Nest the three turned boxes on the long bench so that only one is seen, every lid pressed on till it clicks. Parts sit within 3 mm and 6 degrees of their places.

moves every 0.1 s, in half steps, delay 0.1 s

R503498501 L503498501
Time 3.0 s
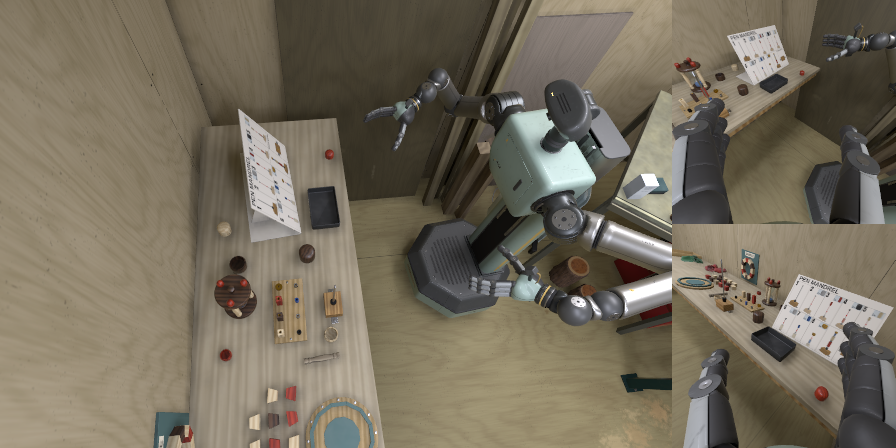C563 R552785491427520434432470566126t500425645i523574647m500574647r477574647e643826565 L619761353431537562569505573126t500576645i523426647m500426647r477426647e746729338

R492502496499500503500
R477508484496498505500
R458518470492496510500
R440528458490494517500
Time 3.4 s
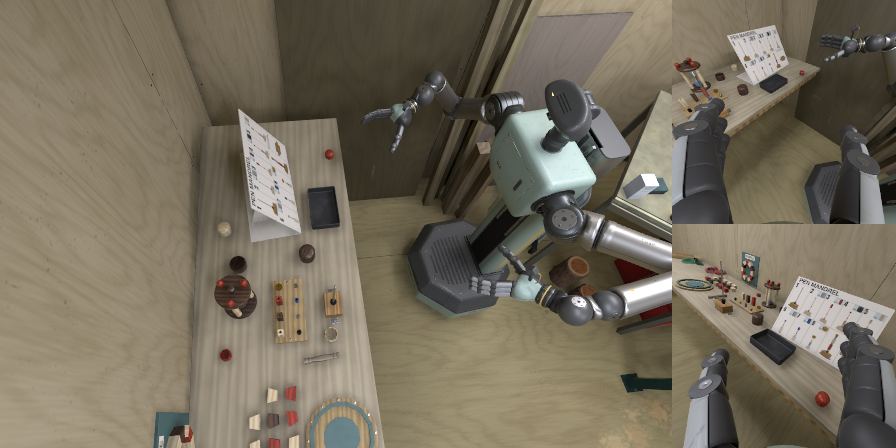C563 R546787487428515432432469566126t500425645i523574647m500574647r477574647e641830560 L619761353431537562569505573126t500576645i523426647m500426647r477426647e746729338

R436534452487492521500
R445536450485490524500
R463532460487490523500
R484520477490494517500
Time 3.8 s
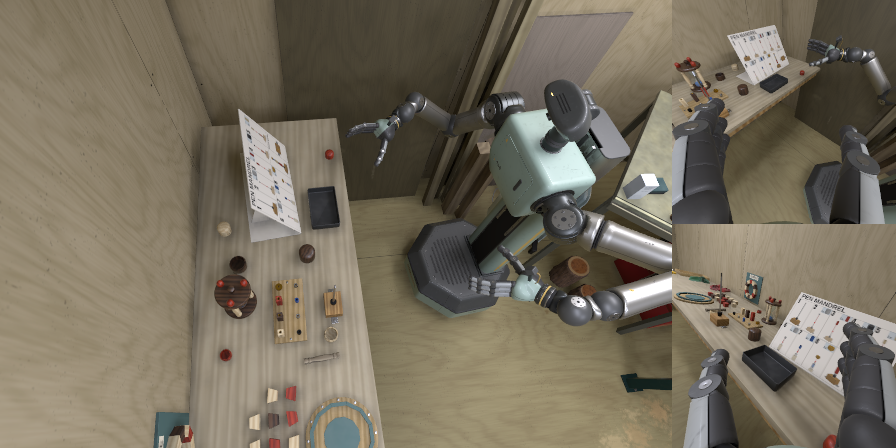C563 R535793478431499427432465564126t500425645i523574647m500574647r477574647e640839547 L619761353431537562569505573126t500576645i523426647m500426647r477426647e746729338

R499510491494496509500
R502504499
R501500502498500501500
hold
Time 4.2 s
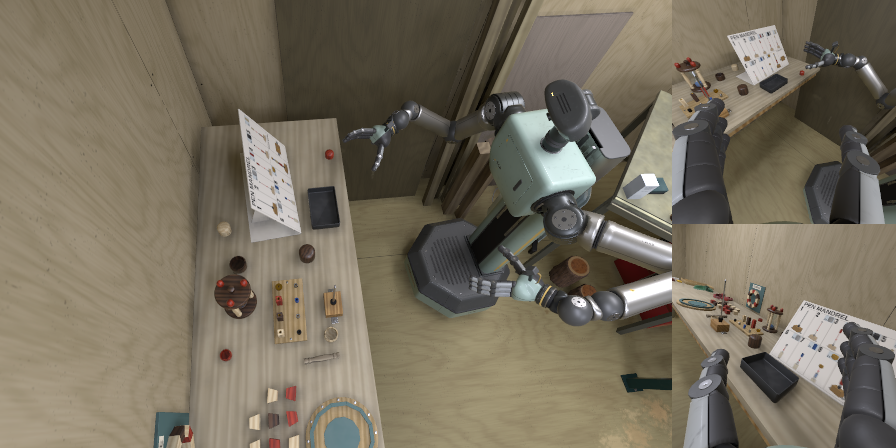C563 R534795476434492426433463564126t500425645i523574647m500574647r477574647e642842541 L619761353431537562569505573126t500576645i523426647m500426647r477426647e746729338

hold
Li500498499r500498499
Li500490495r500490495
Li500486493r500486493
Li500480489r500480489
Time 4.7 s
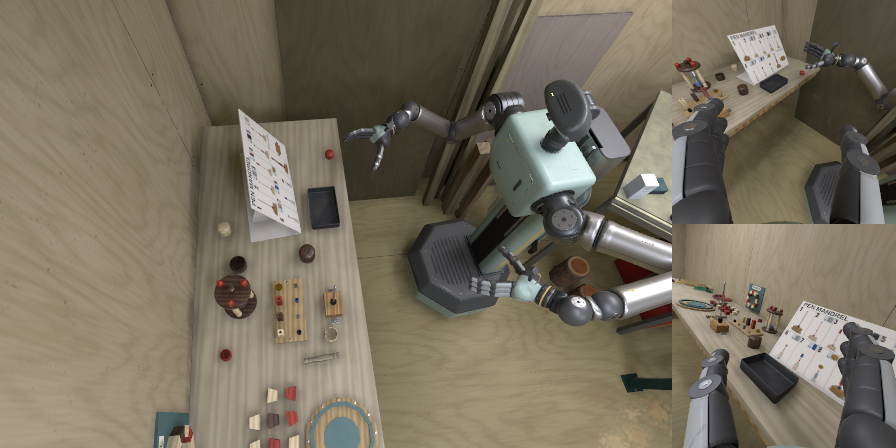C563 R534795476434492426433463564126t500425645i523574647m500574647r477574647e642843541 L619761353431537562569505573126t500576645i523421644m500426647r477421644e746729338

Li500485491r500485491
Li500487491r500487491
Li500490492r500490492
hold
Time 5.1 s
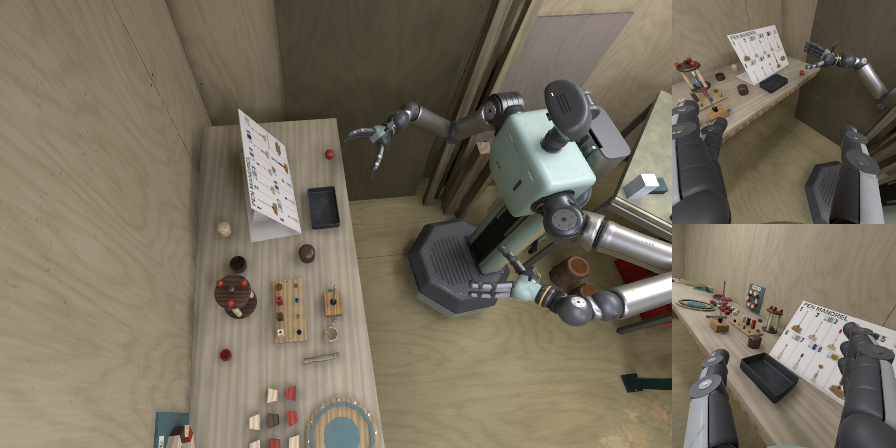C563 R534795476434492426433463564126t500425645i523574647m500574647r477574647e642843541 L619761353431537562569505573126t500576645i523404635m500426647r477404635e746729338

hold
R501494502 L501496502i500499499r500499499
R501486502e499488498 L501486502e499488498
R503476501e502476499 L501474502e500474500
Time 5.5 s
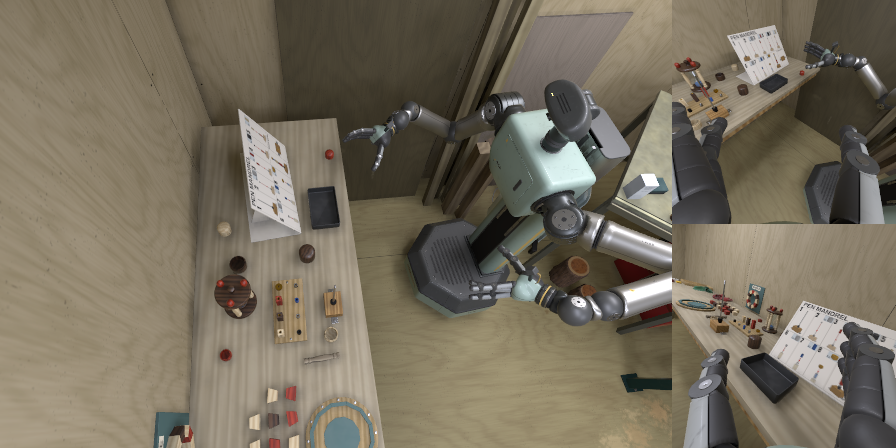C563 R534795476434492426433463564126t500425645i523574647m500574647r477574647e642842541 L619760353431537563569505573126t500576645i523397629m500426647r477397629e746729338

R504464502e502464499 L504464502e500464500
R504454502e498458501 L504454502e500460500
R501444502e492454503 L501444502e500458500
R501450502e494456502 L501450502e500458500
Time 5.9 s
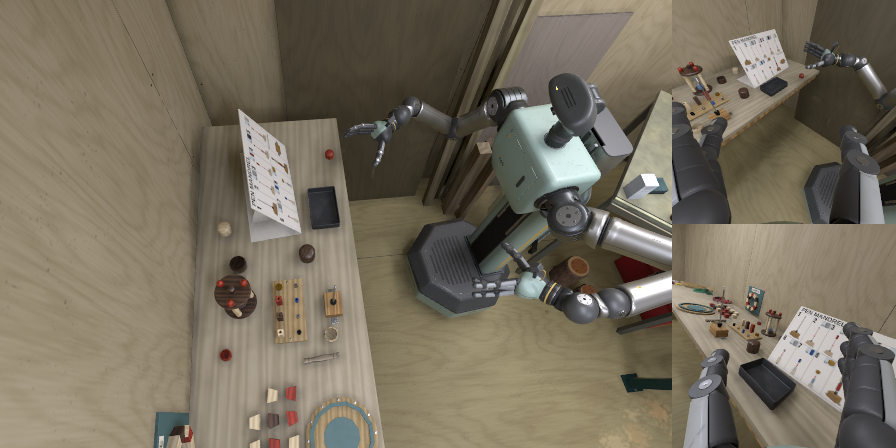C563 R534787476434492426433463564126t500425645i523574647m500574647r477574647e642836541 L619753353431537563569505573126t500576645i523398629m500426647r477398629e747723338

R501458502e500460500 L501458502e500460500
R503460501e502460499 L501460502e500460500
R503458501e500460500 L504458502e500460500
R503460501e500460500 L504460502e500460500
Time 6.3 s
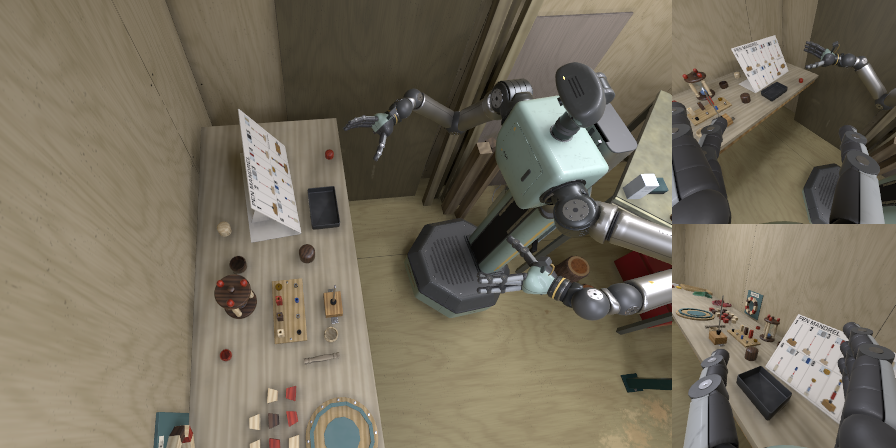C563 R534776476434492426433463564126t500425645i523574647m500574647r477574647e641824541 L619742353431537562568505573126t500576645i523398629m500426647r477398629e746712338

R501458502e500460500 L502458503e500460500
R501458502e500460500 L501458502e499458498
R501460502e502460499 L501460502e499458498
R502458503e502460499 L503458501e500460500
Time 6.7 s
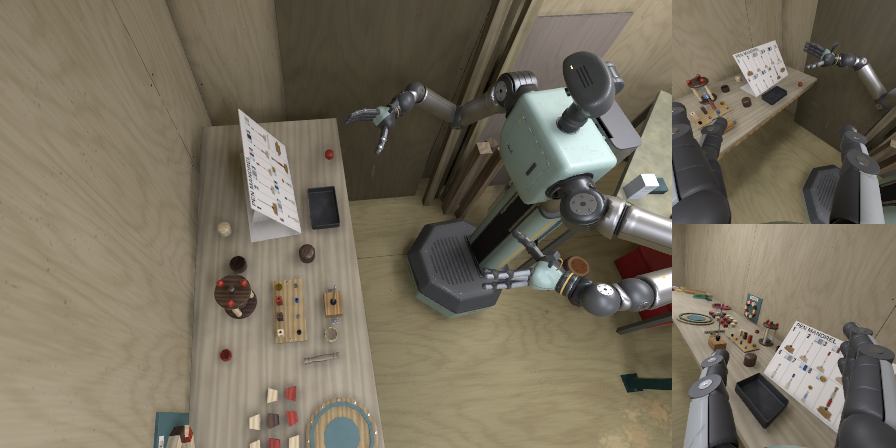C563 R534768476433492426433463564126t500425645i523574647m500574647r477574647e641815541 L619733353431537562569505573126t500576645i523398629m500426647r477398629e746703338

R504458502e502460499 L503458501e500460500
R503458501e500460500 L504458502e500460500
R501460502e500460500 L502458503e500460500
R501458502e500458500 L501458502e499458498
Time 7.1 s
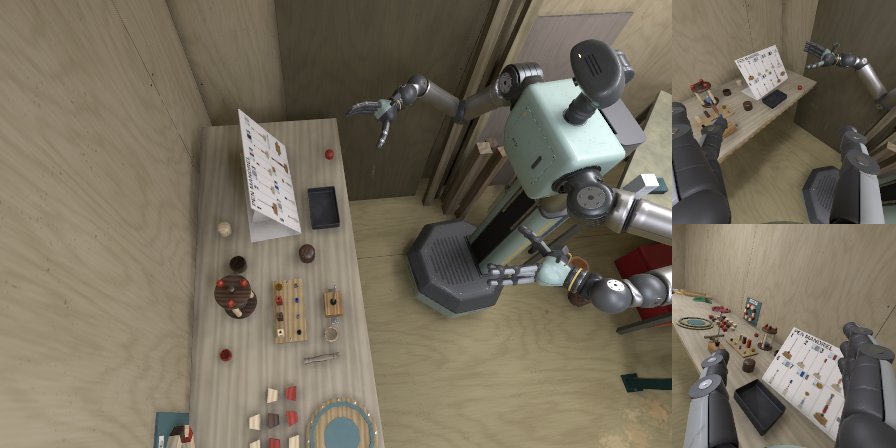C563 R534760476434492426433463564126t500425645i523574647m500574647r477574647e641809541 L619725353431537562569505573126t500576645i523398629m500426647r477398629e747696338

R501462502e502460499 L501462502e499458498
R503470501e508462497 L503470501e499458498
R504482502e508474497 L504482502e499470498
hold
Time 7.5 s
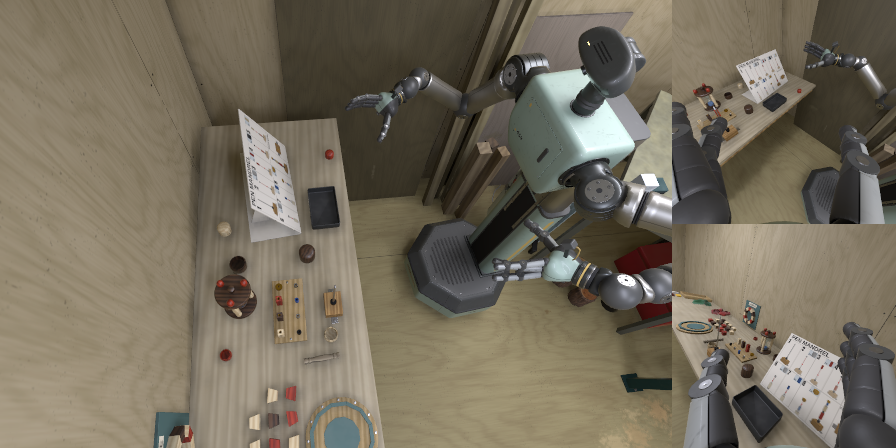C563 R534752475434492426433463564126t500425645i523574647m500574647r477574647e642800541 L619718353431537563569505573126t500576645i523398629m500426647r477398629e746687338

R501496502
hold
L501496502
hold
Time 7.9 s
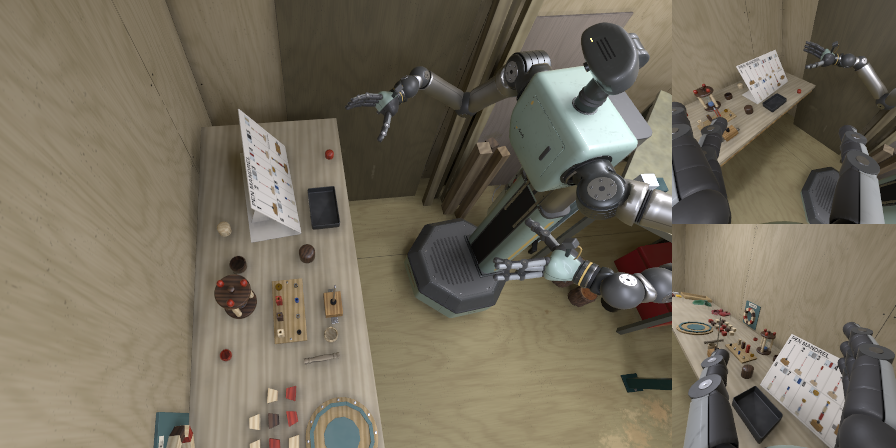C563 R534751475434492426433463564126t500425645i523574647m500574647r477574647e642799540 L619717353431537562569505573126t500576645i523398629m500426647r477398629e746685338

B501500499
B507502494
B517506484
B527509474
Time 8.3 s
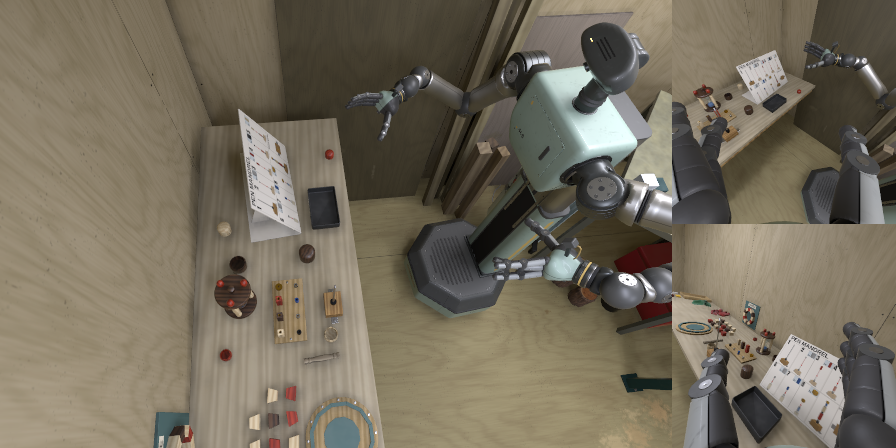C563 R533751477433491427434463565126t500425645i523574647m500574647r477574647e641799540 L617716354432537563569505572126t500576645i523398629m500426647r477398629e741686335

B537512466
B546514459
B553516452
B557517447
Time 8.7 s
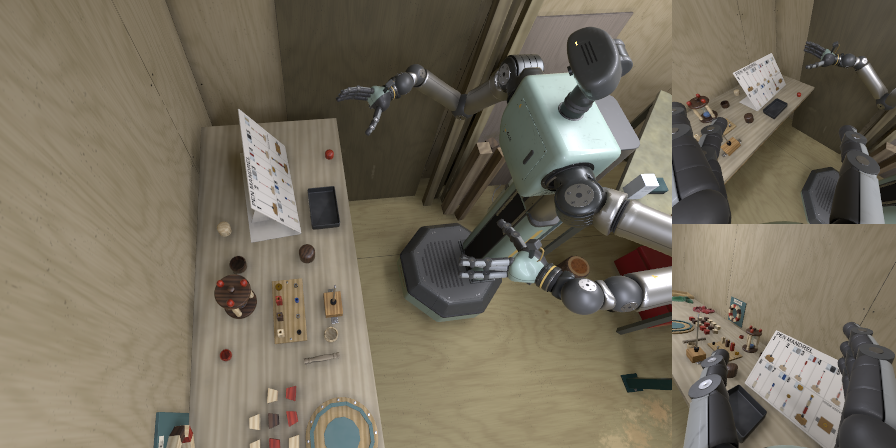C563 R521751485425492435441463572126t500425645i523574647m500574647r477574647e635799535 L590717353439537570577505564126t500576645i523398629m500426647r477398629e709685320

B560518444
B561518443
B562518442
B558517446
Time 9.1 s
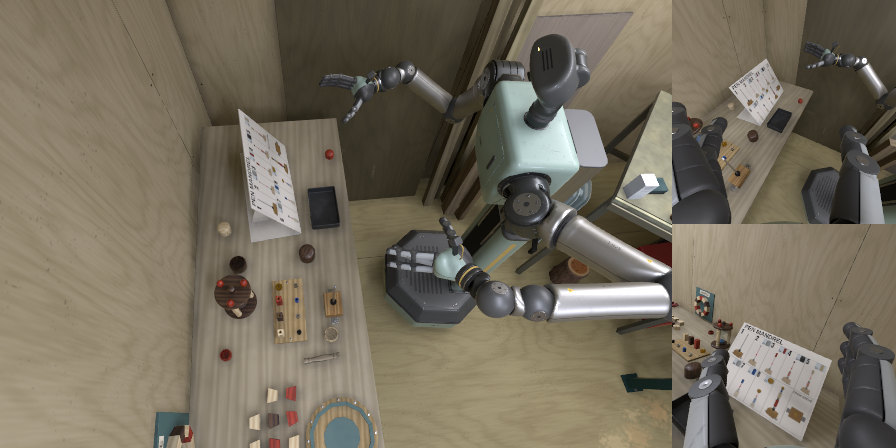C563 R506751498416492447453463580126t500425645i523574647m500574647r477574647e628799532 L555717358451537579586505551126t500576645i523398629m500426647r477398629e673686309

B554516450
B548515455
B540512462
B532510470
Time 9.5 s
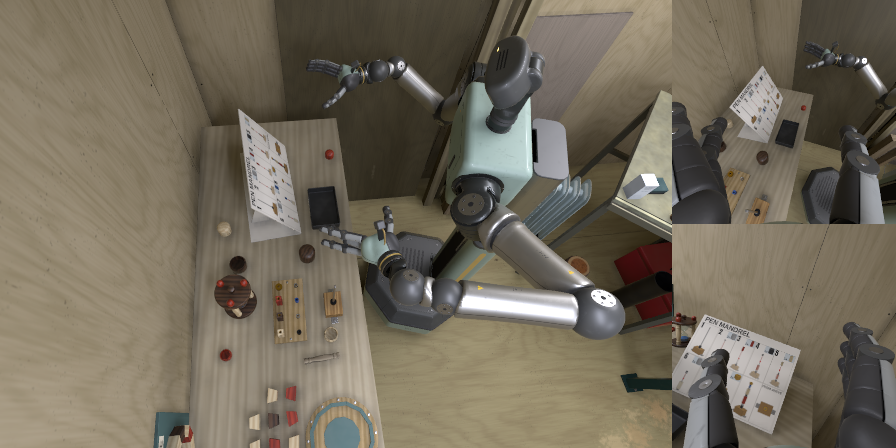C563 R493752514409492460465463586126t500425645i523574647m500574647r477574647e619799529 L520717368463537585592505538126t500576645i523398629m500426647r477398629e631686302

B521507480
B511504490
hold
hold
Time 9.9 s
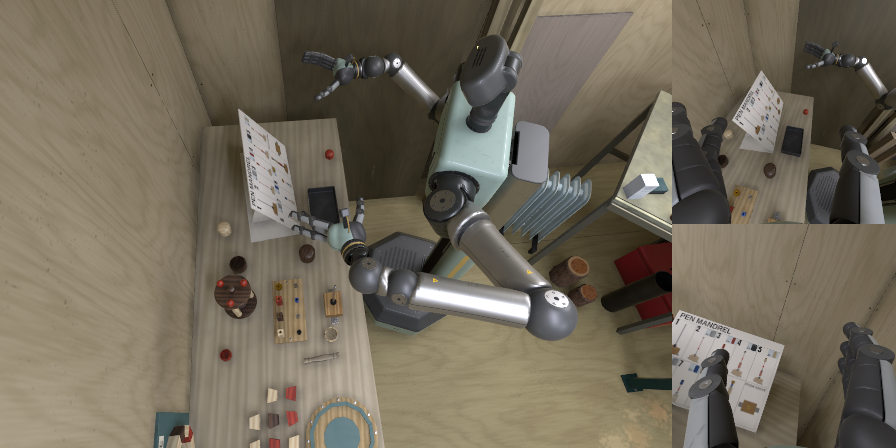C563 R488752522406492466471463588126t500425645i523574647m500574647r477574647e615799528 L505717374469537588595505532126t500576645i523398629m500426647r477398629e612686301

hold
hold
hold
hold
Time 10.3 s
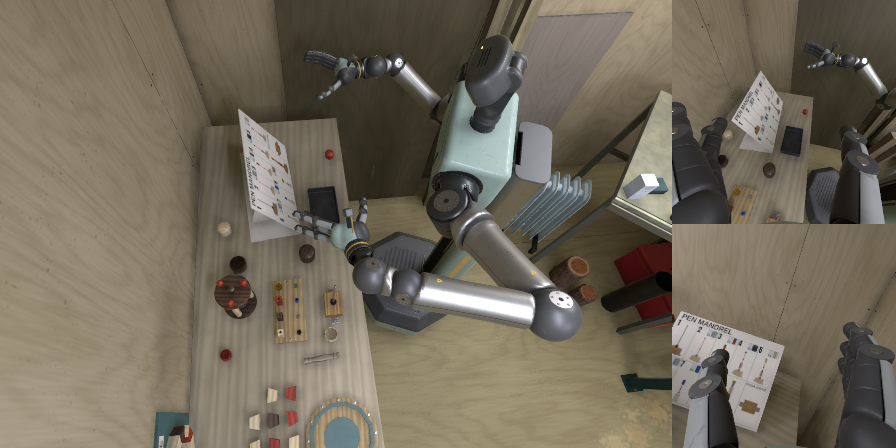C563 R490751522406491466471463588126t500425645i523574647m500574647r477574647e615799528 L507717374469537588595505532126t500576645i523398629m500426647r477398629e612685301

hold
hold
hold
L504498502501498497500
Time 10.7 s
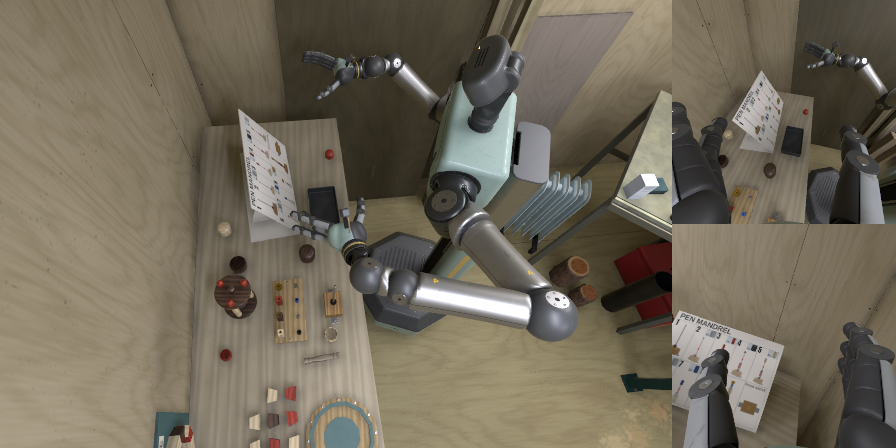C563 R489751522406492466471463588126t500425645i523574647m500574647r477574647e615799528 L506717374469537588595505532126t500576645i523398629m500426647r477398629e611686301

L499498503506494484500t500496500m500504500
L496500508511488466500t500493500m500508500
L490506521517480443500t500490500m500510500
L483514536520474426500t500489500m500510500
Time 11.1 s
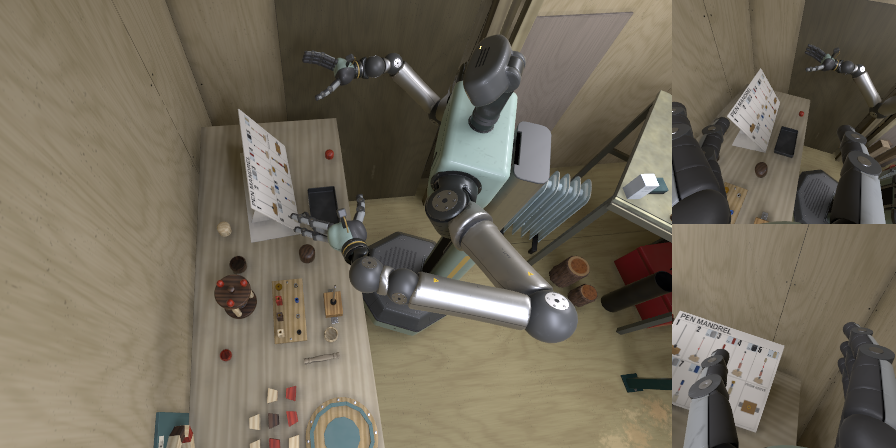C563 R489751522406492466471463588126t500425645i523574647m500574647r477574647e615799528 L506717375469537588593491536124t500572645i523398629m500430647r477398629e610686300

L474524551522472418500t500491500m500510500
L468534563521472413500t500492500m500511500
L466544571519472410500t500494500m500511500
L466552578516472409500t500494500m500511500
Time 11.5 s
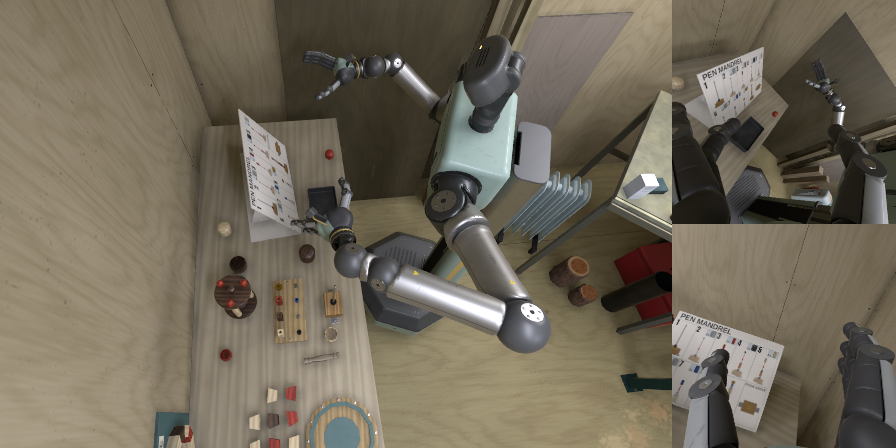C563 R489751522406492466471463588126t500425645i523574647m500574647r477574647e615799528 L500722386476540588562436546101t500561646i523398629m500443647r477398629e595689295

L468558582513472412500t500494499m500511500
L473562581511470413500t500493499m500511500
L478560575507468418500t500492499m500511500
L485556568505468425500t500491500m500510500
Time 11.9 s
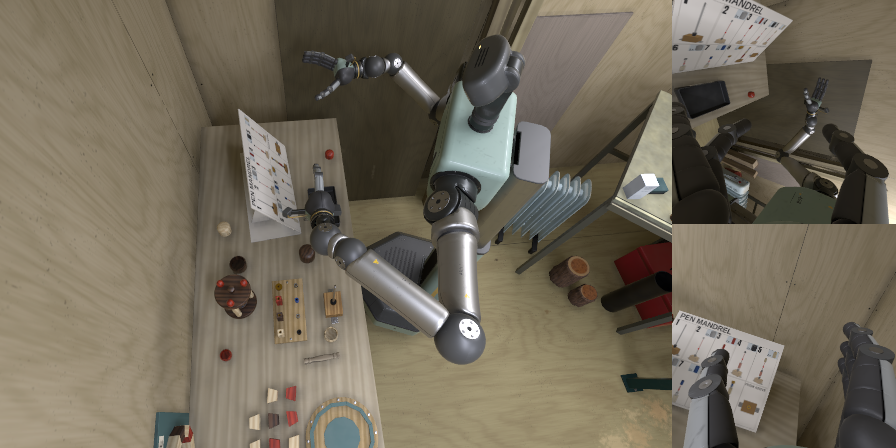C563 R489751522406492466471463588126t500425645i523574647m500574647r477574647e615799528 L493735403486544589497410544081t500554645i523398629m500456647r477398629e567702292

L492560566505466422500t500491500m500505500e393642527
L497568570503462416500t500491500m500504500e402632544
L505572569502458414500t500491500e424604549
L512574564501454412500t500491500e445580544
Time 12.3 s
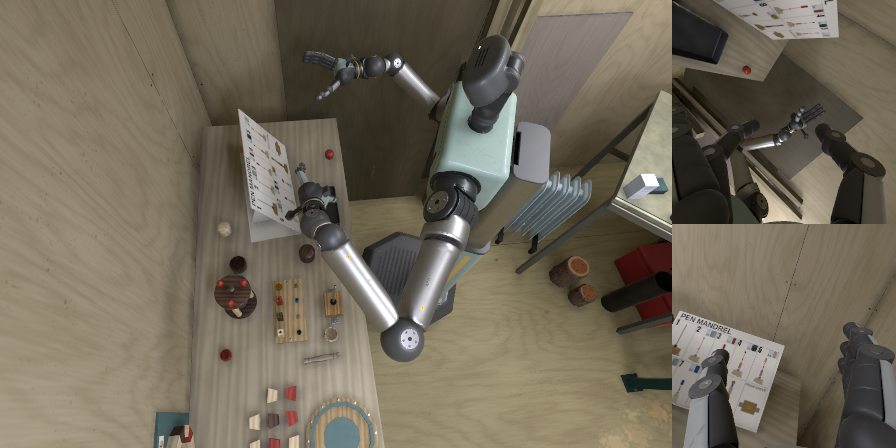C563 R489751522406492466471463588126t500425645i523574647m500574647r477574647e615799528 L490749418492547588436430532064t500545645i523398629m500464647r477398629e545730297

L520574559501450412500t500497500m500507499
L525572555501448415500t500487498i500504504m500523494r500504504
L529572550501446415500t500498500i500499500m500499500r500499500
L530572548502446417500t500498500m500494501
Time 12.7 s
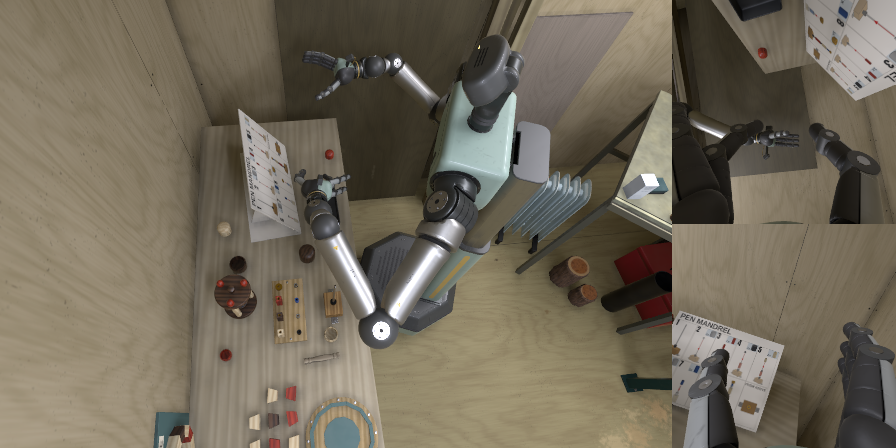C563 R489751522406492466471463588126t500425645i523574647m500574647r477574647e615799528 L494768432493552585400493496041t500535645i523399630m500477644r477399630e535748308

L532570548503444418500
L534566547504442420500
L534564547505440422500
L535564549505438422500
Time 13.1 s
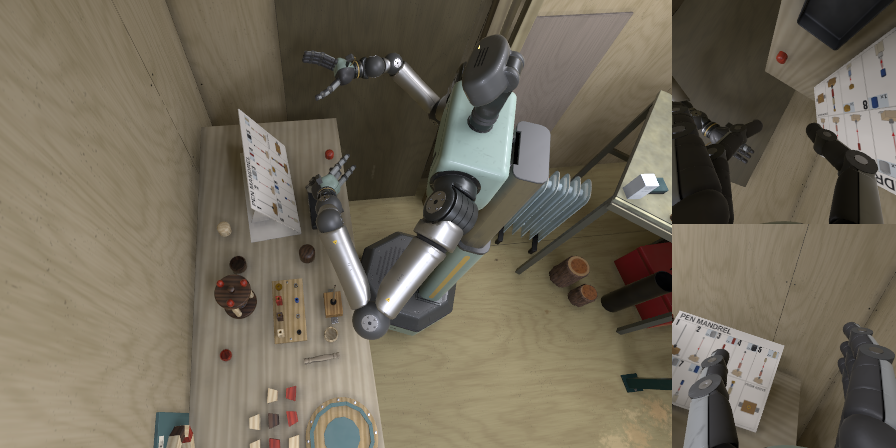C563 R489751522406492466471463588126t500425645i523574647m500574647r477574647e615799528 L499781441490554583419544462051t500535645i523398630m500467647r477398630e533758314

L535560551506438423500
L531558554509438424500
L525554555508436427500
L523552559508434427500
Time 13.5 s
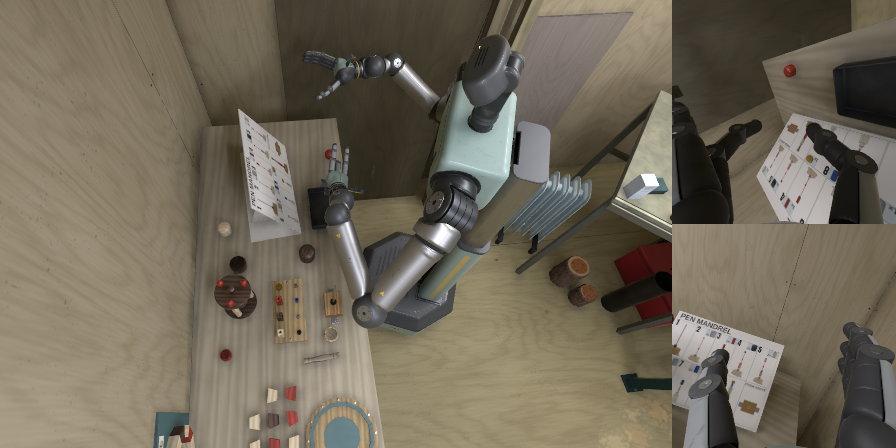C563 R489751522406492466471463588126t500425645i523574647m500574647r477574647e615799528 L506795453485557581480578441051t500535645i523398630m500467647r477398630e534772324

L519546564512436429500
L517546568515434429500
L511542570515432432500
L507542575515432432500
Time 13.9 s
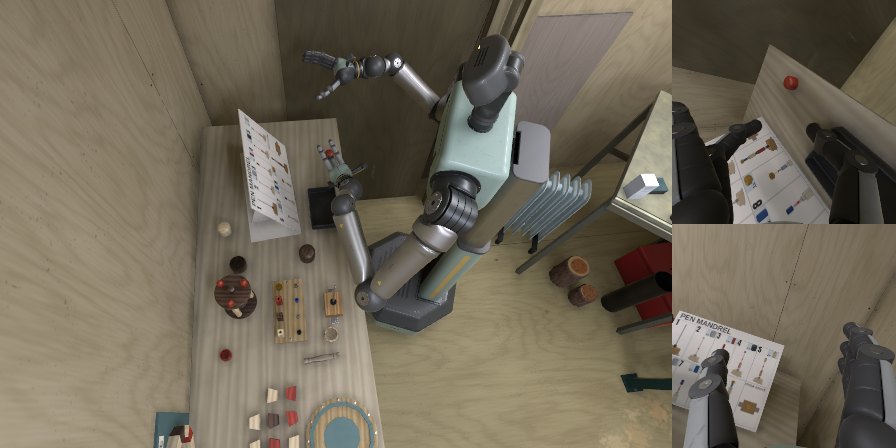C563 R489751522406492466471463588126t500425645i523574647m500574647r477574647e615799528 L510807469478561576558571460051t500535645i523398630m500466647r477398630e540790345

L504542577516432434500
L502542581518432434500
L496544580519432439500
L492546578520434443500e554530587
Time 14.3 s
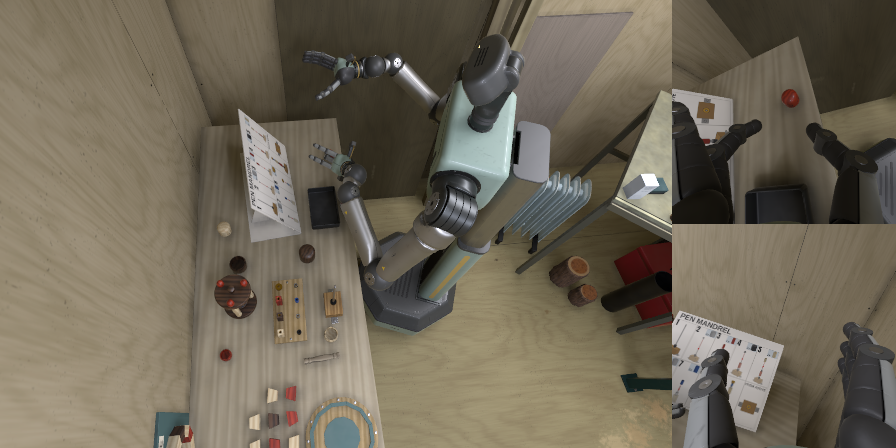C563 R489751523406492466471463588126t500425645i523574647m500574647r477574647e615799528 L510817486472565571594532507051t500535645i523398630m500466647r477398630e551802366

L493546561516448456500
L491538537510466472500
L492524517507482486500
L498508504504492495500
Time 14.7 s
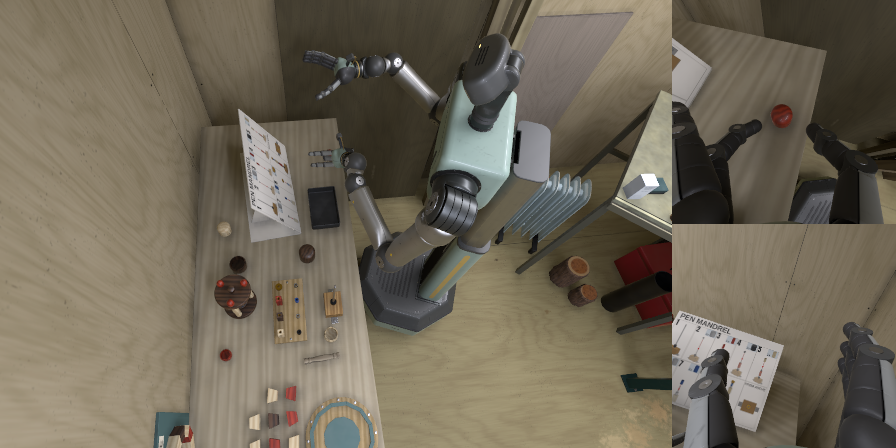C563 R489751523406492466471463588126t500425645i523574647m500574647r477574647e615799528 L509827498469567567591501541051t500535645i523398630m500466647r477398630e558804377

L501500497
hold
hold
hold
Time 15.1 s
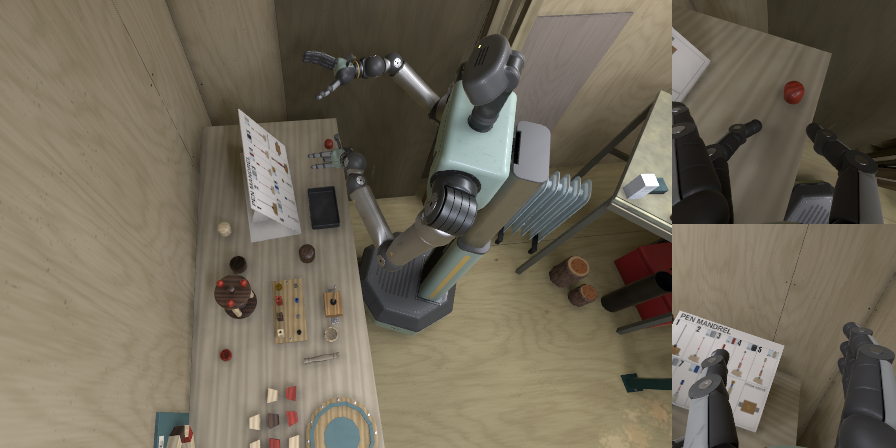C563 R489751522406492466471463588126t500425645i523574647m500574647r477574647e615799528 L508828498468567567590500543051t500535645i523398630m500466647r477398630e558804376

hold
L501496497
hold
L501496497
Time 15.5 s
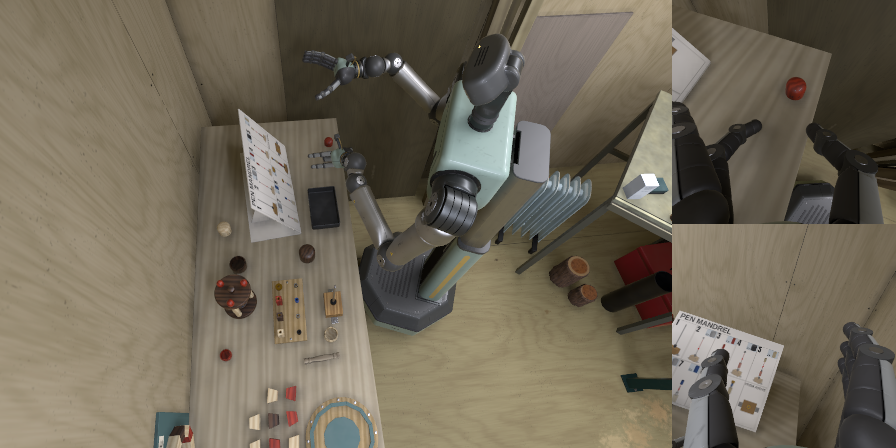C563 R489751523406492466471463588126t500425645i523574647m500574647r477574647e615799528 L508827498468567567591500542051t500535645i523398630m500466647r477398630e558804376

hold
hold
L499498513t500499500m500501500
L496500529t500496499i500501500m500506499r500501500
L490500550t500499500i500499499m500501500r500499499
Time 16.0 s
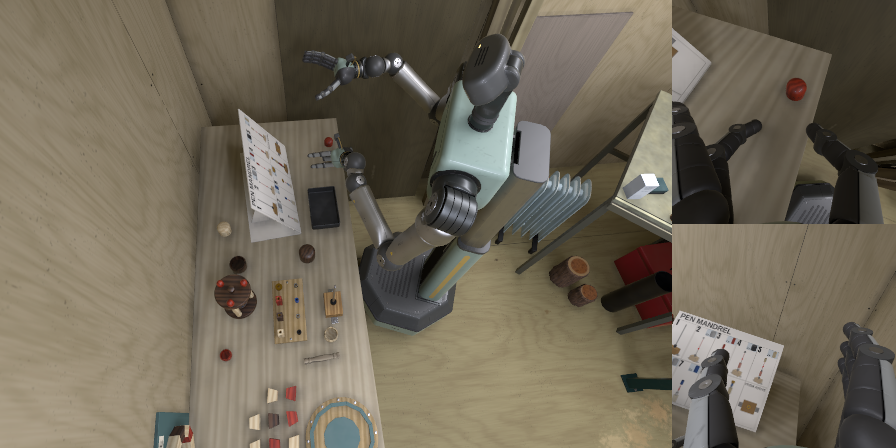C563 R489751522406492466471463588126t500425645i523574647m500574647r477574647e615799528 L508827500468567567591500543051t500535645i523398630m500467647r477398630e557804379

L485502563i500498498r500498498e471486558
L483504572i500497497r500497497e469480565
L485508568i500497497r500497497e475478563
L490520550i500497497r500497497e484484547
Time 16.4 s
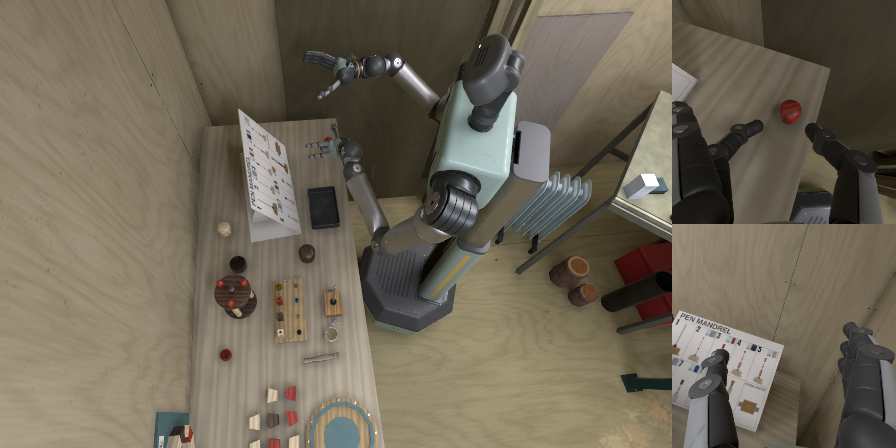C563 R489751523406492466471463588126t500425645i523574647m500574647r477574647e615799528 L504828515469567567591500542049t500534645i523400631m500468647r477400631e551800393

L495534528i500497498e491492526
L498536511
L499528503
L502518499
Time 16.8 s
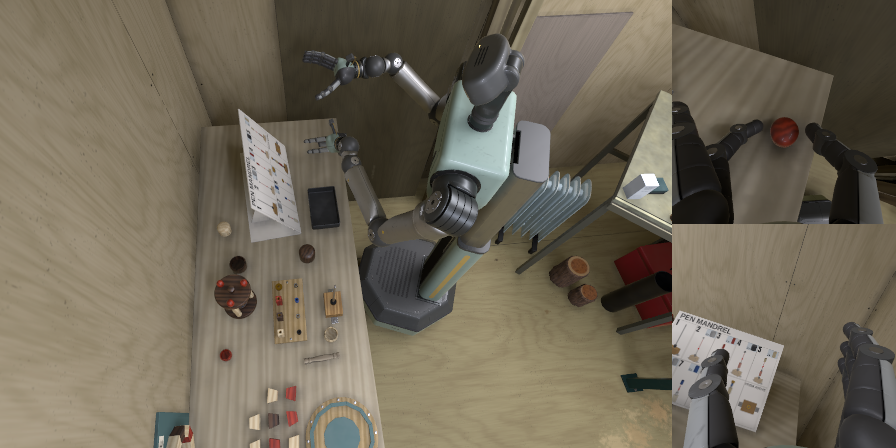C563 R489751523406492466471463588126t500425645i523574647m500574647r477574647e615799528 L503834521468567567591500542049t500534645i523399630m500468647r477400632e550799396

hold
hold
hold
L502502499t500497500m500503500r500497498
L502508499t500495500m500505500
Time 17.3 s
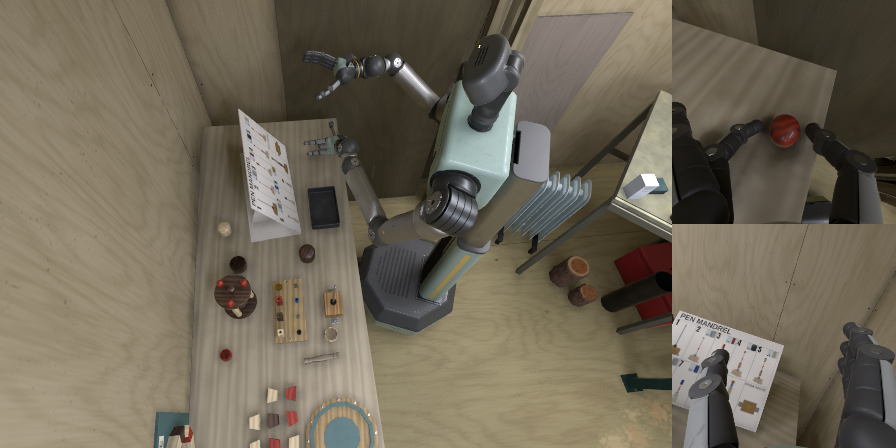C563 R489751523406492466471463588126t500425645i523574647m500574647r477574647e615799528 L503837521468567567591500542049t500534645i523398629m500468647r477400631e551799396

L502506499
Lt500495500m500505500
Lt500495500m500505500
L501494497t500495500m500505500
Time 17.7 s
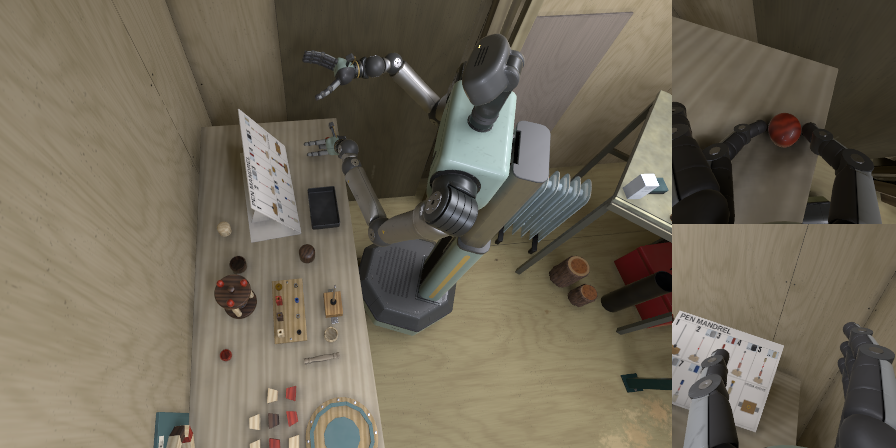C563 R489751523406492466471463588126t500425645i523574647m500574647r477574647e615799528 L503838521468567567591500542039t500530645i523398629m500473647r477398629e551799396

L501478494500498500500t500495500m500505500
L500462486500496500500t500498499m500504499
L494452458500494500500t500495498i500503503m500509497r500503503
L486448430503490501500t500492498i500506505m500514496r500506505e503512447
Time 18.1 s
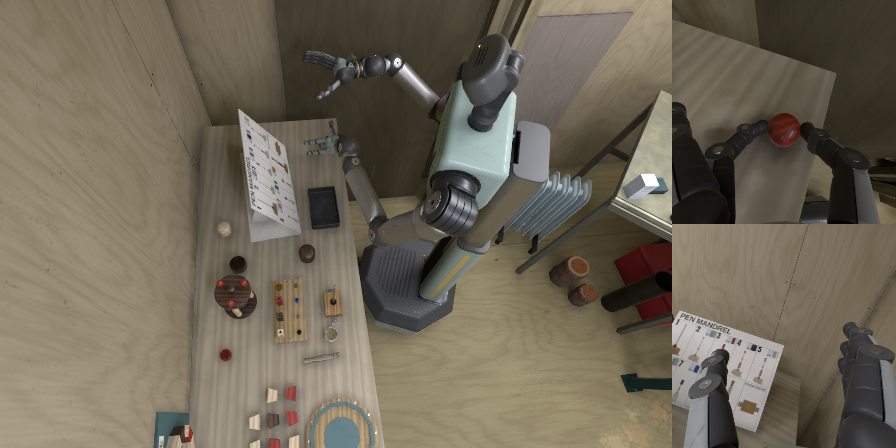C563 R489751523406492466471463588126t500425645i523574647m500574647r477574647e615799528 L503834520467567567590500544035t500527645i523398629m500475647r477397629e551800396

L481452407503488501500t500492498m500513496e506514431
L481458400501490502500t500491498i500506505m500513496r500506505e515514429
L479462398501490502500i500506505r500506505e522512432
L479466398503490501500i500507505r500507505e526510434
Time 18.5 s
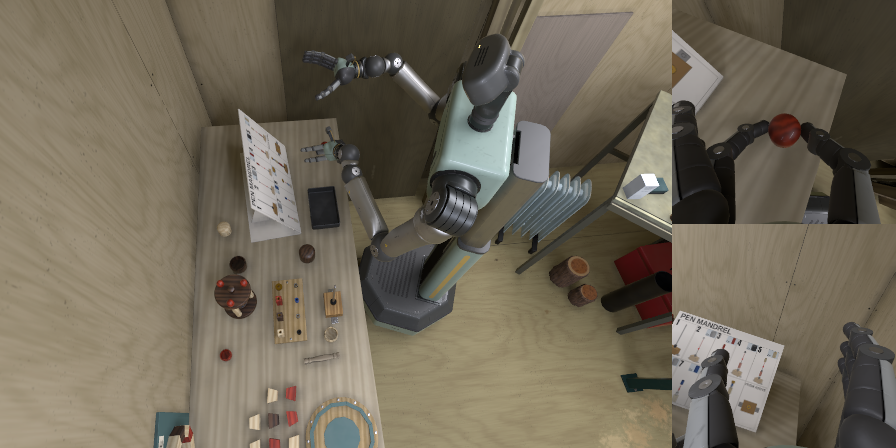C563 R489751522406492466471463588126t500425645i523574647m500574647r477574647e615799528 L498823500461566565586500551033t500527645i523404635m500476646r477404634e554803378

L479468398503492501500i500507505r500507505e528508438
L478470396501492502500
L479470394501492502500i500505503r500505503
L481472397501492502500e528502452
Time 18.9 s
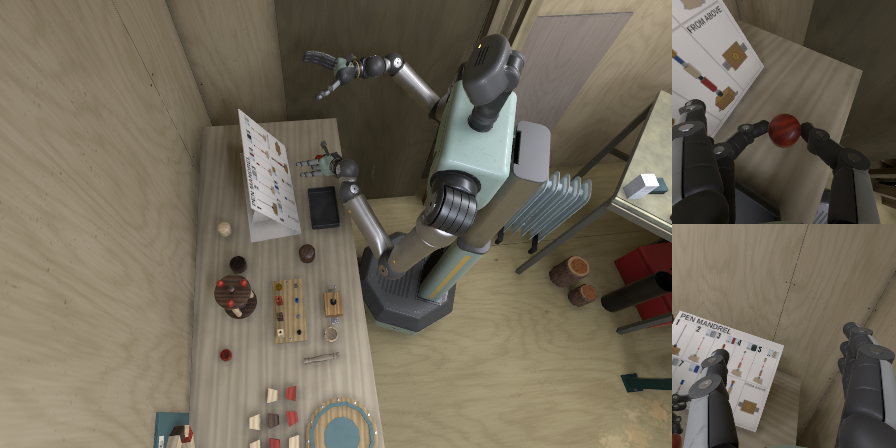C563 R489751523406492466471463588126t500425645i523574647m500574647r477574647e615799528 L493817477457564563582500557033t500527645i523411640m500476646r477411640e561805365

L479474398501492502500e518498452
L477474395503492501500i500503502r500503502e512494451
L479474394503492501500e506490448
L481476397500492500500e500484442
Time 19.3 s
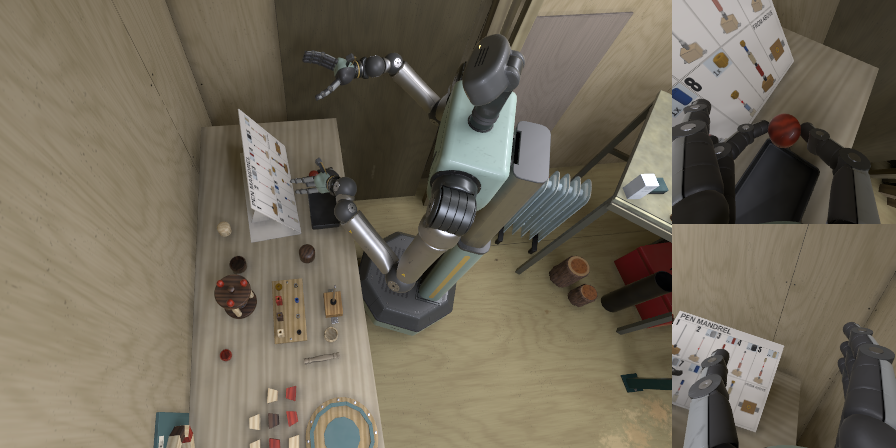C563 R489751522406492466471463588126t500425645i523574647m500574647r477574647e615799528 L489812458453563562579500561033t500527645i523414642m500476646r477414642e565804357

L481476397500492500500e495478436
L480476395501492502500i500499499r500499499
L480476395501492502500
L480474395500492500500
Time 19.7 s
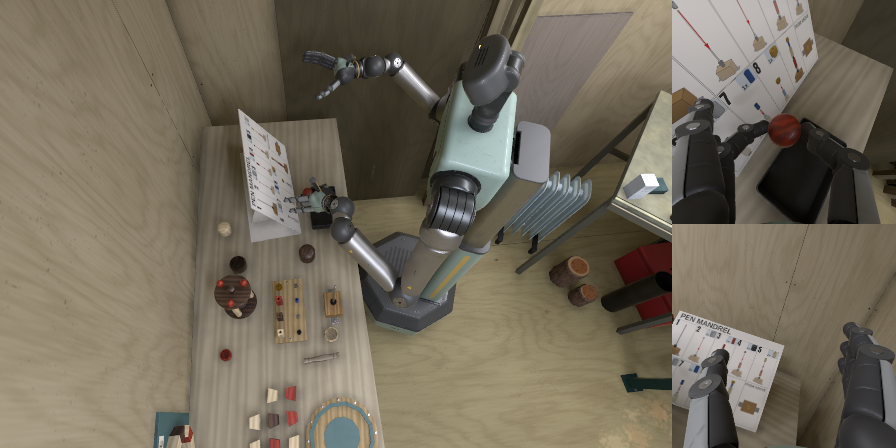C563 R489751522406492466471463588126t500425645i523574647m500574647r477574647e615799528 L484807435448562559575500566033t500527645i523416643m500476646r477416643e565800343

L478474396500492500500i500502501r500502501
L477478395500490500500
L479478398501490502500
L480478395501490502500
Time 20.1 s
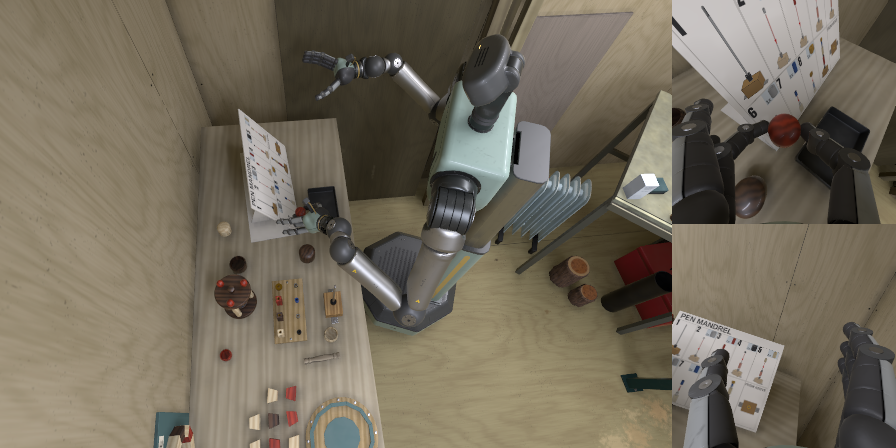C563 R489751522406492466471463588126t500425645i523574647m500574647r477574647e615799528 L479802413445562556571500570033t500527645i523416643m500476646r477416643e567792327

L479480398500490500500
L478482396500490500500
L476484396500488500500e521480474
L474484397500488500500
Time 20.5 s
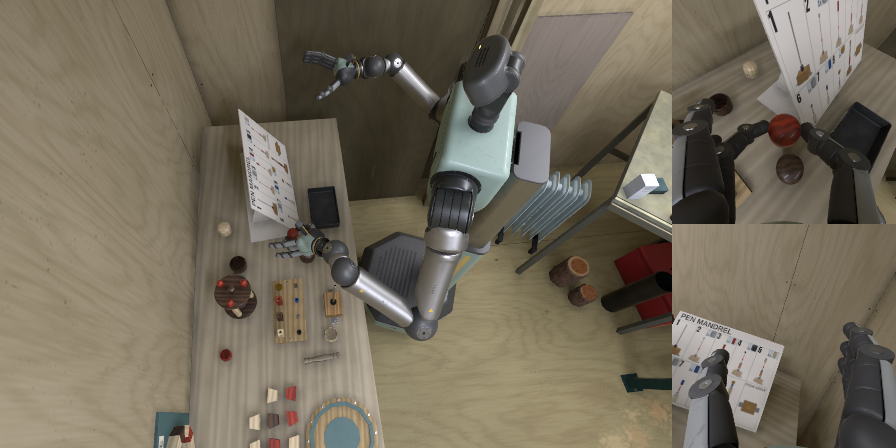C563 R489751522406492466471463588126t500425645i523574647m500574647r477574647e615799528 L474797390440561552566500575033t500527645i523417643m500476646r477417643e573785317

L473486400500486500500
L472490398498484501500
L469492398497484499500
L467496401499482498500
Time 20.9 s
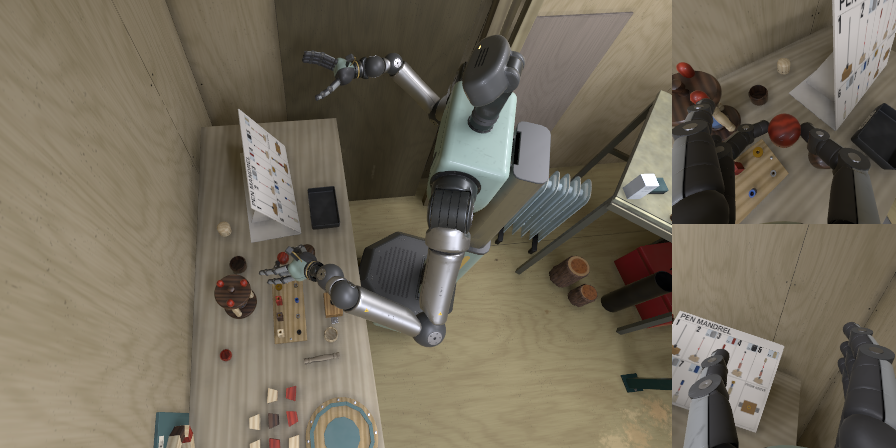C563 R489751522406492466471463588126t500425645i523574647m500574647r477574647e615799528 L466795364435561545556500583033t500527645i523417643m500476646r477417643e577780311

L463500402499478498500
L460504404499478498500
L455508405497476499500
L453514409497472499500
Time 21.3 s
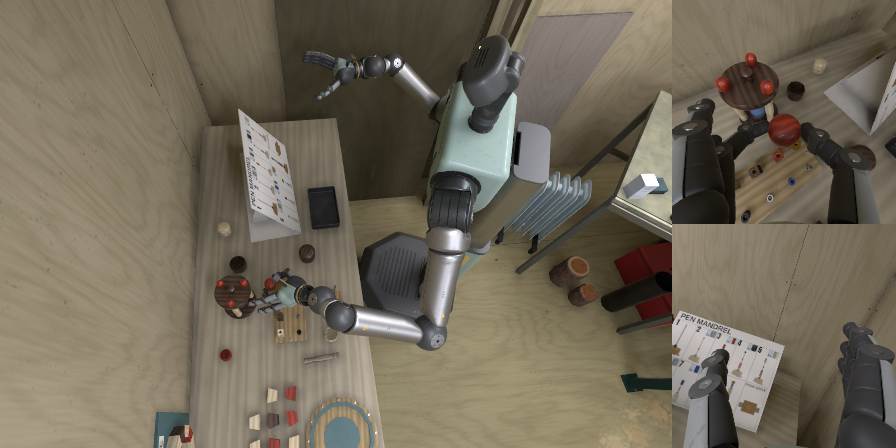C563 R489751522406492466471463588126t500425645i523574647m500574647r477574647e615799528 L459795345430562536545499589033t500527645i523417643m500476646r477417643e576778310

L451520413499470498500
L447526418499468498500
L441532419498466497500
L438536426498466497500
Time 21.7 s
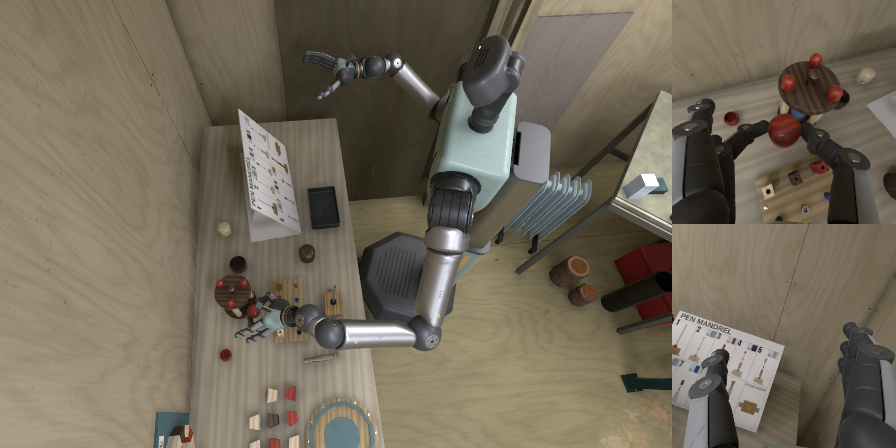C563 R489751522406492466471463588126t500425645i523574647m500574647r477574647e615799528 L445801323425564517522499598033t500527645i523417643m500476646r477417643e569777310

L435540433499466498500e456498510
L434546438499466498500
L432552442498468497500
L430556450499470498500
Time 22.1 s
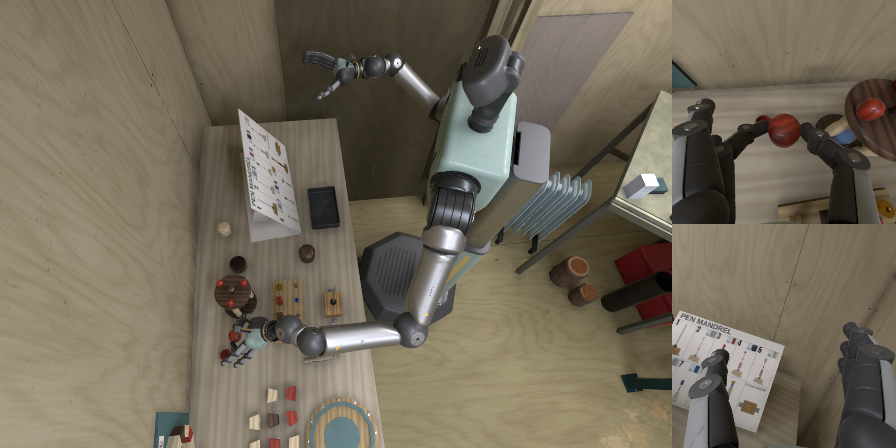C563 R489751522406492466471463588126t500425645i523574647m500574647r477574647e615799528 L430811308425566499498499600033t500527645i523417643m500476646r477417643e558777313

L430556460499474498500
L437556470499480498500
L452544482498486501500
L467532491498492501500
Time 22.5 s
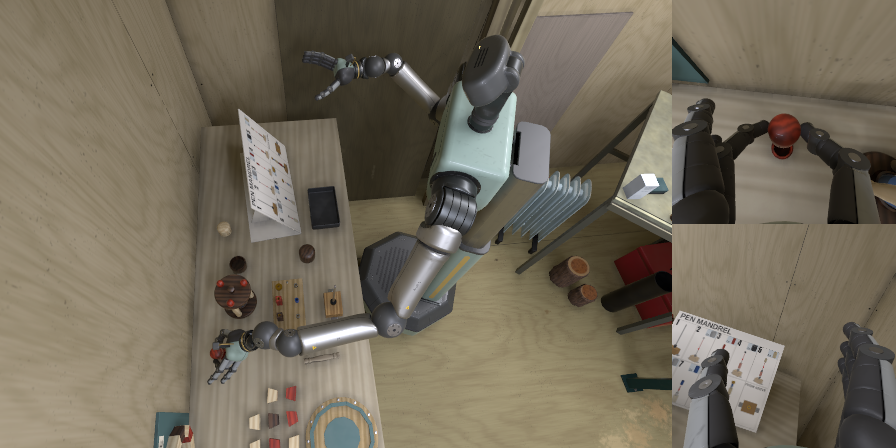C563 R489751522406492466471463588126t500425645i523574647m500574647r477574647e615799528 L417822299427568487482499598033t500527645i523417643m500476646r477417643e547777319

L484514498498496501500
hold
hold
hold
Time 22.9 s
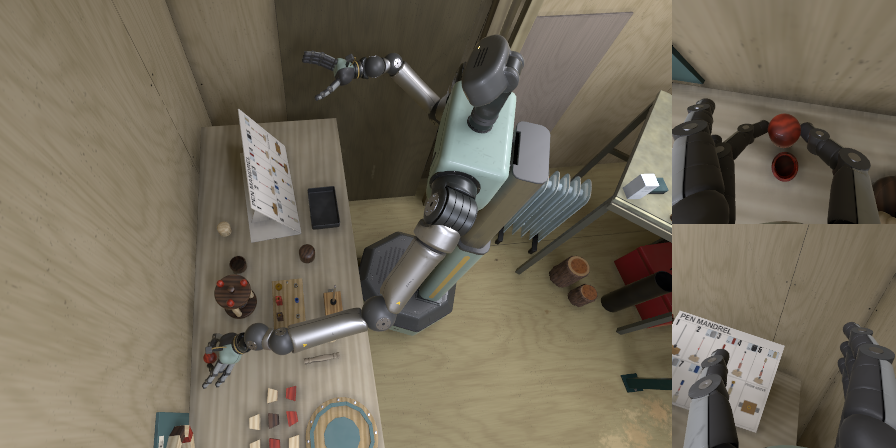C563 R489751522406492466471463588126t500425645i523574647m500574647r477574647e615799528 L413827298428567484478500598033t500527645i523417643m500476646r477417643e542777322

hold
hold
L502496503
L503496505
hold
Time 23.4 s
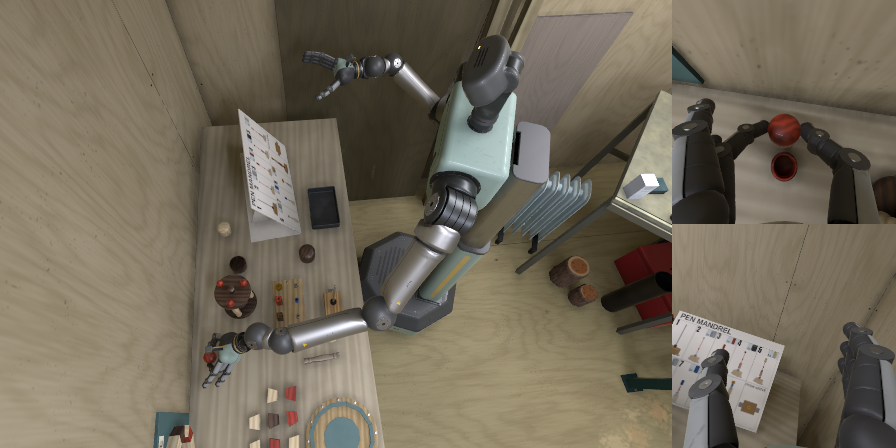C563 R489751522406492466471463588126t500425645i523574647m500574647r477574647e615799528 L412827298428567484478500598033t500527645i523417643m500476646r477417643e542777322

hold
hold
L519496507
L535498513
L546502515e545512484
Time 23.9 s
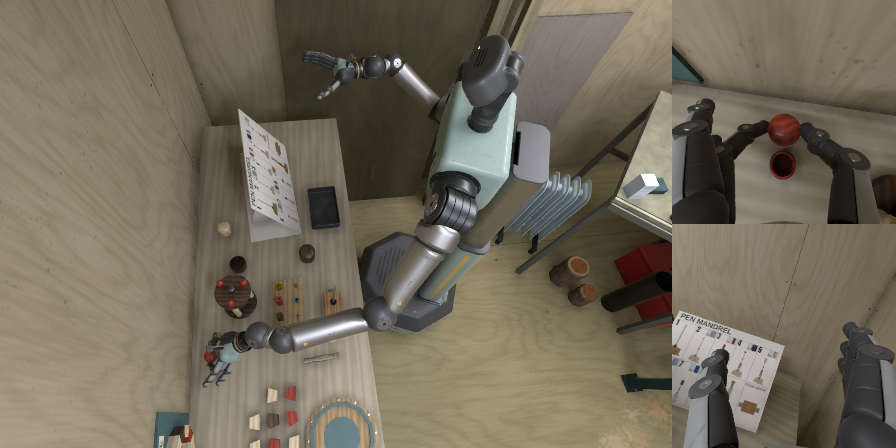C563 R488751522406492466471463588126t500425645i523574647m500574647r477574647e615799528 L415827299428567484478500598033t500527645i523417643m500476646r477417643e546778321

L546506515
L530512509
L513520505
L503518501
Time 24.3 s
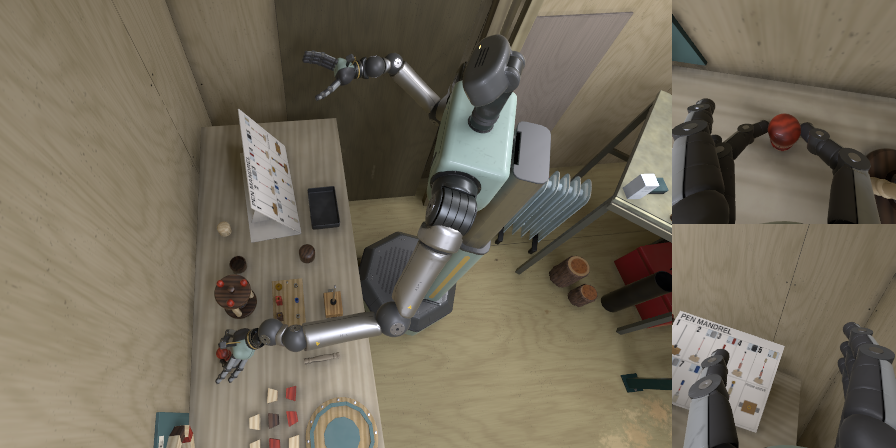C563 R489751522406492466471463588126t500425645i523574647m500574647r477574647e615799528 L422829301428567484478500598033t500527645i523417643m500476646r477417643e552780319

L501516502
L501514502
L504514502
hold
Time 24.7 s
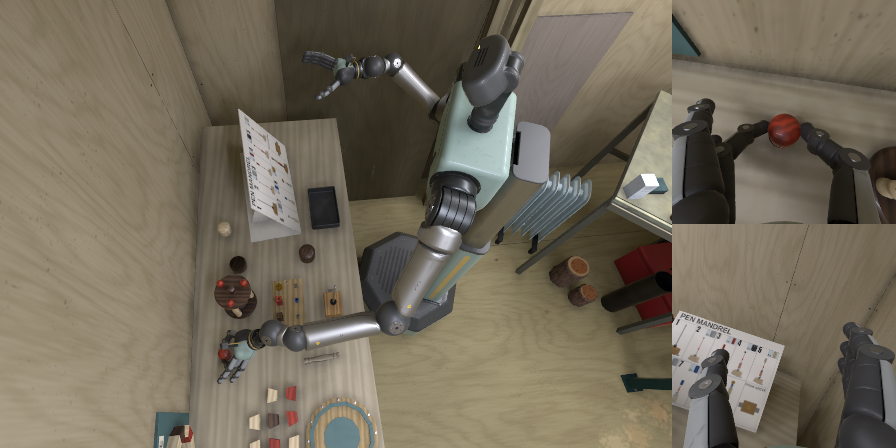C563 R489751522406492466471463588126t500425645i523574647m500574647r477574647e615799528 L422833301428567484478500598033t500527645i523417643m500476646r477417643e552781321

L503500501
L503500501
hold
Lt500488497m500517495
Lt500478492i500499499m500531487r500499499
L501502502t500468486m500544475
L501506502t500468485i500501500r500501500
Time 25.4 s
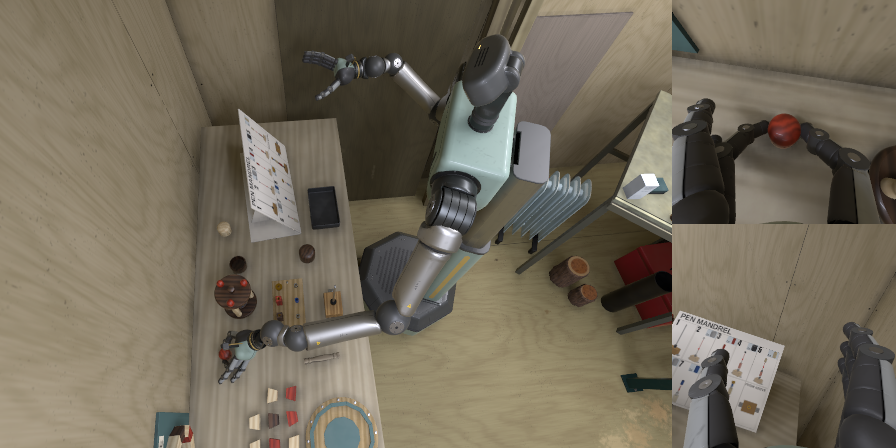C563 R489751522406492466471463588126t500425645i523574647m500574647r477574647e615799528 L422834302428567484478500598031t500525644i523417643m500477646r477417643e552781321

L503510501i500503501m500545474r500503501
L504514499i500504502r500504502
L504518499t500470486i500504502r500504502
hold
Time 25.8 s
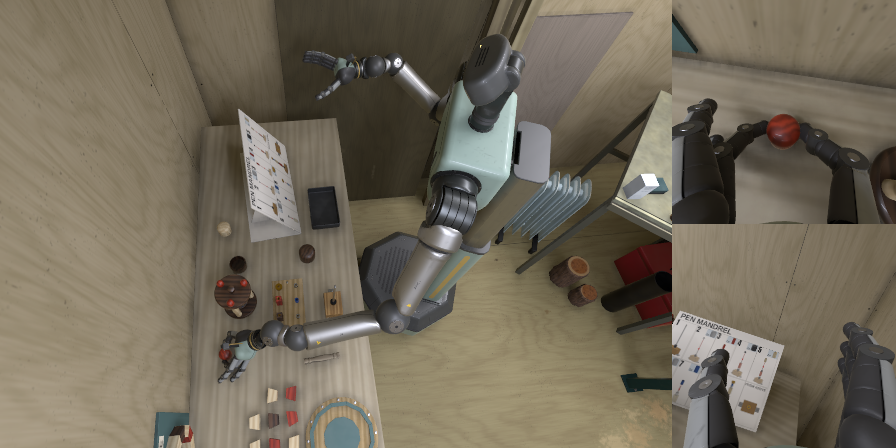C563 R489751522406492466471463588126t500425645i523574647m500574647r477574647e615799528 L422835302427566484478500598030t500524644i523420644m500477646r477420644e552782321

hold
L504510499
L504506499
L504504499
hold
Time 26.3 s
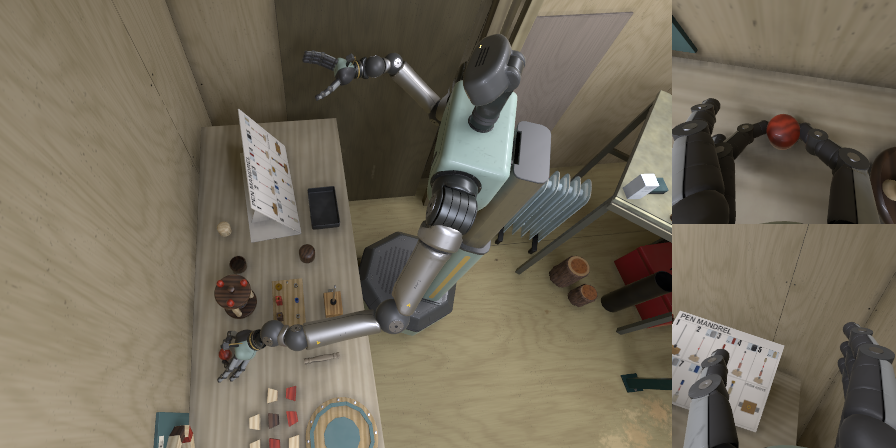C563 R489751522406492466471463588126t500425645i523574647m500574647r477574647e615799528 L422835302427567484478500598030t500524644i523422645m500477646r477422645e552782321

hold
L507484500t500472488m500543477r500501500
L512462499500498500500t500478492i500501500m500535484
L533440499501492502500t500483494m500529488e536496478
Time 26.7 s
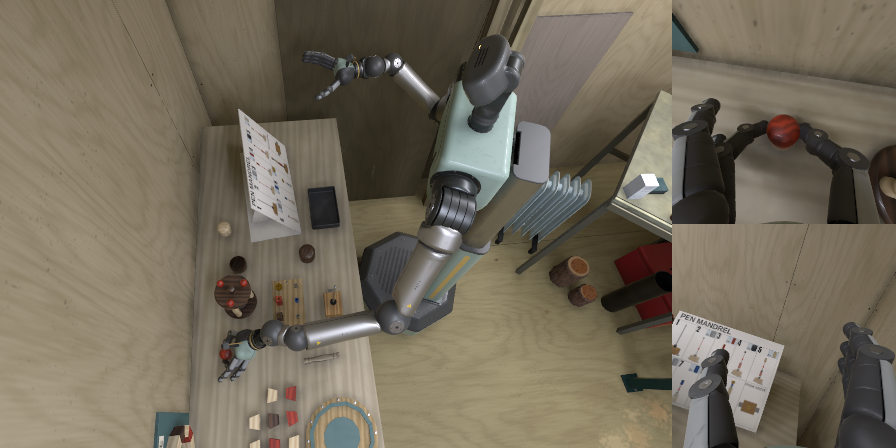C563 R489751522406492466471463588126t500425645i523574647m500574647r477574647e615799528 L423831301428567483478500597030t500524644i523422645m500476646r477423645e553782320

L565436500501488502500t500486496m500525491
L589446500499486503500t500487496m500522492
L604460500499484503500t500488497m500520493e592532508
L610474495498484501500t500489497m500518494e596536520
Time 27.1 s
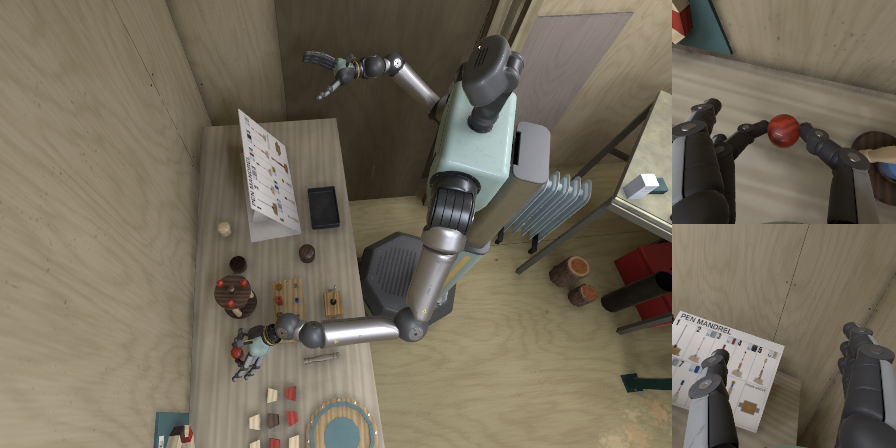C563 R489751522406492466471463588126t500425645i523574647m500574647r477574647e615799528 L440821301429566476468500595032t500526644i523423645m500476646r477423645e570785317

L611478493498482501500m500517495e597528522
L612480494500482500500t500490497m500516495e592532539
L613480496500482500500m500515495e590530548
L613482503500480500500e590518541
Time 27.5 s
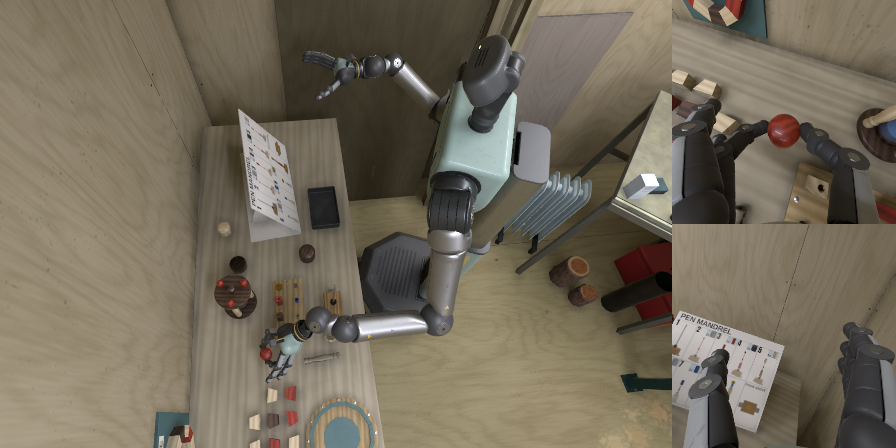C563 R489751522406492466471463588126t500425645i523574647m500574647r477574647e615799528 L464816299432566467456500590032t500526645i523423645m500476646r477423645e591791324

L610484513500478500500t500491498e587518550
L611490524502476499500m500515496e587516562
L602496533502474499500e590490533
L583508538502478499500m500514496e584456485
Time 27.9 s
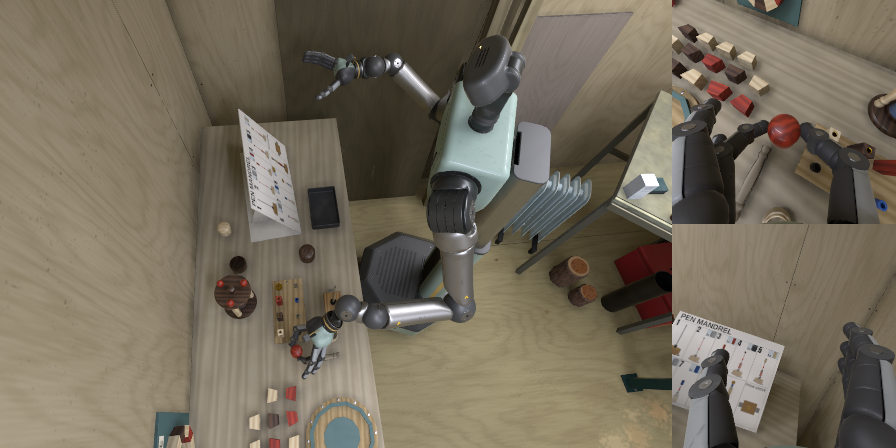C563 R489751522406492466471463588126t500425645i523574647m500574647r477574647e615799528 L485814302438566458443500582032t500526645i523423645m500476647r477423645e605794333

L565518536500484500500
L553522532499488498500
L544528526501492497500e505426417
L532526519500494500500e487444434
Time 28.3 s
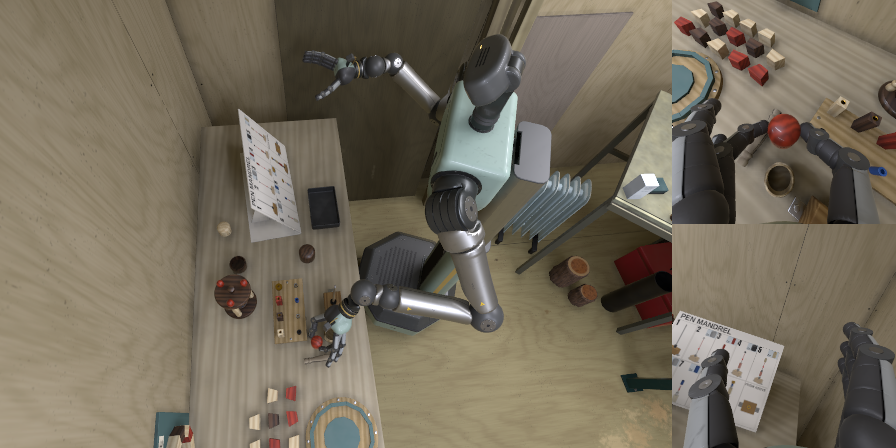C563 R489751522406492466471463588126t500425645i523574647m500574647r477574647e615799528 L498818310444567451435500576032t500526645i523423645m500476647r477423645e619780323

L519516511e484468462
Le491490487
L503498501500498500500
hold
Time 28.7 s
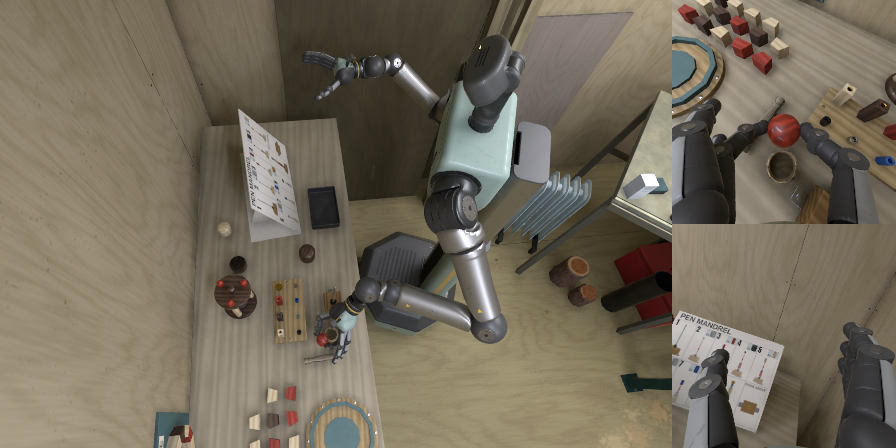C563 R489751522406492466471463588126t500425645i523574647m500574647r477574647e615799528 L502822312445567450433500574032t500526645i523423645m500476647r477423645e617773314

hold
hold
hold
L501498497
L502498496
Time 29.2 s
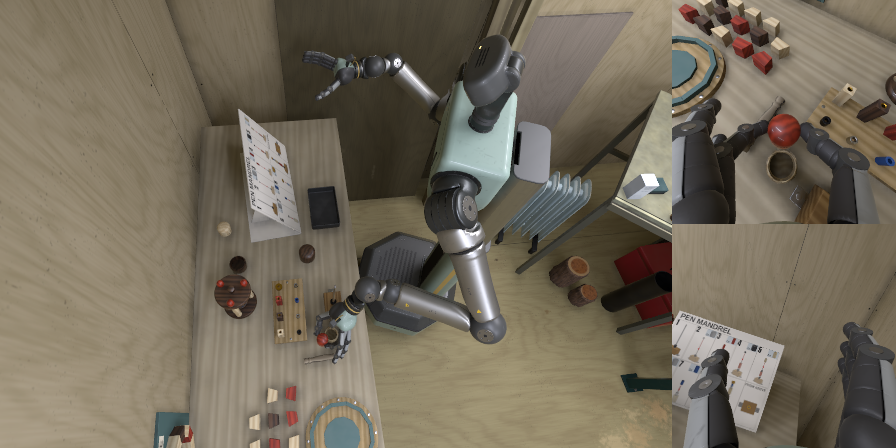C563 R489751522406492466471463588126t500425645i523574647m500574647r477574647e615799528 L502821312445567450433500574032t500526645i523423645m500476647r477423645e616773314

hold
hold
hold
L515498514e491482480
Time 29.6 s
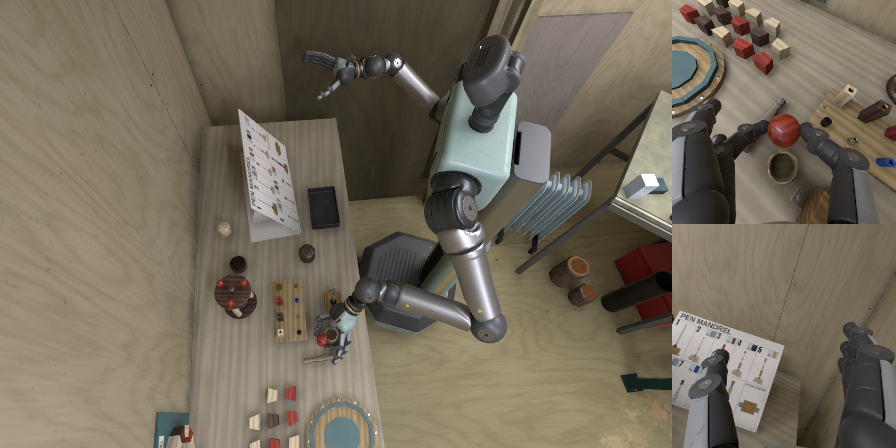C563 R489751522406492466471463588126t500425645i523574647m500574647r477574647e615799528 L502821312445567450433500574032t500526645i523423645m500476647r477423645e617773314

L527500530e473470460
L535506534e460478462
L535512530e466500482
L523516516e484508498
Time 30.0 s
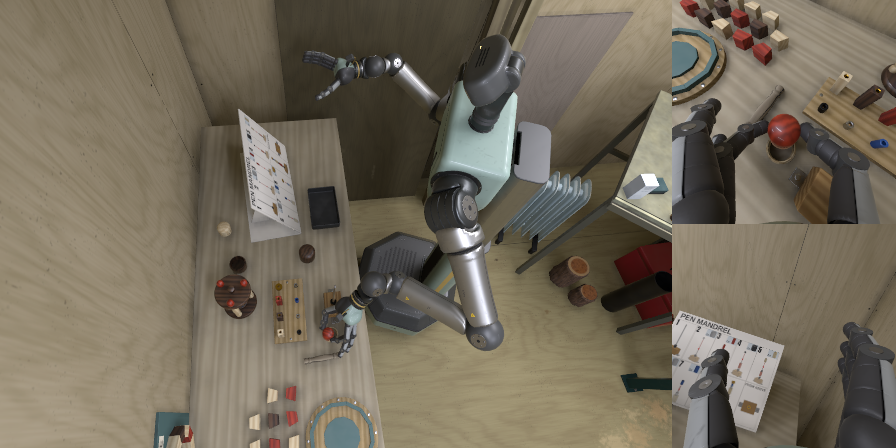C563 R489751522406492466471463588126t500425645i523574647m500574647r477574647e615799528 L508823319445567451433500575032t500526645i523423645m500476647r477423645e610769308

L511520505e497506502
L504522499e502506503
L502520499e502506503
L502520499e502504503
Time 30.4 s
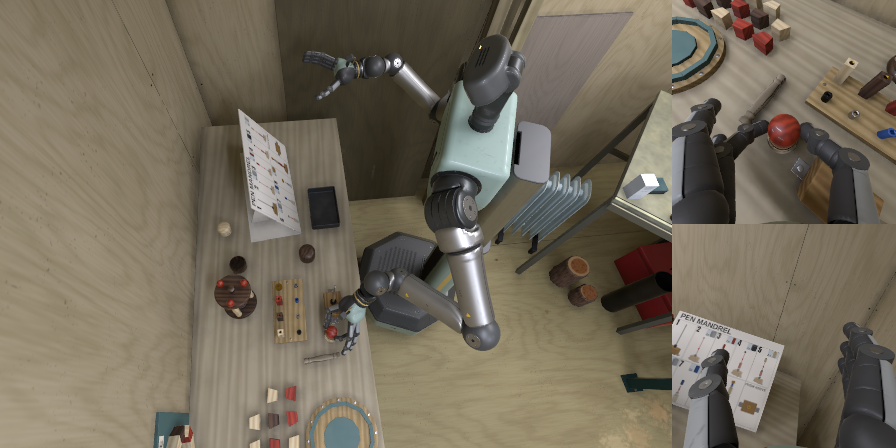C563 R489751522406492466471463588126t500425645i523574647m500574647r477574647e615799528 L509827319445567450433500574032t500526645i523423645m500476647r477423645e610771309

L503524501e502504503
L503526501
L501526502
L503516501
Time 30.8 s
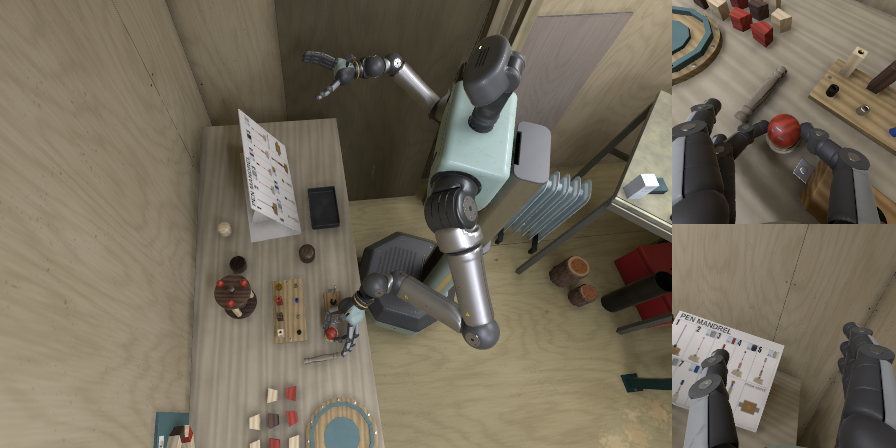C563 R489751522406492466471463588126t500425645i523574647m500574647r477574647e615799528 L509833319445567450433500574032t500526645i523423645m500476647r477423645e610772310

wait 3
Lt500496499m500507498
L503500501t500501500m500501500
Lm500499500
L502500499
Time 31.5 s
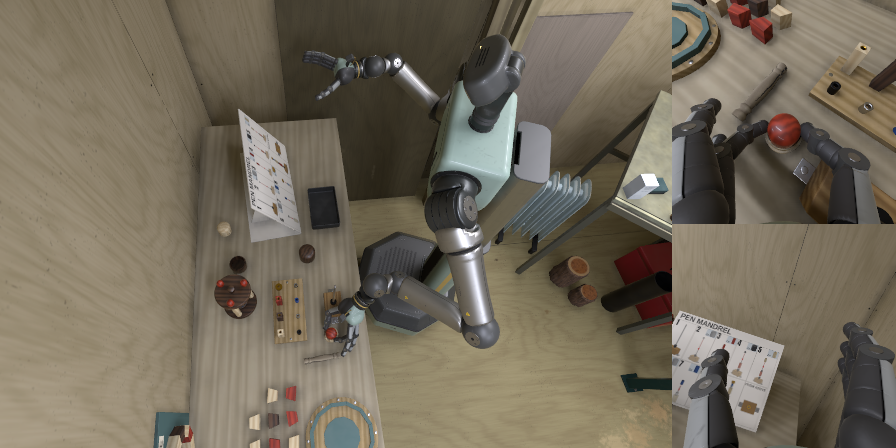C563 R489751522406492466471463588126t500425645i523574647m500574647r477574647e615799528 L509834319445567450433500574035t500528645i523423645m500475647r477423645e611772310

L502498499t500501500m500499500
Lm500499500
Lt500505500i500498499m500495500r500498499
L503494501t500509500i500488494m500492500r500488494
L502478499t500511500i500483491m500489500r500483491
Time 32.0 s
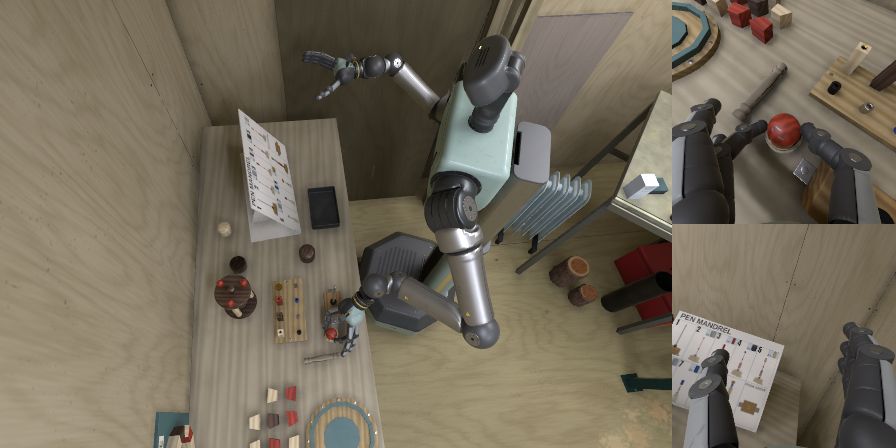C563 R489751522406492466471463588126t500425645i523574647m500574647r477574647e615799528 L509834319445567450433500574038t500529645i523423645m500473647r477423645e611772310

L498458494500502500500t500510500m500490500e499476481
L489438476498502504500i500487491r500487491e499458469
L475424459494500506500i500490492r500490492e507458474
L461424446493496507500i500492493e523494506
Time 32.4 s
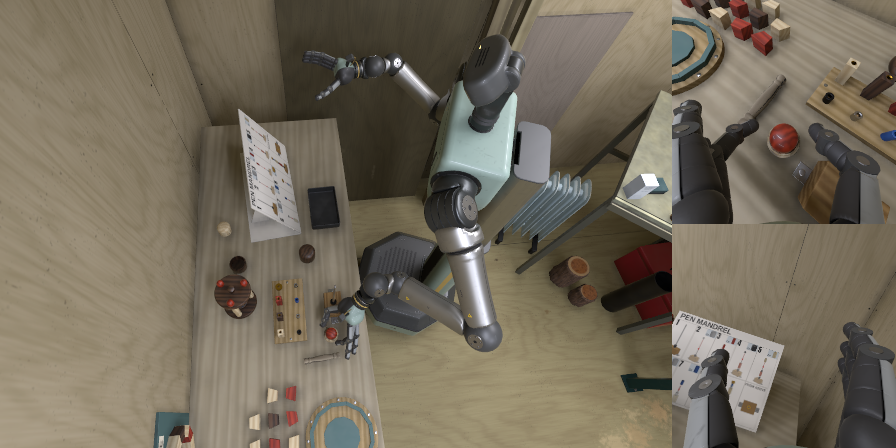C563 R489751522406492466471463588126t500425645i523574647m500574647r477574647e615799528 L507823316443565450433500575061t500540645i523404635m500461647r477404635e611765306

L449428438492494510500r500495496
L441432438492494510500
L433432447490496509500
L427432463490498509500
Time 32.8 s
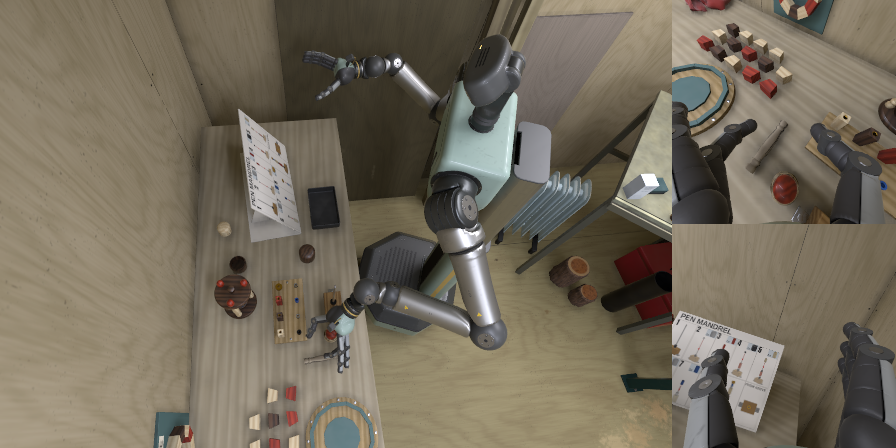C563 R489751522406492466471463588126t500425645i523574647m500574647r477574647e615799528 L495808303442559444430500572062t500541645i523398630m500461647r477397629e611771310

L418430483491504511500i500499500
L421434508492510510500e438528501
L425434531493516507500e437526504
L431438551496520505500e440536519
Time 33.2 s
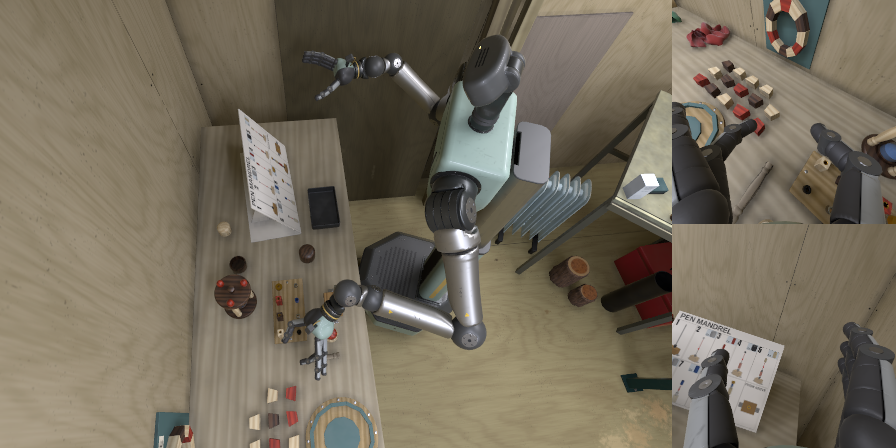C563 R489751522406492466471463588126t500425645i523574647m500574647r477574647e615799528 L477793301436551443434500575062t500541645i523397629m500461647r477398629e598777310

L435442565498522504500e441550538
L439450575498524504500e440560555
L439454582498528504500e436568572
L442460585499528503500e432572592
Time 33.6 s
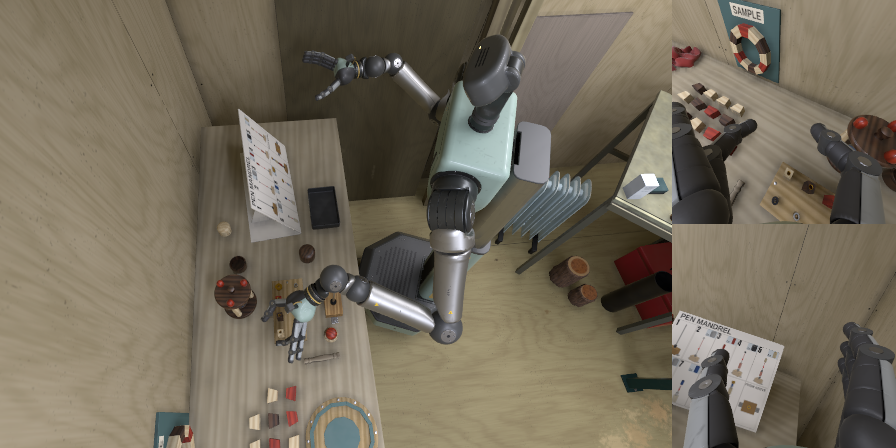C563 R489751522406492466471463588126t500425645i523574647m500574647r477574647e615799528 L462782316426548453447500585062t500541645i523397629m500461647r477398629e584789321

L447464586501528502500e427570610
L448472591501530502500
L449478590500532500500
L450486594502532499500
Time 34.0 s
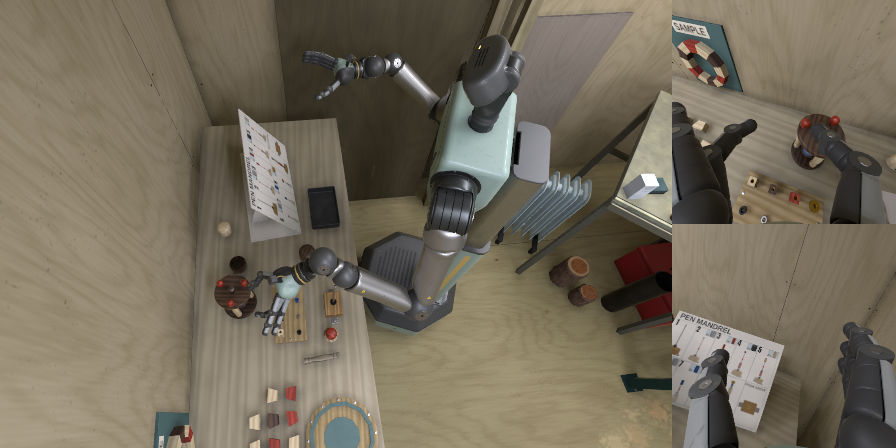C563 R489751522406492466471463588126t500425645i523574647m500574647r477574647e615799528 L452776333418547468464500593062t500541645i523397629m500461647r477398629e573799338

L450492597502532499500
L450500594501534497500
L452508590499534496500
L452520593501536494500
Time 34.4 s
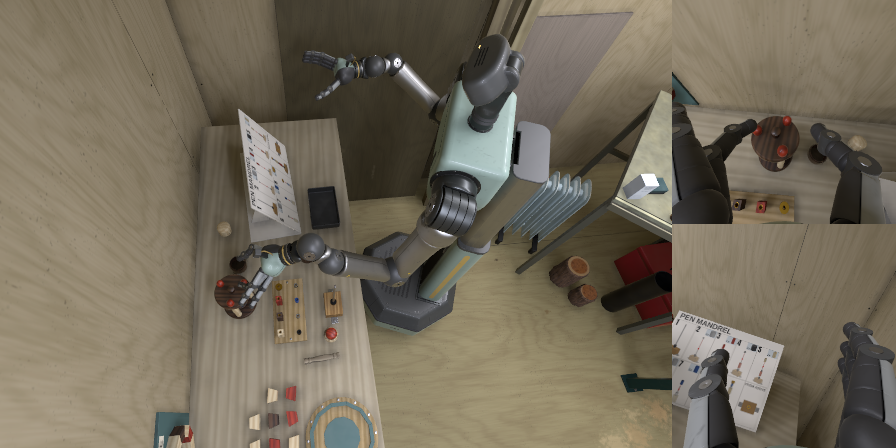C563 R489751522406492466471463588126t500425645i523574647m500574647r477574647e615799528 L439774357413549492491500600062t500541645i523397629m500461647r477398629e554803374

L456530588501536494500e452476586
L457540587501536494500e460476558
L457550580500534493500e464480536
L458560577499534491500
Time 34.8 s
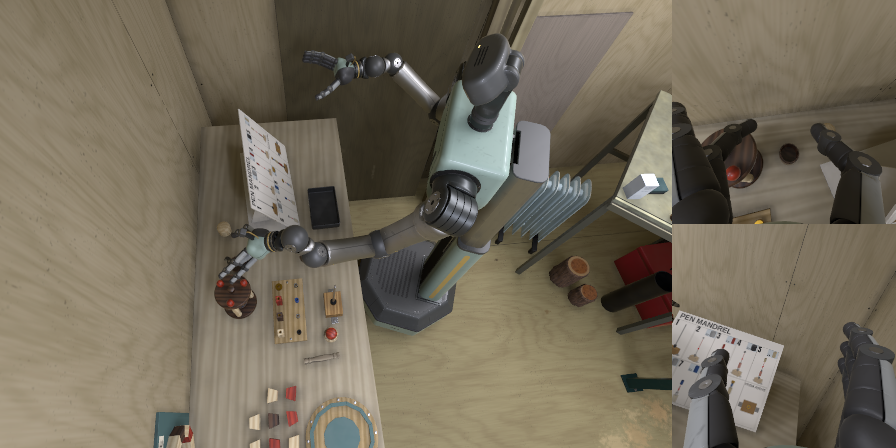C563 R489751522406492466471463588126t500425645i523574647m500574647r477574647e615799528 L428782377417553515517500598062t500541645i523397629m500461647r477398629e545798389

L460566573497534492500
L464572568498532494500
L465576562498530494500
L468580556497528492500
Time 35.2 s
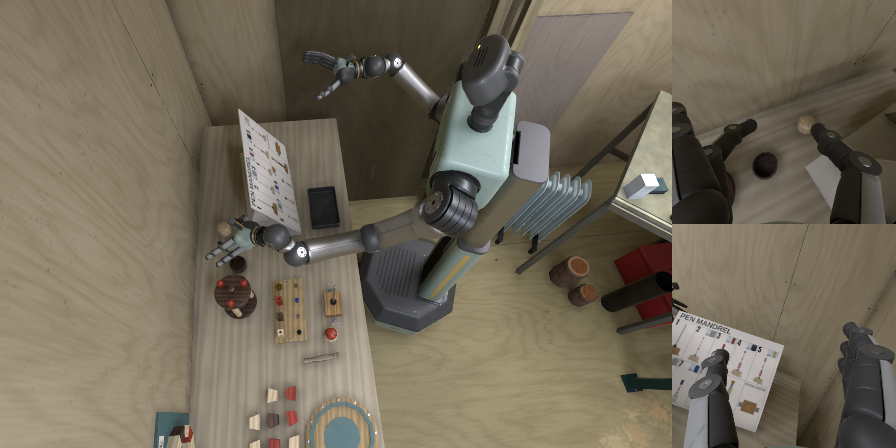C563 R489751522406492466471463588126t500425645i523574647m500574647r477574647e615799528 L420795392424557531539500592062t500541645i523397629m500461647r477398629e541796389

L468586553496528493500
L471586543497524495500
L474582537498520497500
L481566522499514498500
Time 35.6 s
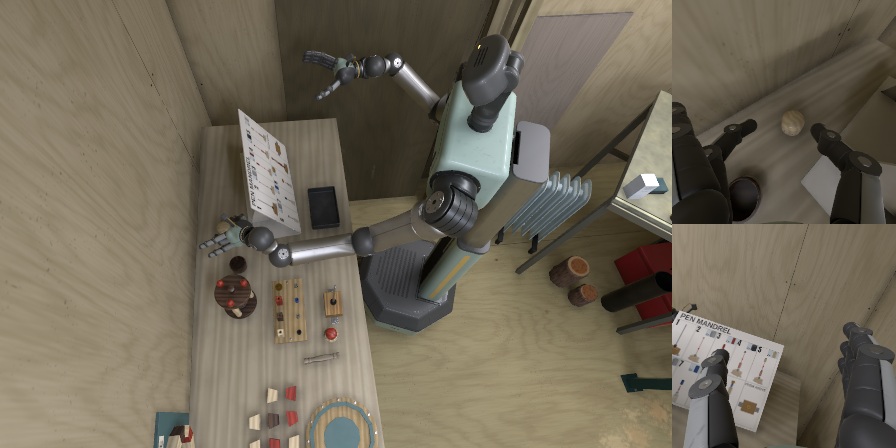C563 R489751522406492466471463588126t500425645i523574647m500574647r477574647e615799528 L413814404435562545557500582062t500541645i523397629m500461647r477398629e535793384

L488546511500508500500
L497522502
L502506499
hold
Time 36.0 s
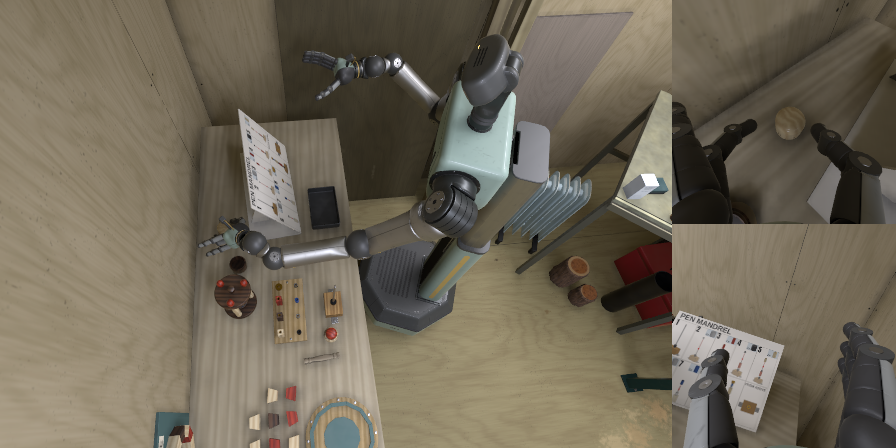C563 R489751522406492466471463588126t500425645i523574647m500574647r477574647e615799528 L410825408439562549563500578062t500541645i523397629m500461647r477398629e532791381

L502498499
L501498502m500501500
L495504511t500496500i500501501m500506499
L491514523t500499500i500500499m500501500
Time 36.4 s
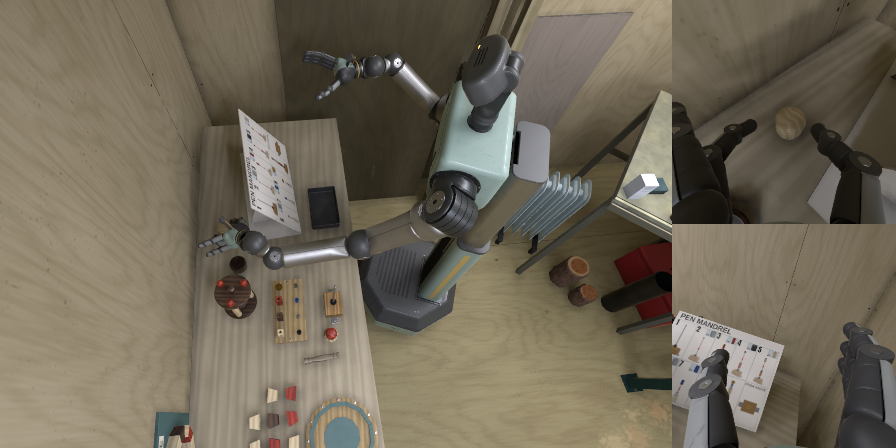C563 R489751522406492466471463588126t500425645i523574647m500574647r477574647e615799528 L410825409439563549563500578062t500541645i523397629m500461647r477398629e531791382

L487528528i500500499
L486538526i500499499m500498500
L491536516
L496530505
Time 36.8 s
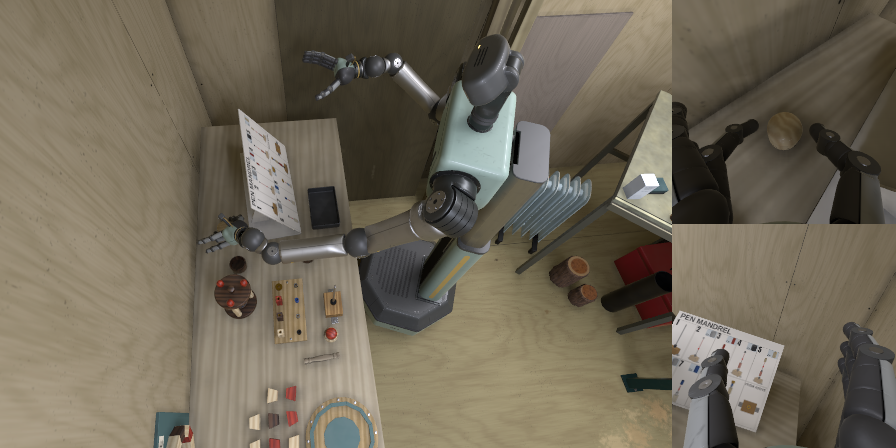C563 R489751522406492466471463588126t500425645i523574647m500574647r477574647e615799528 L407831414439563549563500578059t500539645i523398629m500462647r477398629e530790382

L500516500i500501501
hold
hold
hold
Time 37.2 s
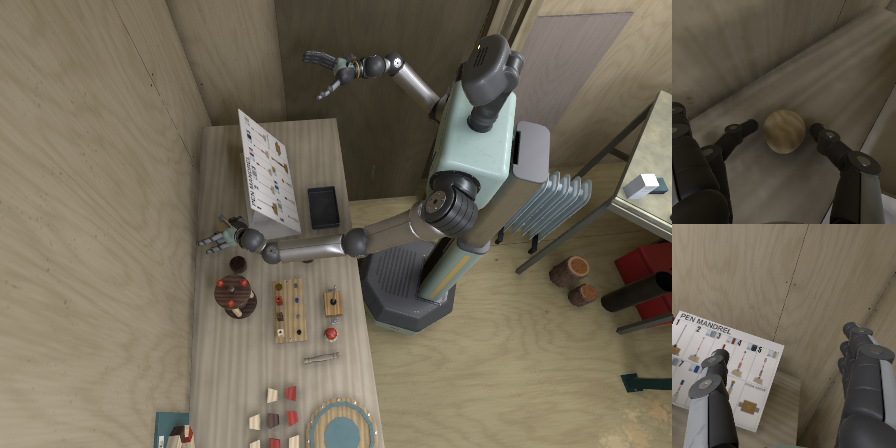C563 R489751522406492466471463588126t500425645i523574647m500574647r477574647e615799528 L406835415439563549563500578060t500540645i523397629m500462647r477398629e529789382

hold
L502500499t500497500m500503500
L502502499t500495500m500505500
hold
Lt500495500m500505500
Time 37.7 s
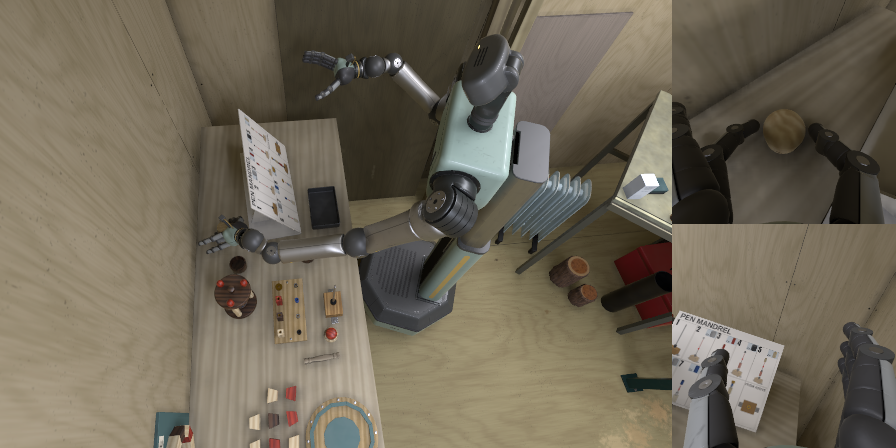C563 R489751522406492466471463588126t500425645i523574647m500574647r477574647e615799528 L406836415439563549563500578055t500537645i523397629m500465647r477398629e529789382

Lt500495500m500505500
L503494498t500495500m500505500
L503478498t500495500m500505500
L504458495500498500500t500499500m500502500
L509434484500492500500t500496499i500502502m500507498r500501501
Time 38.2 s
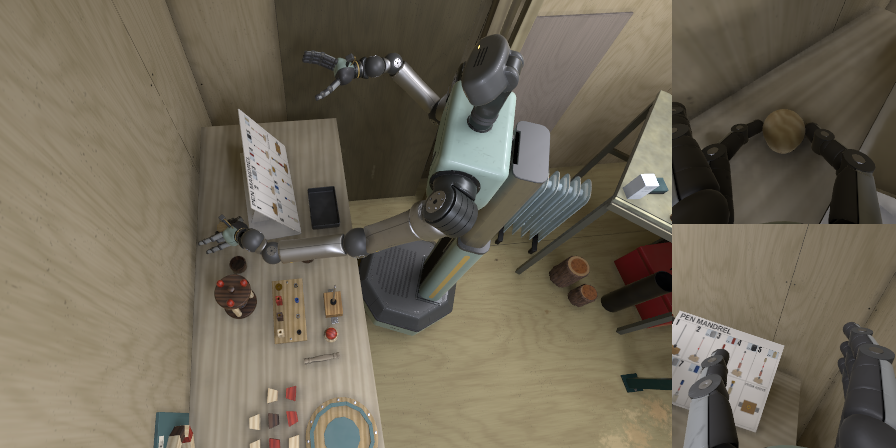C563 R489751522406492466471463588126t500425645i523574647m500574647r477574647e615799528 L406833415439563549562500578046t500532645i523397629m500469647r477398629e530790382

L516416470500488500500t500493498i500506505m500513497r500504504
L524410457500486500500t500491498m500514497r500508506
L526410446500484500500t500490498i500506505m500514497r500508506e513508505
L530416441501484502500i500506505r500506505e509506506
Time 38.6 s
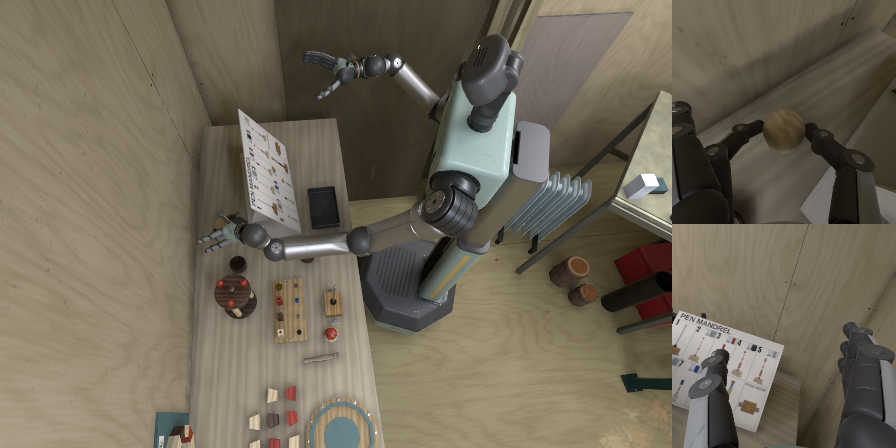C563 R489751522406492466471463588126t500425645i523574647m500574647r477574647e615799528 L409817409435563544556500583044t500532645i523402633m500470646r477401633e533792385

L531416435501484502500i500506505r500507504
L535422433501482502500i500507505r500507504
L536424432501482502500r500507504
L538428428500480500500r500507504
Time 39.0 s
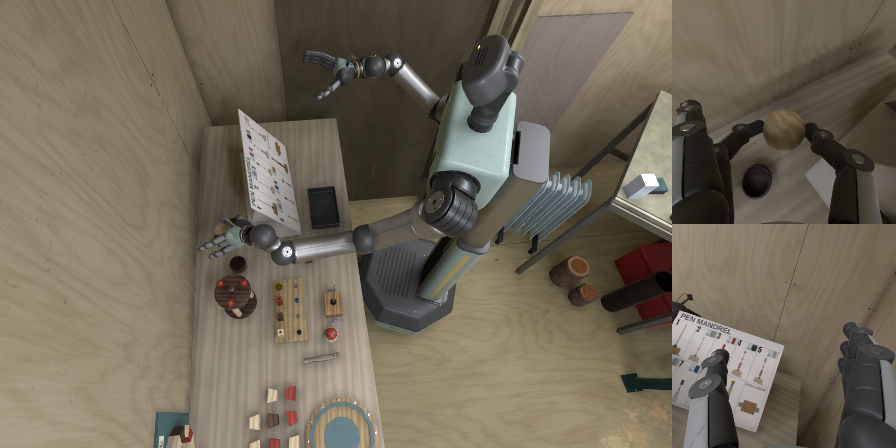C563 R489751522406492466471463588126t500425645i523574647m500574647r477574647e615799528 L416800395429562535545500589043t500532645i523408638m500470646r477411639e536793388

L542432426500478500500i500503502r500507504
L544438422500476500500i500503502r500507504
L546446421501474502500i500503502r500506503
L551454418501470502500
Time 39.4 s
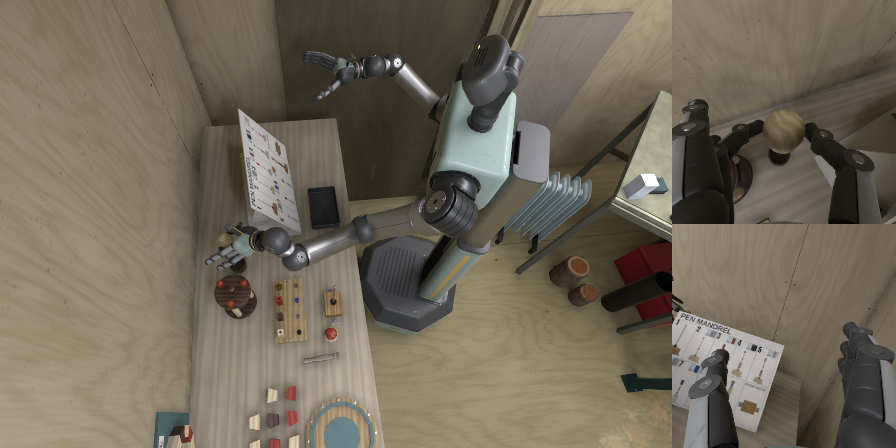C563 R489751522406492466471463588126t500425645i523574647m500574647r477574647e615799528 L426785377424561521527500596043t500532645i523413641m500470646r477419644e534789398

L556462414500468500500
L559474412500466500500
L560484414500466500500
L561494415500464500500
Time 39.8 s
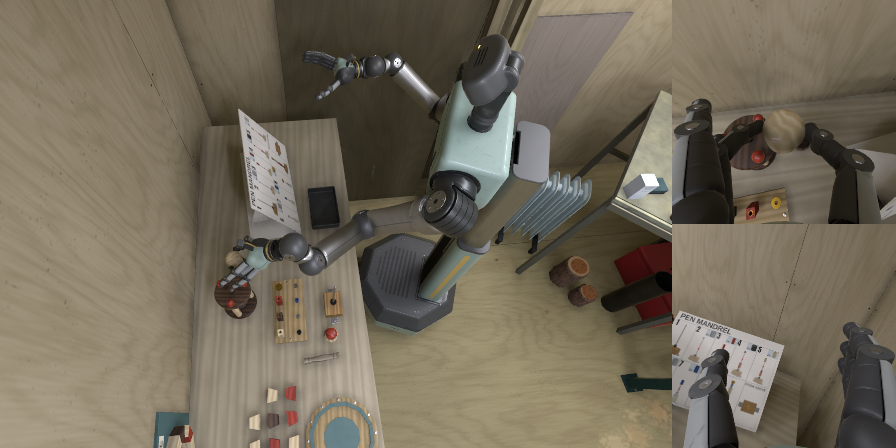C563 R489751522406492466471463588126t500425645i523574647m500574647r477574647e615799528 L437778358421561502503500600043t500532645i523414642m500470646r477422645e538793396

L563504414500464500500e554546420
L566516415500464500500e569548403
L567520416500464500500e584544385
L567528424500464500500e598534374
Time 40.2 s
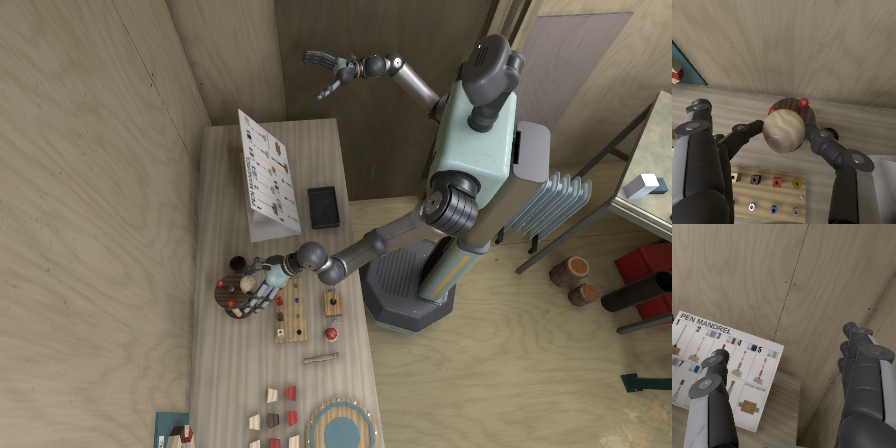C563 R489751522406492466471463588126t500425645i523574647m500574647r477574647e615799528 L451780339423561480475500597043t500532645i523414642m500470646r477422645e552802377

L569532424500466500500e610520363
L569538427500468500500e617502363
L568542430502472499500e620484366
L570546436502476499500e623468386
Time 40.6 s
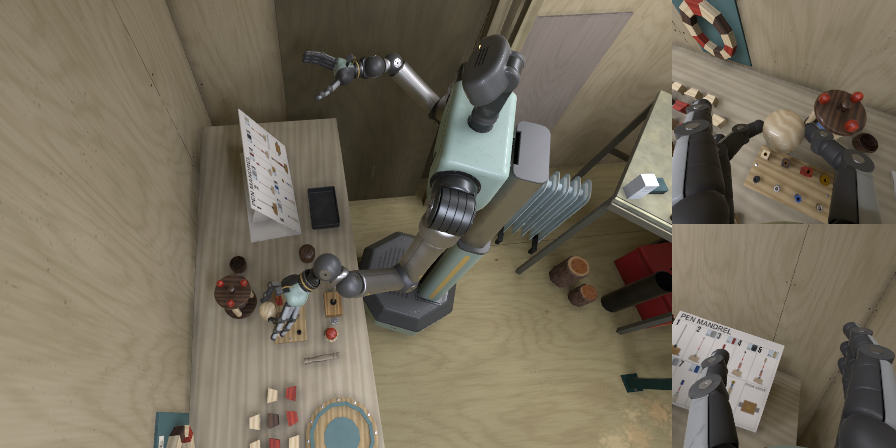C563 R489751522406492466471463588126t500425645i523574647m500574647r477574647e615799528 L463786324429561463454500589043t500532645i523414642m500470646r477422645e571805355

L572548439502480499500e625458406
L577552446502488499500e620464448
L580554454500494500500e614472486
L584560467501500497500e617472505
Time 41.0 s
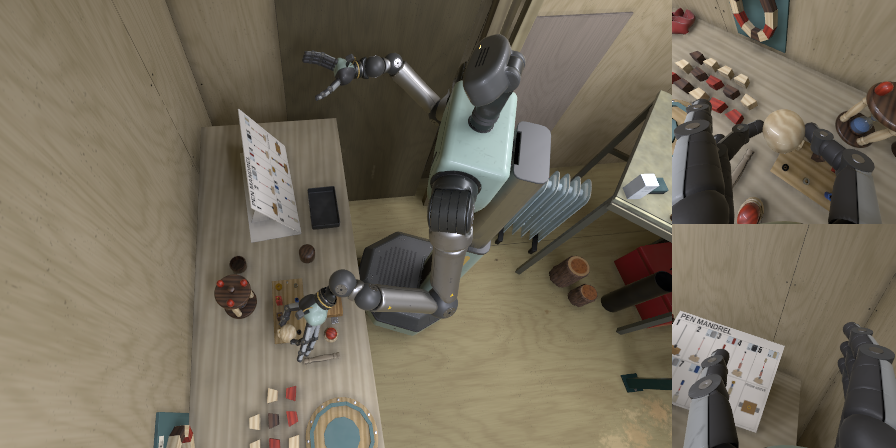C563 R489751522406492466471463588126t500425645i523574647m500574647r477574647e615799528 L481799310436562454442500581043t500532645i523414642m500470646r477422645e603796337

L584562482501504497500e614462512
L578562501500506500500e610456517
L569562513500504500500e592464529
L553548517500500500500e562480535
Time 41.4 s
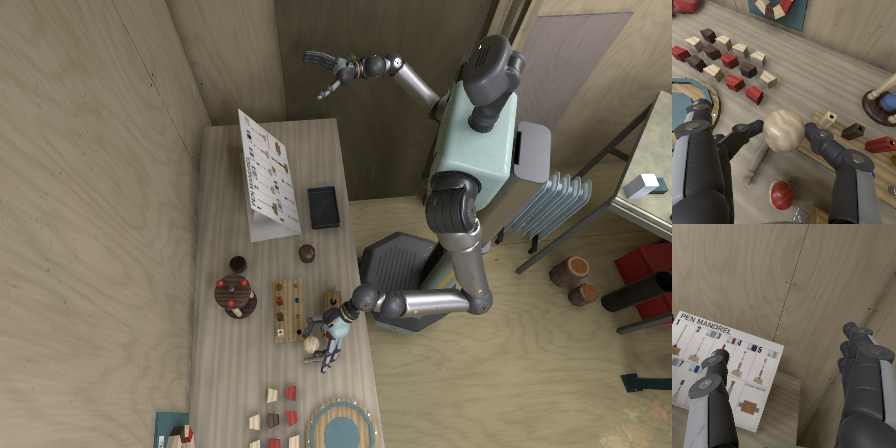C563 R489751522406492466471463588126t500425645i523574647m500574647r477574647e615799528 L495811307436563456444500583043t500532645i523414642m500470646r477422645e621790339

L534530515500498500500
L517516510
hold
hold
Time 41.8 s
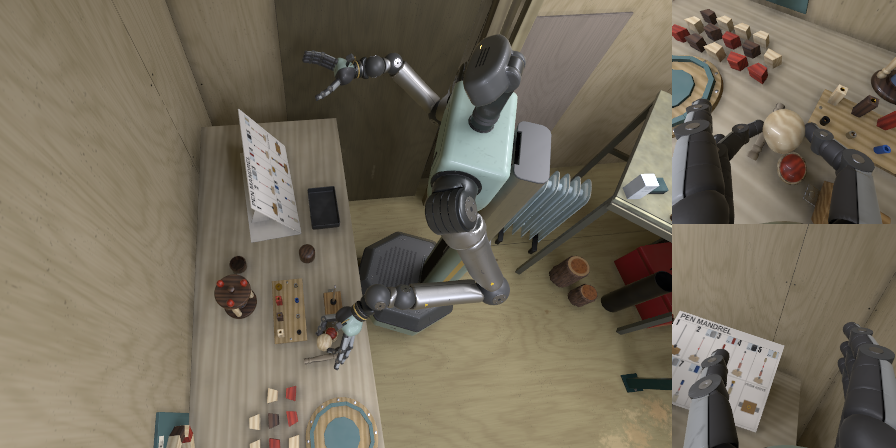C563 R489751522406492466471463588126t500425645i523574647m500574647r477574647e615799528 L504819310436563456443500582043t500532645i523414642m500470646r477422645e631787345

hold
L512498514
L520500530
L526506538
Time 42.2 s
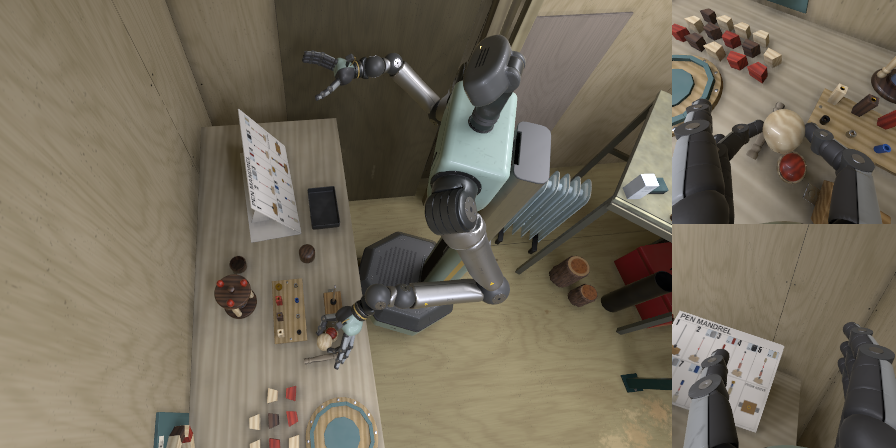C563 R489751522406492466471463588126t500425645i523574647m500574647r477574647e615799528 L504819311436563456443500582043t500532645i523414642m500470646r477422645e631787346

L527514540e520500547
L518524527e513500537
L508534509e503502522
L503536501e499504513
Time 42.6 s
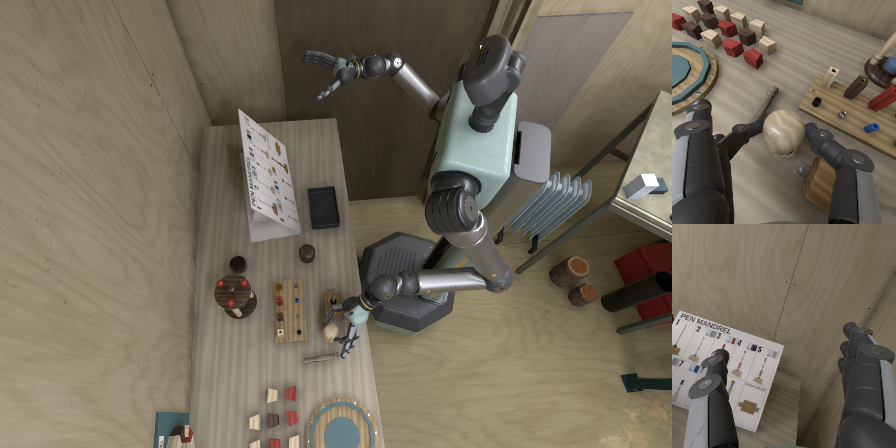C563 R489751523406492466471463588126t500425645i523574647m500574647r477574647e615799528 L509822319436563456443500582043t500532645i523414642m500470646r477422645e635787355

L502532499e498504508
L502524499e499504506
L502518499e498502504
Le498502501
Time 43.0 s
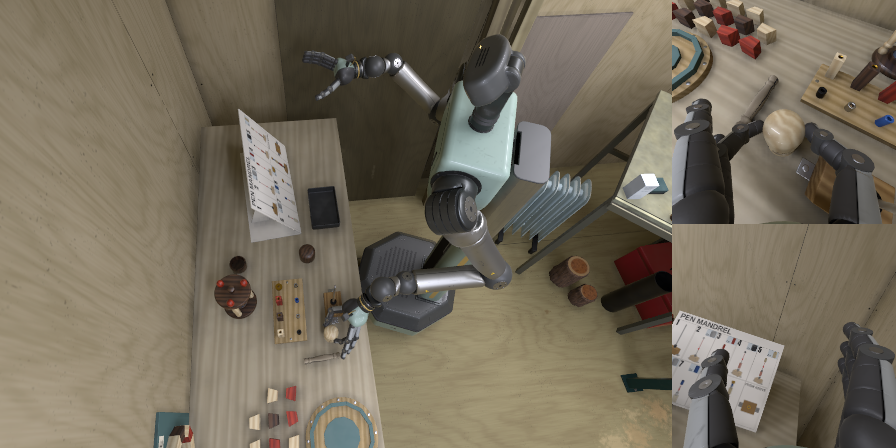C563 R489751522406492466471463588126t500425645i523574647m500574647r477574647e615799528 L509829319436563456443500582043t500532645i523414642m500470646r477422645e635788358

L502502499
hold
hold
L502502499t500483495i500497498m500525492r500497498
Lt500472490m500540482r500496498
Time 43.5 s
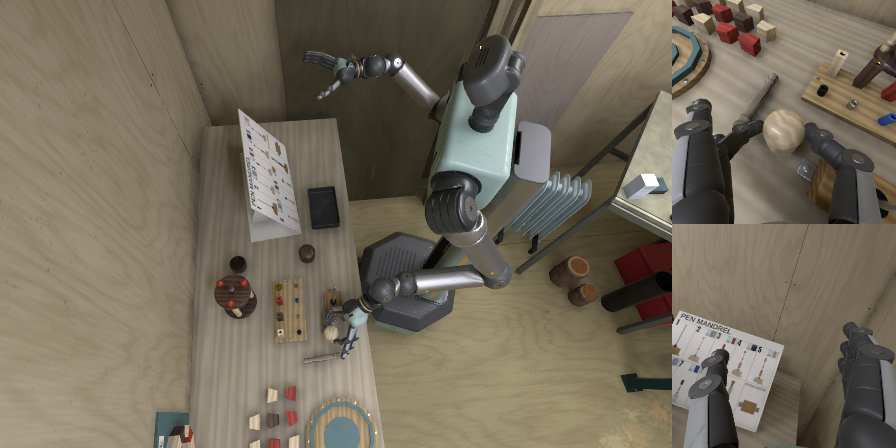C563 R489751522406492466471463588126t500425645i523574647m500574647r477574647e615799528 L509830319436563456443500582043t500531645i523414642m500471646r477422645e635788358

L502506499t500467486i500498499m500547476r500498499
L502508499i500501500r500501500
L502510499t500468487i500501501r500502501
L502512499r500502501
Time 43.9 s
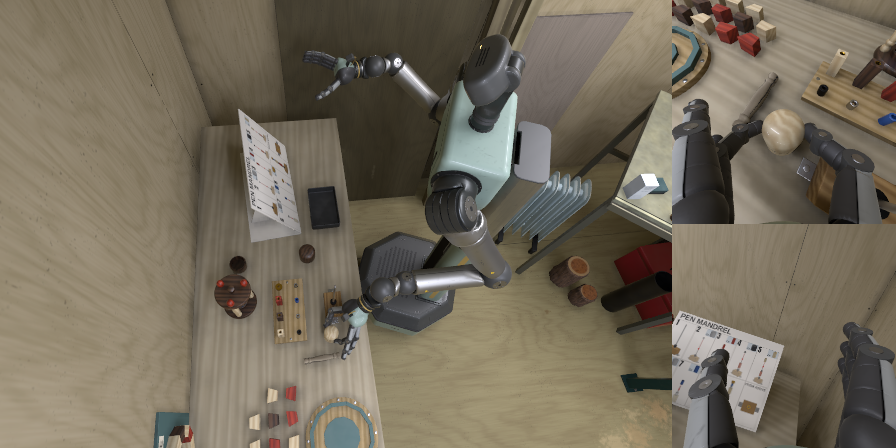C563 R489751523406492466471463588126t500425645i523574647m500574647r477574647e615799528 L509830319436562456443500582041t500530644i523413641m500471646r477421644e635789358

Li500502501
Li500499499r500501501
L502506499
L502504499
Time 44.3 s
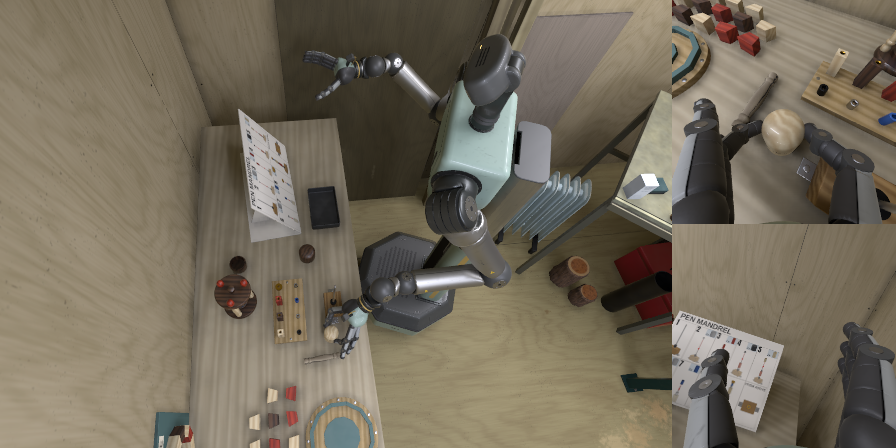C563 R489751523406492466471463588126t500425645i523574647m500574647r477574647e615799528 L509831319436562456443500582041t500530644i523416643m500471646r477421645e635789358

hold
L502504499
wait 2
L502484496t500474491m500541482r500501500
L503462493500504500500t500480494m500533488
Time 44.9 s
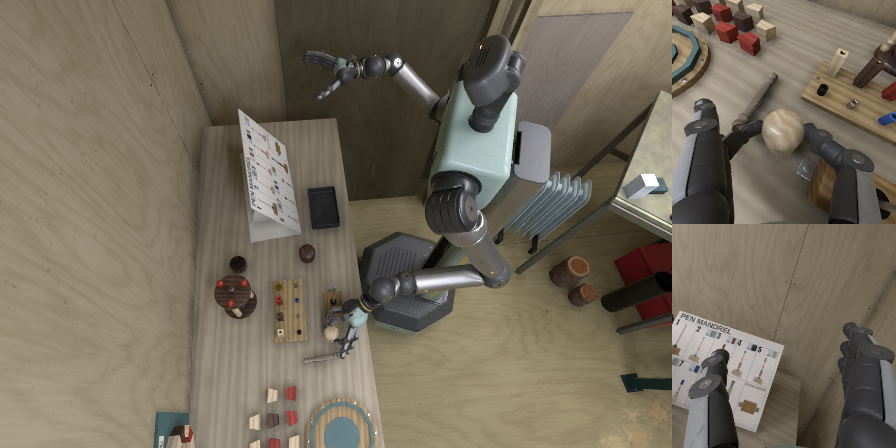C563 R489751522406492466471463588126t500425645i523574647m500574647r477574647e615799528 L509830319436563456443500582041t500530644i523416643m500471646r477422645e635789358

L498434479499510503500t500483496m500528491
L498420465499518506500t500486497m500525493
L504416463497526507500t500487497m500522494e531422399
L515426476497532507500t500488497m500520494e535428438
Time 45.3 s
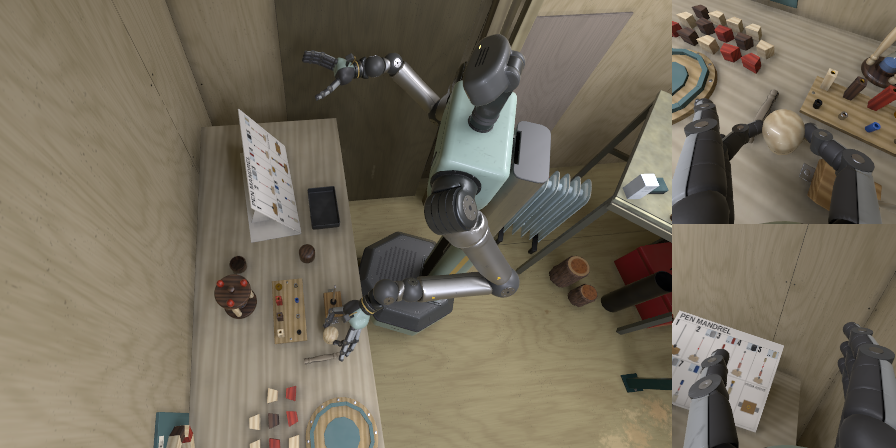C563 R489751522406492466471463588126t500425645i523574647m500574647r477574647e615799528 L509816314430560461452500587042t500531645i523416643m500471646r477423645e640777341

L531452506499534506500t500489497m500518495e539452498
L542476537499536506500t500489498m500517496e544476547
L550498563499538506500t500490498e542496587
L551512579499538503500m500516496e530512605
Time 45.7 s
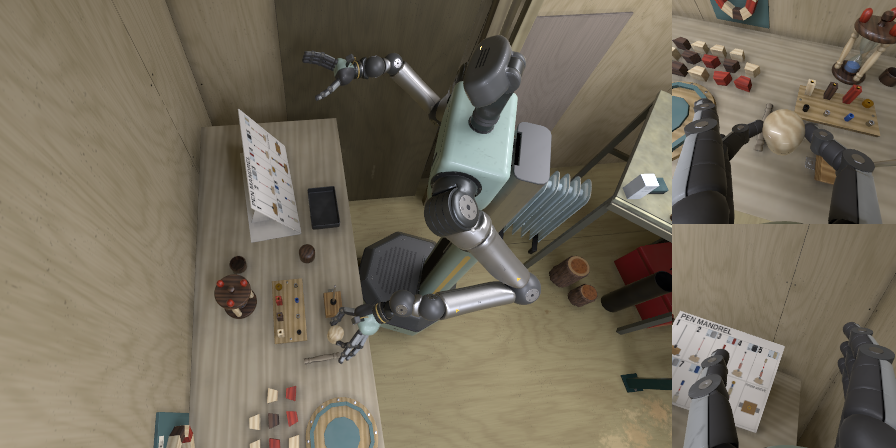C563 R489751522406492466471463588126t500425645i523574647m500574647r477574647e615799528 L514807316421557477472500596043t500531645i523416643m500470646r477423645e647771344

L548520586501536502500t500490498e518516609
L546524590501534502500m500515496e519498586
L541528593500534500500e524480556
L537528594500534500500
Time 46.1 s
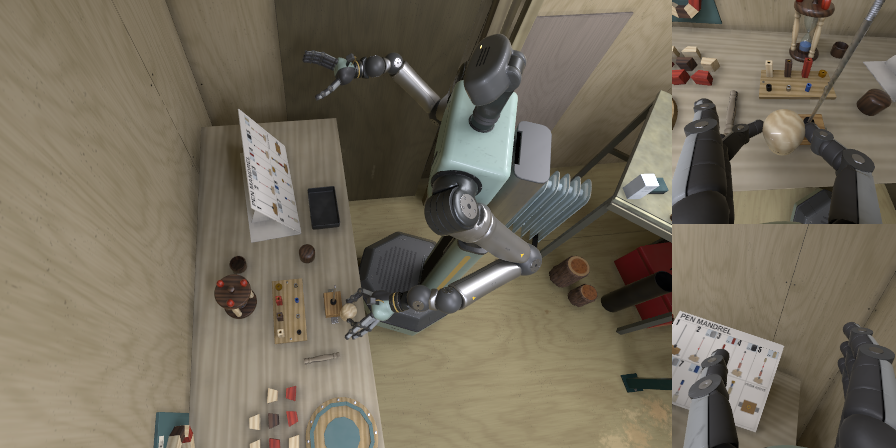C563 R489751522406492466471463588126t500425645i523574647m500574647r477574647e615799528 L524811334417556499499500600043t500531645i523416643m500470646r477423645e653772366

L532528594502534499500t500491498
L525528594501534497500
L510526597501536497500
L494520595501536497500
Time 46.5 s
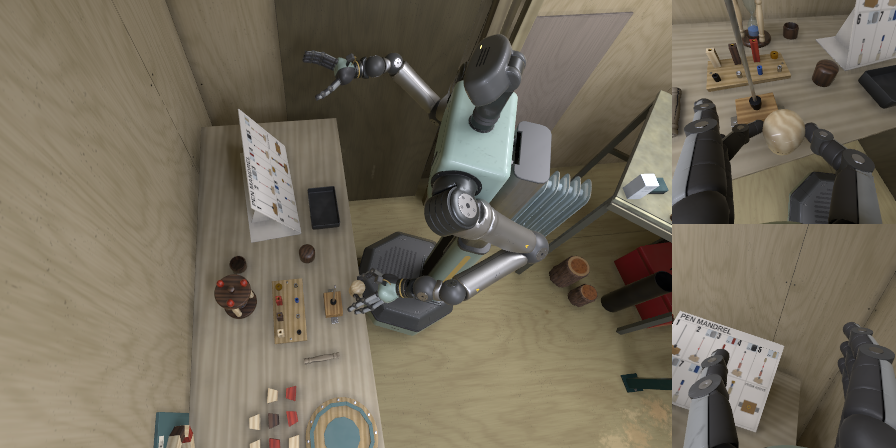C563 R489751522406492466471463588126t500425645i523574647m500574647r477574647e615799528 L532818358421557522527500596043t500531645i523416643m500470646r477423645e656768372

L474514590499538496500
L453508585497538495500
L433504572497536495500
L422502560498534494500e383584398
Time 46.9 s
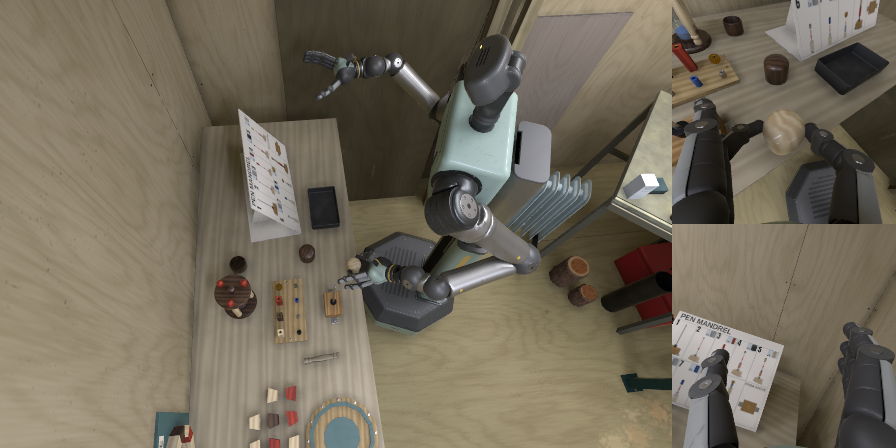C563 R489751522406492466471463588126t500425645i523574647m500574647r477574647e615799528 L525821379431560542552500585043t500531645i523416643m500470646r477423645e644780357

L429512538497528495500e382566411
L447524519497522495500e407536423
L476532507498512497500e452514460
L494534502500504500500
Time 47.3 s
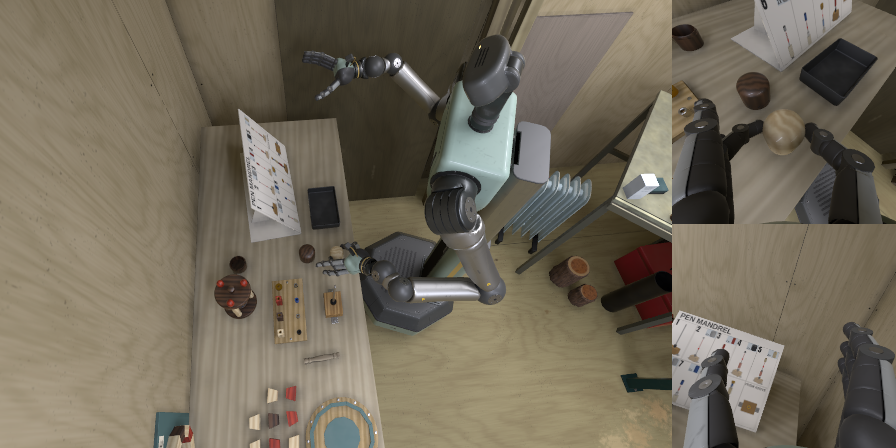C563 R488751522406492466471463588126t500425645i523574647m500574647r477574647e615799528 L512824386442563552567500574043t500531645i523416643m500470646r477423645e627789344

L503530501
L503520501
L502510499
hold
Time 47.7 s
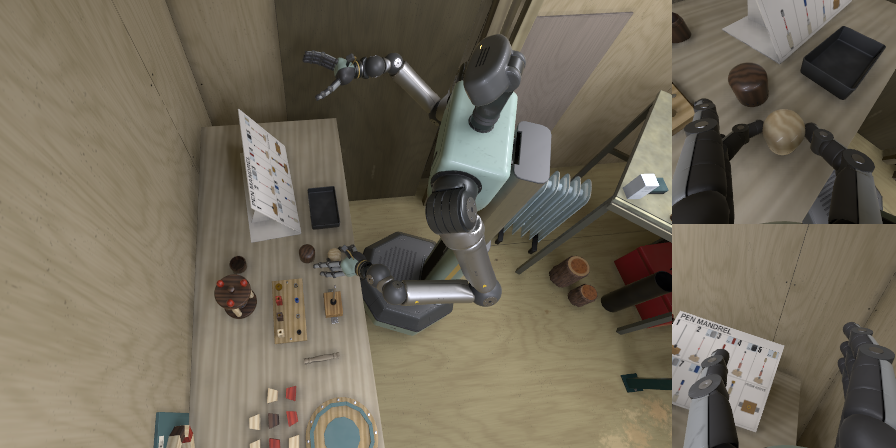C563 R489751522406492466471463588126t500425645i523574647m500574647r477574647e615799528 L511830387443563553568500573043t500531645i523416643m500471646r477423645e626790345

hold
hold
Lt500493499i500496498m500511498
Lt500498500i500499499m500504500
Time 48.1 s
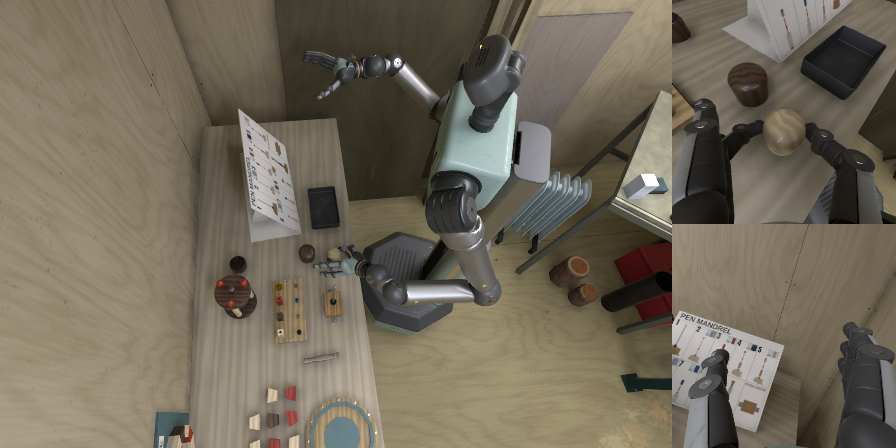C563 R489751522406492466471463588126t500425645i523574647m500574647r477574647e615799528 L511830387443563553568500573043t500532645i523416643m500471646r477423645e626790345

L502500499t500501500i500501500m500499500
Li500501501
Lt500501500i500503502m500499500
Lm500499500
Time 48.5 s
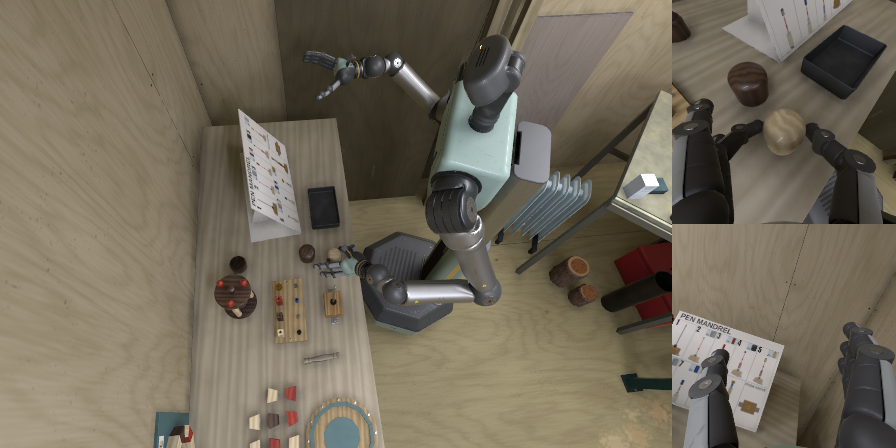C563 R489751522406492466471463588126t500425645i523574647m500574647r477574647e615799528 L511830387443563553568500573047t500533645i523416643m500469647r477423645e626790345

Lt500503500i500497498m500497500r500495498
L502496499t500507500i500490494m500493500r500489494
L502482499t500508500m500492500r500486492
L502466499501502502500t500506500i500490493m500494500r500486492
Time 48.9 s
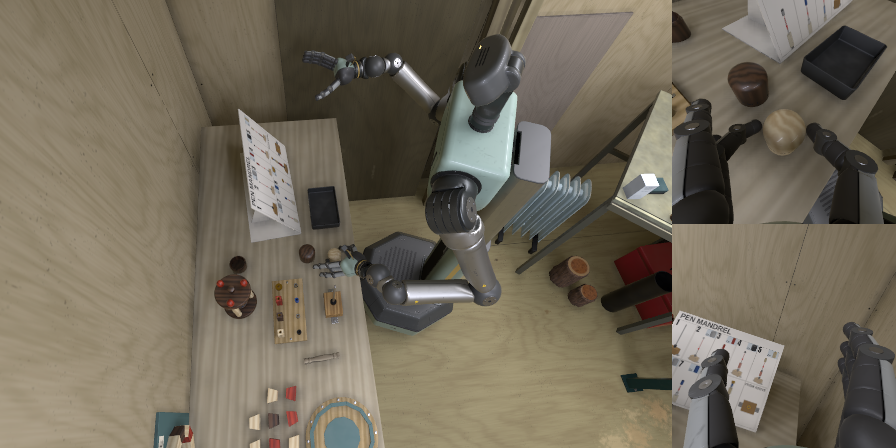C563 R489751522406492466471463588126t500425645i523574647m500574647r477574647e615799528 L511829387443563553568500573057t500538645i523410639m500464647r477414641e625790344

L497458502503504505500t500503500i500491493r500488492
L492462506506508508500i500492494r500489492
L491472516512514514500i500492494r500495495
L496484522516520520500r500496497
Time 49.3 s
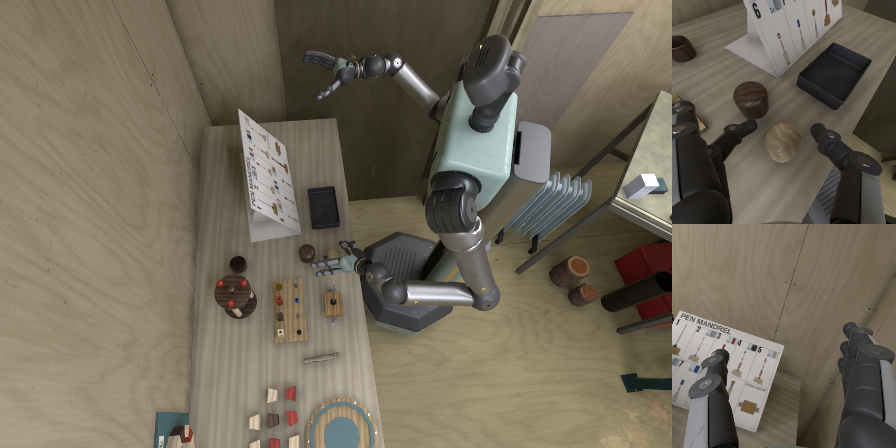C563 R489751522406492466471463588126t500425645i523574647m500574647r477574647e615799528 L509821389443557559573501569062t500541645i523400632m500461647r477401633e623790341

L507490529517520522500r500496496
L522486533518520524500i500498498
L541480540518520524500
L555478542519520521500
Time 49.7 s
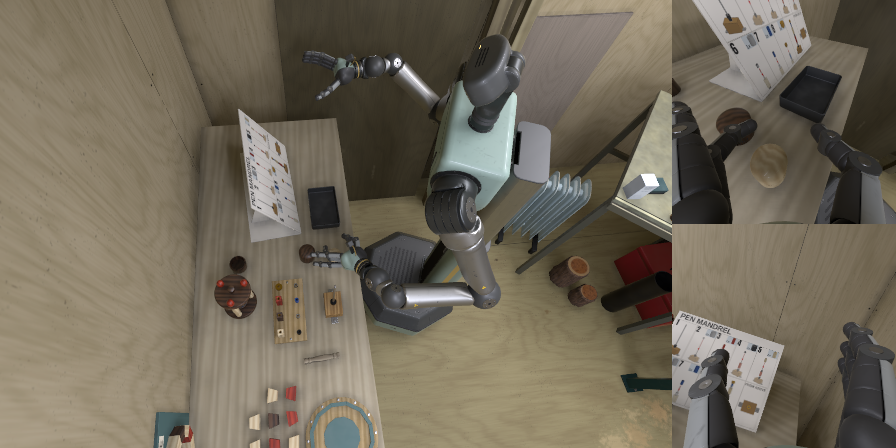C563 R489751522406492466471463588126t500425645i523574647m500574647r477574647e615799528 L513818397445538574582506557062t500541645i523399631m500461647r477398629e627789344

L567476546518520519500
L576474548516520520500
L579474546515516519500
L572476538513514515500
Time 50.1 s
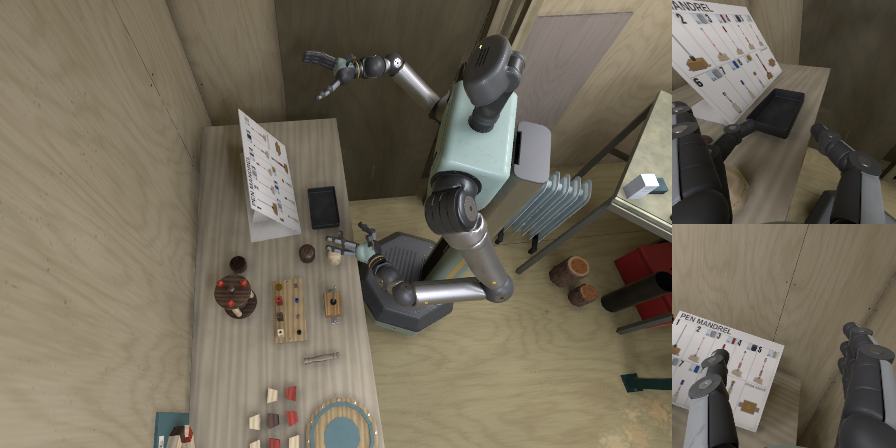C563 R489751522406492466471463588126t500425645i523574647m500574647r477574647e615799528 L527813406451523584587511547062t500541645i523399631m500461647r477398629e633786346

L555482528509510510500
L538488520507508507500
L520494508
hold
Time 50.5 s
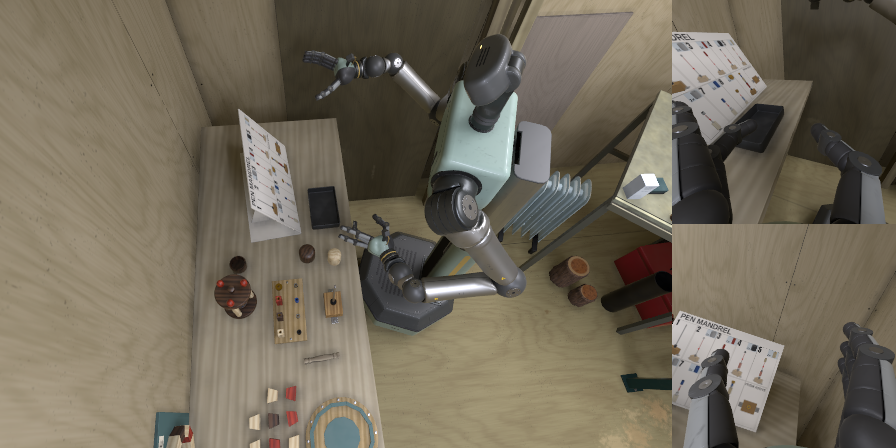C563 R489751522406492466471463588126t500425645i523574647m500574647r477574647e615799528 L537810412456514589589515542062t500541645i523399631m500461647r477398629e641780349

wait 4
L502500499
hold
L502500499
hold
hold
Ri500502499r500502499
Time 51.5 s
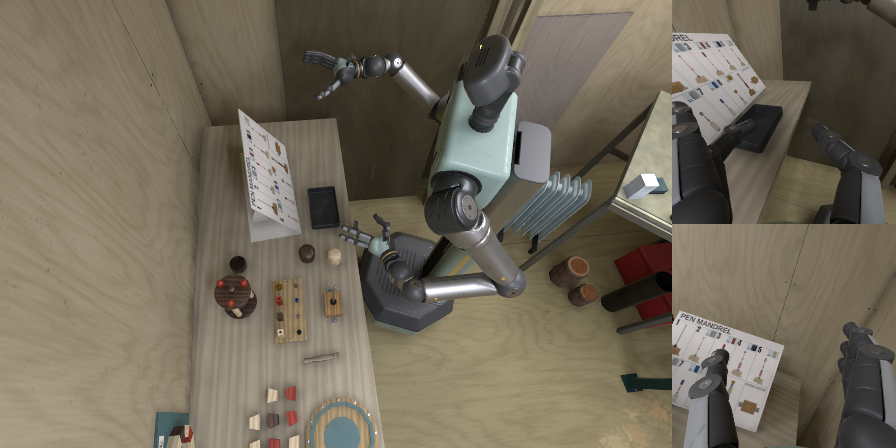C563 R489751522406492466471463588126t500425645i523574647m500574647r477574647e615799528 L537810412456514589590515542062t500541645i523399631m500461647r477398629e641780349

Ri500510496r500510496
Ri500517491r500517491
Ri500516491r500516491
Ri500516490r500516490
Ri500515489r500515489
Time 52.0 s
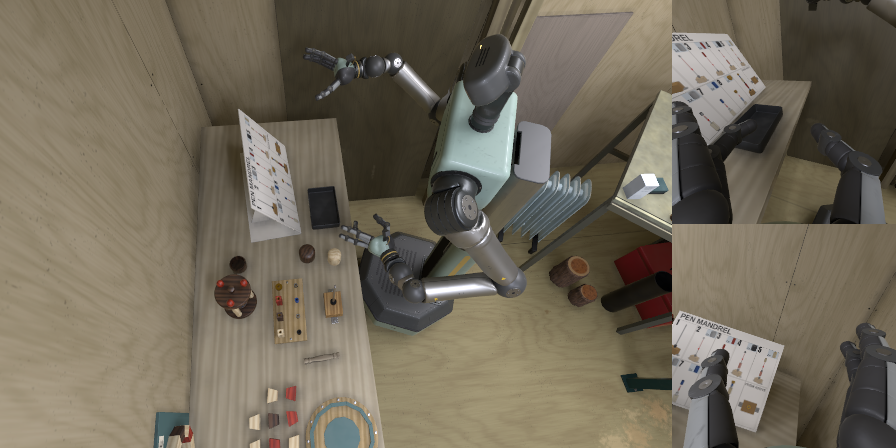C563 R489751522406492466471463588126t500425645i523587640m500574647r477587640e615799528 L537810412456514589590515542062t500541645i523399631m500461647r477398629e641780349

Ri500510492r500510492
Ri500506495r500506495
hold
B500502502
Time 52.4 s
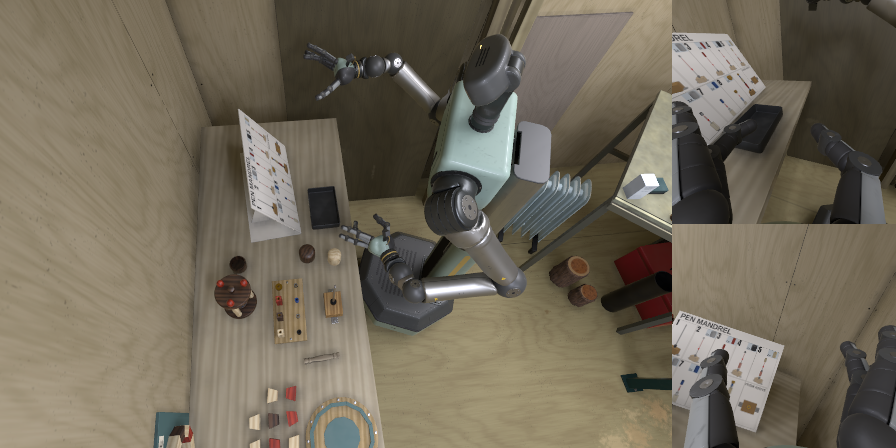C563 R489751522406492466471463588126t500424645i523601630m500574647r477601630e615799528 L537810412456514589590515542062t500541645i523399631m500461647r477398629e641780349

B498508509
B495518520
B492527531
B490536540
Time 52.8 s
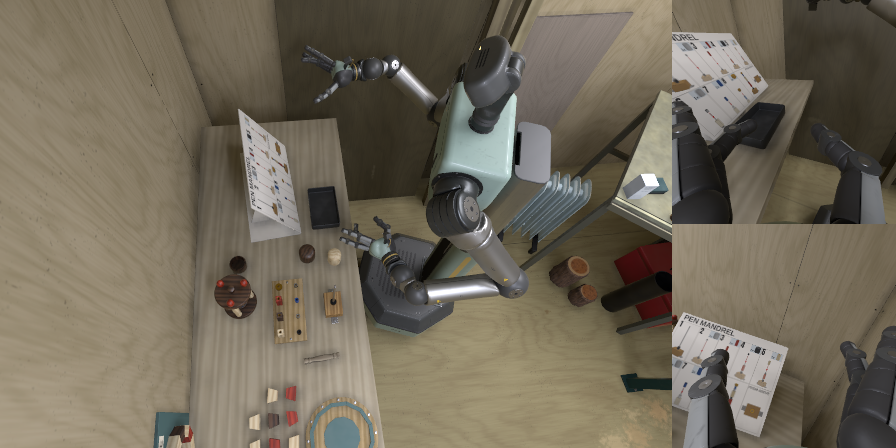C563 R486752517407491463469464588126t500424645i523603629m500574647r477603629e612799525 L538810407453515587588515545062t500541645i523399631m500461647r477398629e643780346

B487544549
B485551556
B483556563
B481560569
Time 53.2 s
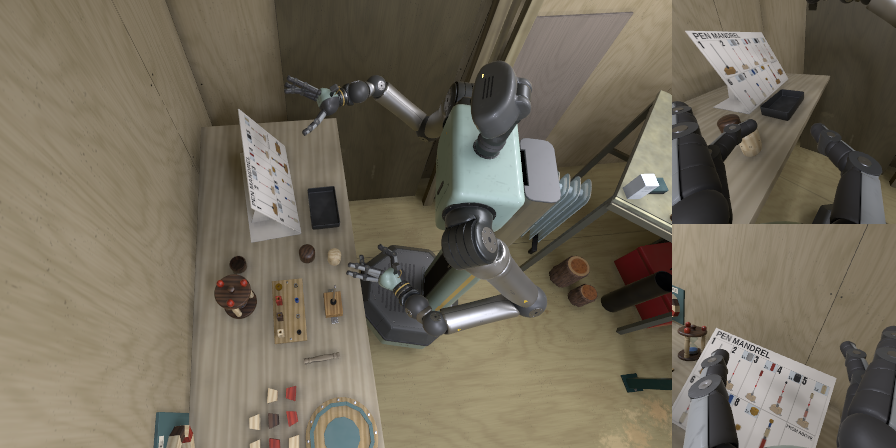C563 R474751471415492448455463581126t500424645i523603629m500574647r477603629e595799497 L543810371440514579580515558062t500541645i523399631m500461647r477398629e660780327

B480562572
B480564574
B479566576
B479565574
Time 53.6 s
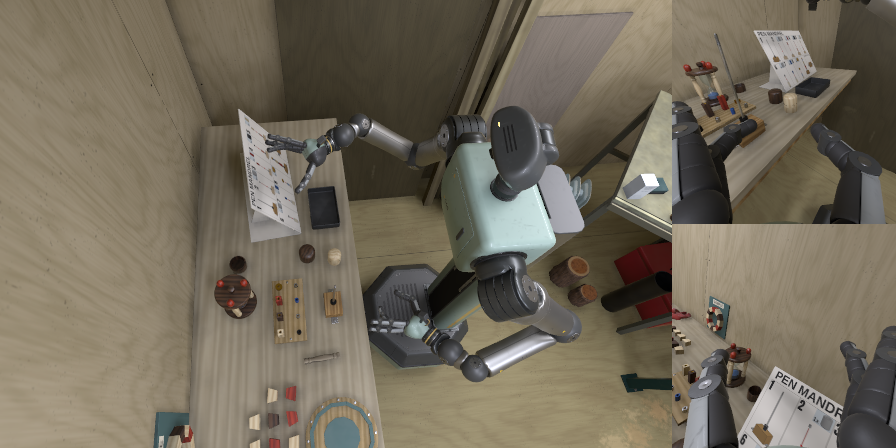C563 R471751410428492431438463569126t500424645i523603629m500574647r477603629e583799461 L560810328424514563565515575062t500541645i523399631m500461647r477398629e683780310

B479564572
B481560569
B483555564
B485550557
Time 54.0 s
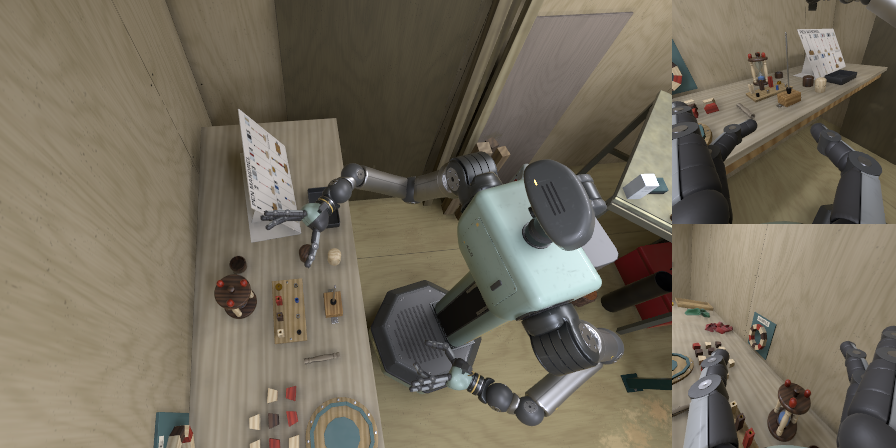C563 R481751350445492417425463554126t500424645i523603629m500574647r477603629e579799426 L585810290412514546547515587062t500541645i523399631m500461647r477398629e709780300

B487543549
B489536541
B492528532
B495519521
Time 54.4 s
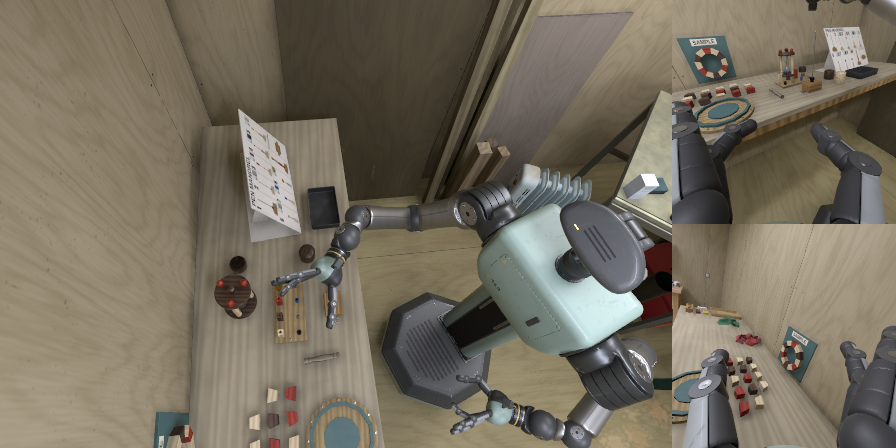C563 R494751314457492410418463543126t500424645i523603629m500574647r477603629e580799405 L606810268407514533535515593062t500541645i523399631m500461647r477398629e725780296

B498510511
hold
hold
hold
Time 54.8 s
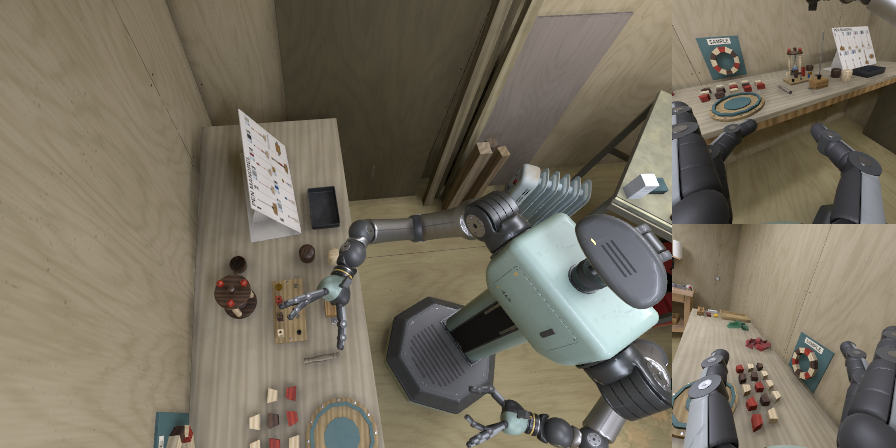C563 R497751307459492409417463541126t500424645i523603629m500574647r477603629e580799401 L610810265406514530532515594062t500541645i523399631m500461647r477398629e727780295

hold
hold
hold
hold
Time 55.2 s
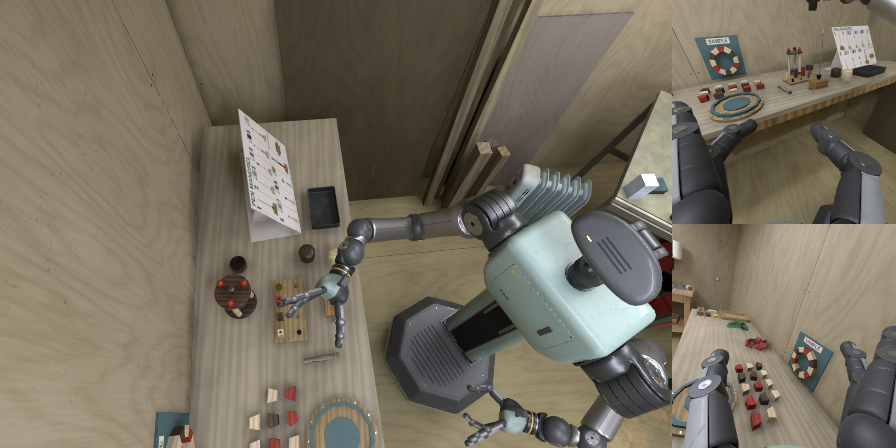C563 R497751307459492409416463541126t500424645i523603629m500574647r477603629e580799401 L610810265406514530532515594062t500541645i523399631m500461647r477398629e727780295

hold
hold
R499498503503506498500t500504500m500496500
R498500504506512494500t500507500m500493500
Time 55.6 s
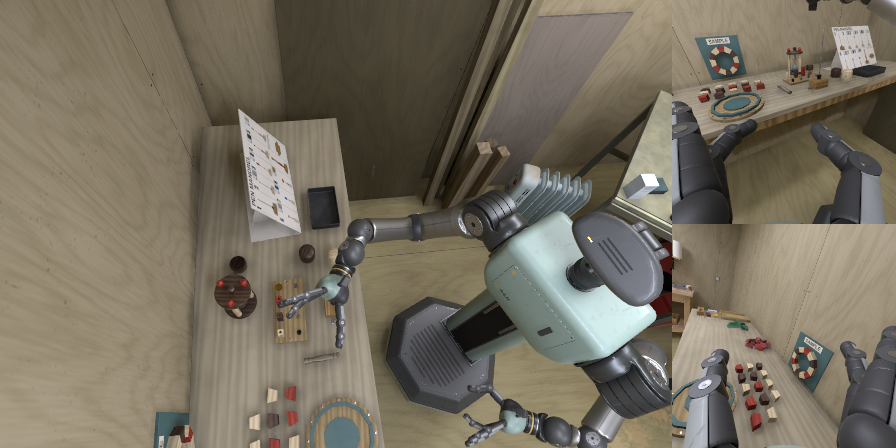C563 R496751307459492409417463541126t500425645i523603629m500574647r477603629e580799401 L610810265406514530532515594062t500541645i523399631m500461647r477398629e727780295

R491502508506520491500t500510500m500490500
R482506517508526487500t500511500m500490500
R477508523510530486500t500509500m500490500
R472512526512532485500t500508500m500489500
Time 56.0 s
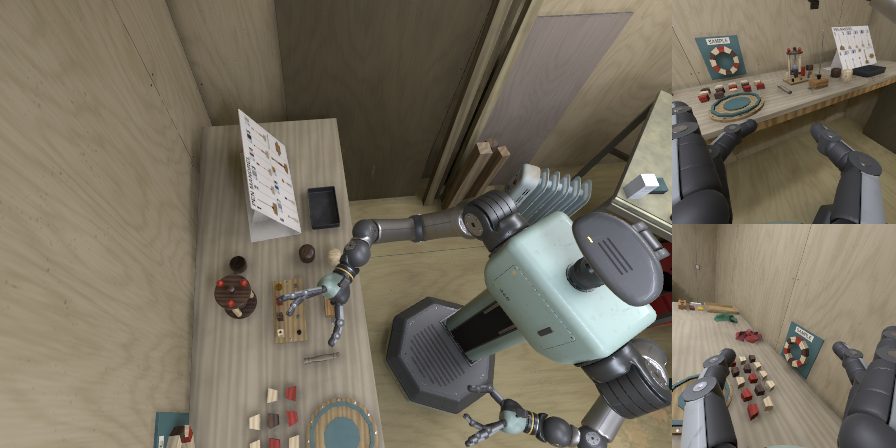C563 R493753310445501417421467552108t500436646i523603629m500562647r477603629e581799401 L610810265406514530532515594062t500541645i523399631m500461647r477398629e727780295

R470516530509534484500t500506499m500489499
R468520531508532483500t500506499m500489499
R466524535508532483500t500506500m500489500
R462526540506532484500t500507500m500489500
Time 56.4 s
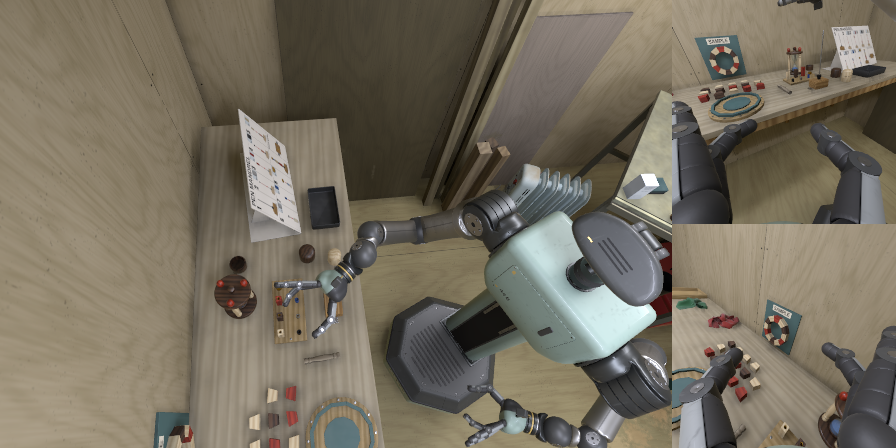C563 R486757316429512431431472566090t500442645i523603629m500550646r477603629e582800399 L610810265406514530532515594062t500541645i523399631m500461647r477398629e727780295

R460532544503534483500t500508500m500494501
R458536548503534483500t500509500m500495500
R456540554503534483500t500509500
R457544558502534484500t500509500
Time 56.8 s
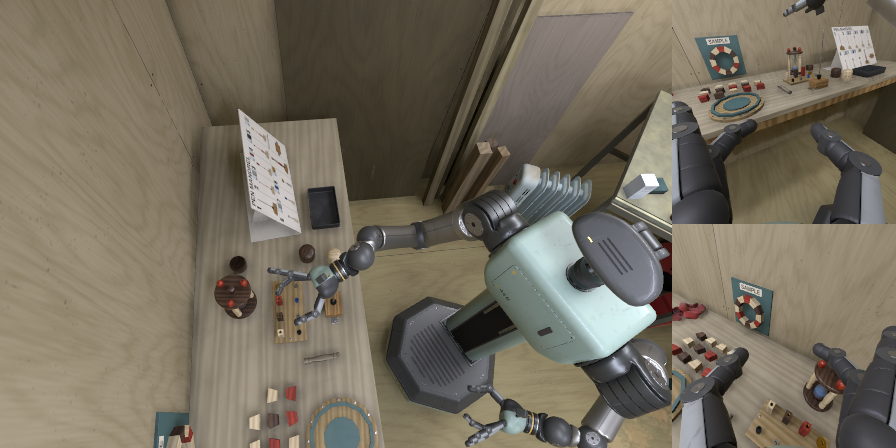C563 R476765327415526453448478582072t500451645i523603629m500541647r477603629e583802393 L610810265406514530532515594062t500541645i523399631m500461647r477398629e727780295

R459548564499534484500t500505500i500498501m500487499r500499501e517506496
R465554570497534485500t500497500i500500499m500499500r500500499e515502512
R475558574498536487500t500499500i500501499m500502500r500500499e515498526
R487558577498536487500t500503499r500501499e515494536
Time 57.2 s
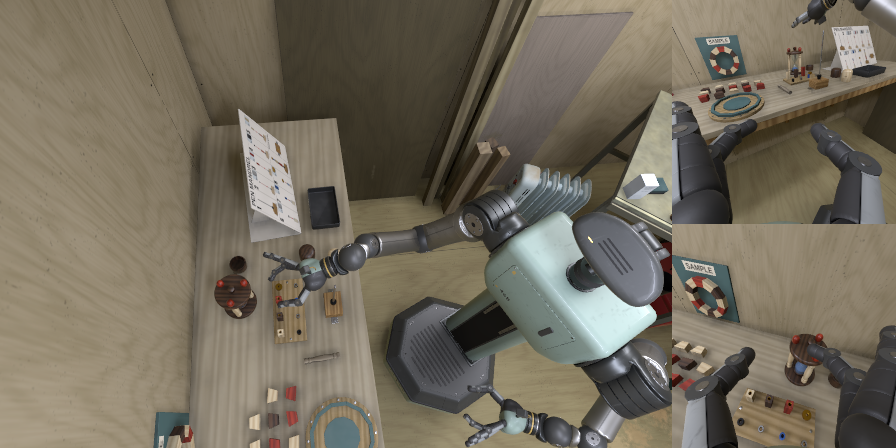C563 R467777342410536475468484593062t500455645i523601630m500535646r477602630e586803395 L610810265406514530532515594062t500541645i523399631m500461647r477398629e727780295

R504560582495536486500e519490545
R520560580494534487500t500504500e525490551
R540560577493532490500e532488555
R553552571494528492500e536486553
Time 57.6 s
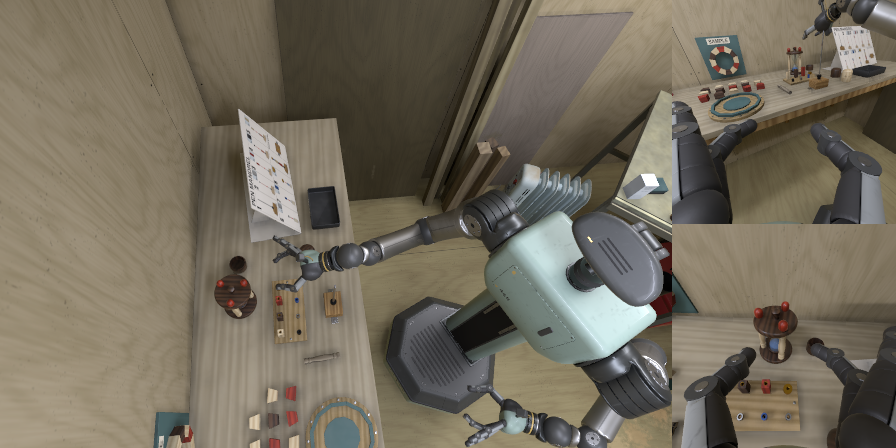C563 R468789357410544494488489599064t500458645i523603629m500539646r477603628e590801401 L610810265406514530532515594062t500541645i523399631m500461647r477398629e727780295

R565550565494526492500e538486549
R574546559494524492500e540488538
R579544553496524493500e546494525
R581542549494522494500e553498510
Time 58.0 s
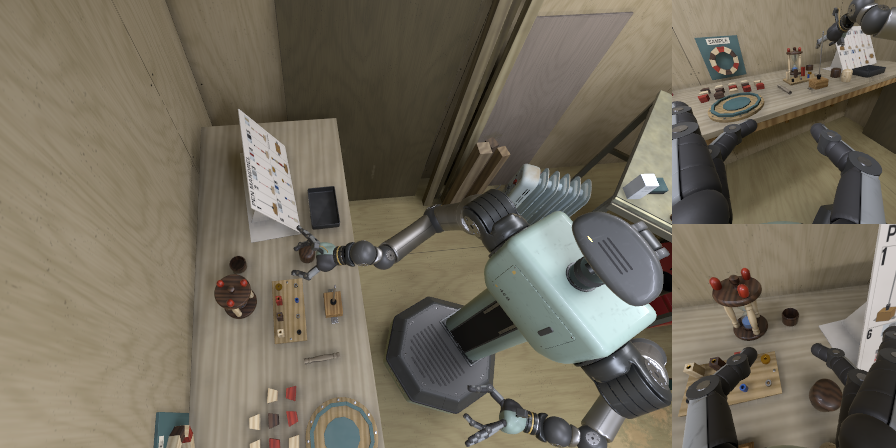C563 R484802373414550510509494599063t500459645i523603629m500539646r477603629e603799413 L610810265406514530532515594062t500541645i523399631m500461647r477398629e727780295

R588544544494522494500e564502498
R589544539494520494500e573502487
R585544529494520494500e573502480
R579544521497518495500e570502475
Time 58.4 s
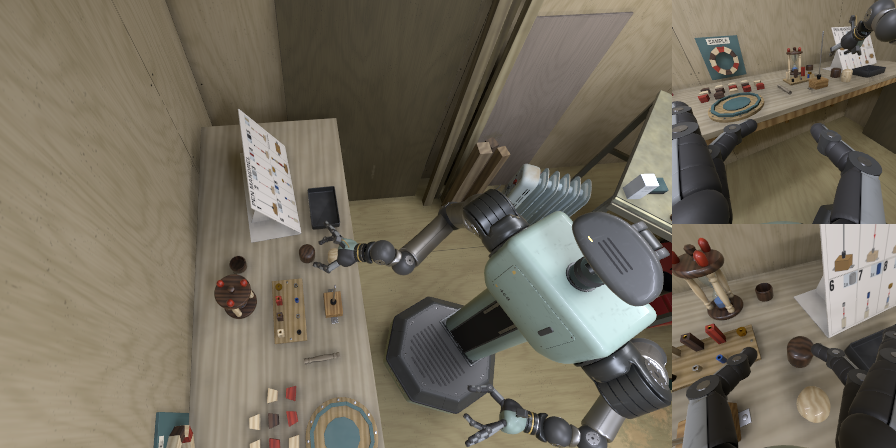C563 R500810381418554519522498598063t500459645i523603629m500539646r477603629e614798413 L610810265406514530532515594062t500541645i523399631m500461647r477398629e727780295

R560536510498514497500e565506461
R539526500498510497500e556510450
R521514498e533508463
hold
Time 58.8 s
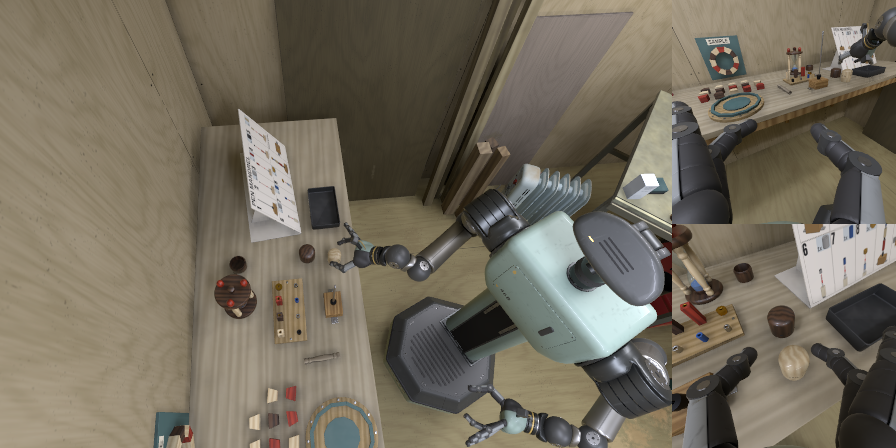C563 R514818384422557526532500595063t500459645i523603629m500539646r477603629e628799406 L610810265406514530532515594062t500541645i523399631m500461647r477398629e727780295

hold
hold
hold
R496510508t500501500m500499500
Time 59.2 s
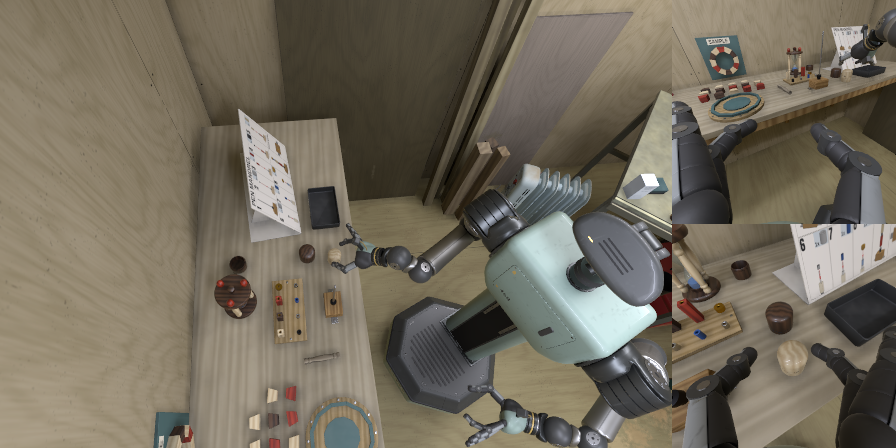C563 R515819384423557527533500594063t500459645i523603629m500539646r477603629e630800404 L610810265406514530532515594062t500541645i523399631m500461647r477398629e727780295

R491520516t500504500i500499501m500494500r500499501
R489534519t500501500m500499500
R490542517t500505499m500494499
R492538510t500499500m500502500
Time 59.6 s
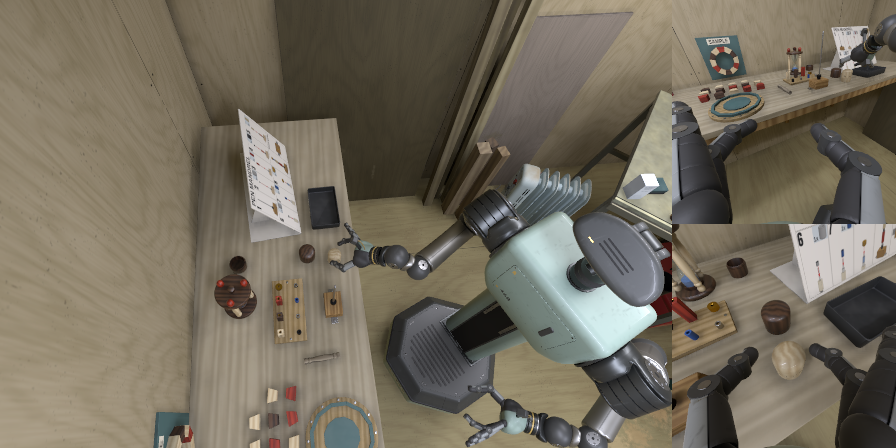C563 R513823387423557527533500594058t500461645i523603629m500536647r477603629e629797409 L610810265406514530532515594062t500541645i523399631m500461647r477398629e727780295

R495528503t500499500
R497516499
Rm500501500
hold
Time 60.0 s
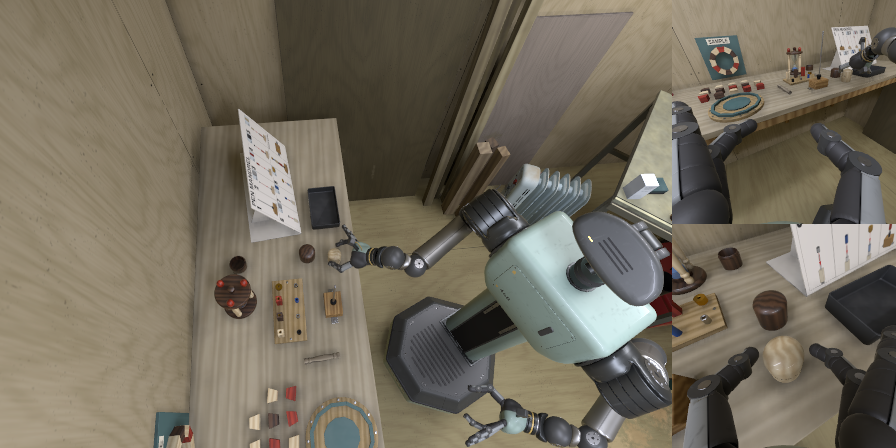C563 R512830388423557527533500594059t500461645i523602630m500538646r477602630e629796412 L610810265406514530532515594062t500541645i523399631m500461647r477398629e727780295

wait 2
R502502499t500502500m500498500
R503504501t500505500m500495500
hold
R500500500t500505500m500495500
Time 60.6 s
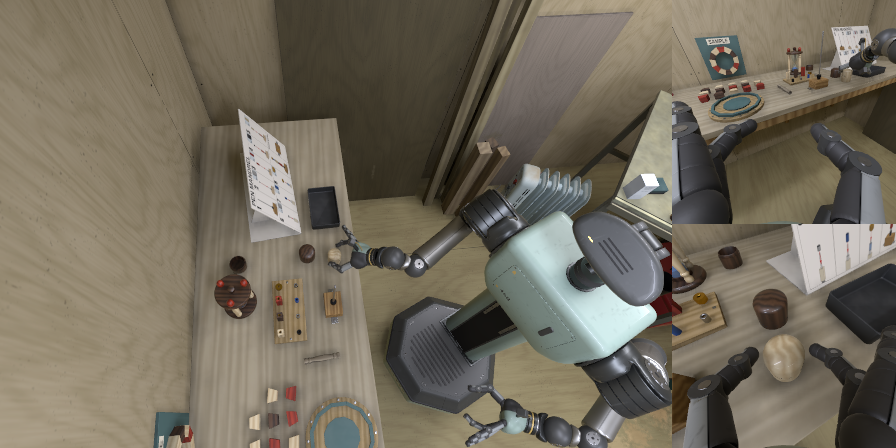C563 R512830388423557527533500594055t500463645i523602630m500535646r477602630e630796412 L610810265406514530532515594062t500541645i523399631m500461647r477398629e727780295

Rt500505500m500495500
R499496498t500505500m500495500
R499480498t500505500m500495500e495498503
R494458494500498500500t500502500m500498500e489502502
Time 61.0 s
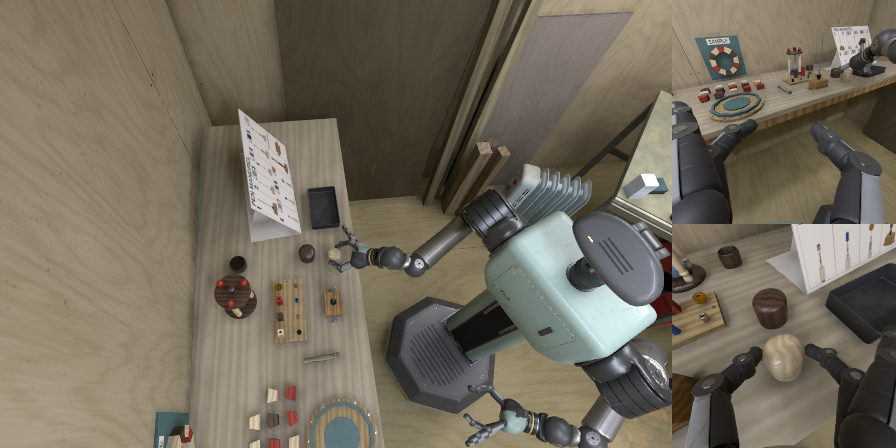C563 R512830388423557527533500594046t500467645i523602630m500531647r477602630e629796412 L610810265406514530532515594062t500541645i523399631m500461647r477398629e727780295

R475444478501490502500t500504499i500498501m500493499r500498501e472510497
R452438460501484502500t500507498i500494505m500487497r500495504e449516493
R432444449499482503500t500509498i500494505m500486497r500494505e430516492
R419458444499480503500t500510498i500494505m500485496r500494505
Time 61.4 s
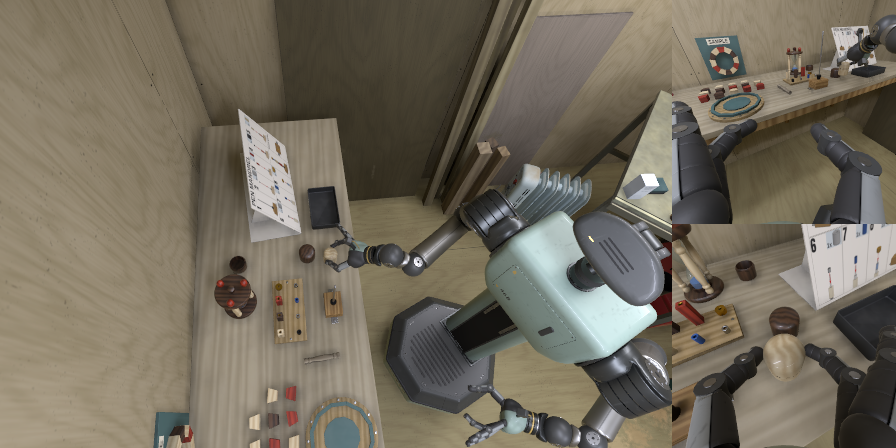C563 R507819384421557522526500596045t500468645i523600631m500530647r477600631e623798412 L610810265406514530532515594062t500541645i523399631m500461647r477398629e727780295

R410470445499480503500i500494505r500494505
R404476454501482504500i500493505r500493505
R398482467501484504500i500493504r500493504
R396490486499488503500i500493504r500493504
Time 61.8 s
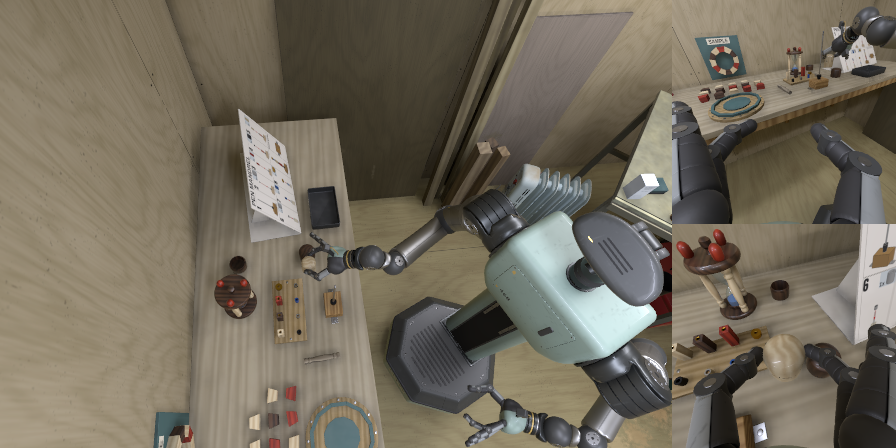C563 R484812371417554510511500599044t500468645i523592638m500530647r477592638e603801408 L610810265406514530532515594062t500541645i523399631m500461647r477398629e727780295

R394496504498492501500i500493504r500493504
R392502519498494501500i500493504r500493504e438506458
R395504530500494500500i500493504r500493504
R398504538499494498500
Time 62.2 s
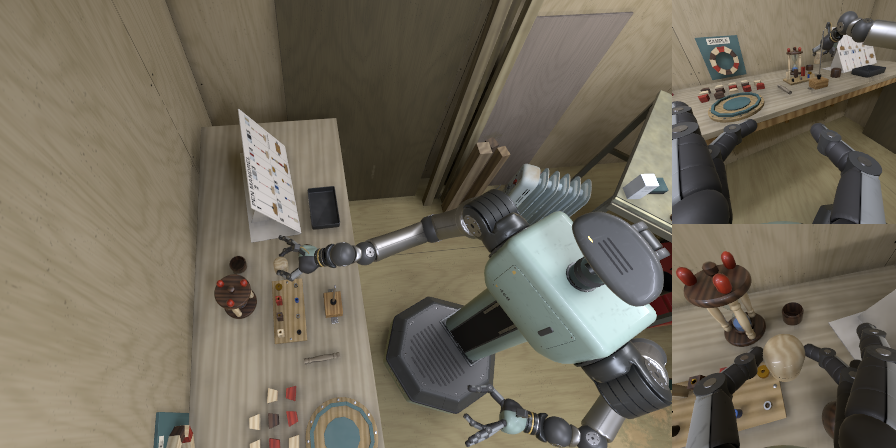C563 R461812373416554505506500600044t500468645i523583643m500530647r477583642e589802400 L610810265406514530532515594062t500541645i523399631m500461647r477398629e727780295

R398504538499492498500i500496502r500496502
R395502534499488498500
R394500528499484498500e403462486
R393500524498482497500e397450494
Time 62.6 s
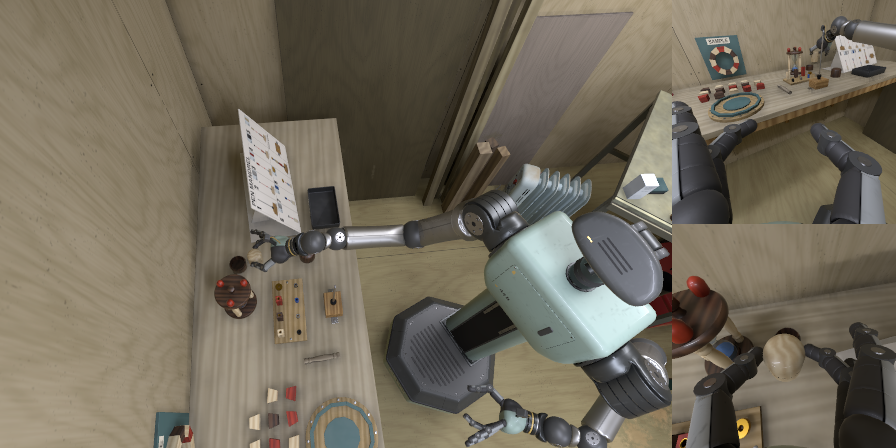C563 R441812380416555500500499600044t500468645i523579645m500530647r477579645e576799395 L610810265406514530532515594062t500541645i523399631m500461647r477398629e727780295

R397504519499480496500
R405508513501478497500
R430512507500484500500
R457514500500490500500
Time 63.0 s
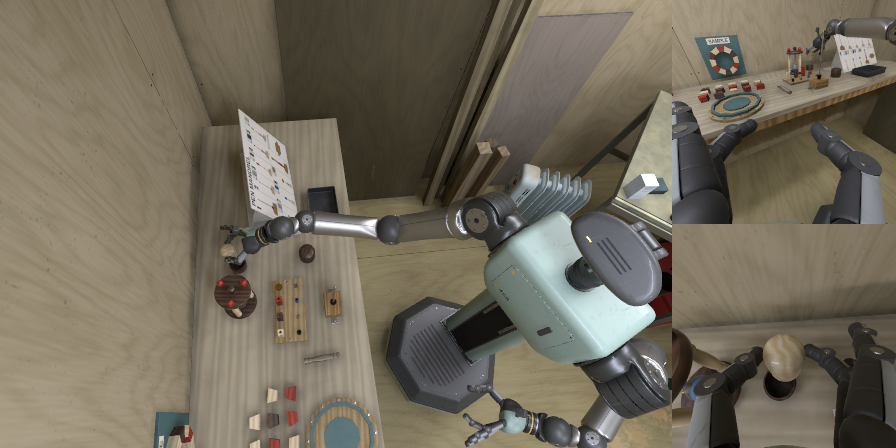C563 R417814384419557488486500599044t500468645i523579645m500530647r477579645e553786393 L610810265406514530532515594062t500541645i523399631m500461647r477398629e727780295

R482508498
R497500499
hold
hold
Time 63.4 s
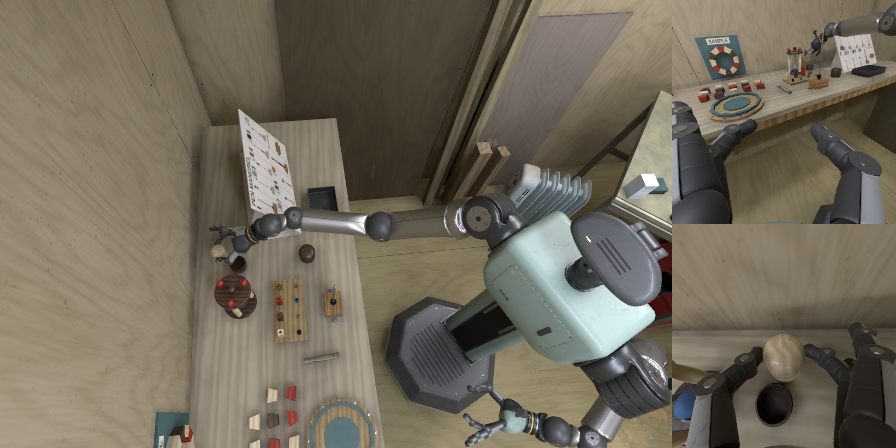C563 R411816384420557485481500598044t500468645i523579645m500530647r477579645e547780393 L610810265406514530532515594062t500541645i523399631m500461647r477398629e727780295

hold
hold
R503496498
R505494497
R506494498
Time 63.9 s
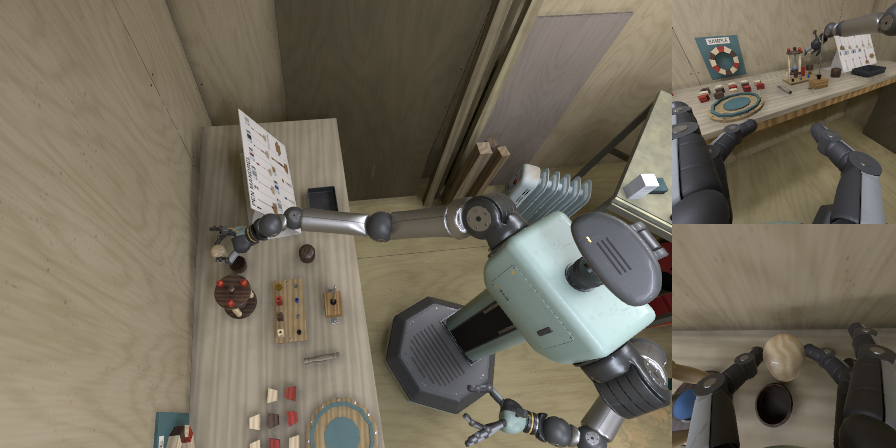C563 R411816384419557485481500598044t500468645i523579645m500530647r477579645e547781393 L610810265406514530532515594062t500541645i523399631m500461647r477398629e727780295

hold
hold
hold
R519496497
R539496490
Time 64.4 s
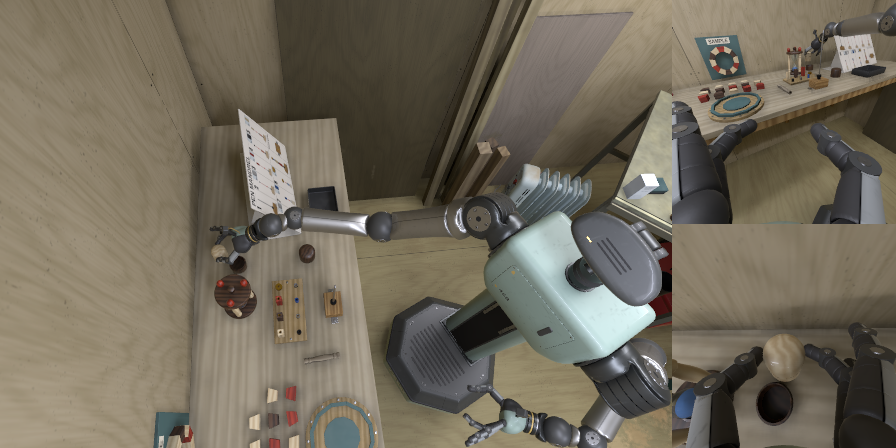C563 R412816384419557485481500598044t500468645i523579645m500530647r477579645e548782393 L610810265406514530532515594062t500541645i523399631m500461647r477398629e727780295

R556498486
R560498489
R547506490
R529514493
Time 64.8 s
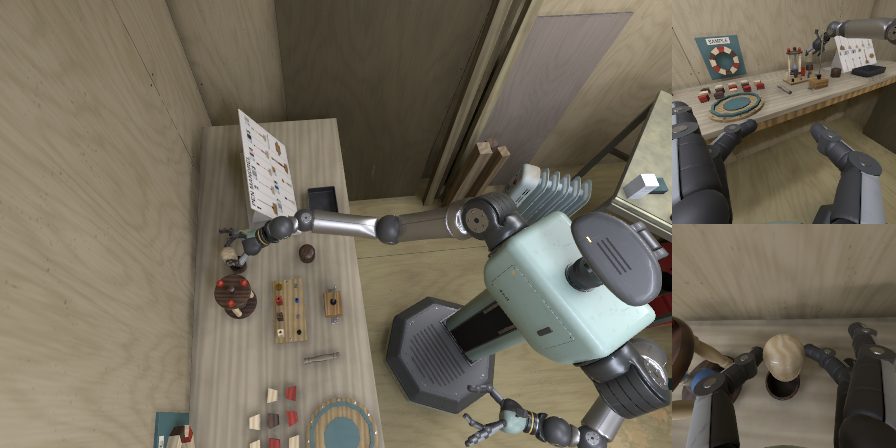C563 R422816382420557485481500598044t500468645i523579645m500530647r477579645e557789394 L610810265406514530532515594062t500541645i523399631m500461647r477398629e727780295

R514520495
R504520499
R503516501
R504516499
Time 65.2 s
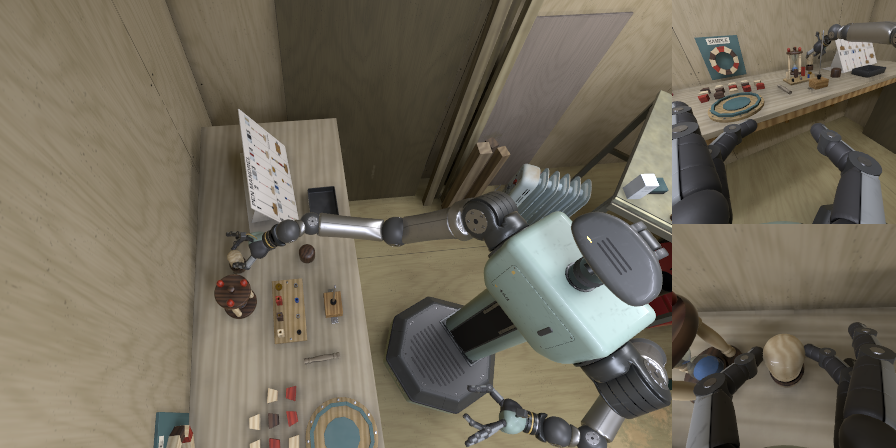C563 R425821381419557485481500598044t500468645i523579645m500530647r477579645e561791394 L610810265406514530532515594062t500541645i523399631m500461647r477398629e727780295

R504520499
R502526499e499498506
R502528499e498496504
R501524502e500498500
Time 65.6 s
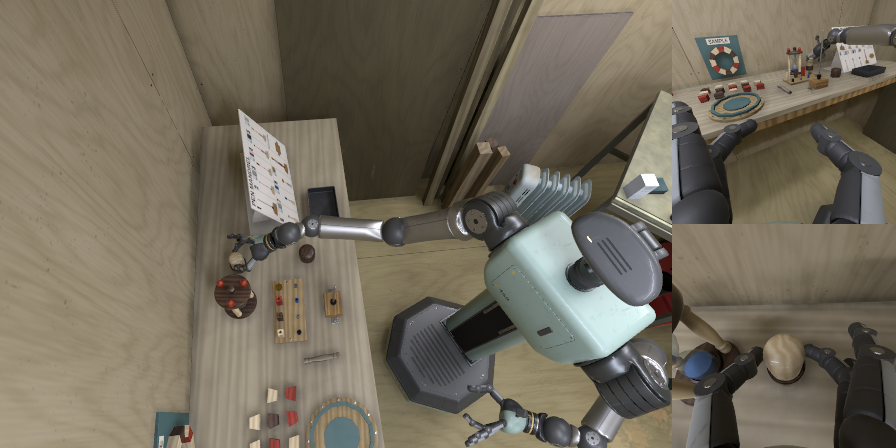C563 R425825381420557485481500598044t500468645i523579645m500530647r477579645e561791394 L610810265406514530532515594062t500541645i523399631m500461647r477398629e727780295

R503514501
hold
hold
R503498498
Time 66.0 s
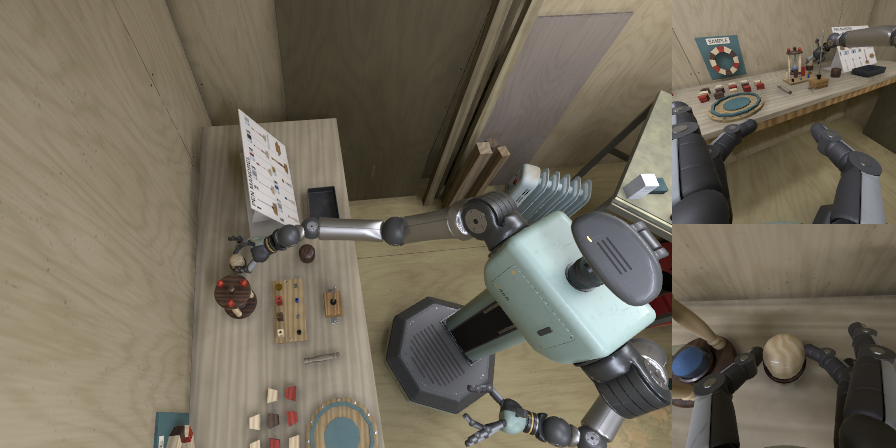C563 R425829381419557485481500598044t500468645i523579645m500530647r477579645e561791394 L610810265406514530532515594062t500541645i523399631m500461647r477398629e727780295

R503500498
hold
hold
Rt500507499i500499500m500489498r500499500
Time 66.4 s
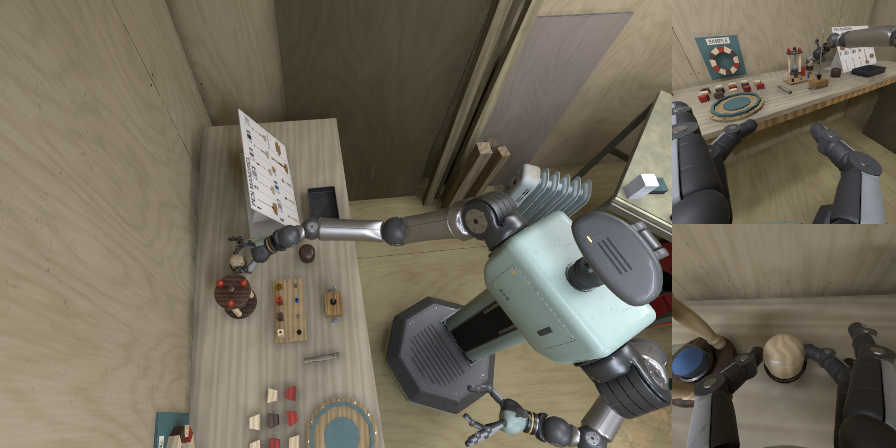C563 R425829381420557485481500598045t500468645i523577645m500530647r477578645e561791394 L610810265406514530532515594062t500541645i523399631m500461647r477398629e727780295

R503496501t500502499m500496499
Rt500499500i500501500m500501500r500501500
Ri500501500r500501500
Rt500499500m500501500
Rt500499500
Rt500497500m500503500
R502492499t500493500i500508496m500506500r500508496
R503476501t500490500i500513492m500509500r500514492
R509458499498502501500t500489500i500517489m500511500r500514492
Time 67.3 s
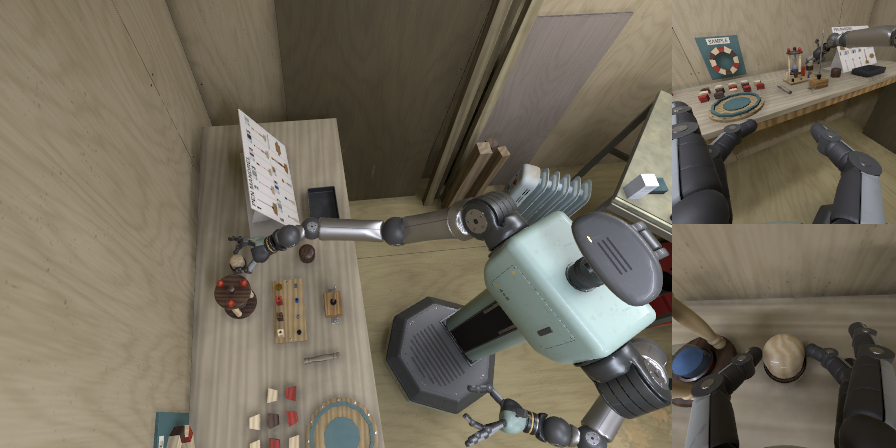C563 R425829381420557485481500598051t500465645i523580645m500534647r477580644e561791394 L610810265406514530532515594062t500541645i523399631m500461647r477398629e727780295

R535450498499512506500i500516489r500512492
R567452496499522513500i500512491r500509493
R594474489498526516500r500508493
R608494481499524513500i500503497r500507494e610544503
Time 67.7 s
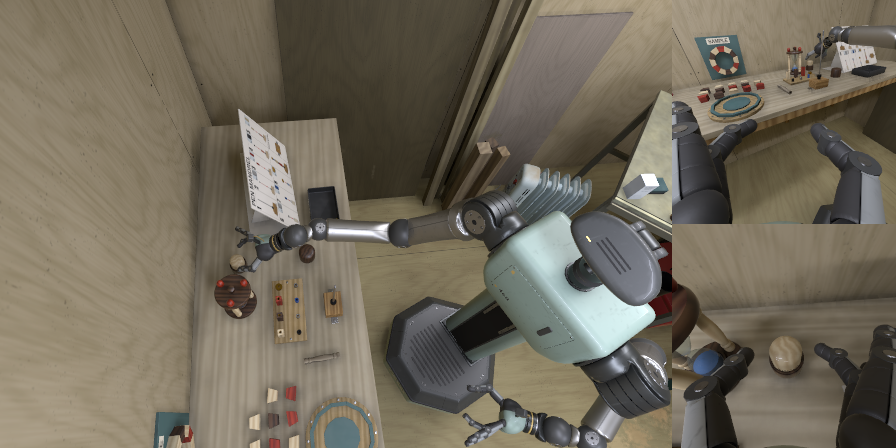C563 R432820381416554491490500599071t500455645i523600632m500544647r477596635e570797394 L610810265406514530532515594062t500541645i523399631m500461647r477398629e727780295

R613500474500524507500i500503497r500507494e604534504
R611498476501522504500r500504496
R611498490500522500500r500502498
R610498510499524496500e571508505
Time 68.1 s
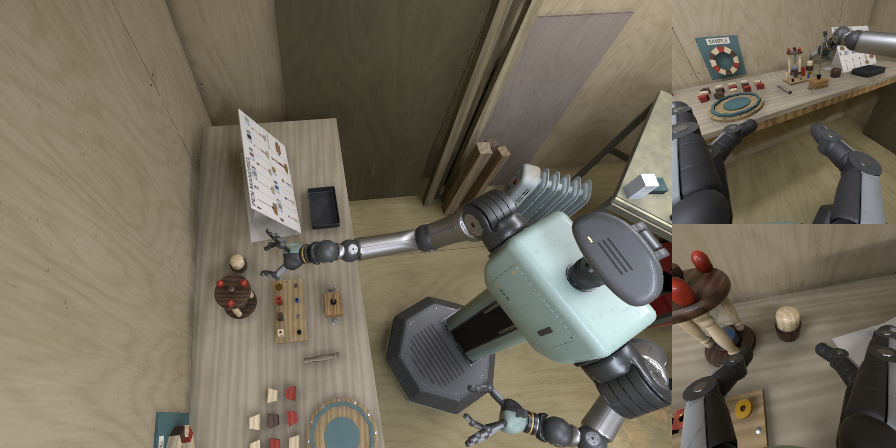C563 R458819376413548507508500600073t500454645i523599632m500544647r477602630e596805394 L610810265406514530532515594062t500541645i523399631m500461647r477398629e727780295

R607498527499526491500e560502510
R603502539498528489500e552500509
R597508543498526489500
R590514541499526491500
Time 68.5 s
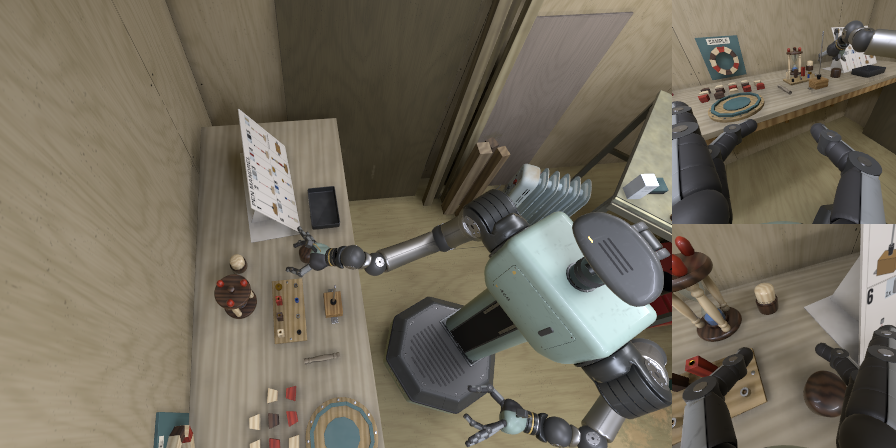C563 R481819382419554522527501596073t500454645i523599632m500544647r477602629e609805396 L610810265406514530532515594062t500541645i523399631m500461647r477398629e727780295

R568518529500520493500
R547520516499514496500
R523512509501508497500
hold
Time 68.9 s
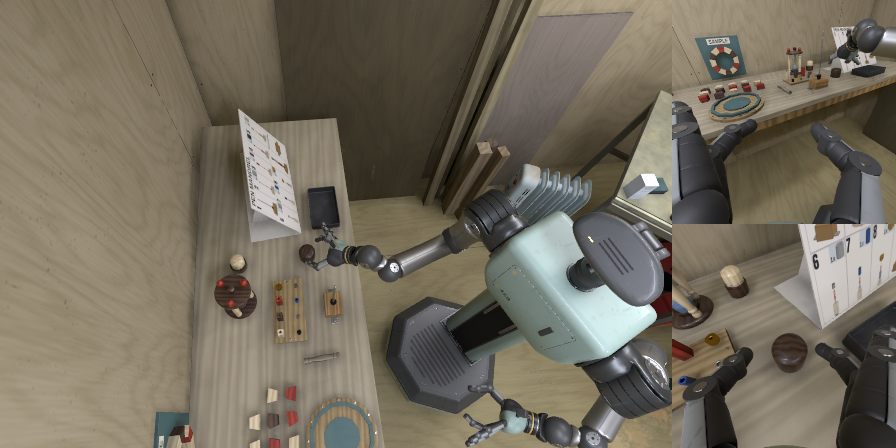C563 R493822388424557531538501592073t500454645i523599632m500544647r477602629e614805394 L610810265406514530532515594062t500541645i523399631m500461647r477398629e727780295

hold
hold
hold
hold
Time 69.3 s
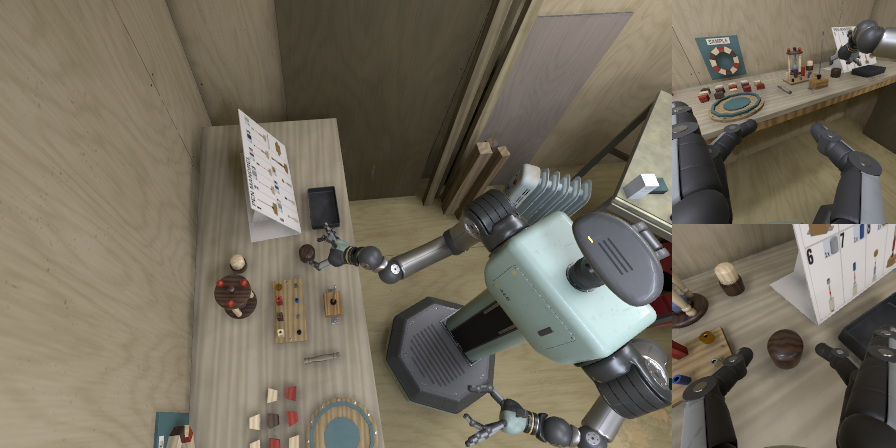C563 R494822388425558532539500592073t500454645i523599632m500544647r477602629e615806393 L610810265406514530532515594062t500541645i523399631m500461647r477398629e727780295

hold
R500500500
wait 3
R492508506t500501500i500503497m500497500
R481518511t500505500i500502499m500492500r500497502e491496516
R471532515t500501500i500503497m500498500r500501500e490496517
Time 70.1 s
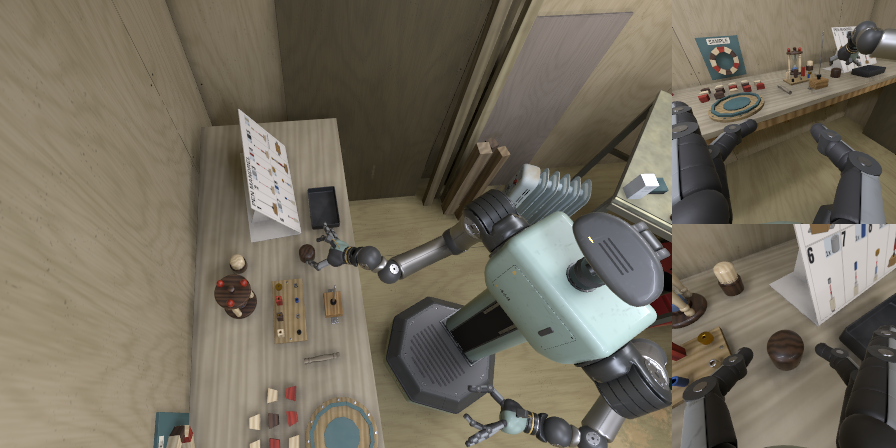C563 R492824389425557532540500592070t500455645i523599632m500542647r477602630e613805394 L610810265406514530532515594062t500541645i523399631m500461647r477398629e727780295

R471540515i500504497m500501500e491498511
R478538510
R489528505i500501499
R498516501
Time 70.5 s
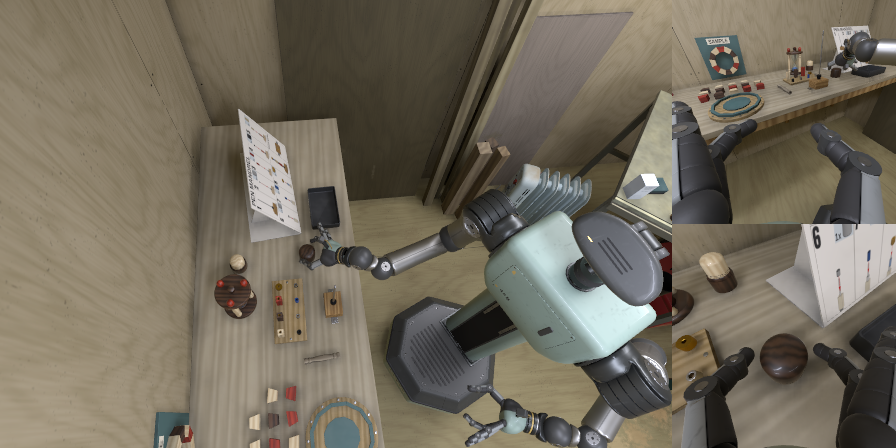C563 R487832391425558533540500592069t500456645i523603629m500542647r477602629e612805395 L610810265406514530532515594062t500541645i523399631m500461647r477398629e727780295

Ri500501499m500501500
hold
Ri500503497
Rt500501500i500502498m500498500
R500500500t500505500m500495500
R500502500
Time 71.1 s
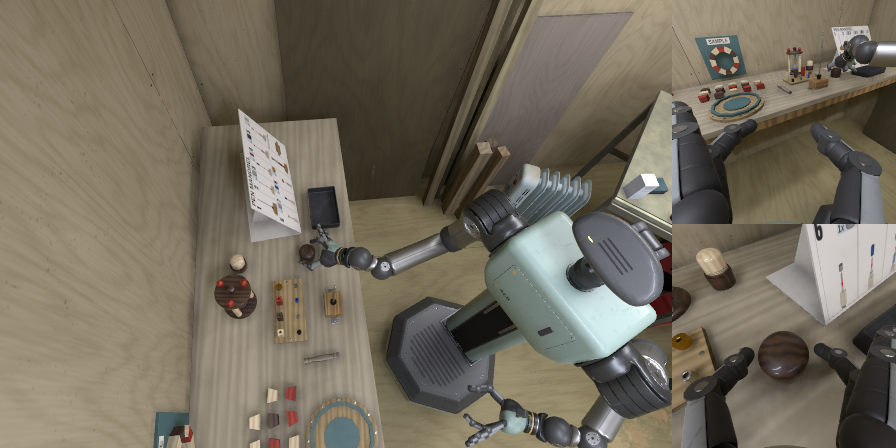C563 R487833391425558532539500592068t500456645i523600631m500542647r477603629e612805395 L610810265406514530532515594062t500541645i523399631m500461647r477398629e727780295

Rm500495500
Rt500505500m500495500
Rt500505500m500495500
R502496499t500505500m500495500
R499480498t500501500m500498500
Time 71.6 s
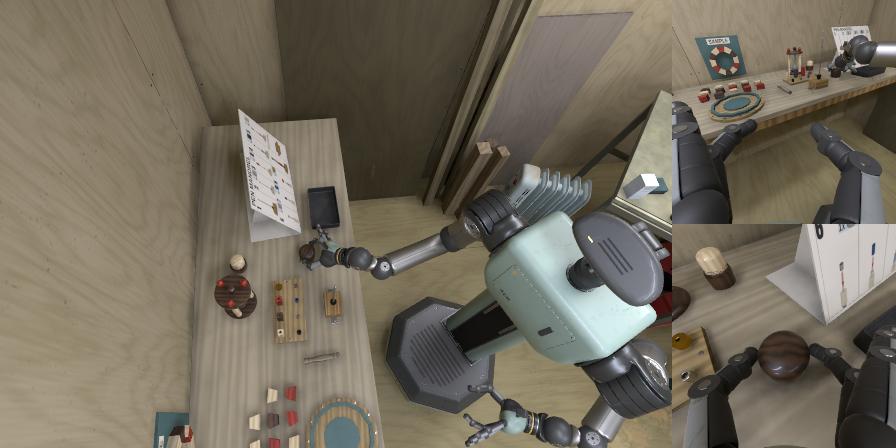C563 R487833391425558532539500592057t500462645i523600631m500536647r477603629e612805395 L610810265406514530532515594062t500541645i523399631m500461647r477398629e727780295

R494460494500496500500t500504499i500501499m500492499r500498502
R470450477499486503500t500507499i500498502m500487498r500495504e477496513
R443452459501476504500t500509498i500494505m500486497r500494505e463496513
R424462448501470504500t500510498i500493505m500485497r500494505e453500502
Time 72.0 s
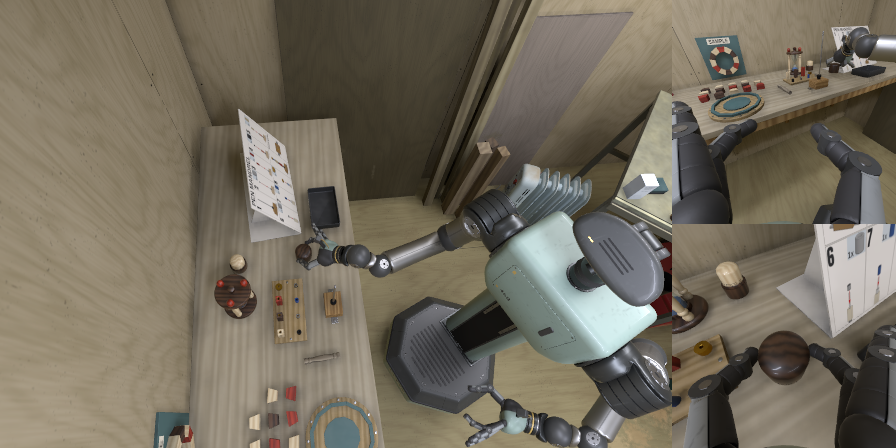C563 R482825388422557527533500594055t500462645i523599633m500535647r477600631e610805396 L610810265406514530532515594062t500541645i523399631m500461647r477398629e727780295

R413472446501468504500i500493505r500494505e447500490
R408476453501470504500i500495504r500494505e440500483
R404472466501472504500i500493504r500493505e431496479
R405466487499476503500i500494504r500493504e423492479
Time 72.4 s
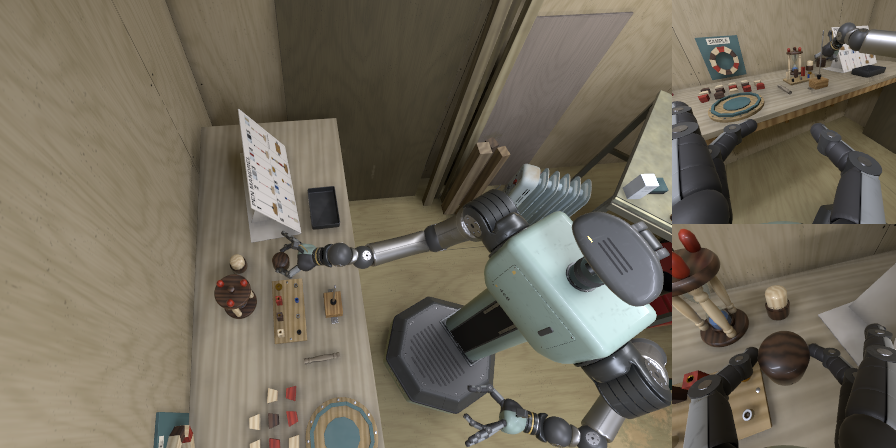C563 R460819376416554508509499600054t500462645i523590639m500535647r477592638e594805394 L610810265406514530532515594062t500541645i523399631m500461647r477398629e727780295

R403458510498480501500r500493504e414484481
R404454526498482501500i500495502r500493504e408476485
R405454535499484498500i500497501r500493504
R404460533499484496500
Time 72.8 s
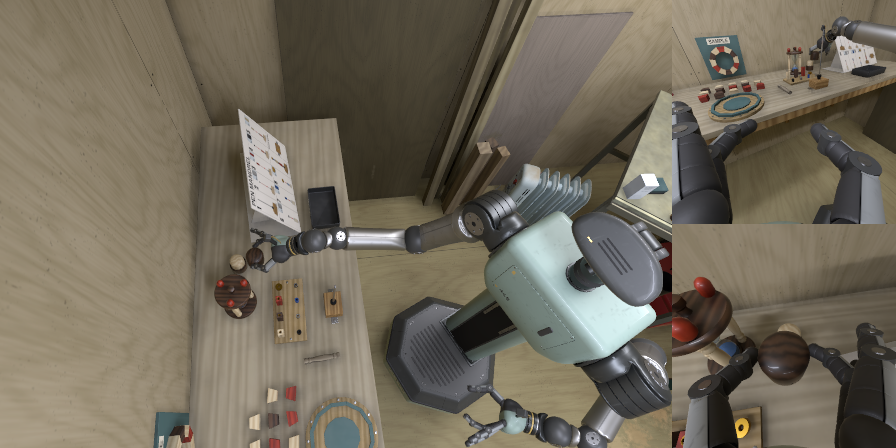C563 R439810381416554497496500600054t500463645i523583643m500535647r477584642e574799391 L610810265406514530532515594062t500541645i523399631m500461647r477398629e727780295

R400468527499484496500i500496502r500495502
R402490516499484496500
R411512507499484496500
R439524503501488497500i500497501r500498501
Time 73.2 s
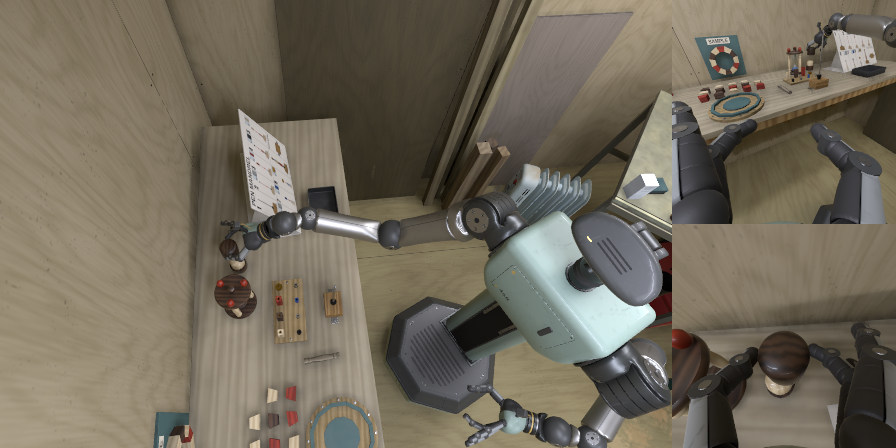C563 R419807384419557487485501599054t500463645i523580644m500535647r477579644e557790390 L610810265406514530532515594062t500541645i523399631m500461647r477398629e727780295

R466526499502494499500
R487516499
hold
hold
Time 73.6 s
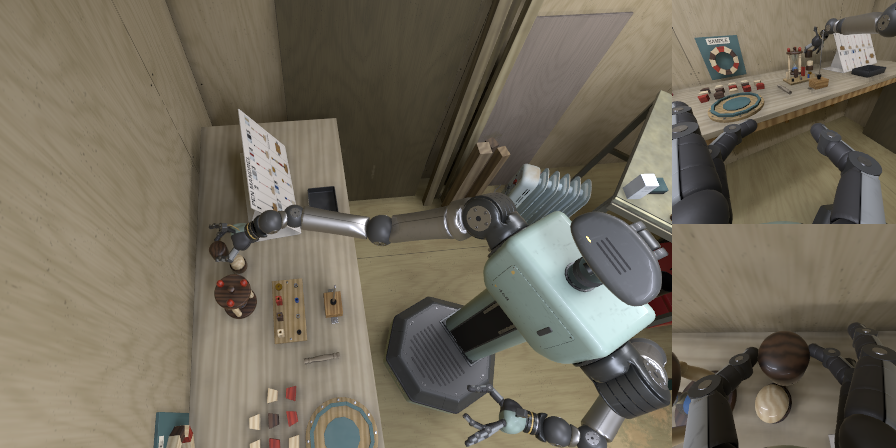C563 R412812385420558484481500598054t500463645i523578645m500535647r477577645e547781390 L610810265406514530532515594062t500541645i523399631m500461647r477398629e727780295

R503498498
hold
hold
R503496498
R505496497
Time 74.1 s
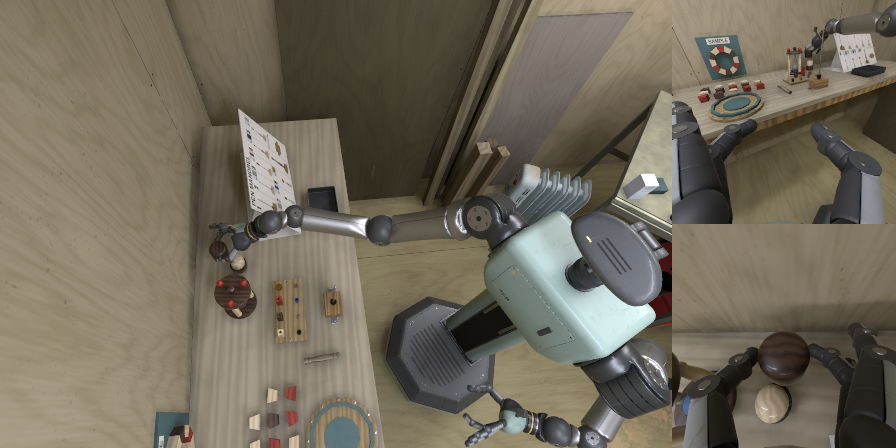C563 R412812384420558484481500598054t500463645i523578645m500535647r477577645e547781390 L610810265406514530532515594062t500541645i523399631m500461647r477398629e727780295

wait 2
R502496499
hold
R512496497
R529496493
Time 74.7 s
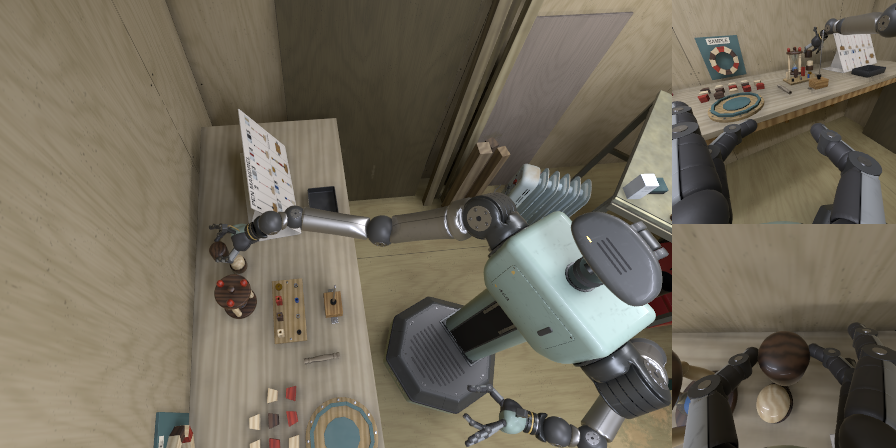C563 R413812384420558484481500598054t500463645i523578645m500535647r477577645e548782390 L610810265406514530532515594062t500541645i523399631m500461647r477398629e727780295

R547498488
R558500485
R552512487e545534506
R532526490
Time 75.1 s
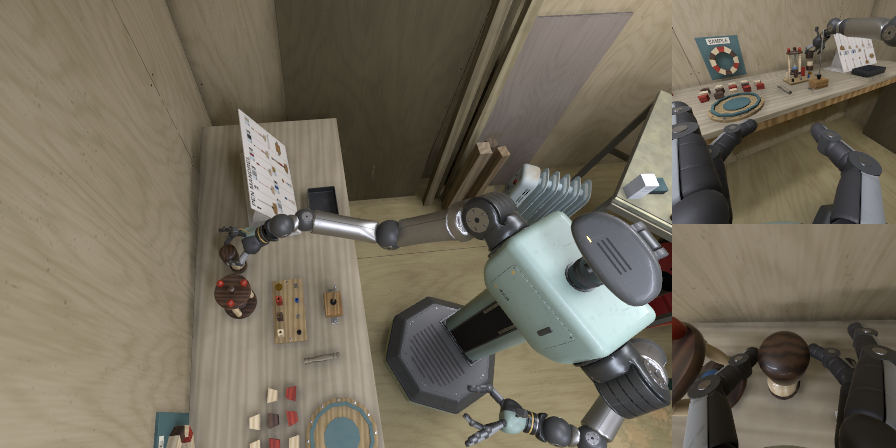C563 R422813381420558484481500598054t500463645i523578645m500535647r477577645e555788389 L610810265406514530532515594062t500541645i523399631m500461647r477398629e727780295

R517536496
R506536498
R502534499
R503532498
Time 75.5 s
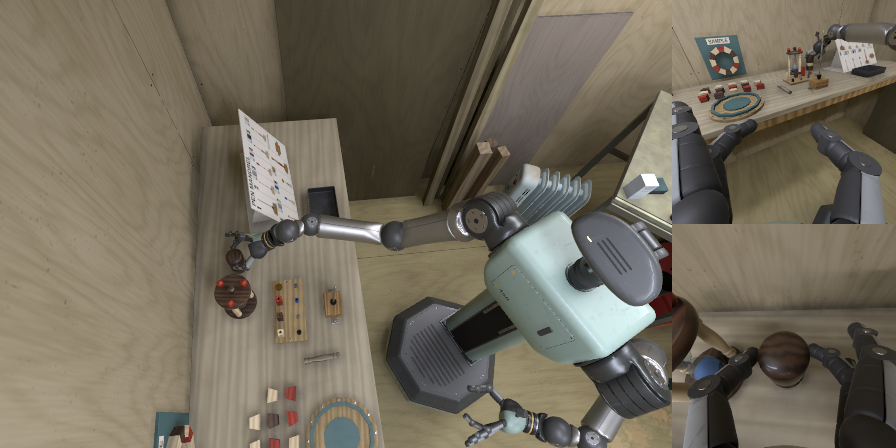C563 R425822380420558484481500598054t500463645i523578645m500535647r477577645e560792390 L610810265406514530532515594062t500541645i523399631m500461647r477398629e727780295

R504524499
R503520501
R503512501
hold
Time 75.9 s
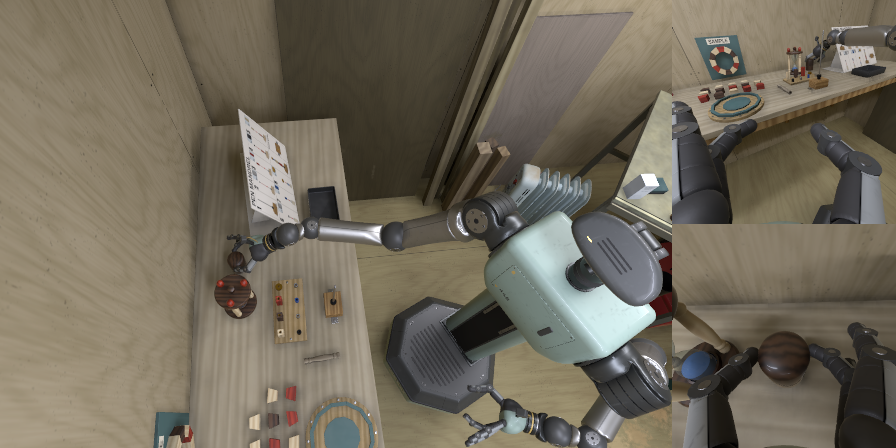C563 R425826381420557484481500598054t500463645i523578645m500535647r477577645e560792390 L610810265406514530532515594062t500541645i523399631m500461647r477398629e727780295

hold
R502502499t500517497i500503499m500473493r500504498
R502504499t500528492i500504498m500458483r500505498
R503508501t500534489i500502499m500451477r500503499
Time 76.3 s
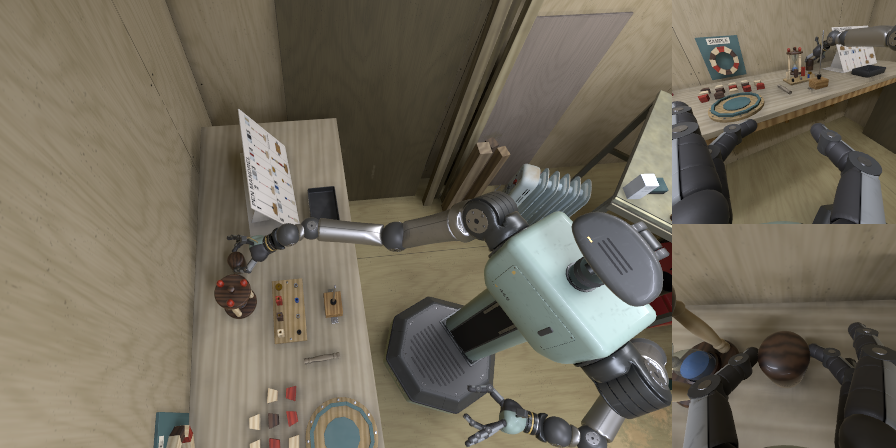C563 R425826380420557484481500598054t500463645i523579644m500534646r477579645e560792390 L610810265406514530532515594062t500541645i523399631m500461647r477398629e727780295

R503510501i500499500r500499500
R504514499t500534489i500498501m500452478
R504518499i500498501
Rr500499501
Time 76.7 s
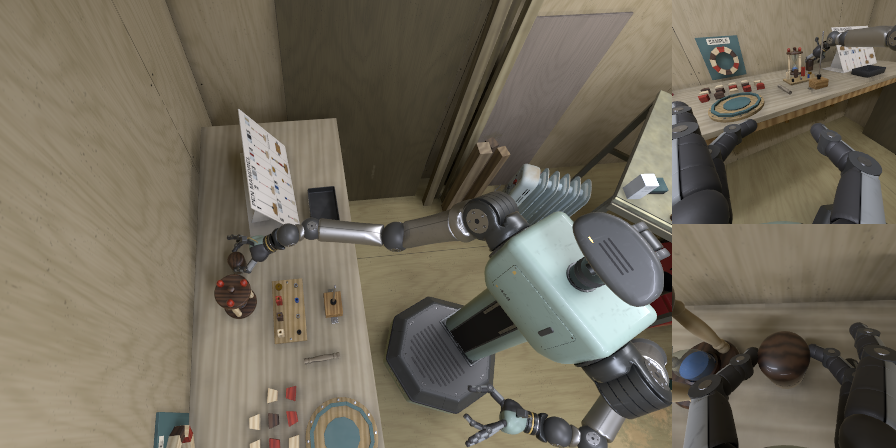C563 R425827380419557484481500598052t500464644i523579644m500534646r477579644e560792390 L610810265406514530532515594062t500541645i523399631m500461647r477398629e727780295

hold
R503510498
R504506499
hold
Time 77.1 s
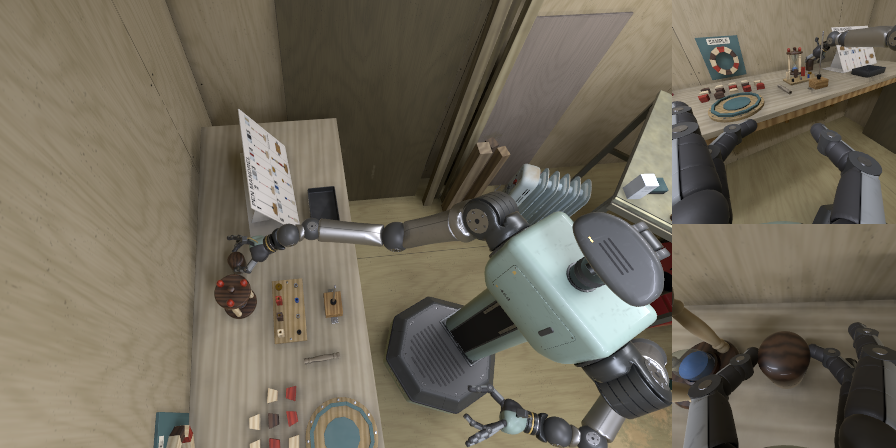C563 R425827380419557484481500598052t500464644i523578645m500534646r477578645e560792389 L610810265406514530532515594062t500541645i523399631m500461647r477398629e727780295

hold
R504506499
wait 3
R502508499
R503512501
R504518499
R504522499
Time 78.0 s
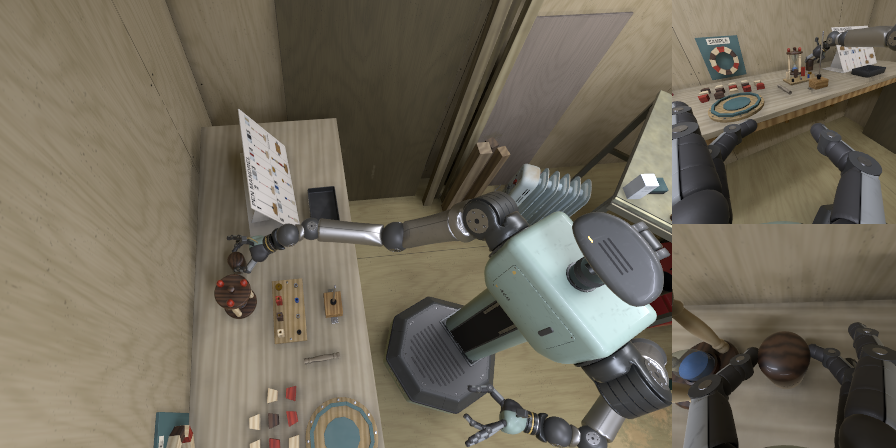C563 R425827381419557484481500598052t500464644i523578645m500534646r477578645e560792389 L610810265406514530532515594062t500541645i523399631m500461647r477398629e727780295

R504524499
R504526499
R504524499
R504516499
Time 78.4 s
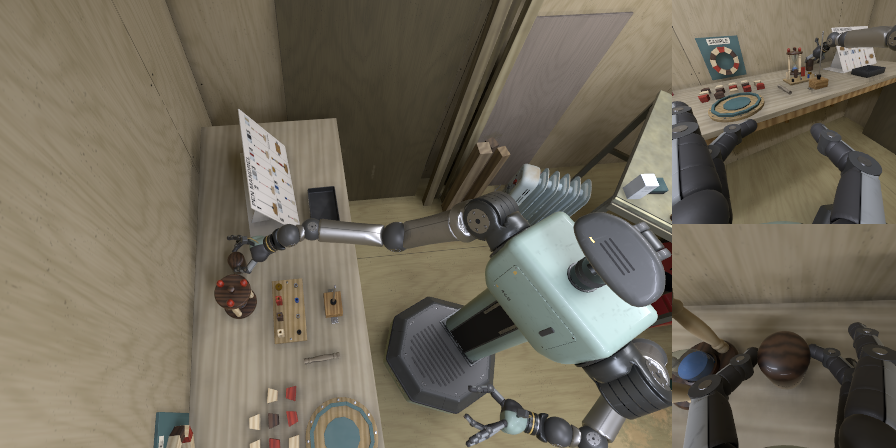C563 R425827381419556484481500598052t500464644i523578645m500534646r477578645e560792389 L610810265406514530532515594062t500541645i523399631m500461647r477398629e727780295

R504510499
R504508499
hold
R504510499
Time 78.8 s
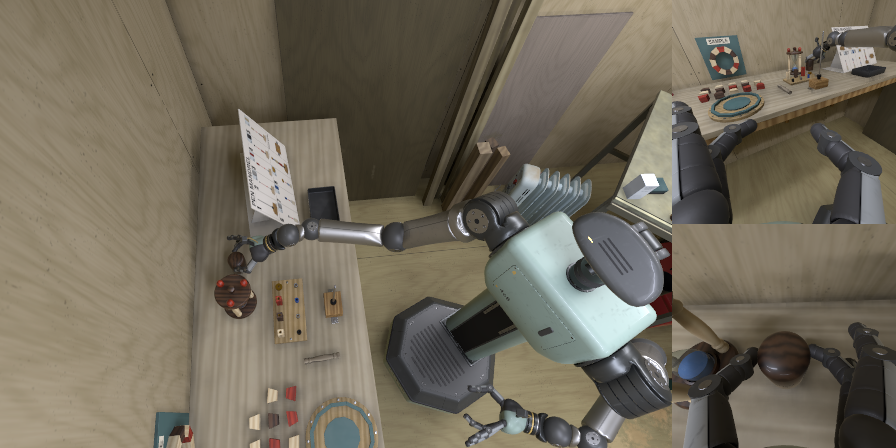C563 R425827381419557484481500598052t500464644i523578645m500534646r477578645e560792389 L610810265406514530532515594062t500541645i523399631m500461647r477398629e727780295

hold
R504508499
R504504499
R504496499
R504490499
R503486501
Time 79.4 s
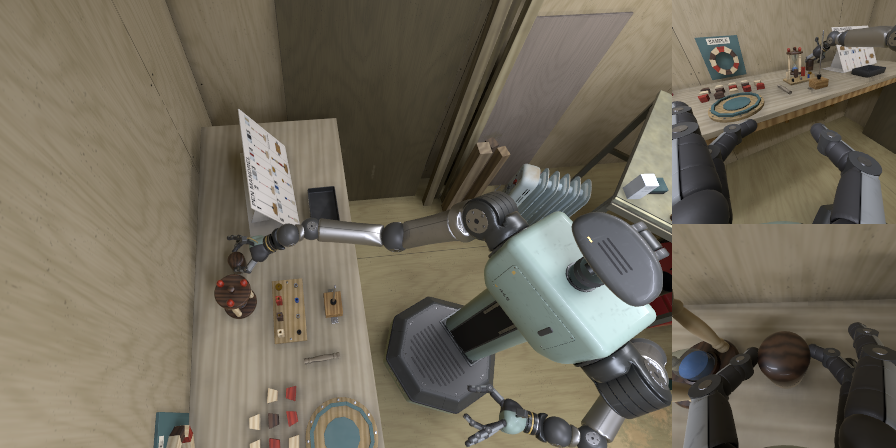C563 R425827380420558484481500598052t500464644i523578645m500534646r477578645e560792389 L610810265406514530532515594062t500541645i523399631m500461647r477398629e727780295

hold
hold
hold
hold
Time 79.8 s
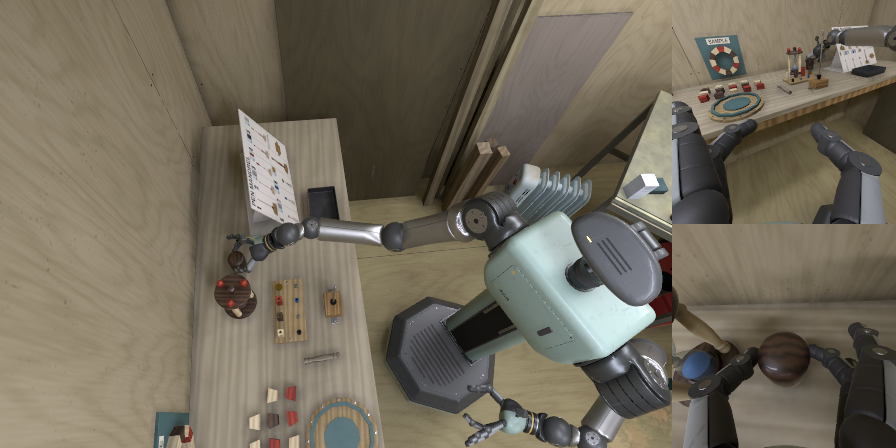C563 R425825381420558484481500598052t500464644i523578645m500534646r477578645e560792389 L610810265406514530532515594062t500541645i523399631m500461647r477398629e727780295

R502496499
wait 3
R503500501
R503506501
hold
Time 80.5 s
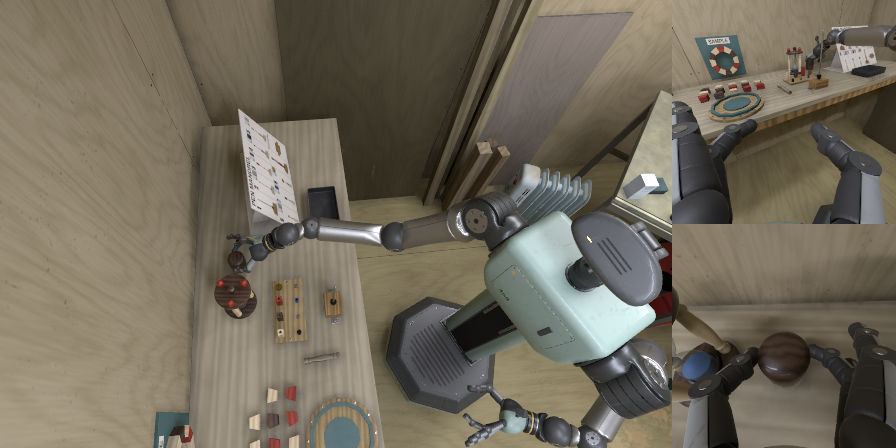C563 R425826381420558484481500598052t500464644i523578645m500534646r477578645e560792389 L610810265406514530532515594062t500541645i523399631m500461647r477398629e727780295

hold
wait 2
Rt500518497m500473493
Rt500501500m500499500
Rt500499500m500500501
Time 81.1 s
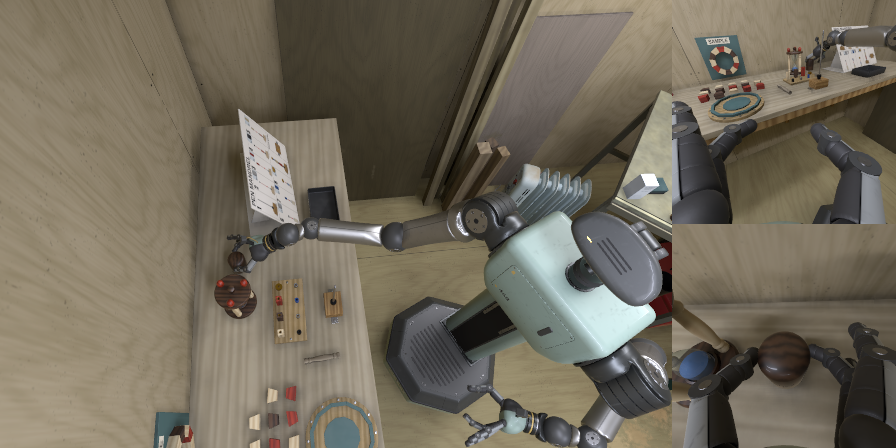C563 R425826381420558484481500598052t500464644i523578645m500534646r477578645e560792389 L610810265406514530532515594062t500541645i523399631m500461647r477398629e727780295

Rm500500499
Rt500499500m500499500
Rm500500499
Rt500495500i500502499m500504500r500502499
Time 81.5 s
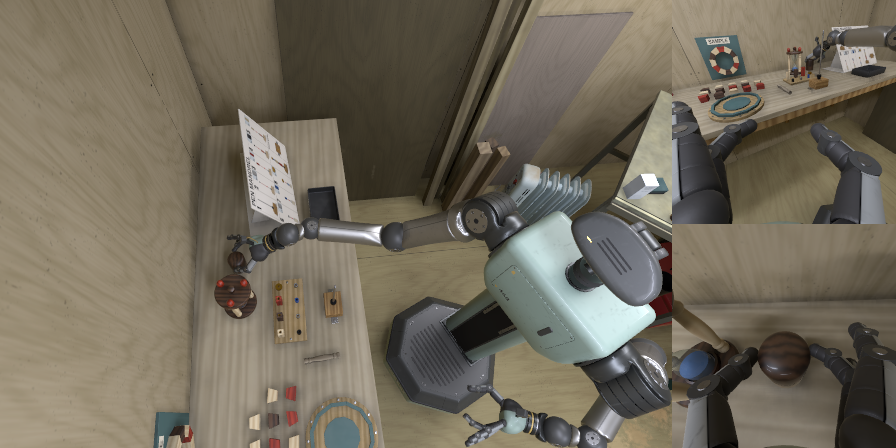C563 R425826381420558484481500598057t500461645i523578645m500536646r477578645e560792389 L610810265406514530532515594062t500541645i523399631m500461647r477398629e727780295

Rt500491500i500512494m500509500r500513493
Rt500490500i500514492m500509500r500517490
Rt500494500i500514492m500506500r500517489
Rt500498500i500513491m500502500r500513490
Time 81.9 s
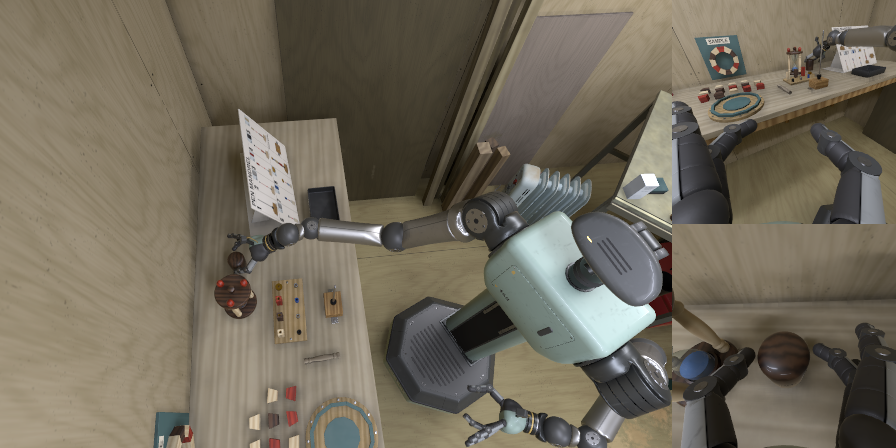C563 R425826381420558484481500598070t500455645i523587640m500543646r477588640e560792389 L610810265406514530532515594062t500541645i523399631m500461647r477398629e727780295

Ri500511492r500509493
Ri500507494
Rr500503497
Ri500502498
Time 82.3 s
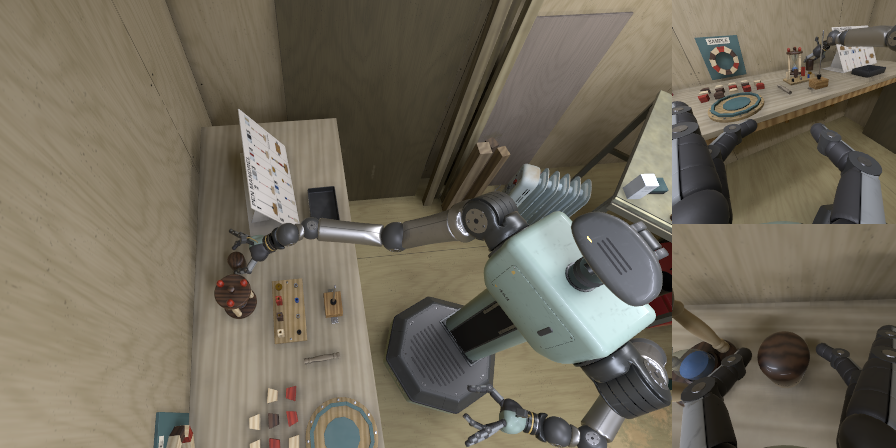C563 R425826381420558484481500598075t500453645i523601631m500545646r477602630e560792389 L610810265406514530532515594062t500541645i523399631m500461647r477398629e727780295

Ri500504497
Rr500504496
Ri500502498r500504496
R503486498r500504496
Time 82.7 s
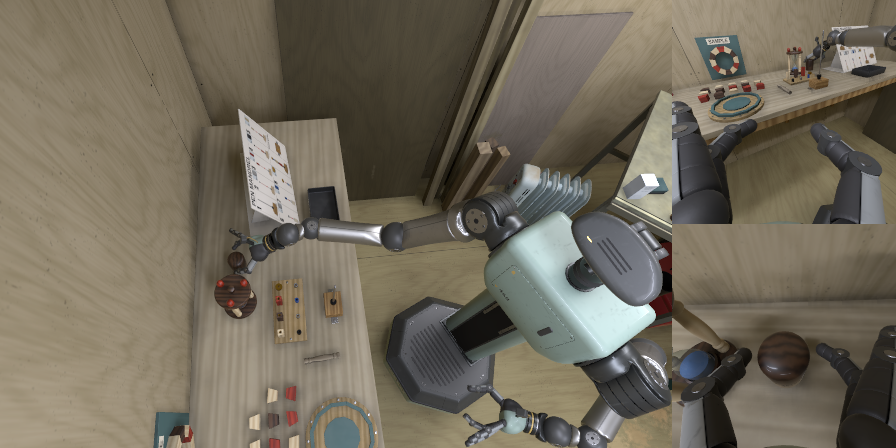C563 R425826381420558484481500598075t500453645i523602630m500545646r477599633e560792389 L610810265406514530532515594062t500541645i523399631m500461647r477398629e727780295

R504466499r500504496
R516450499r500504496e509504510
R540442499r500504496
R569448499
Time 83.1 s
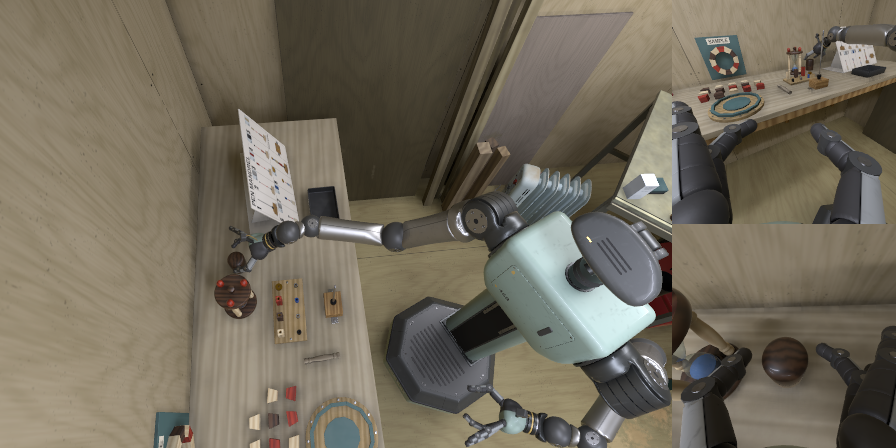C563 R426821381420558484481500598075t500453645i523602629m500545646r477599633e561793390 L610810265406514530532515594062t500541645i523399631m500461647r477398629e727780295

R594460497
R603472496
R603476496r500504496
R587480497e564522495
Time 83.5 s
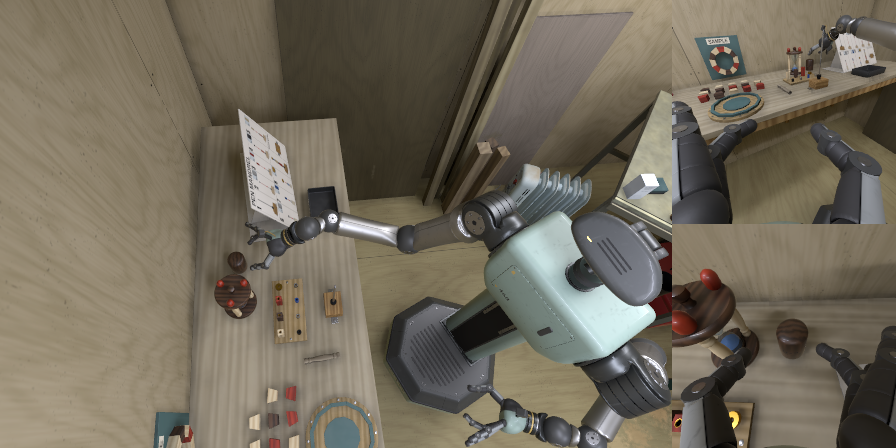C563 R446811380420557485481500598075t500453645i523602629m500545646r477598633e579802389 L610810265406514530532515594062t500541645i523399631m500461647r477398629e727780295

R564486498
R539492500
R517496500r500504496
hold
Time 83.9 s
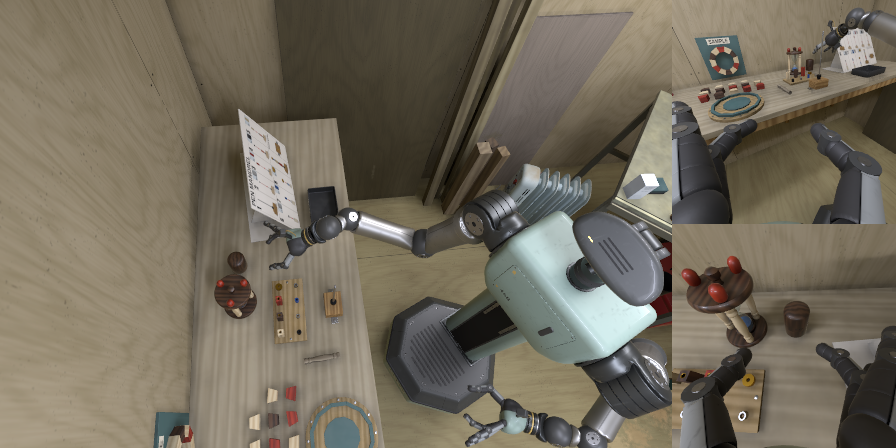C563 R458809380420557485481500598075t500453645i523602629m500545646r477598633e586804389 L610810265406514530532515594062t500541645i523399631m500461647r477398629e727780295

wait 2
Rr500504496
hold
R502500499
hold
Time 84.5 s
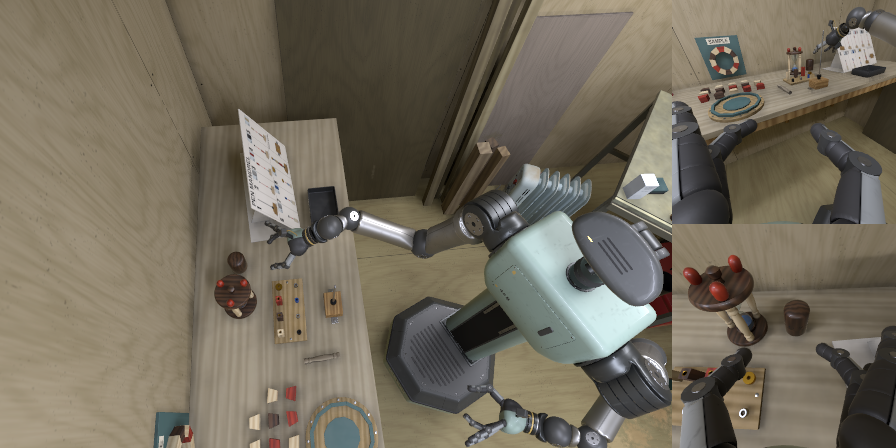C563 R458809380420558484481500598075t500453645i523602629m500545646r477598633e586804389 L610810265406514530532515594062t500541645i523399631m500461647r477398629e727780295

Rr500504496
R503498501
hold
hold
Rr500504496
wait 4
Rr500504497
hold
hold
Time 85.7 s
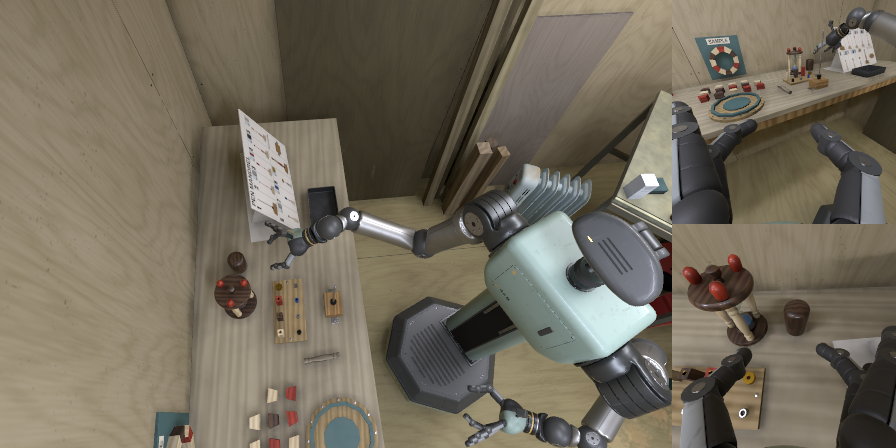C563 R458809380420558484481500598075t500453645i523602629m500545646r477597634e586804389 L610810265406514530532515594062t500541645i523399631m500461647r477398629e727780295

Rr500504496
hold
Rr500504497
hold
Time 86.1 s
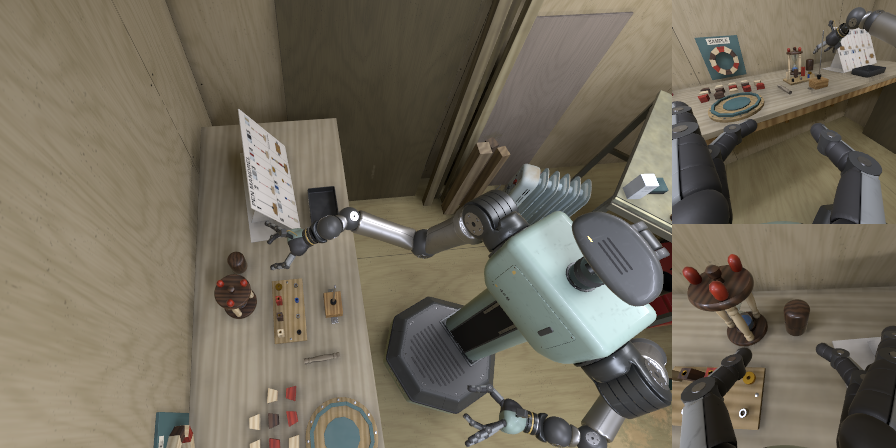C563 R458809380420558484481500598075t500453645i523602629m500545646r477599632e586804389 L610810265406514530532515594062t500541645i523399631m500461647r477398629e727780295

hold
Rr500501499
done
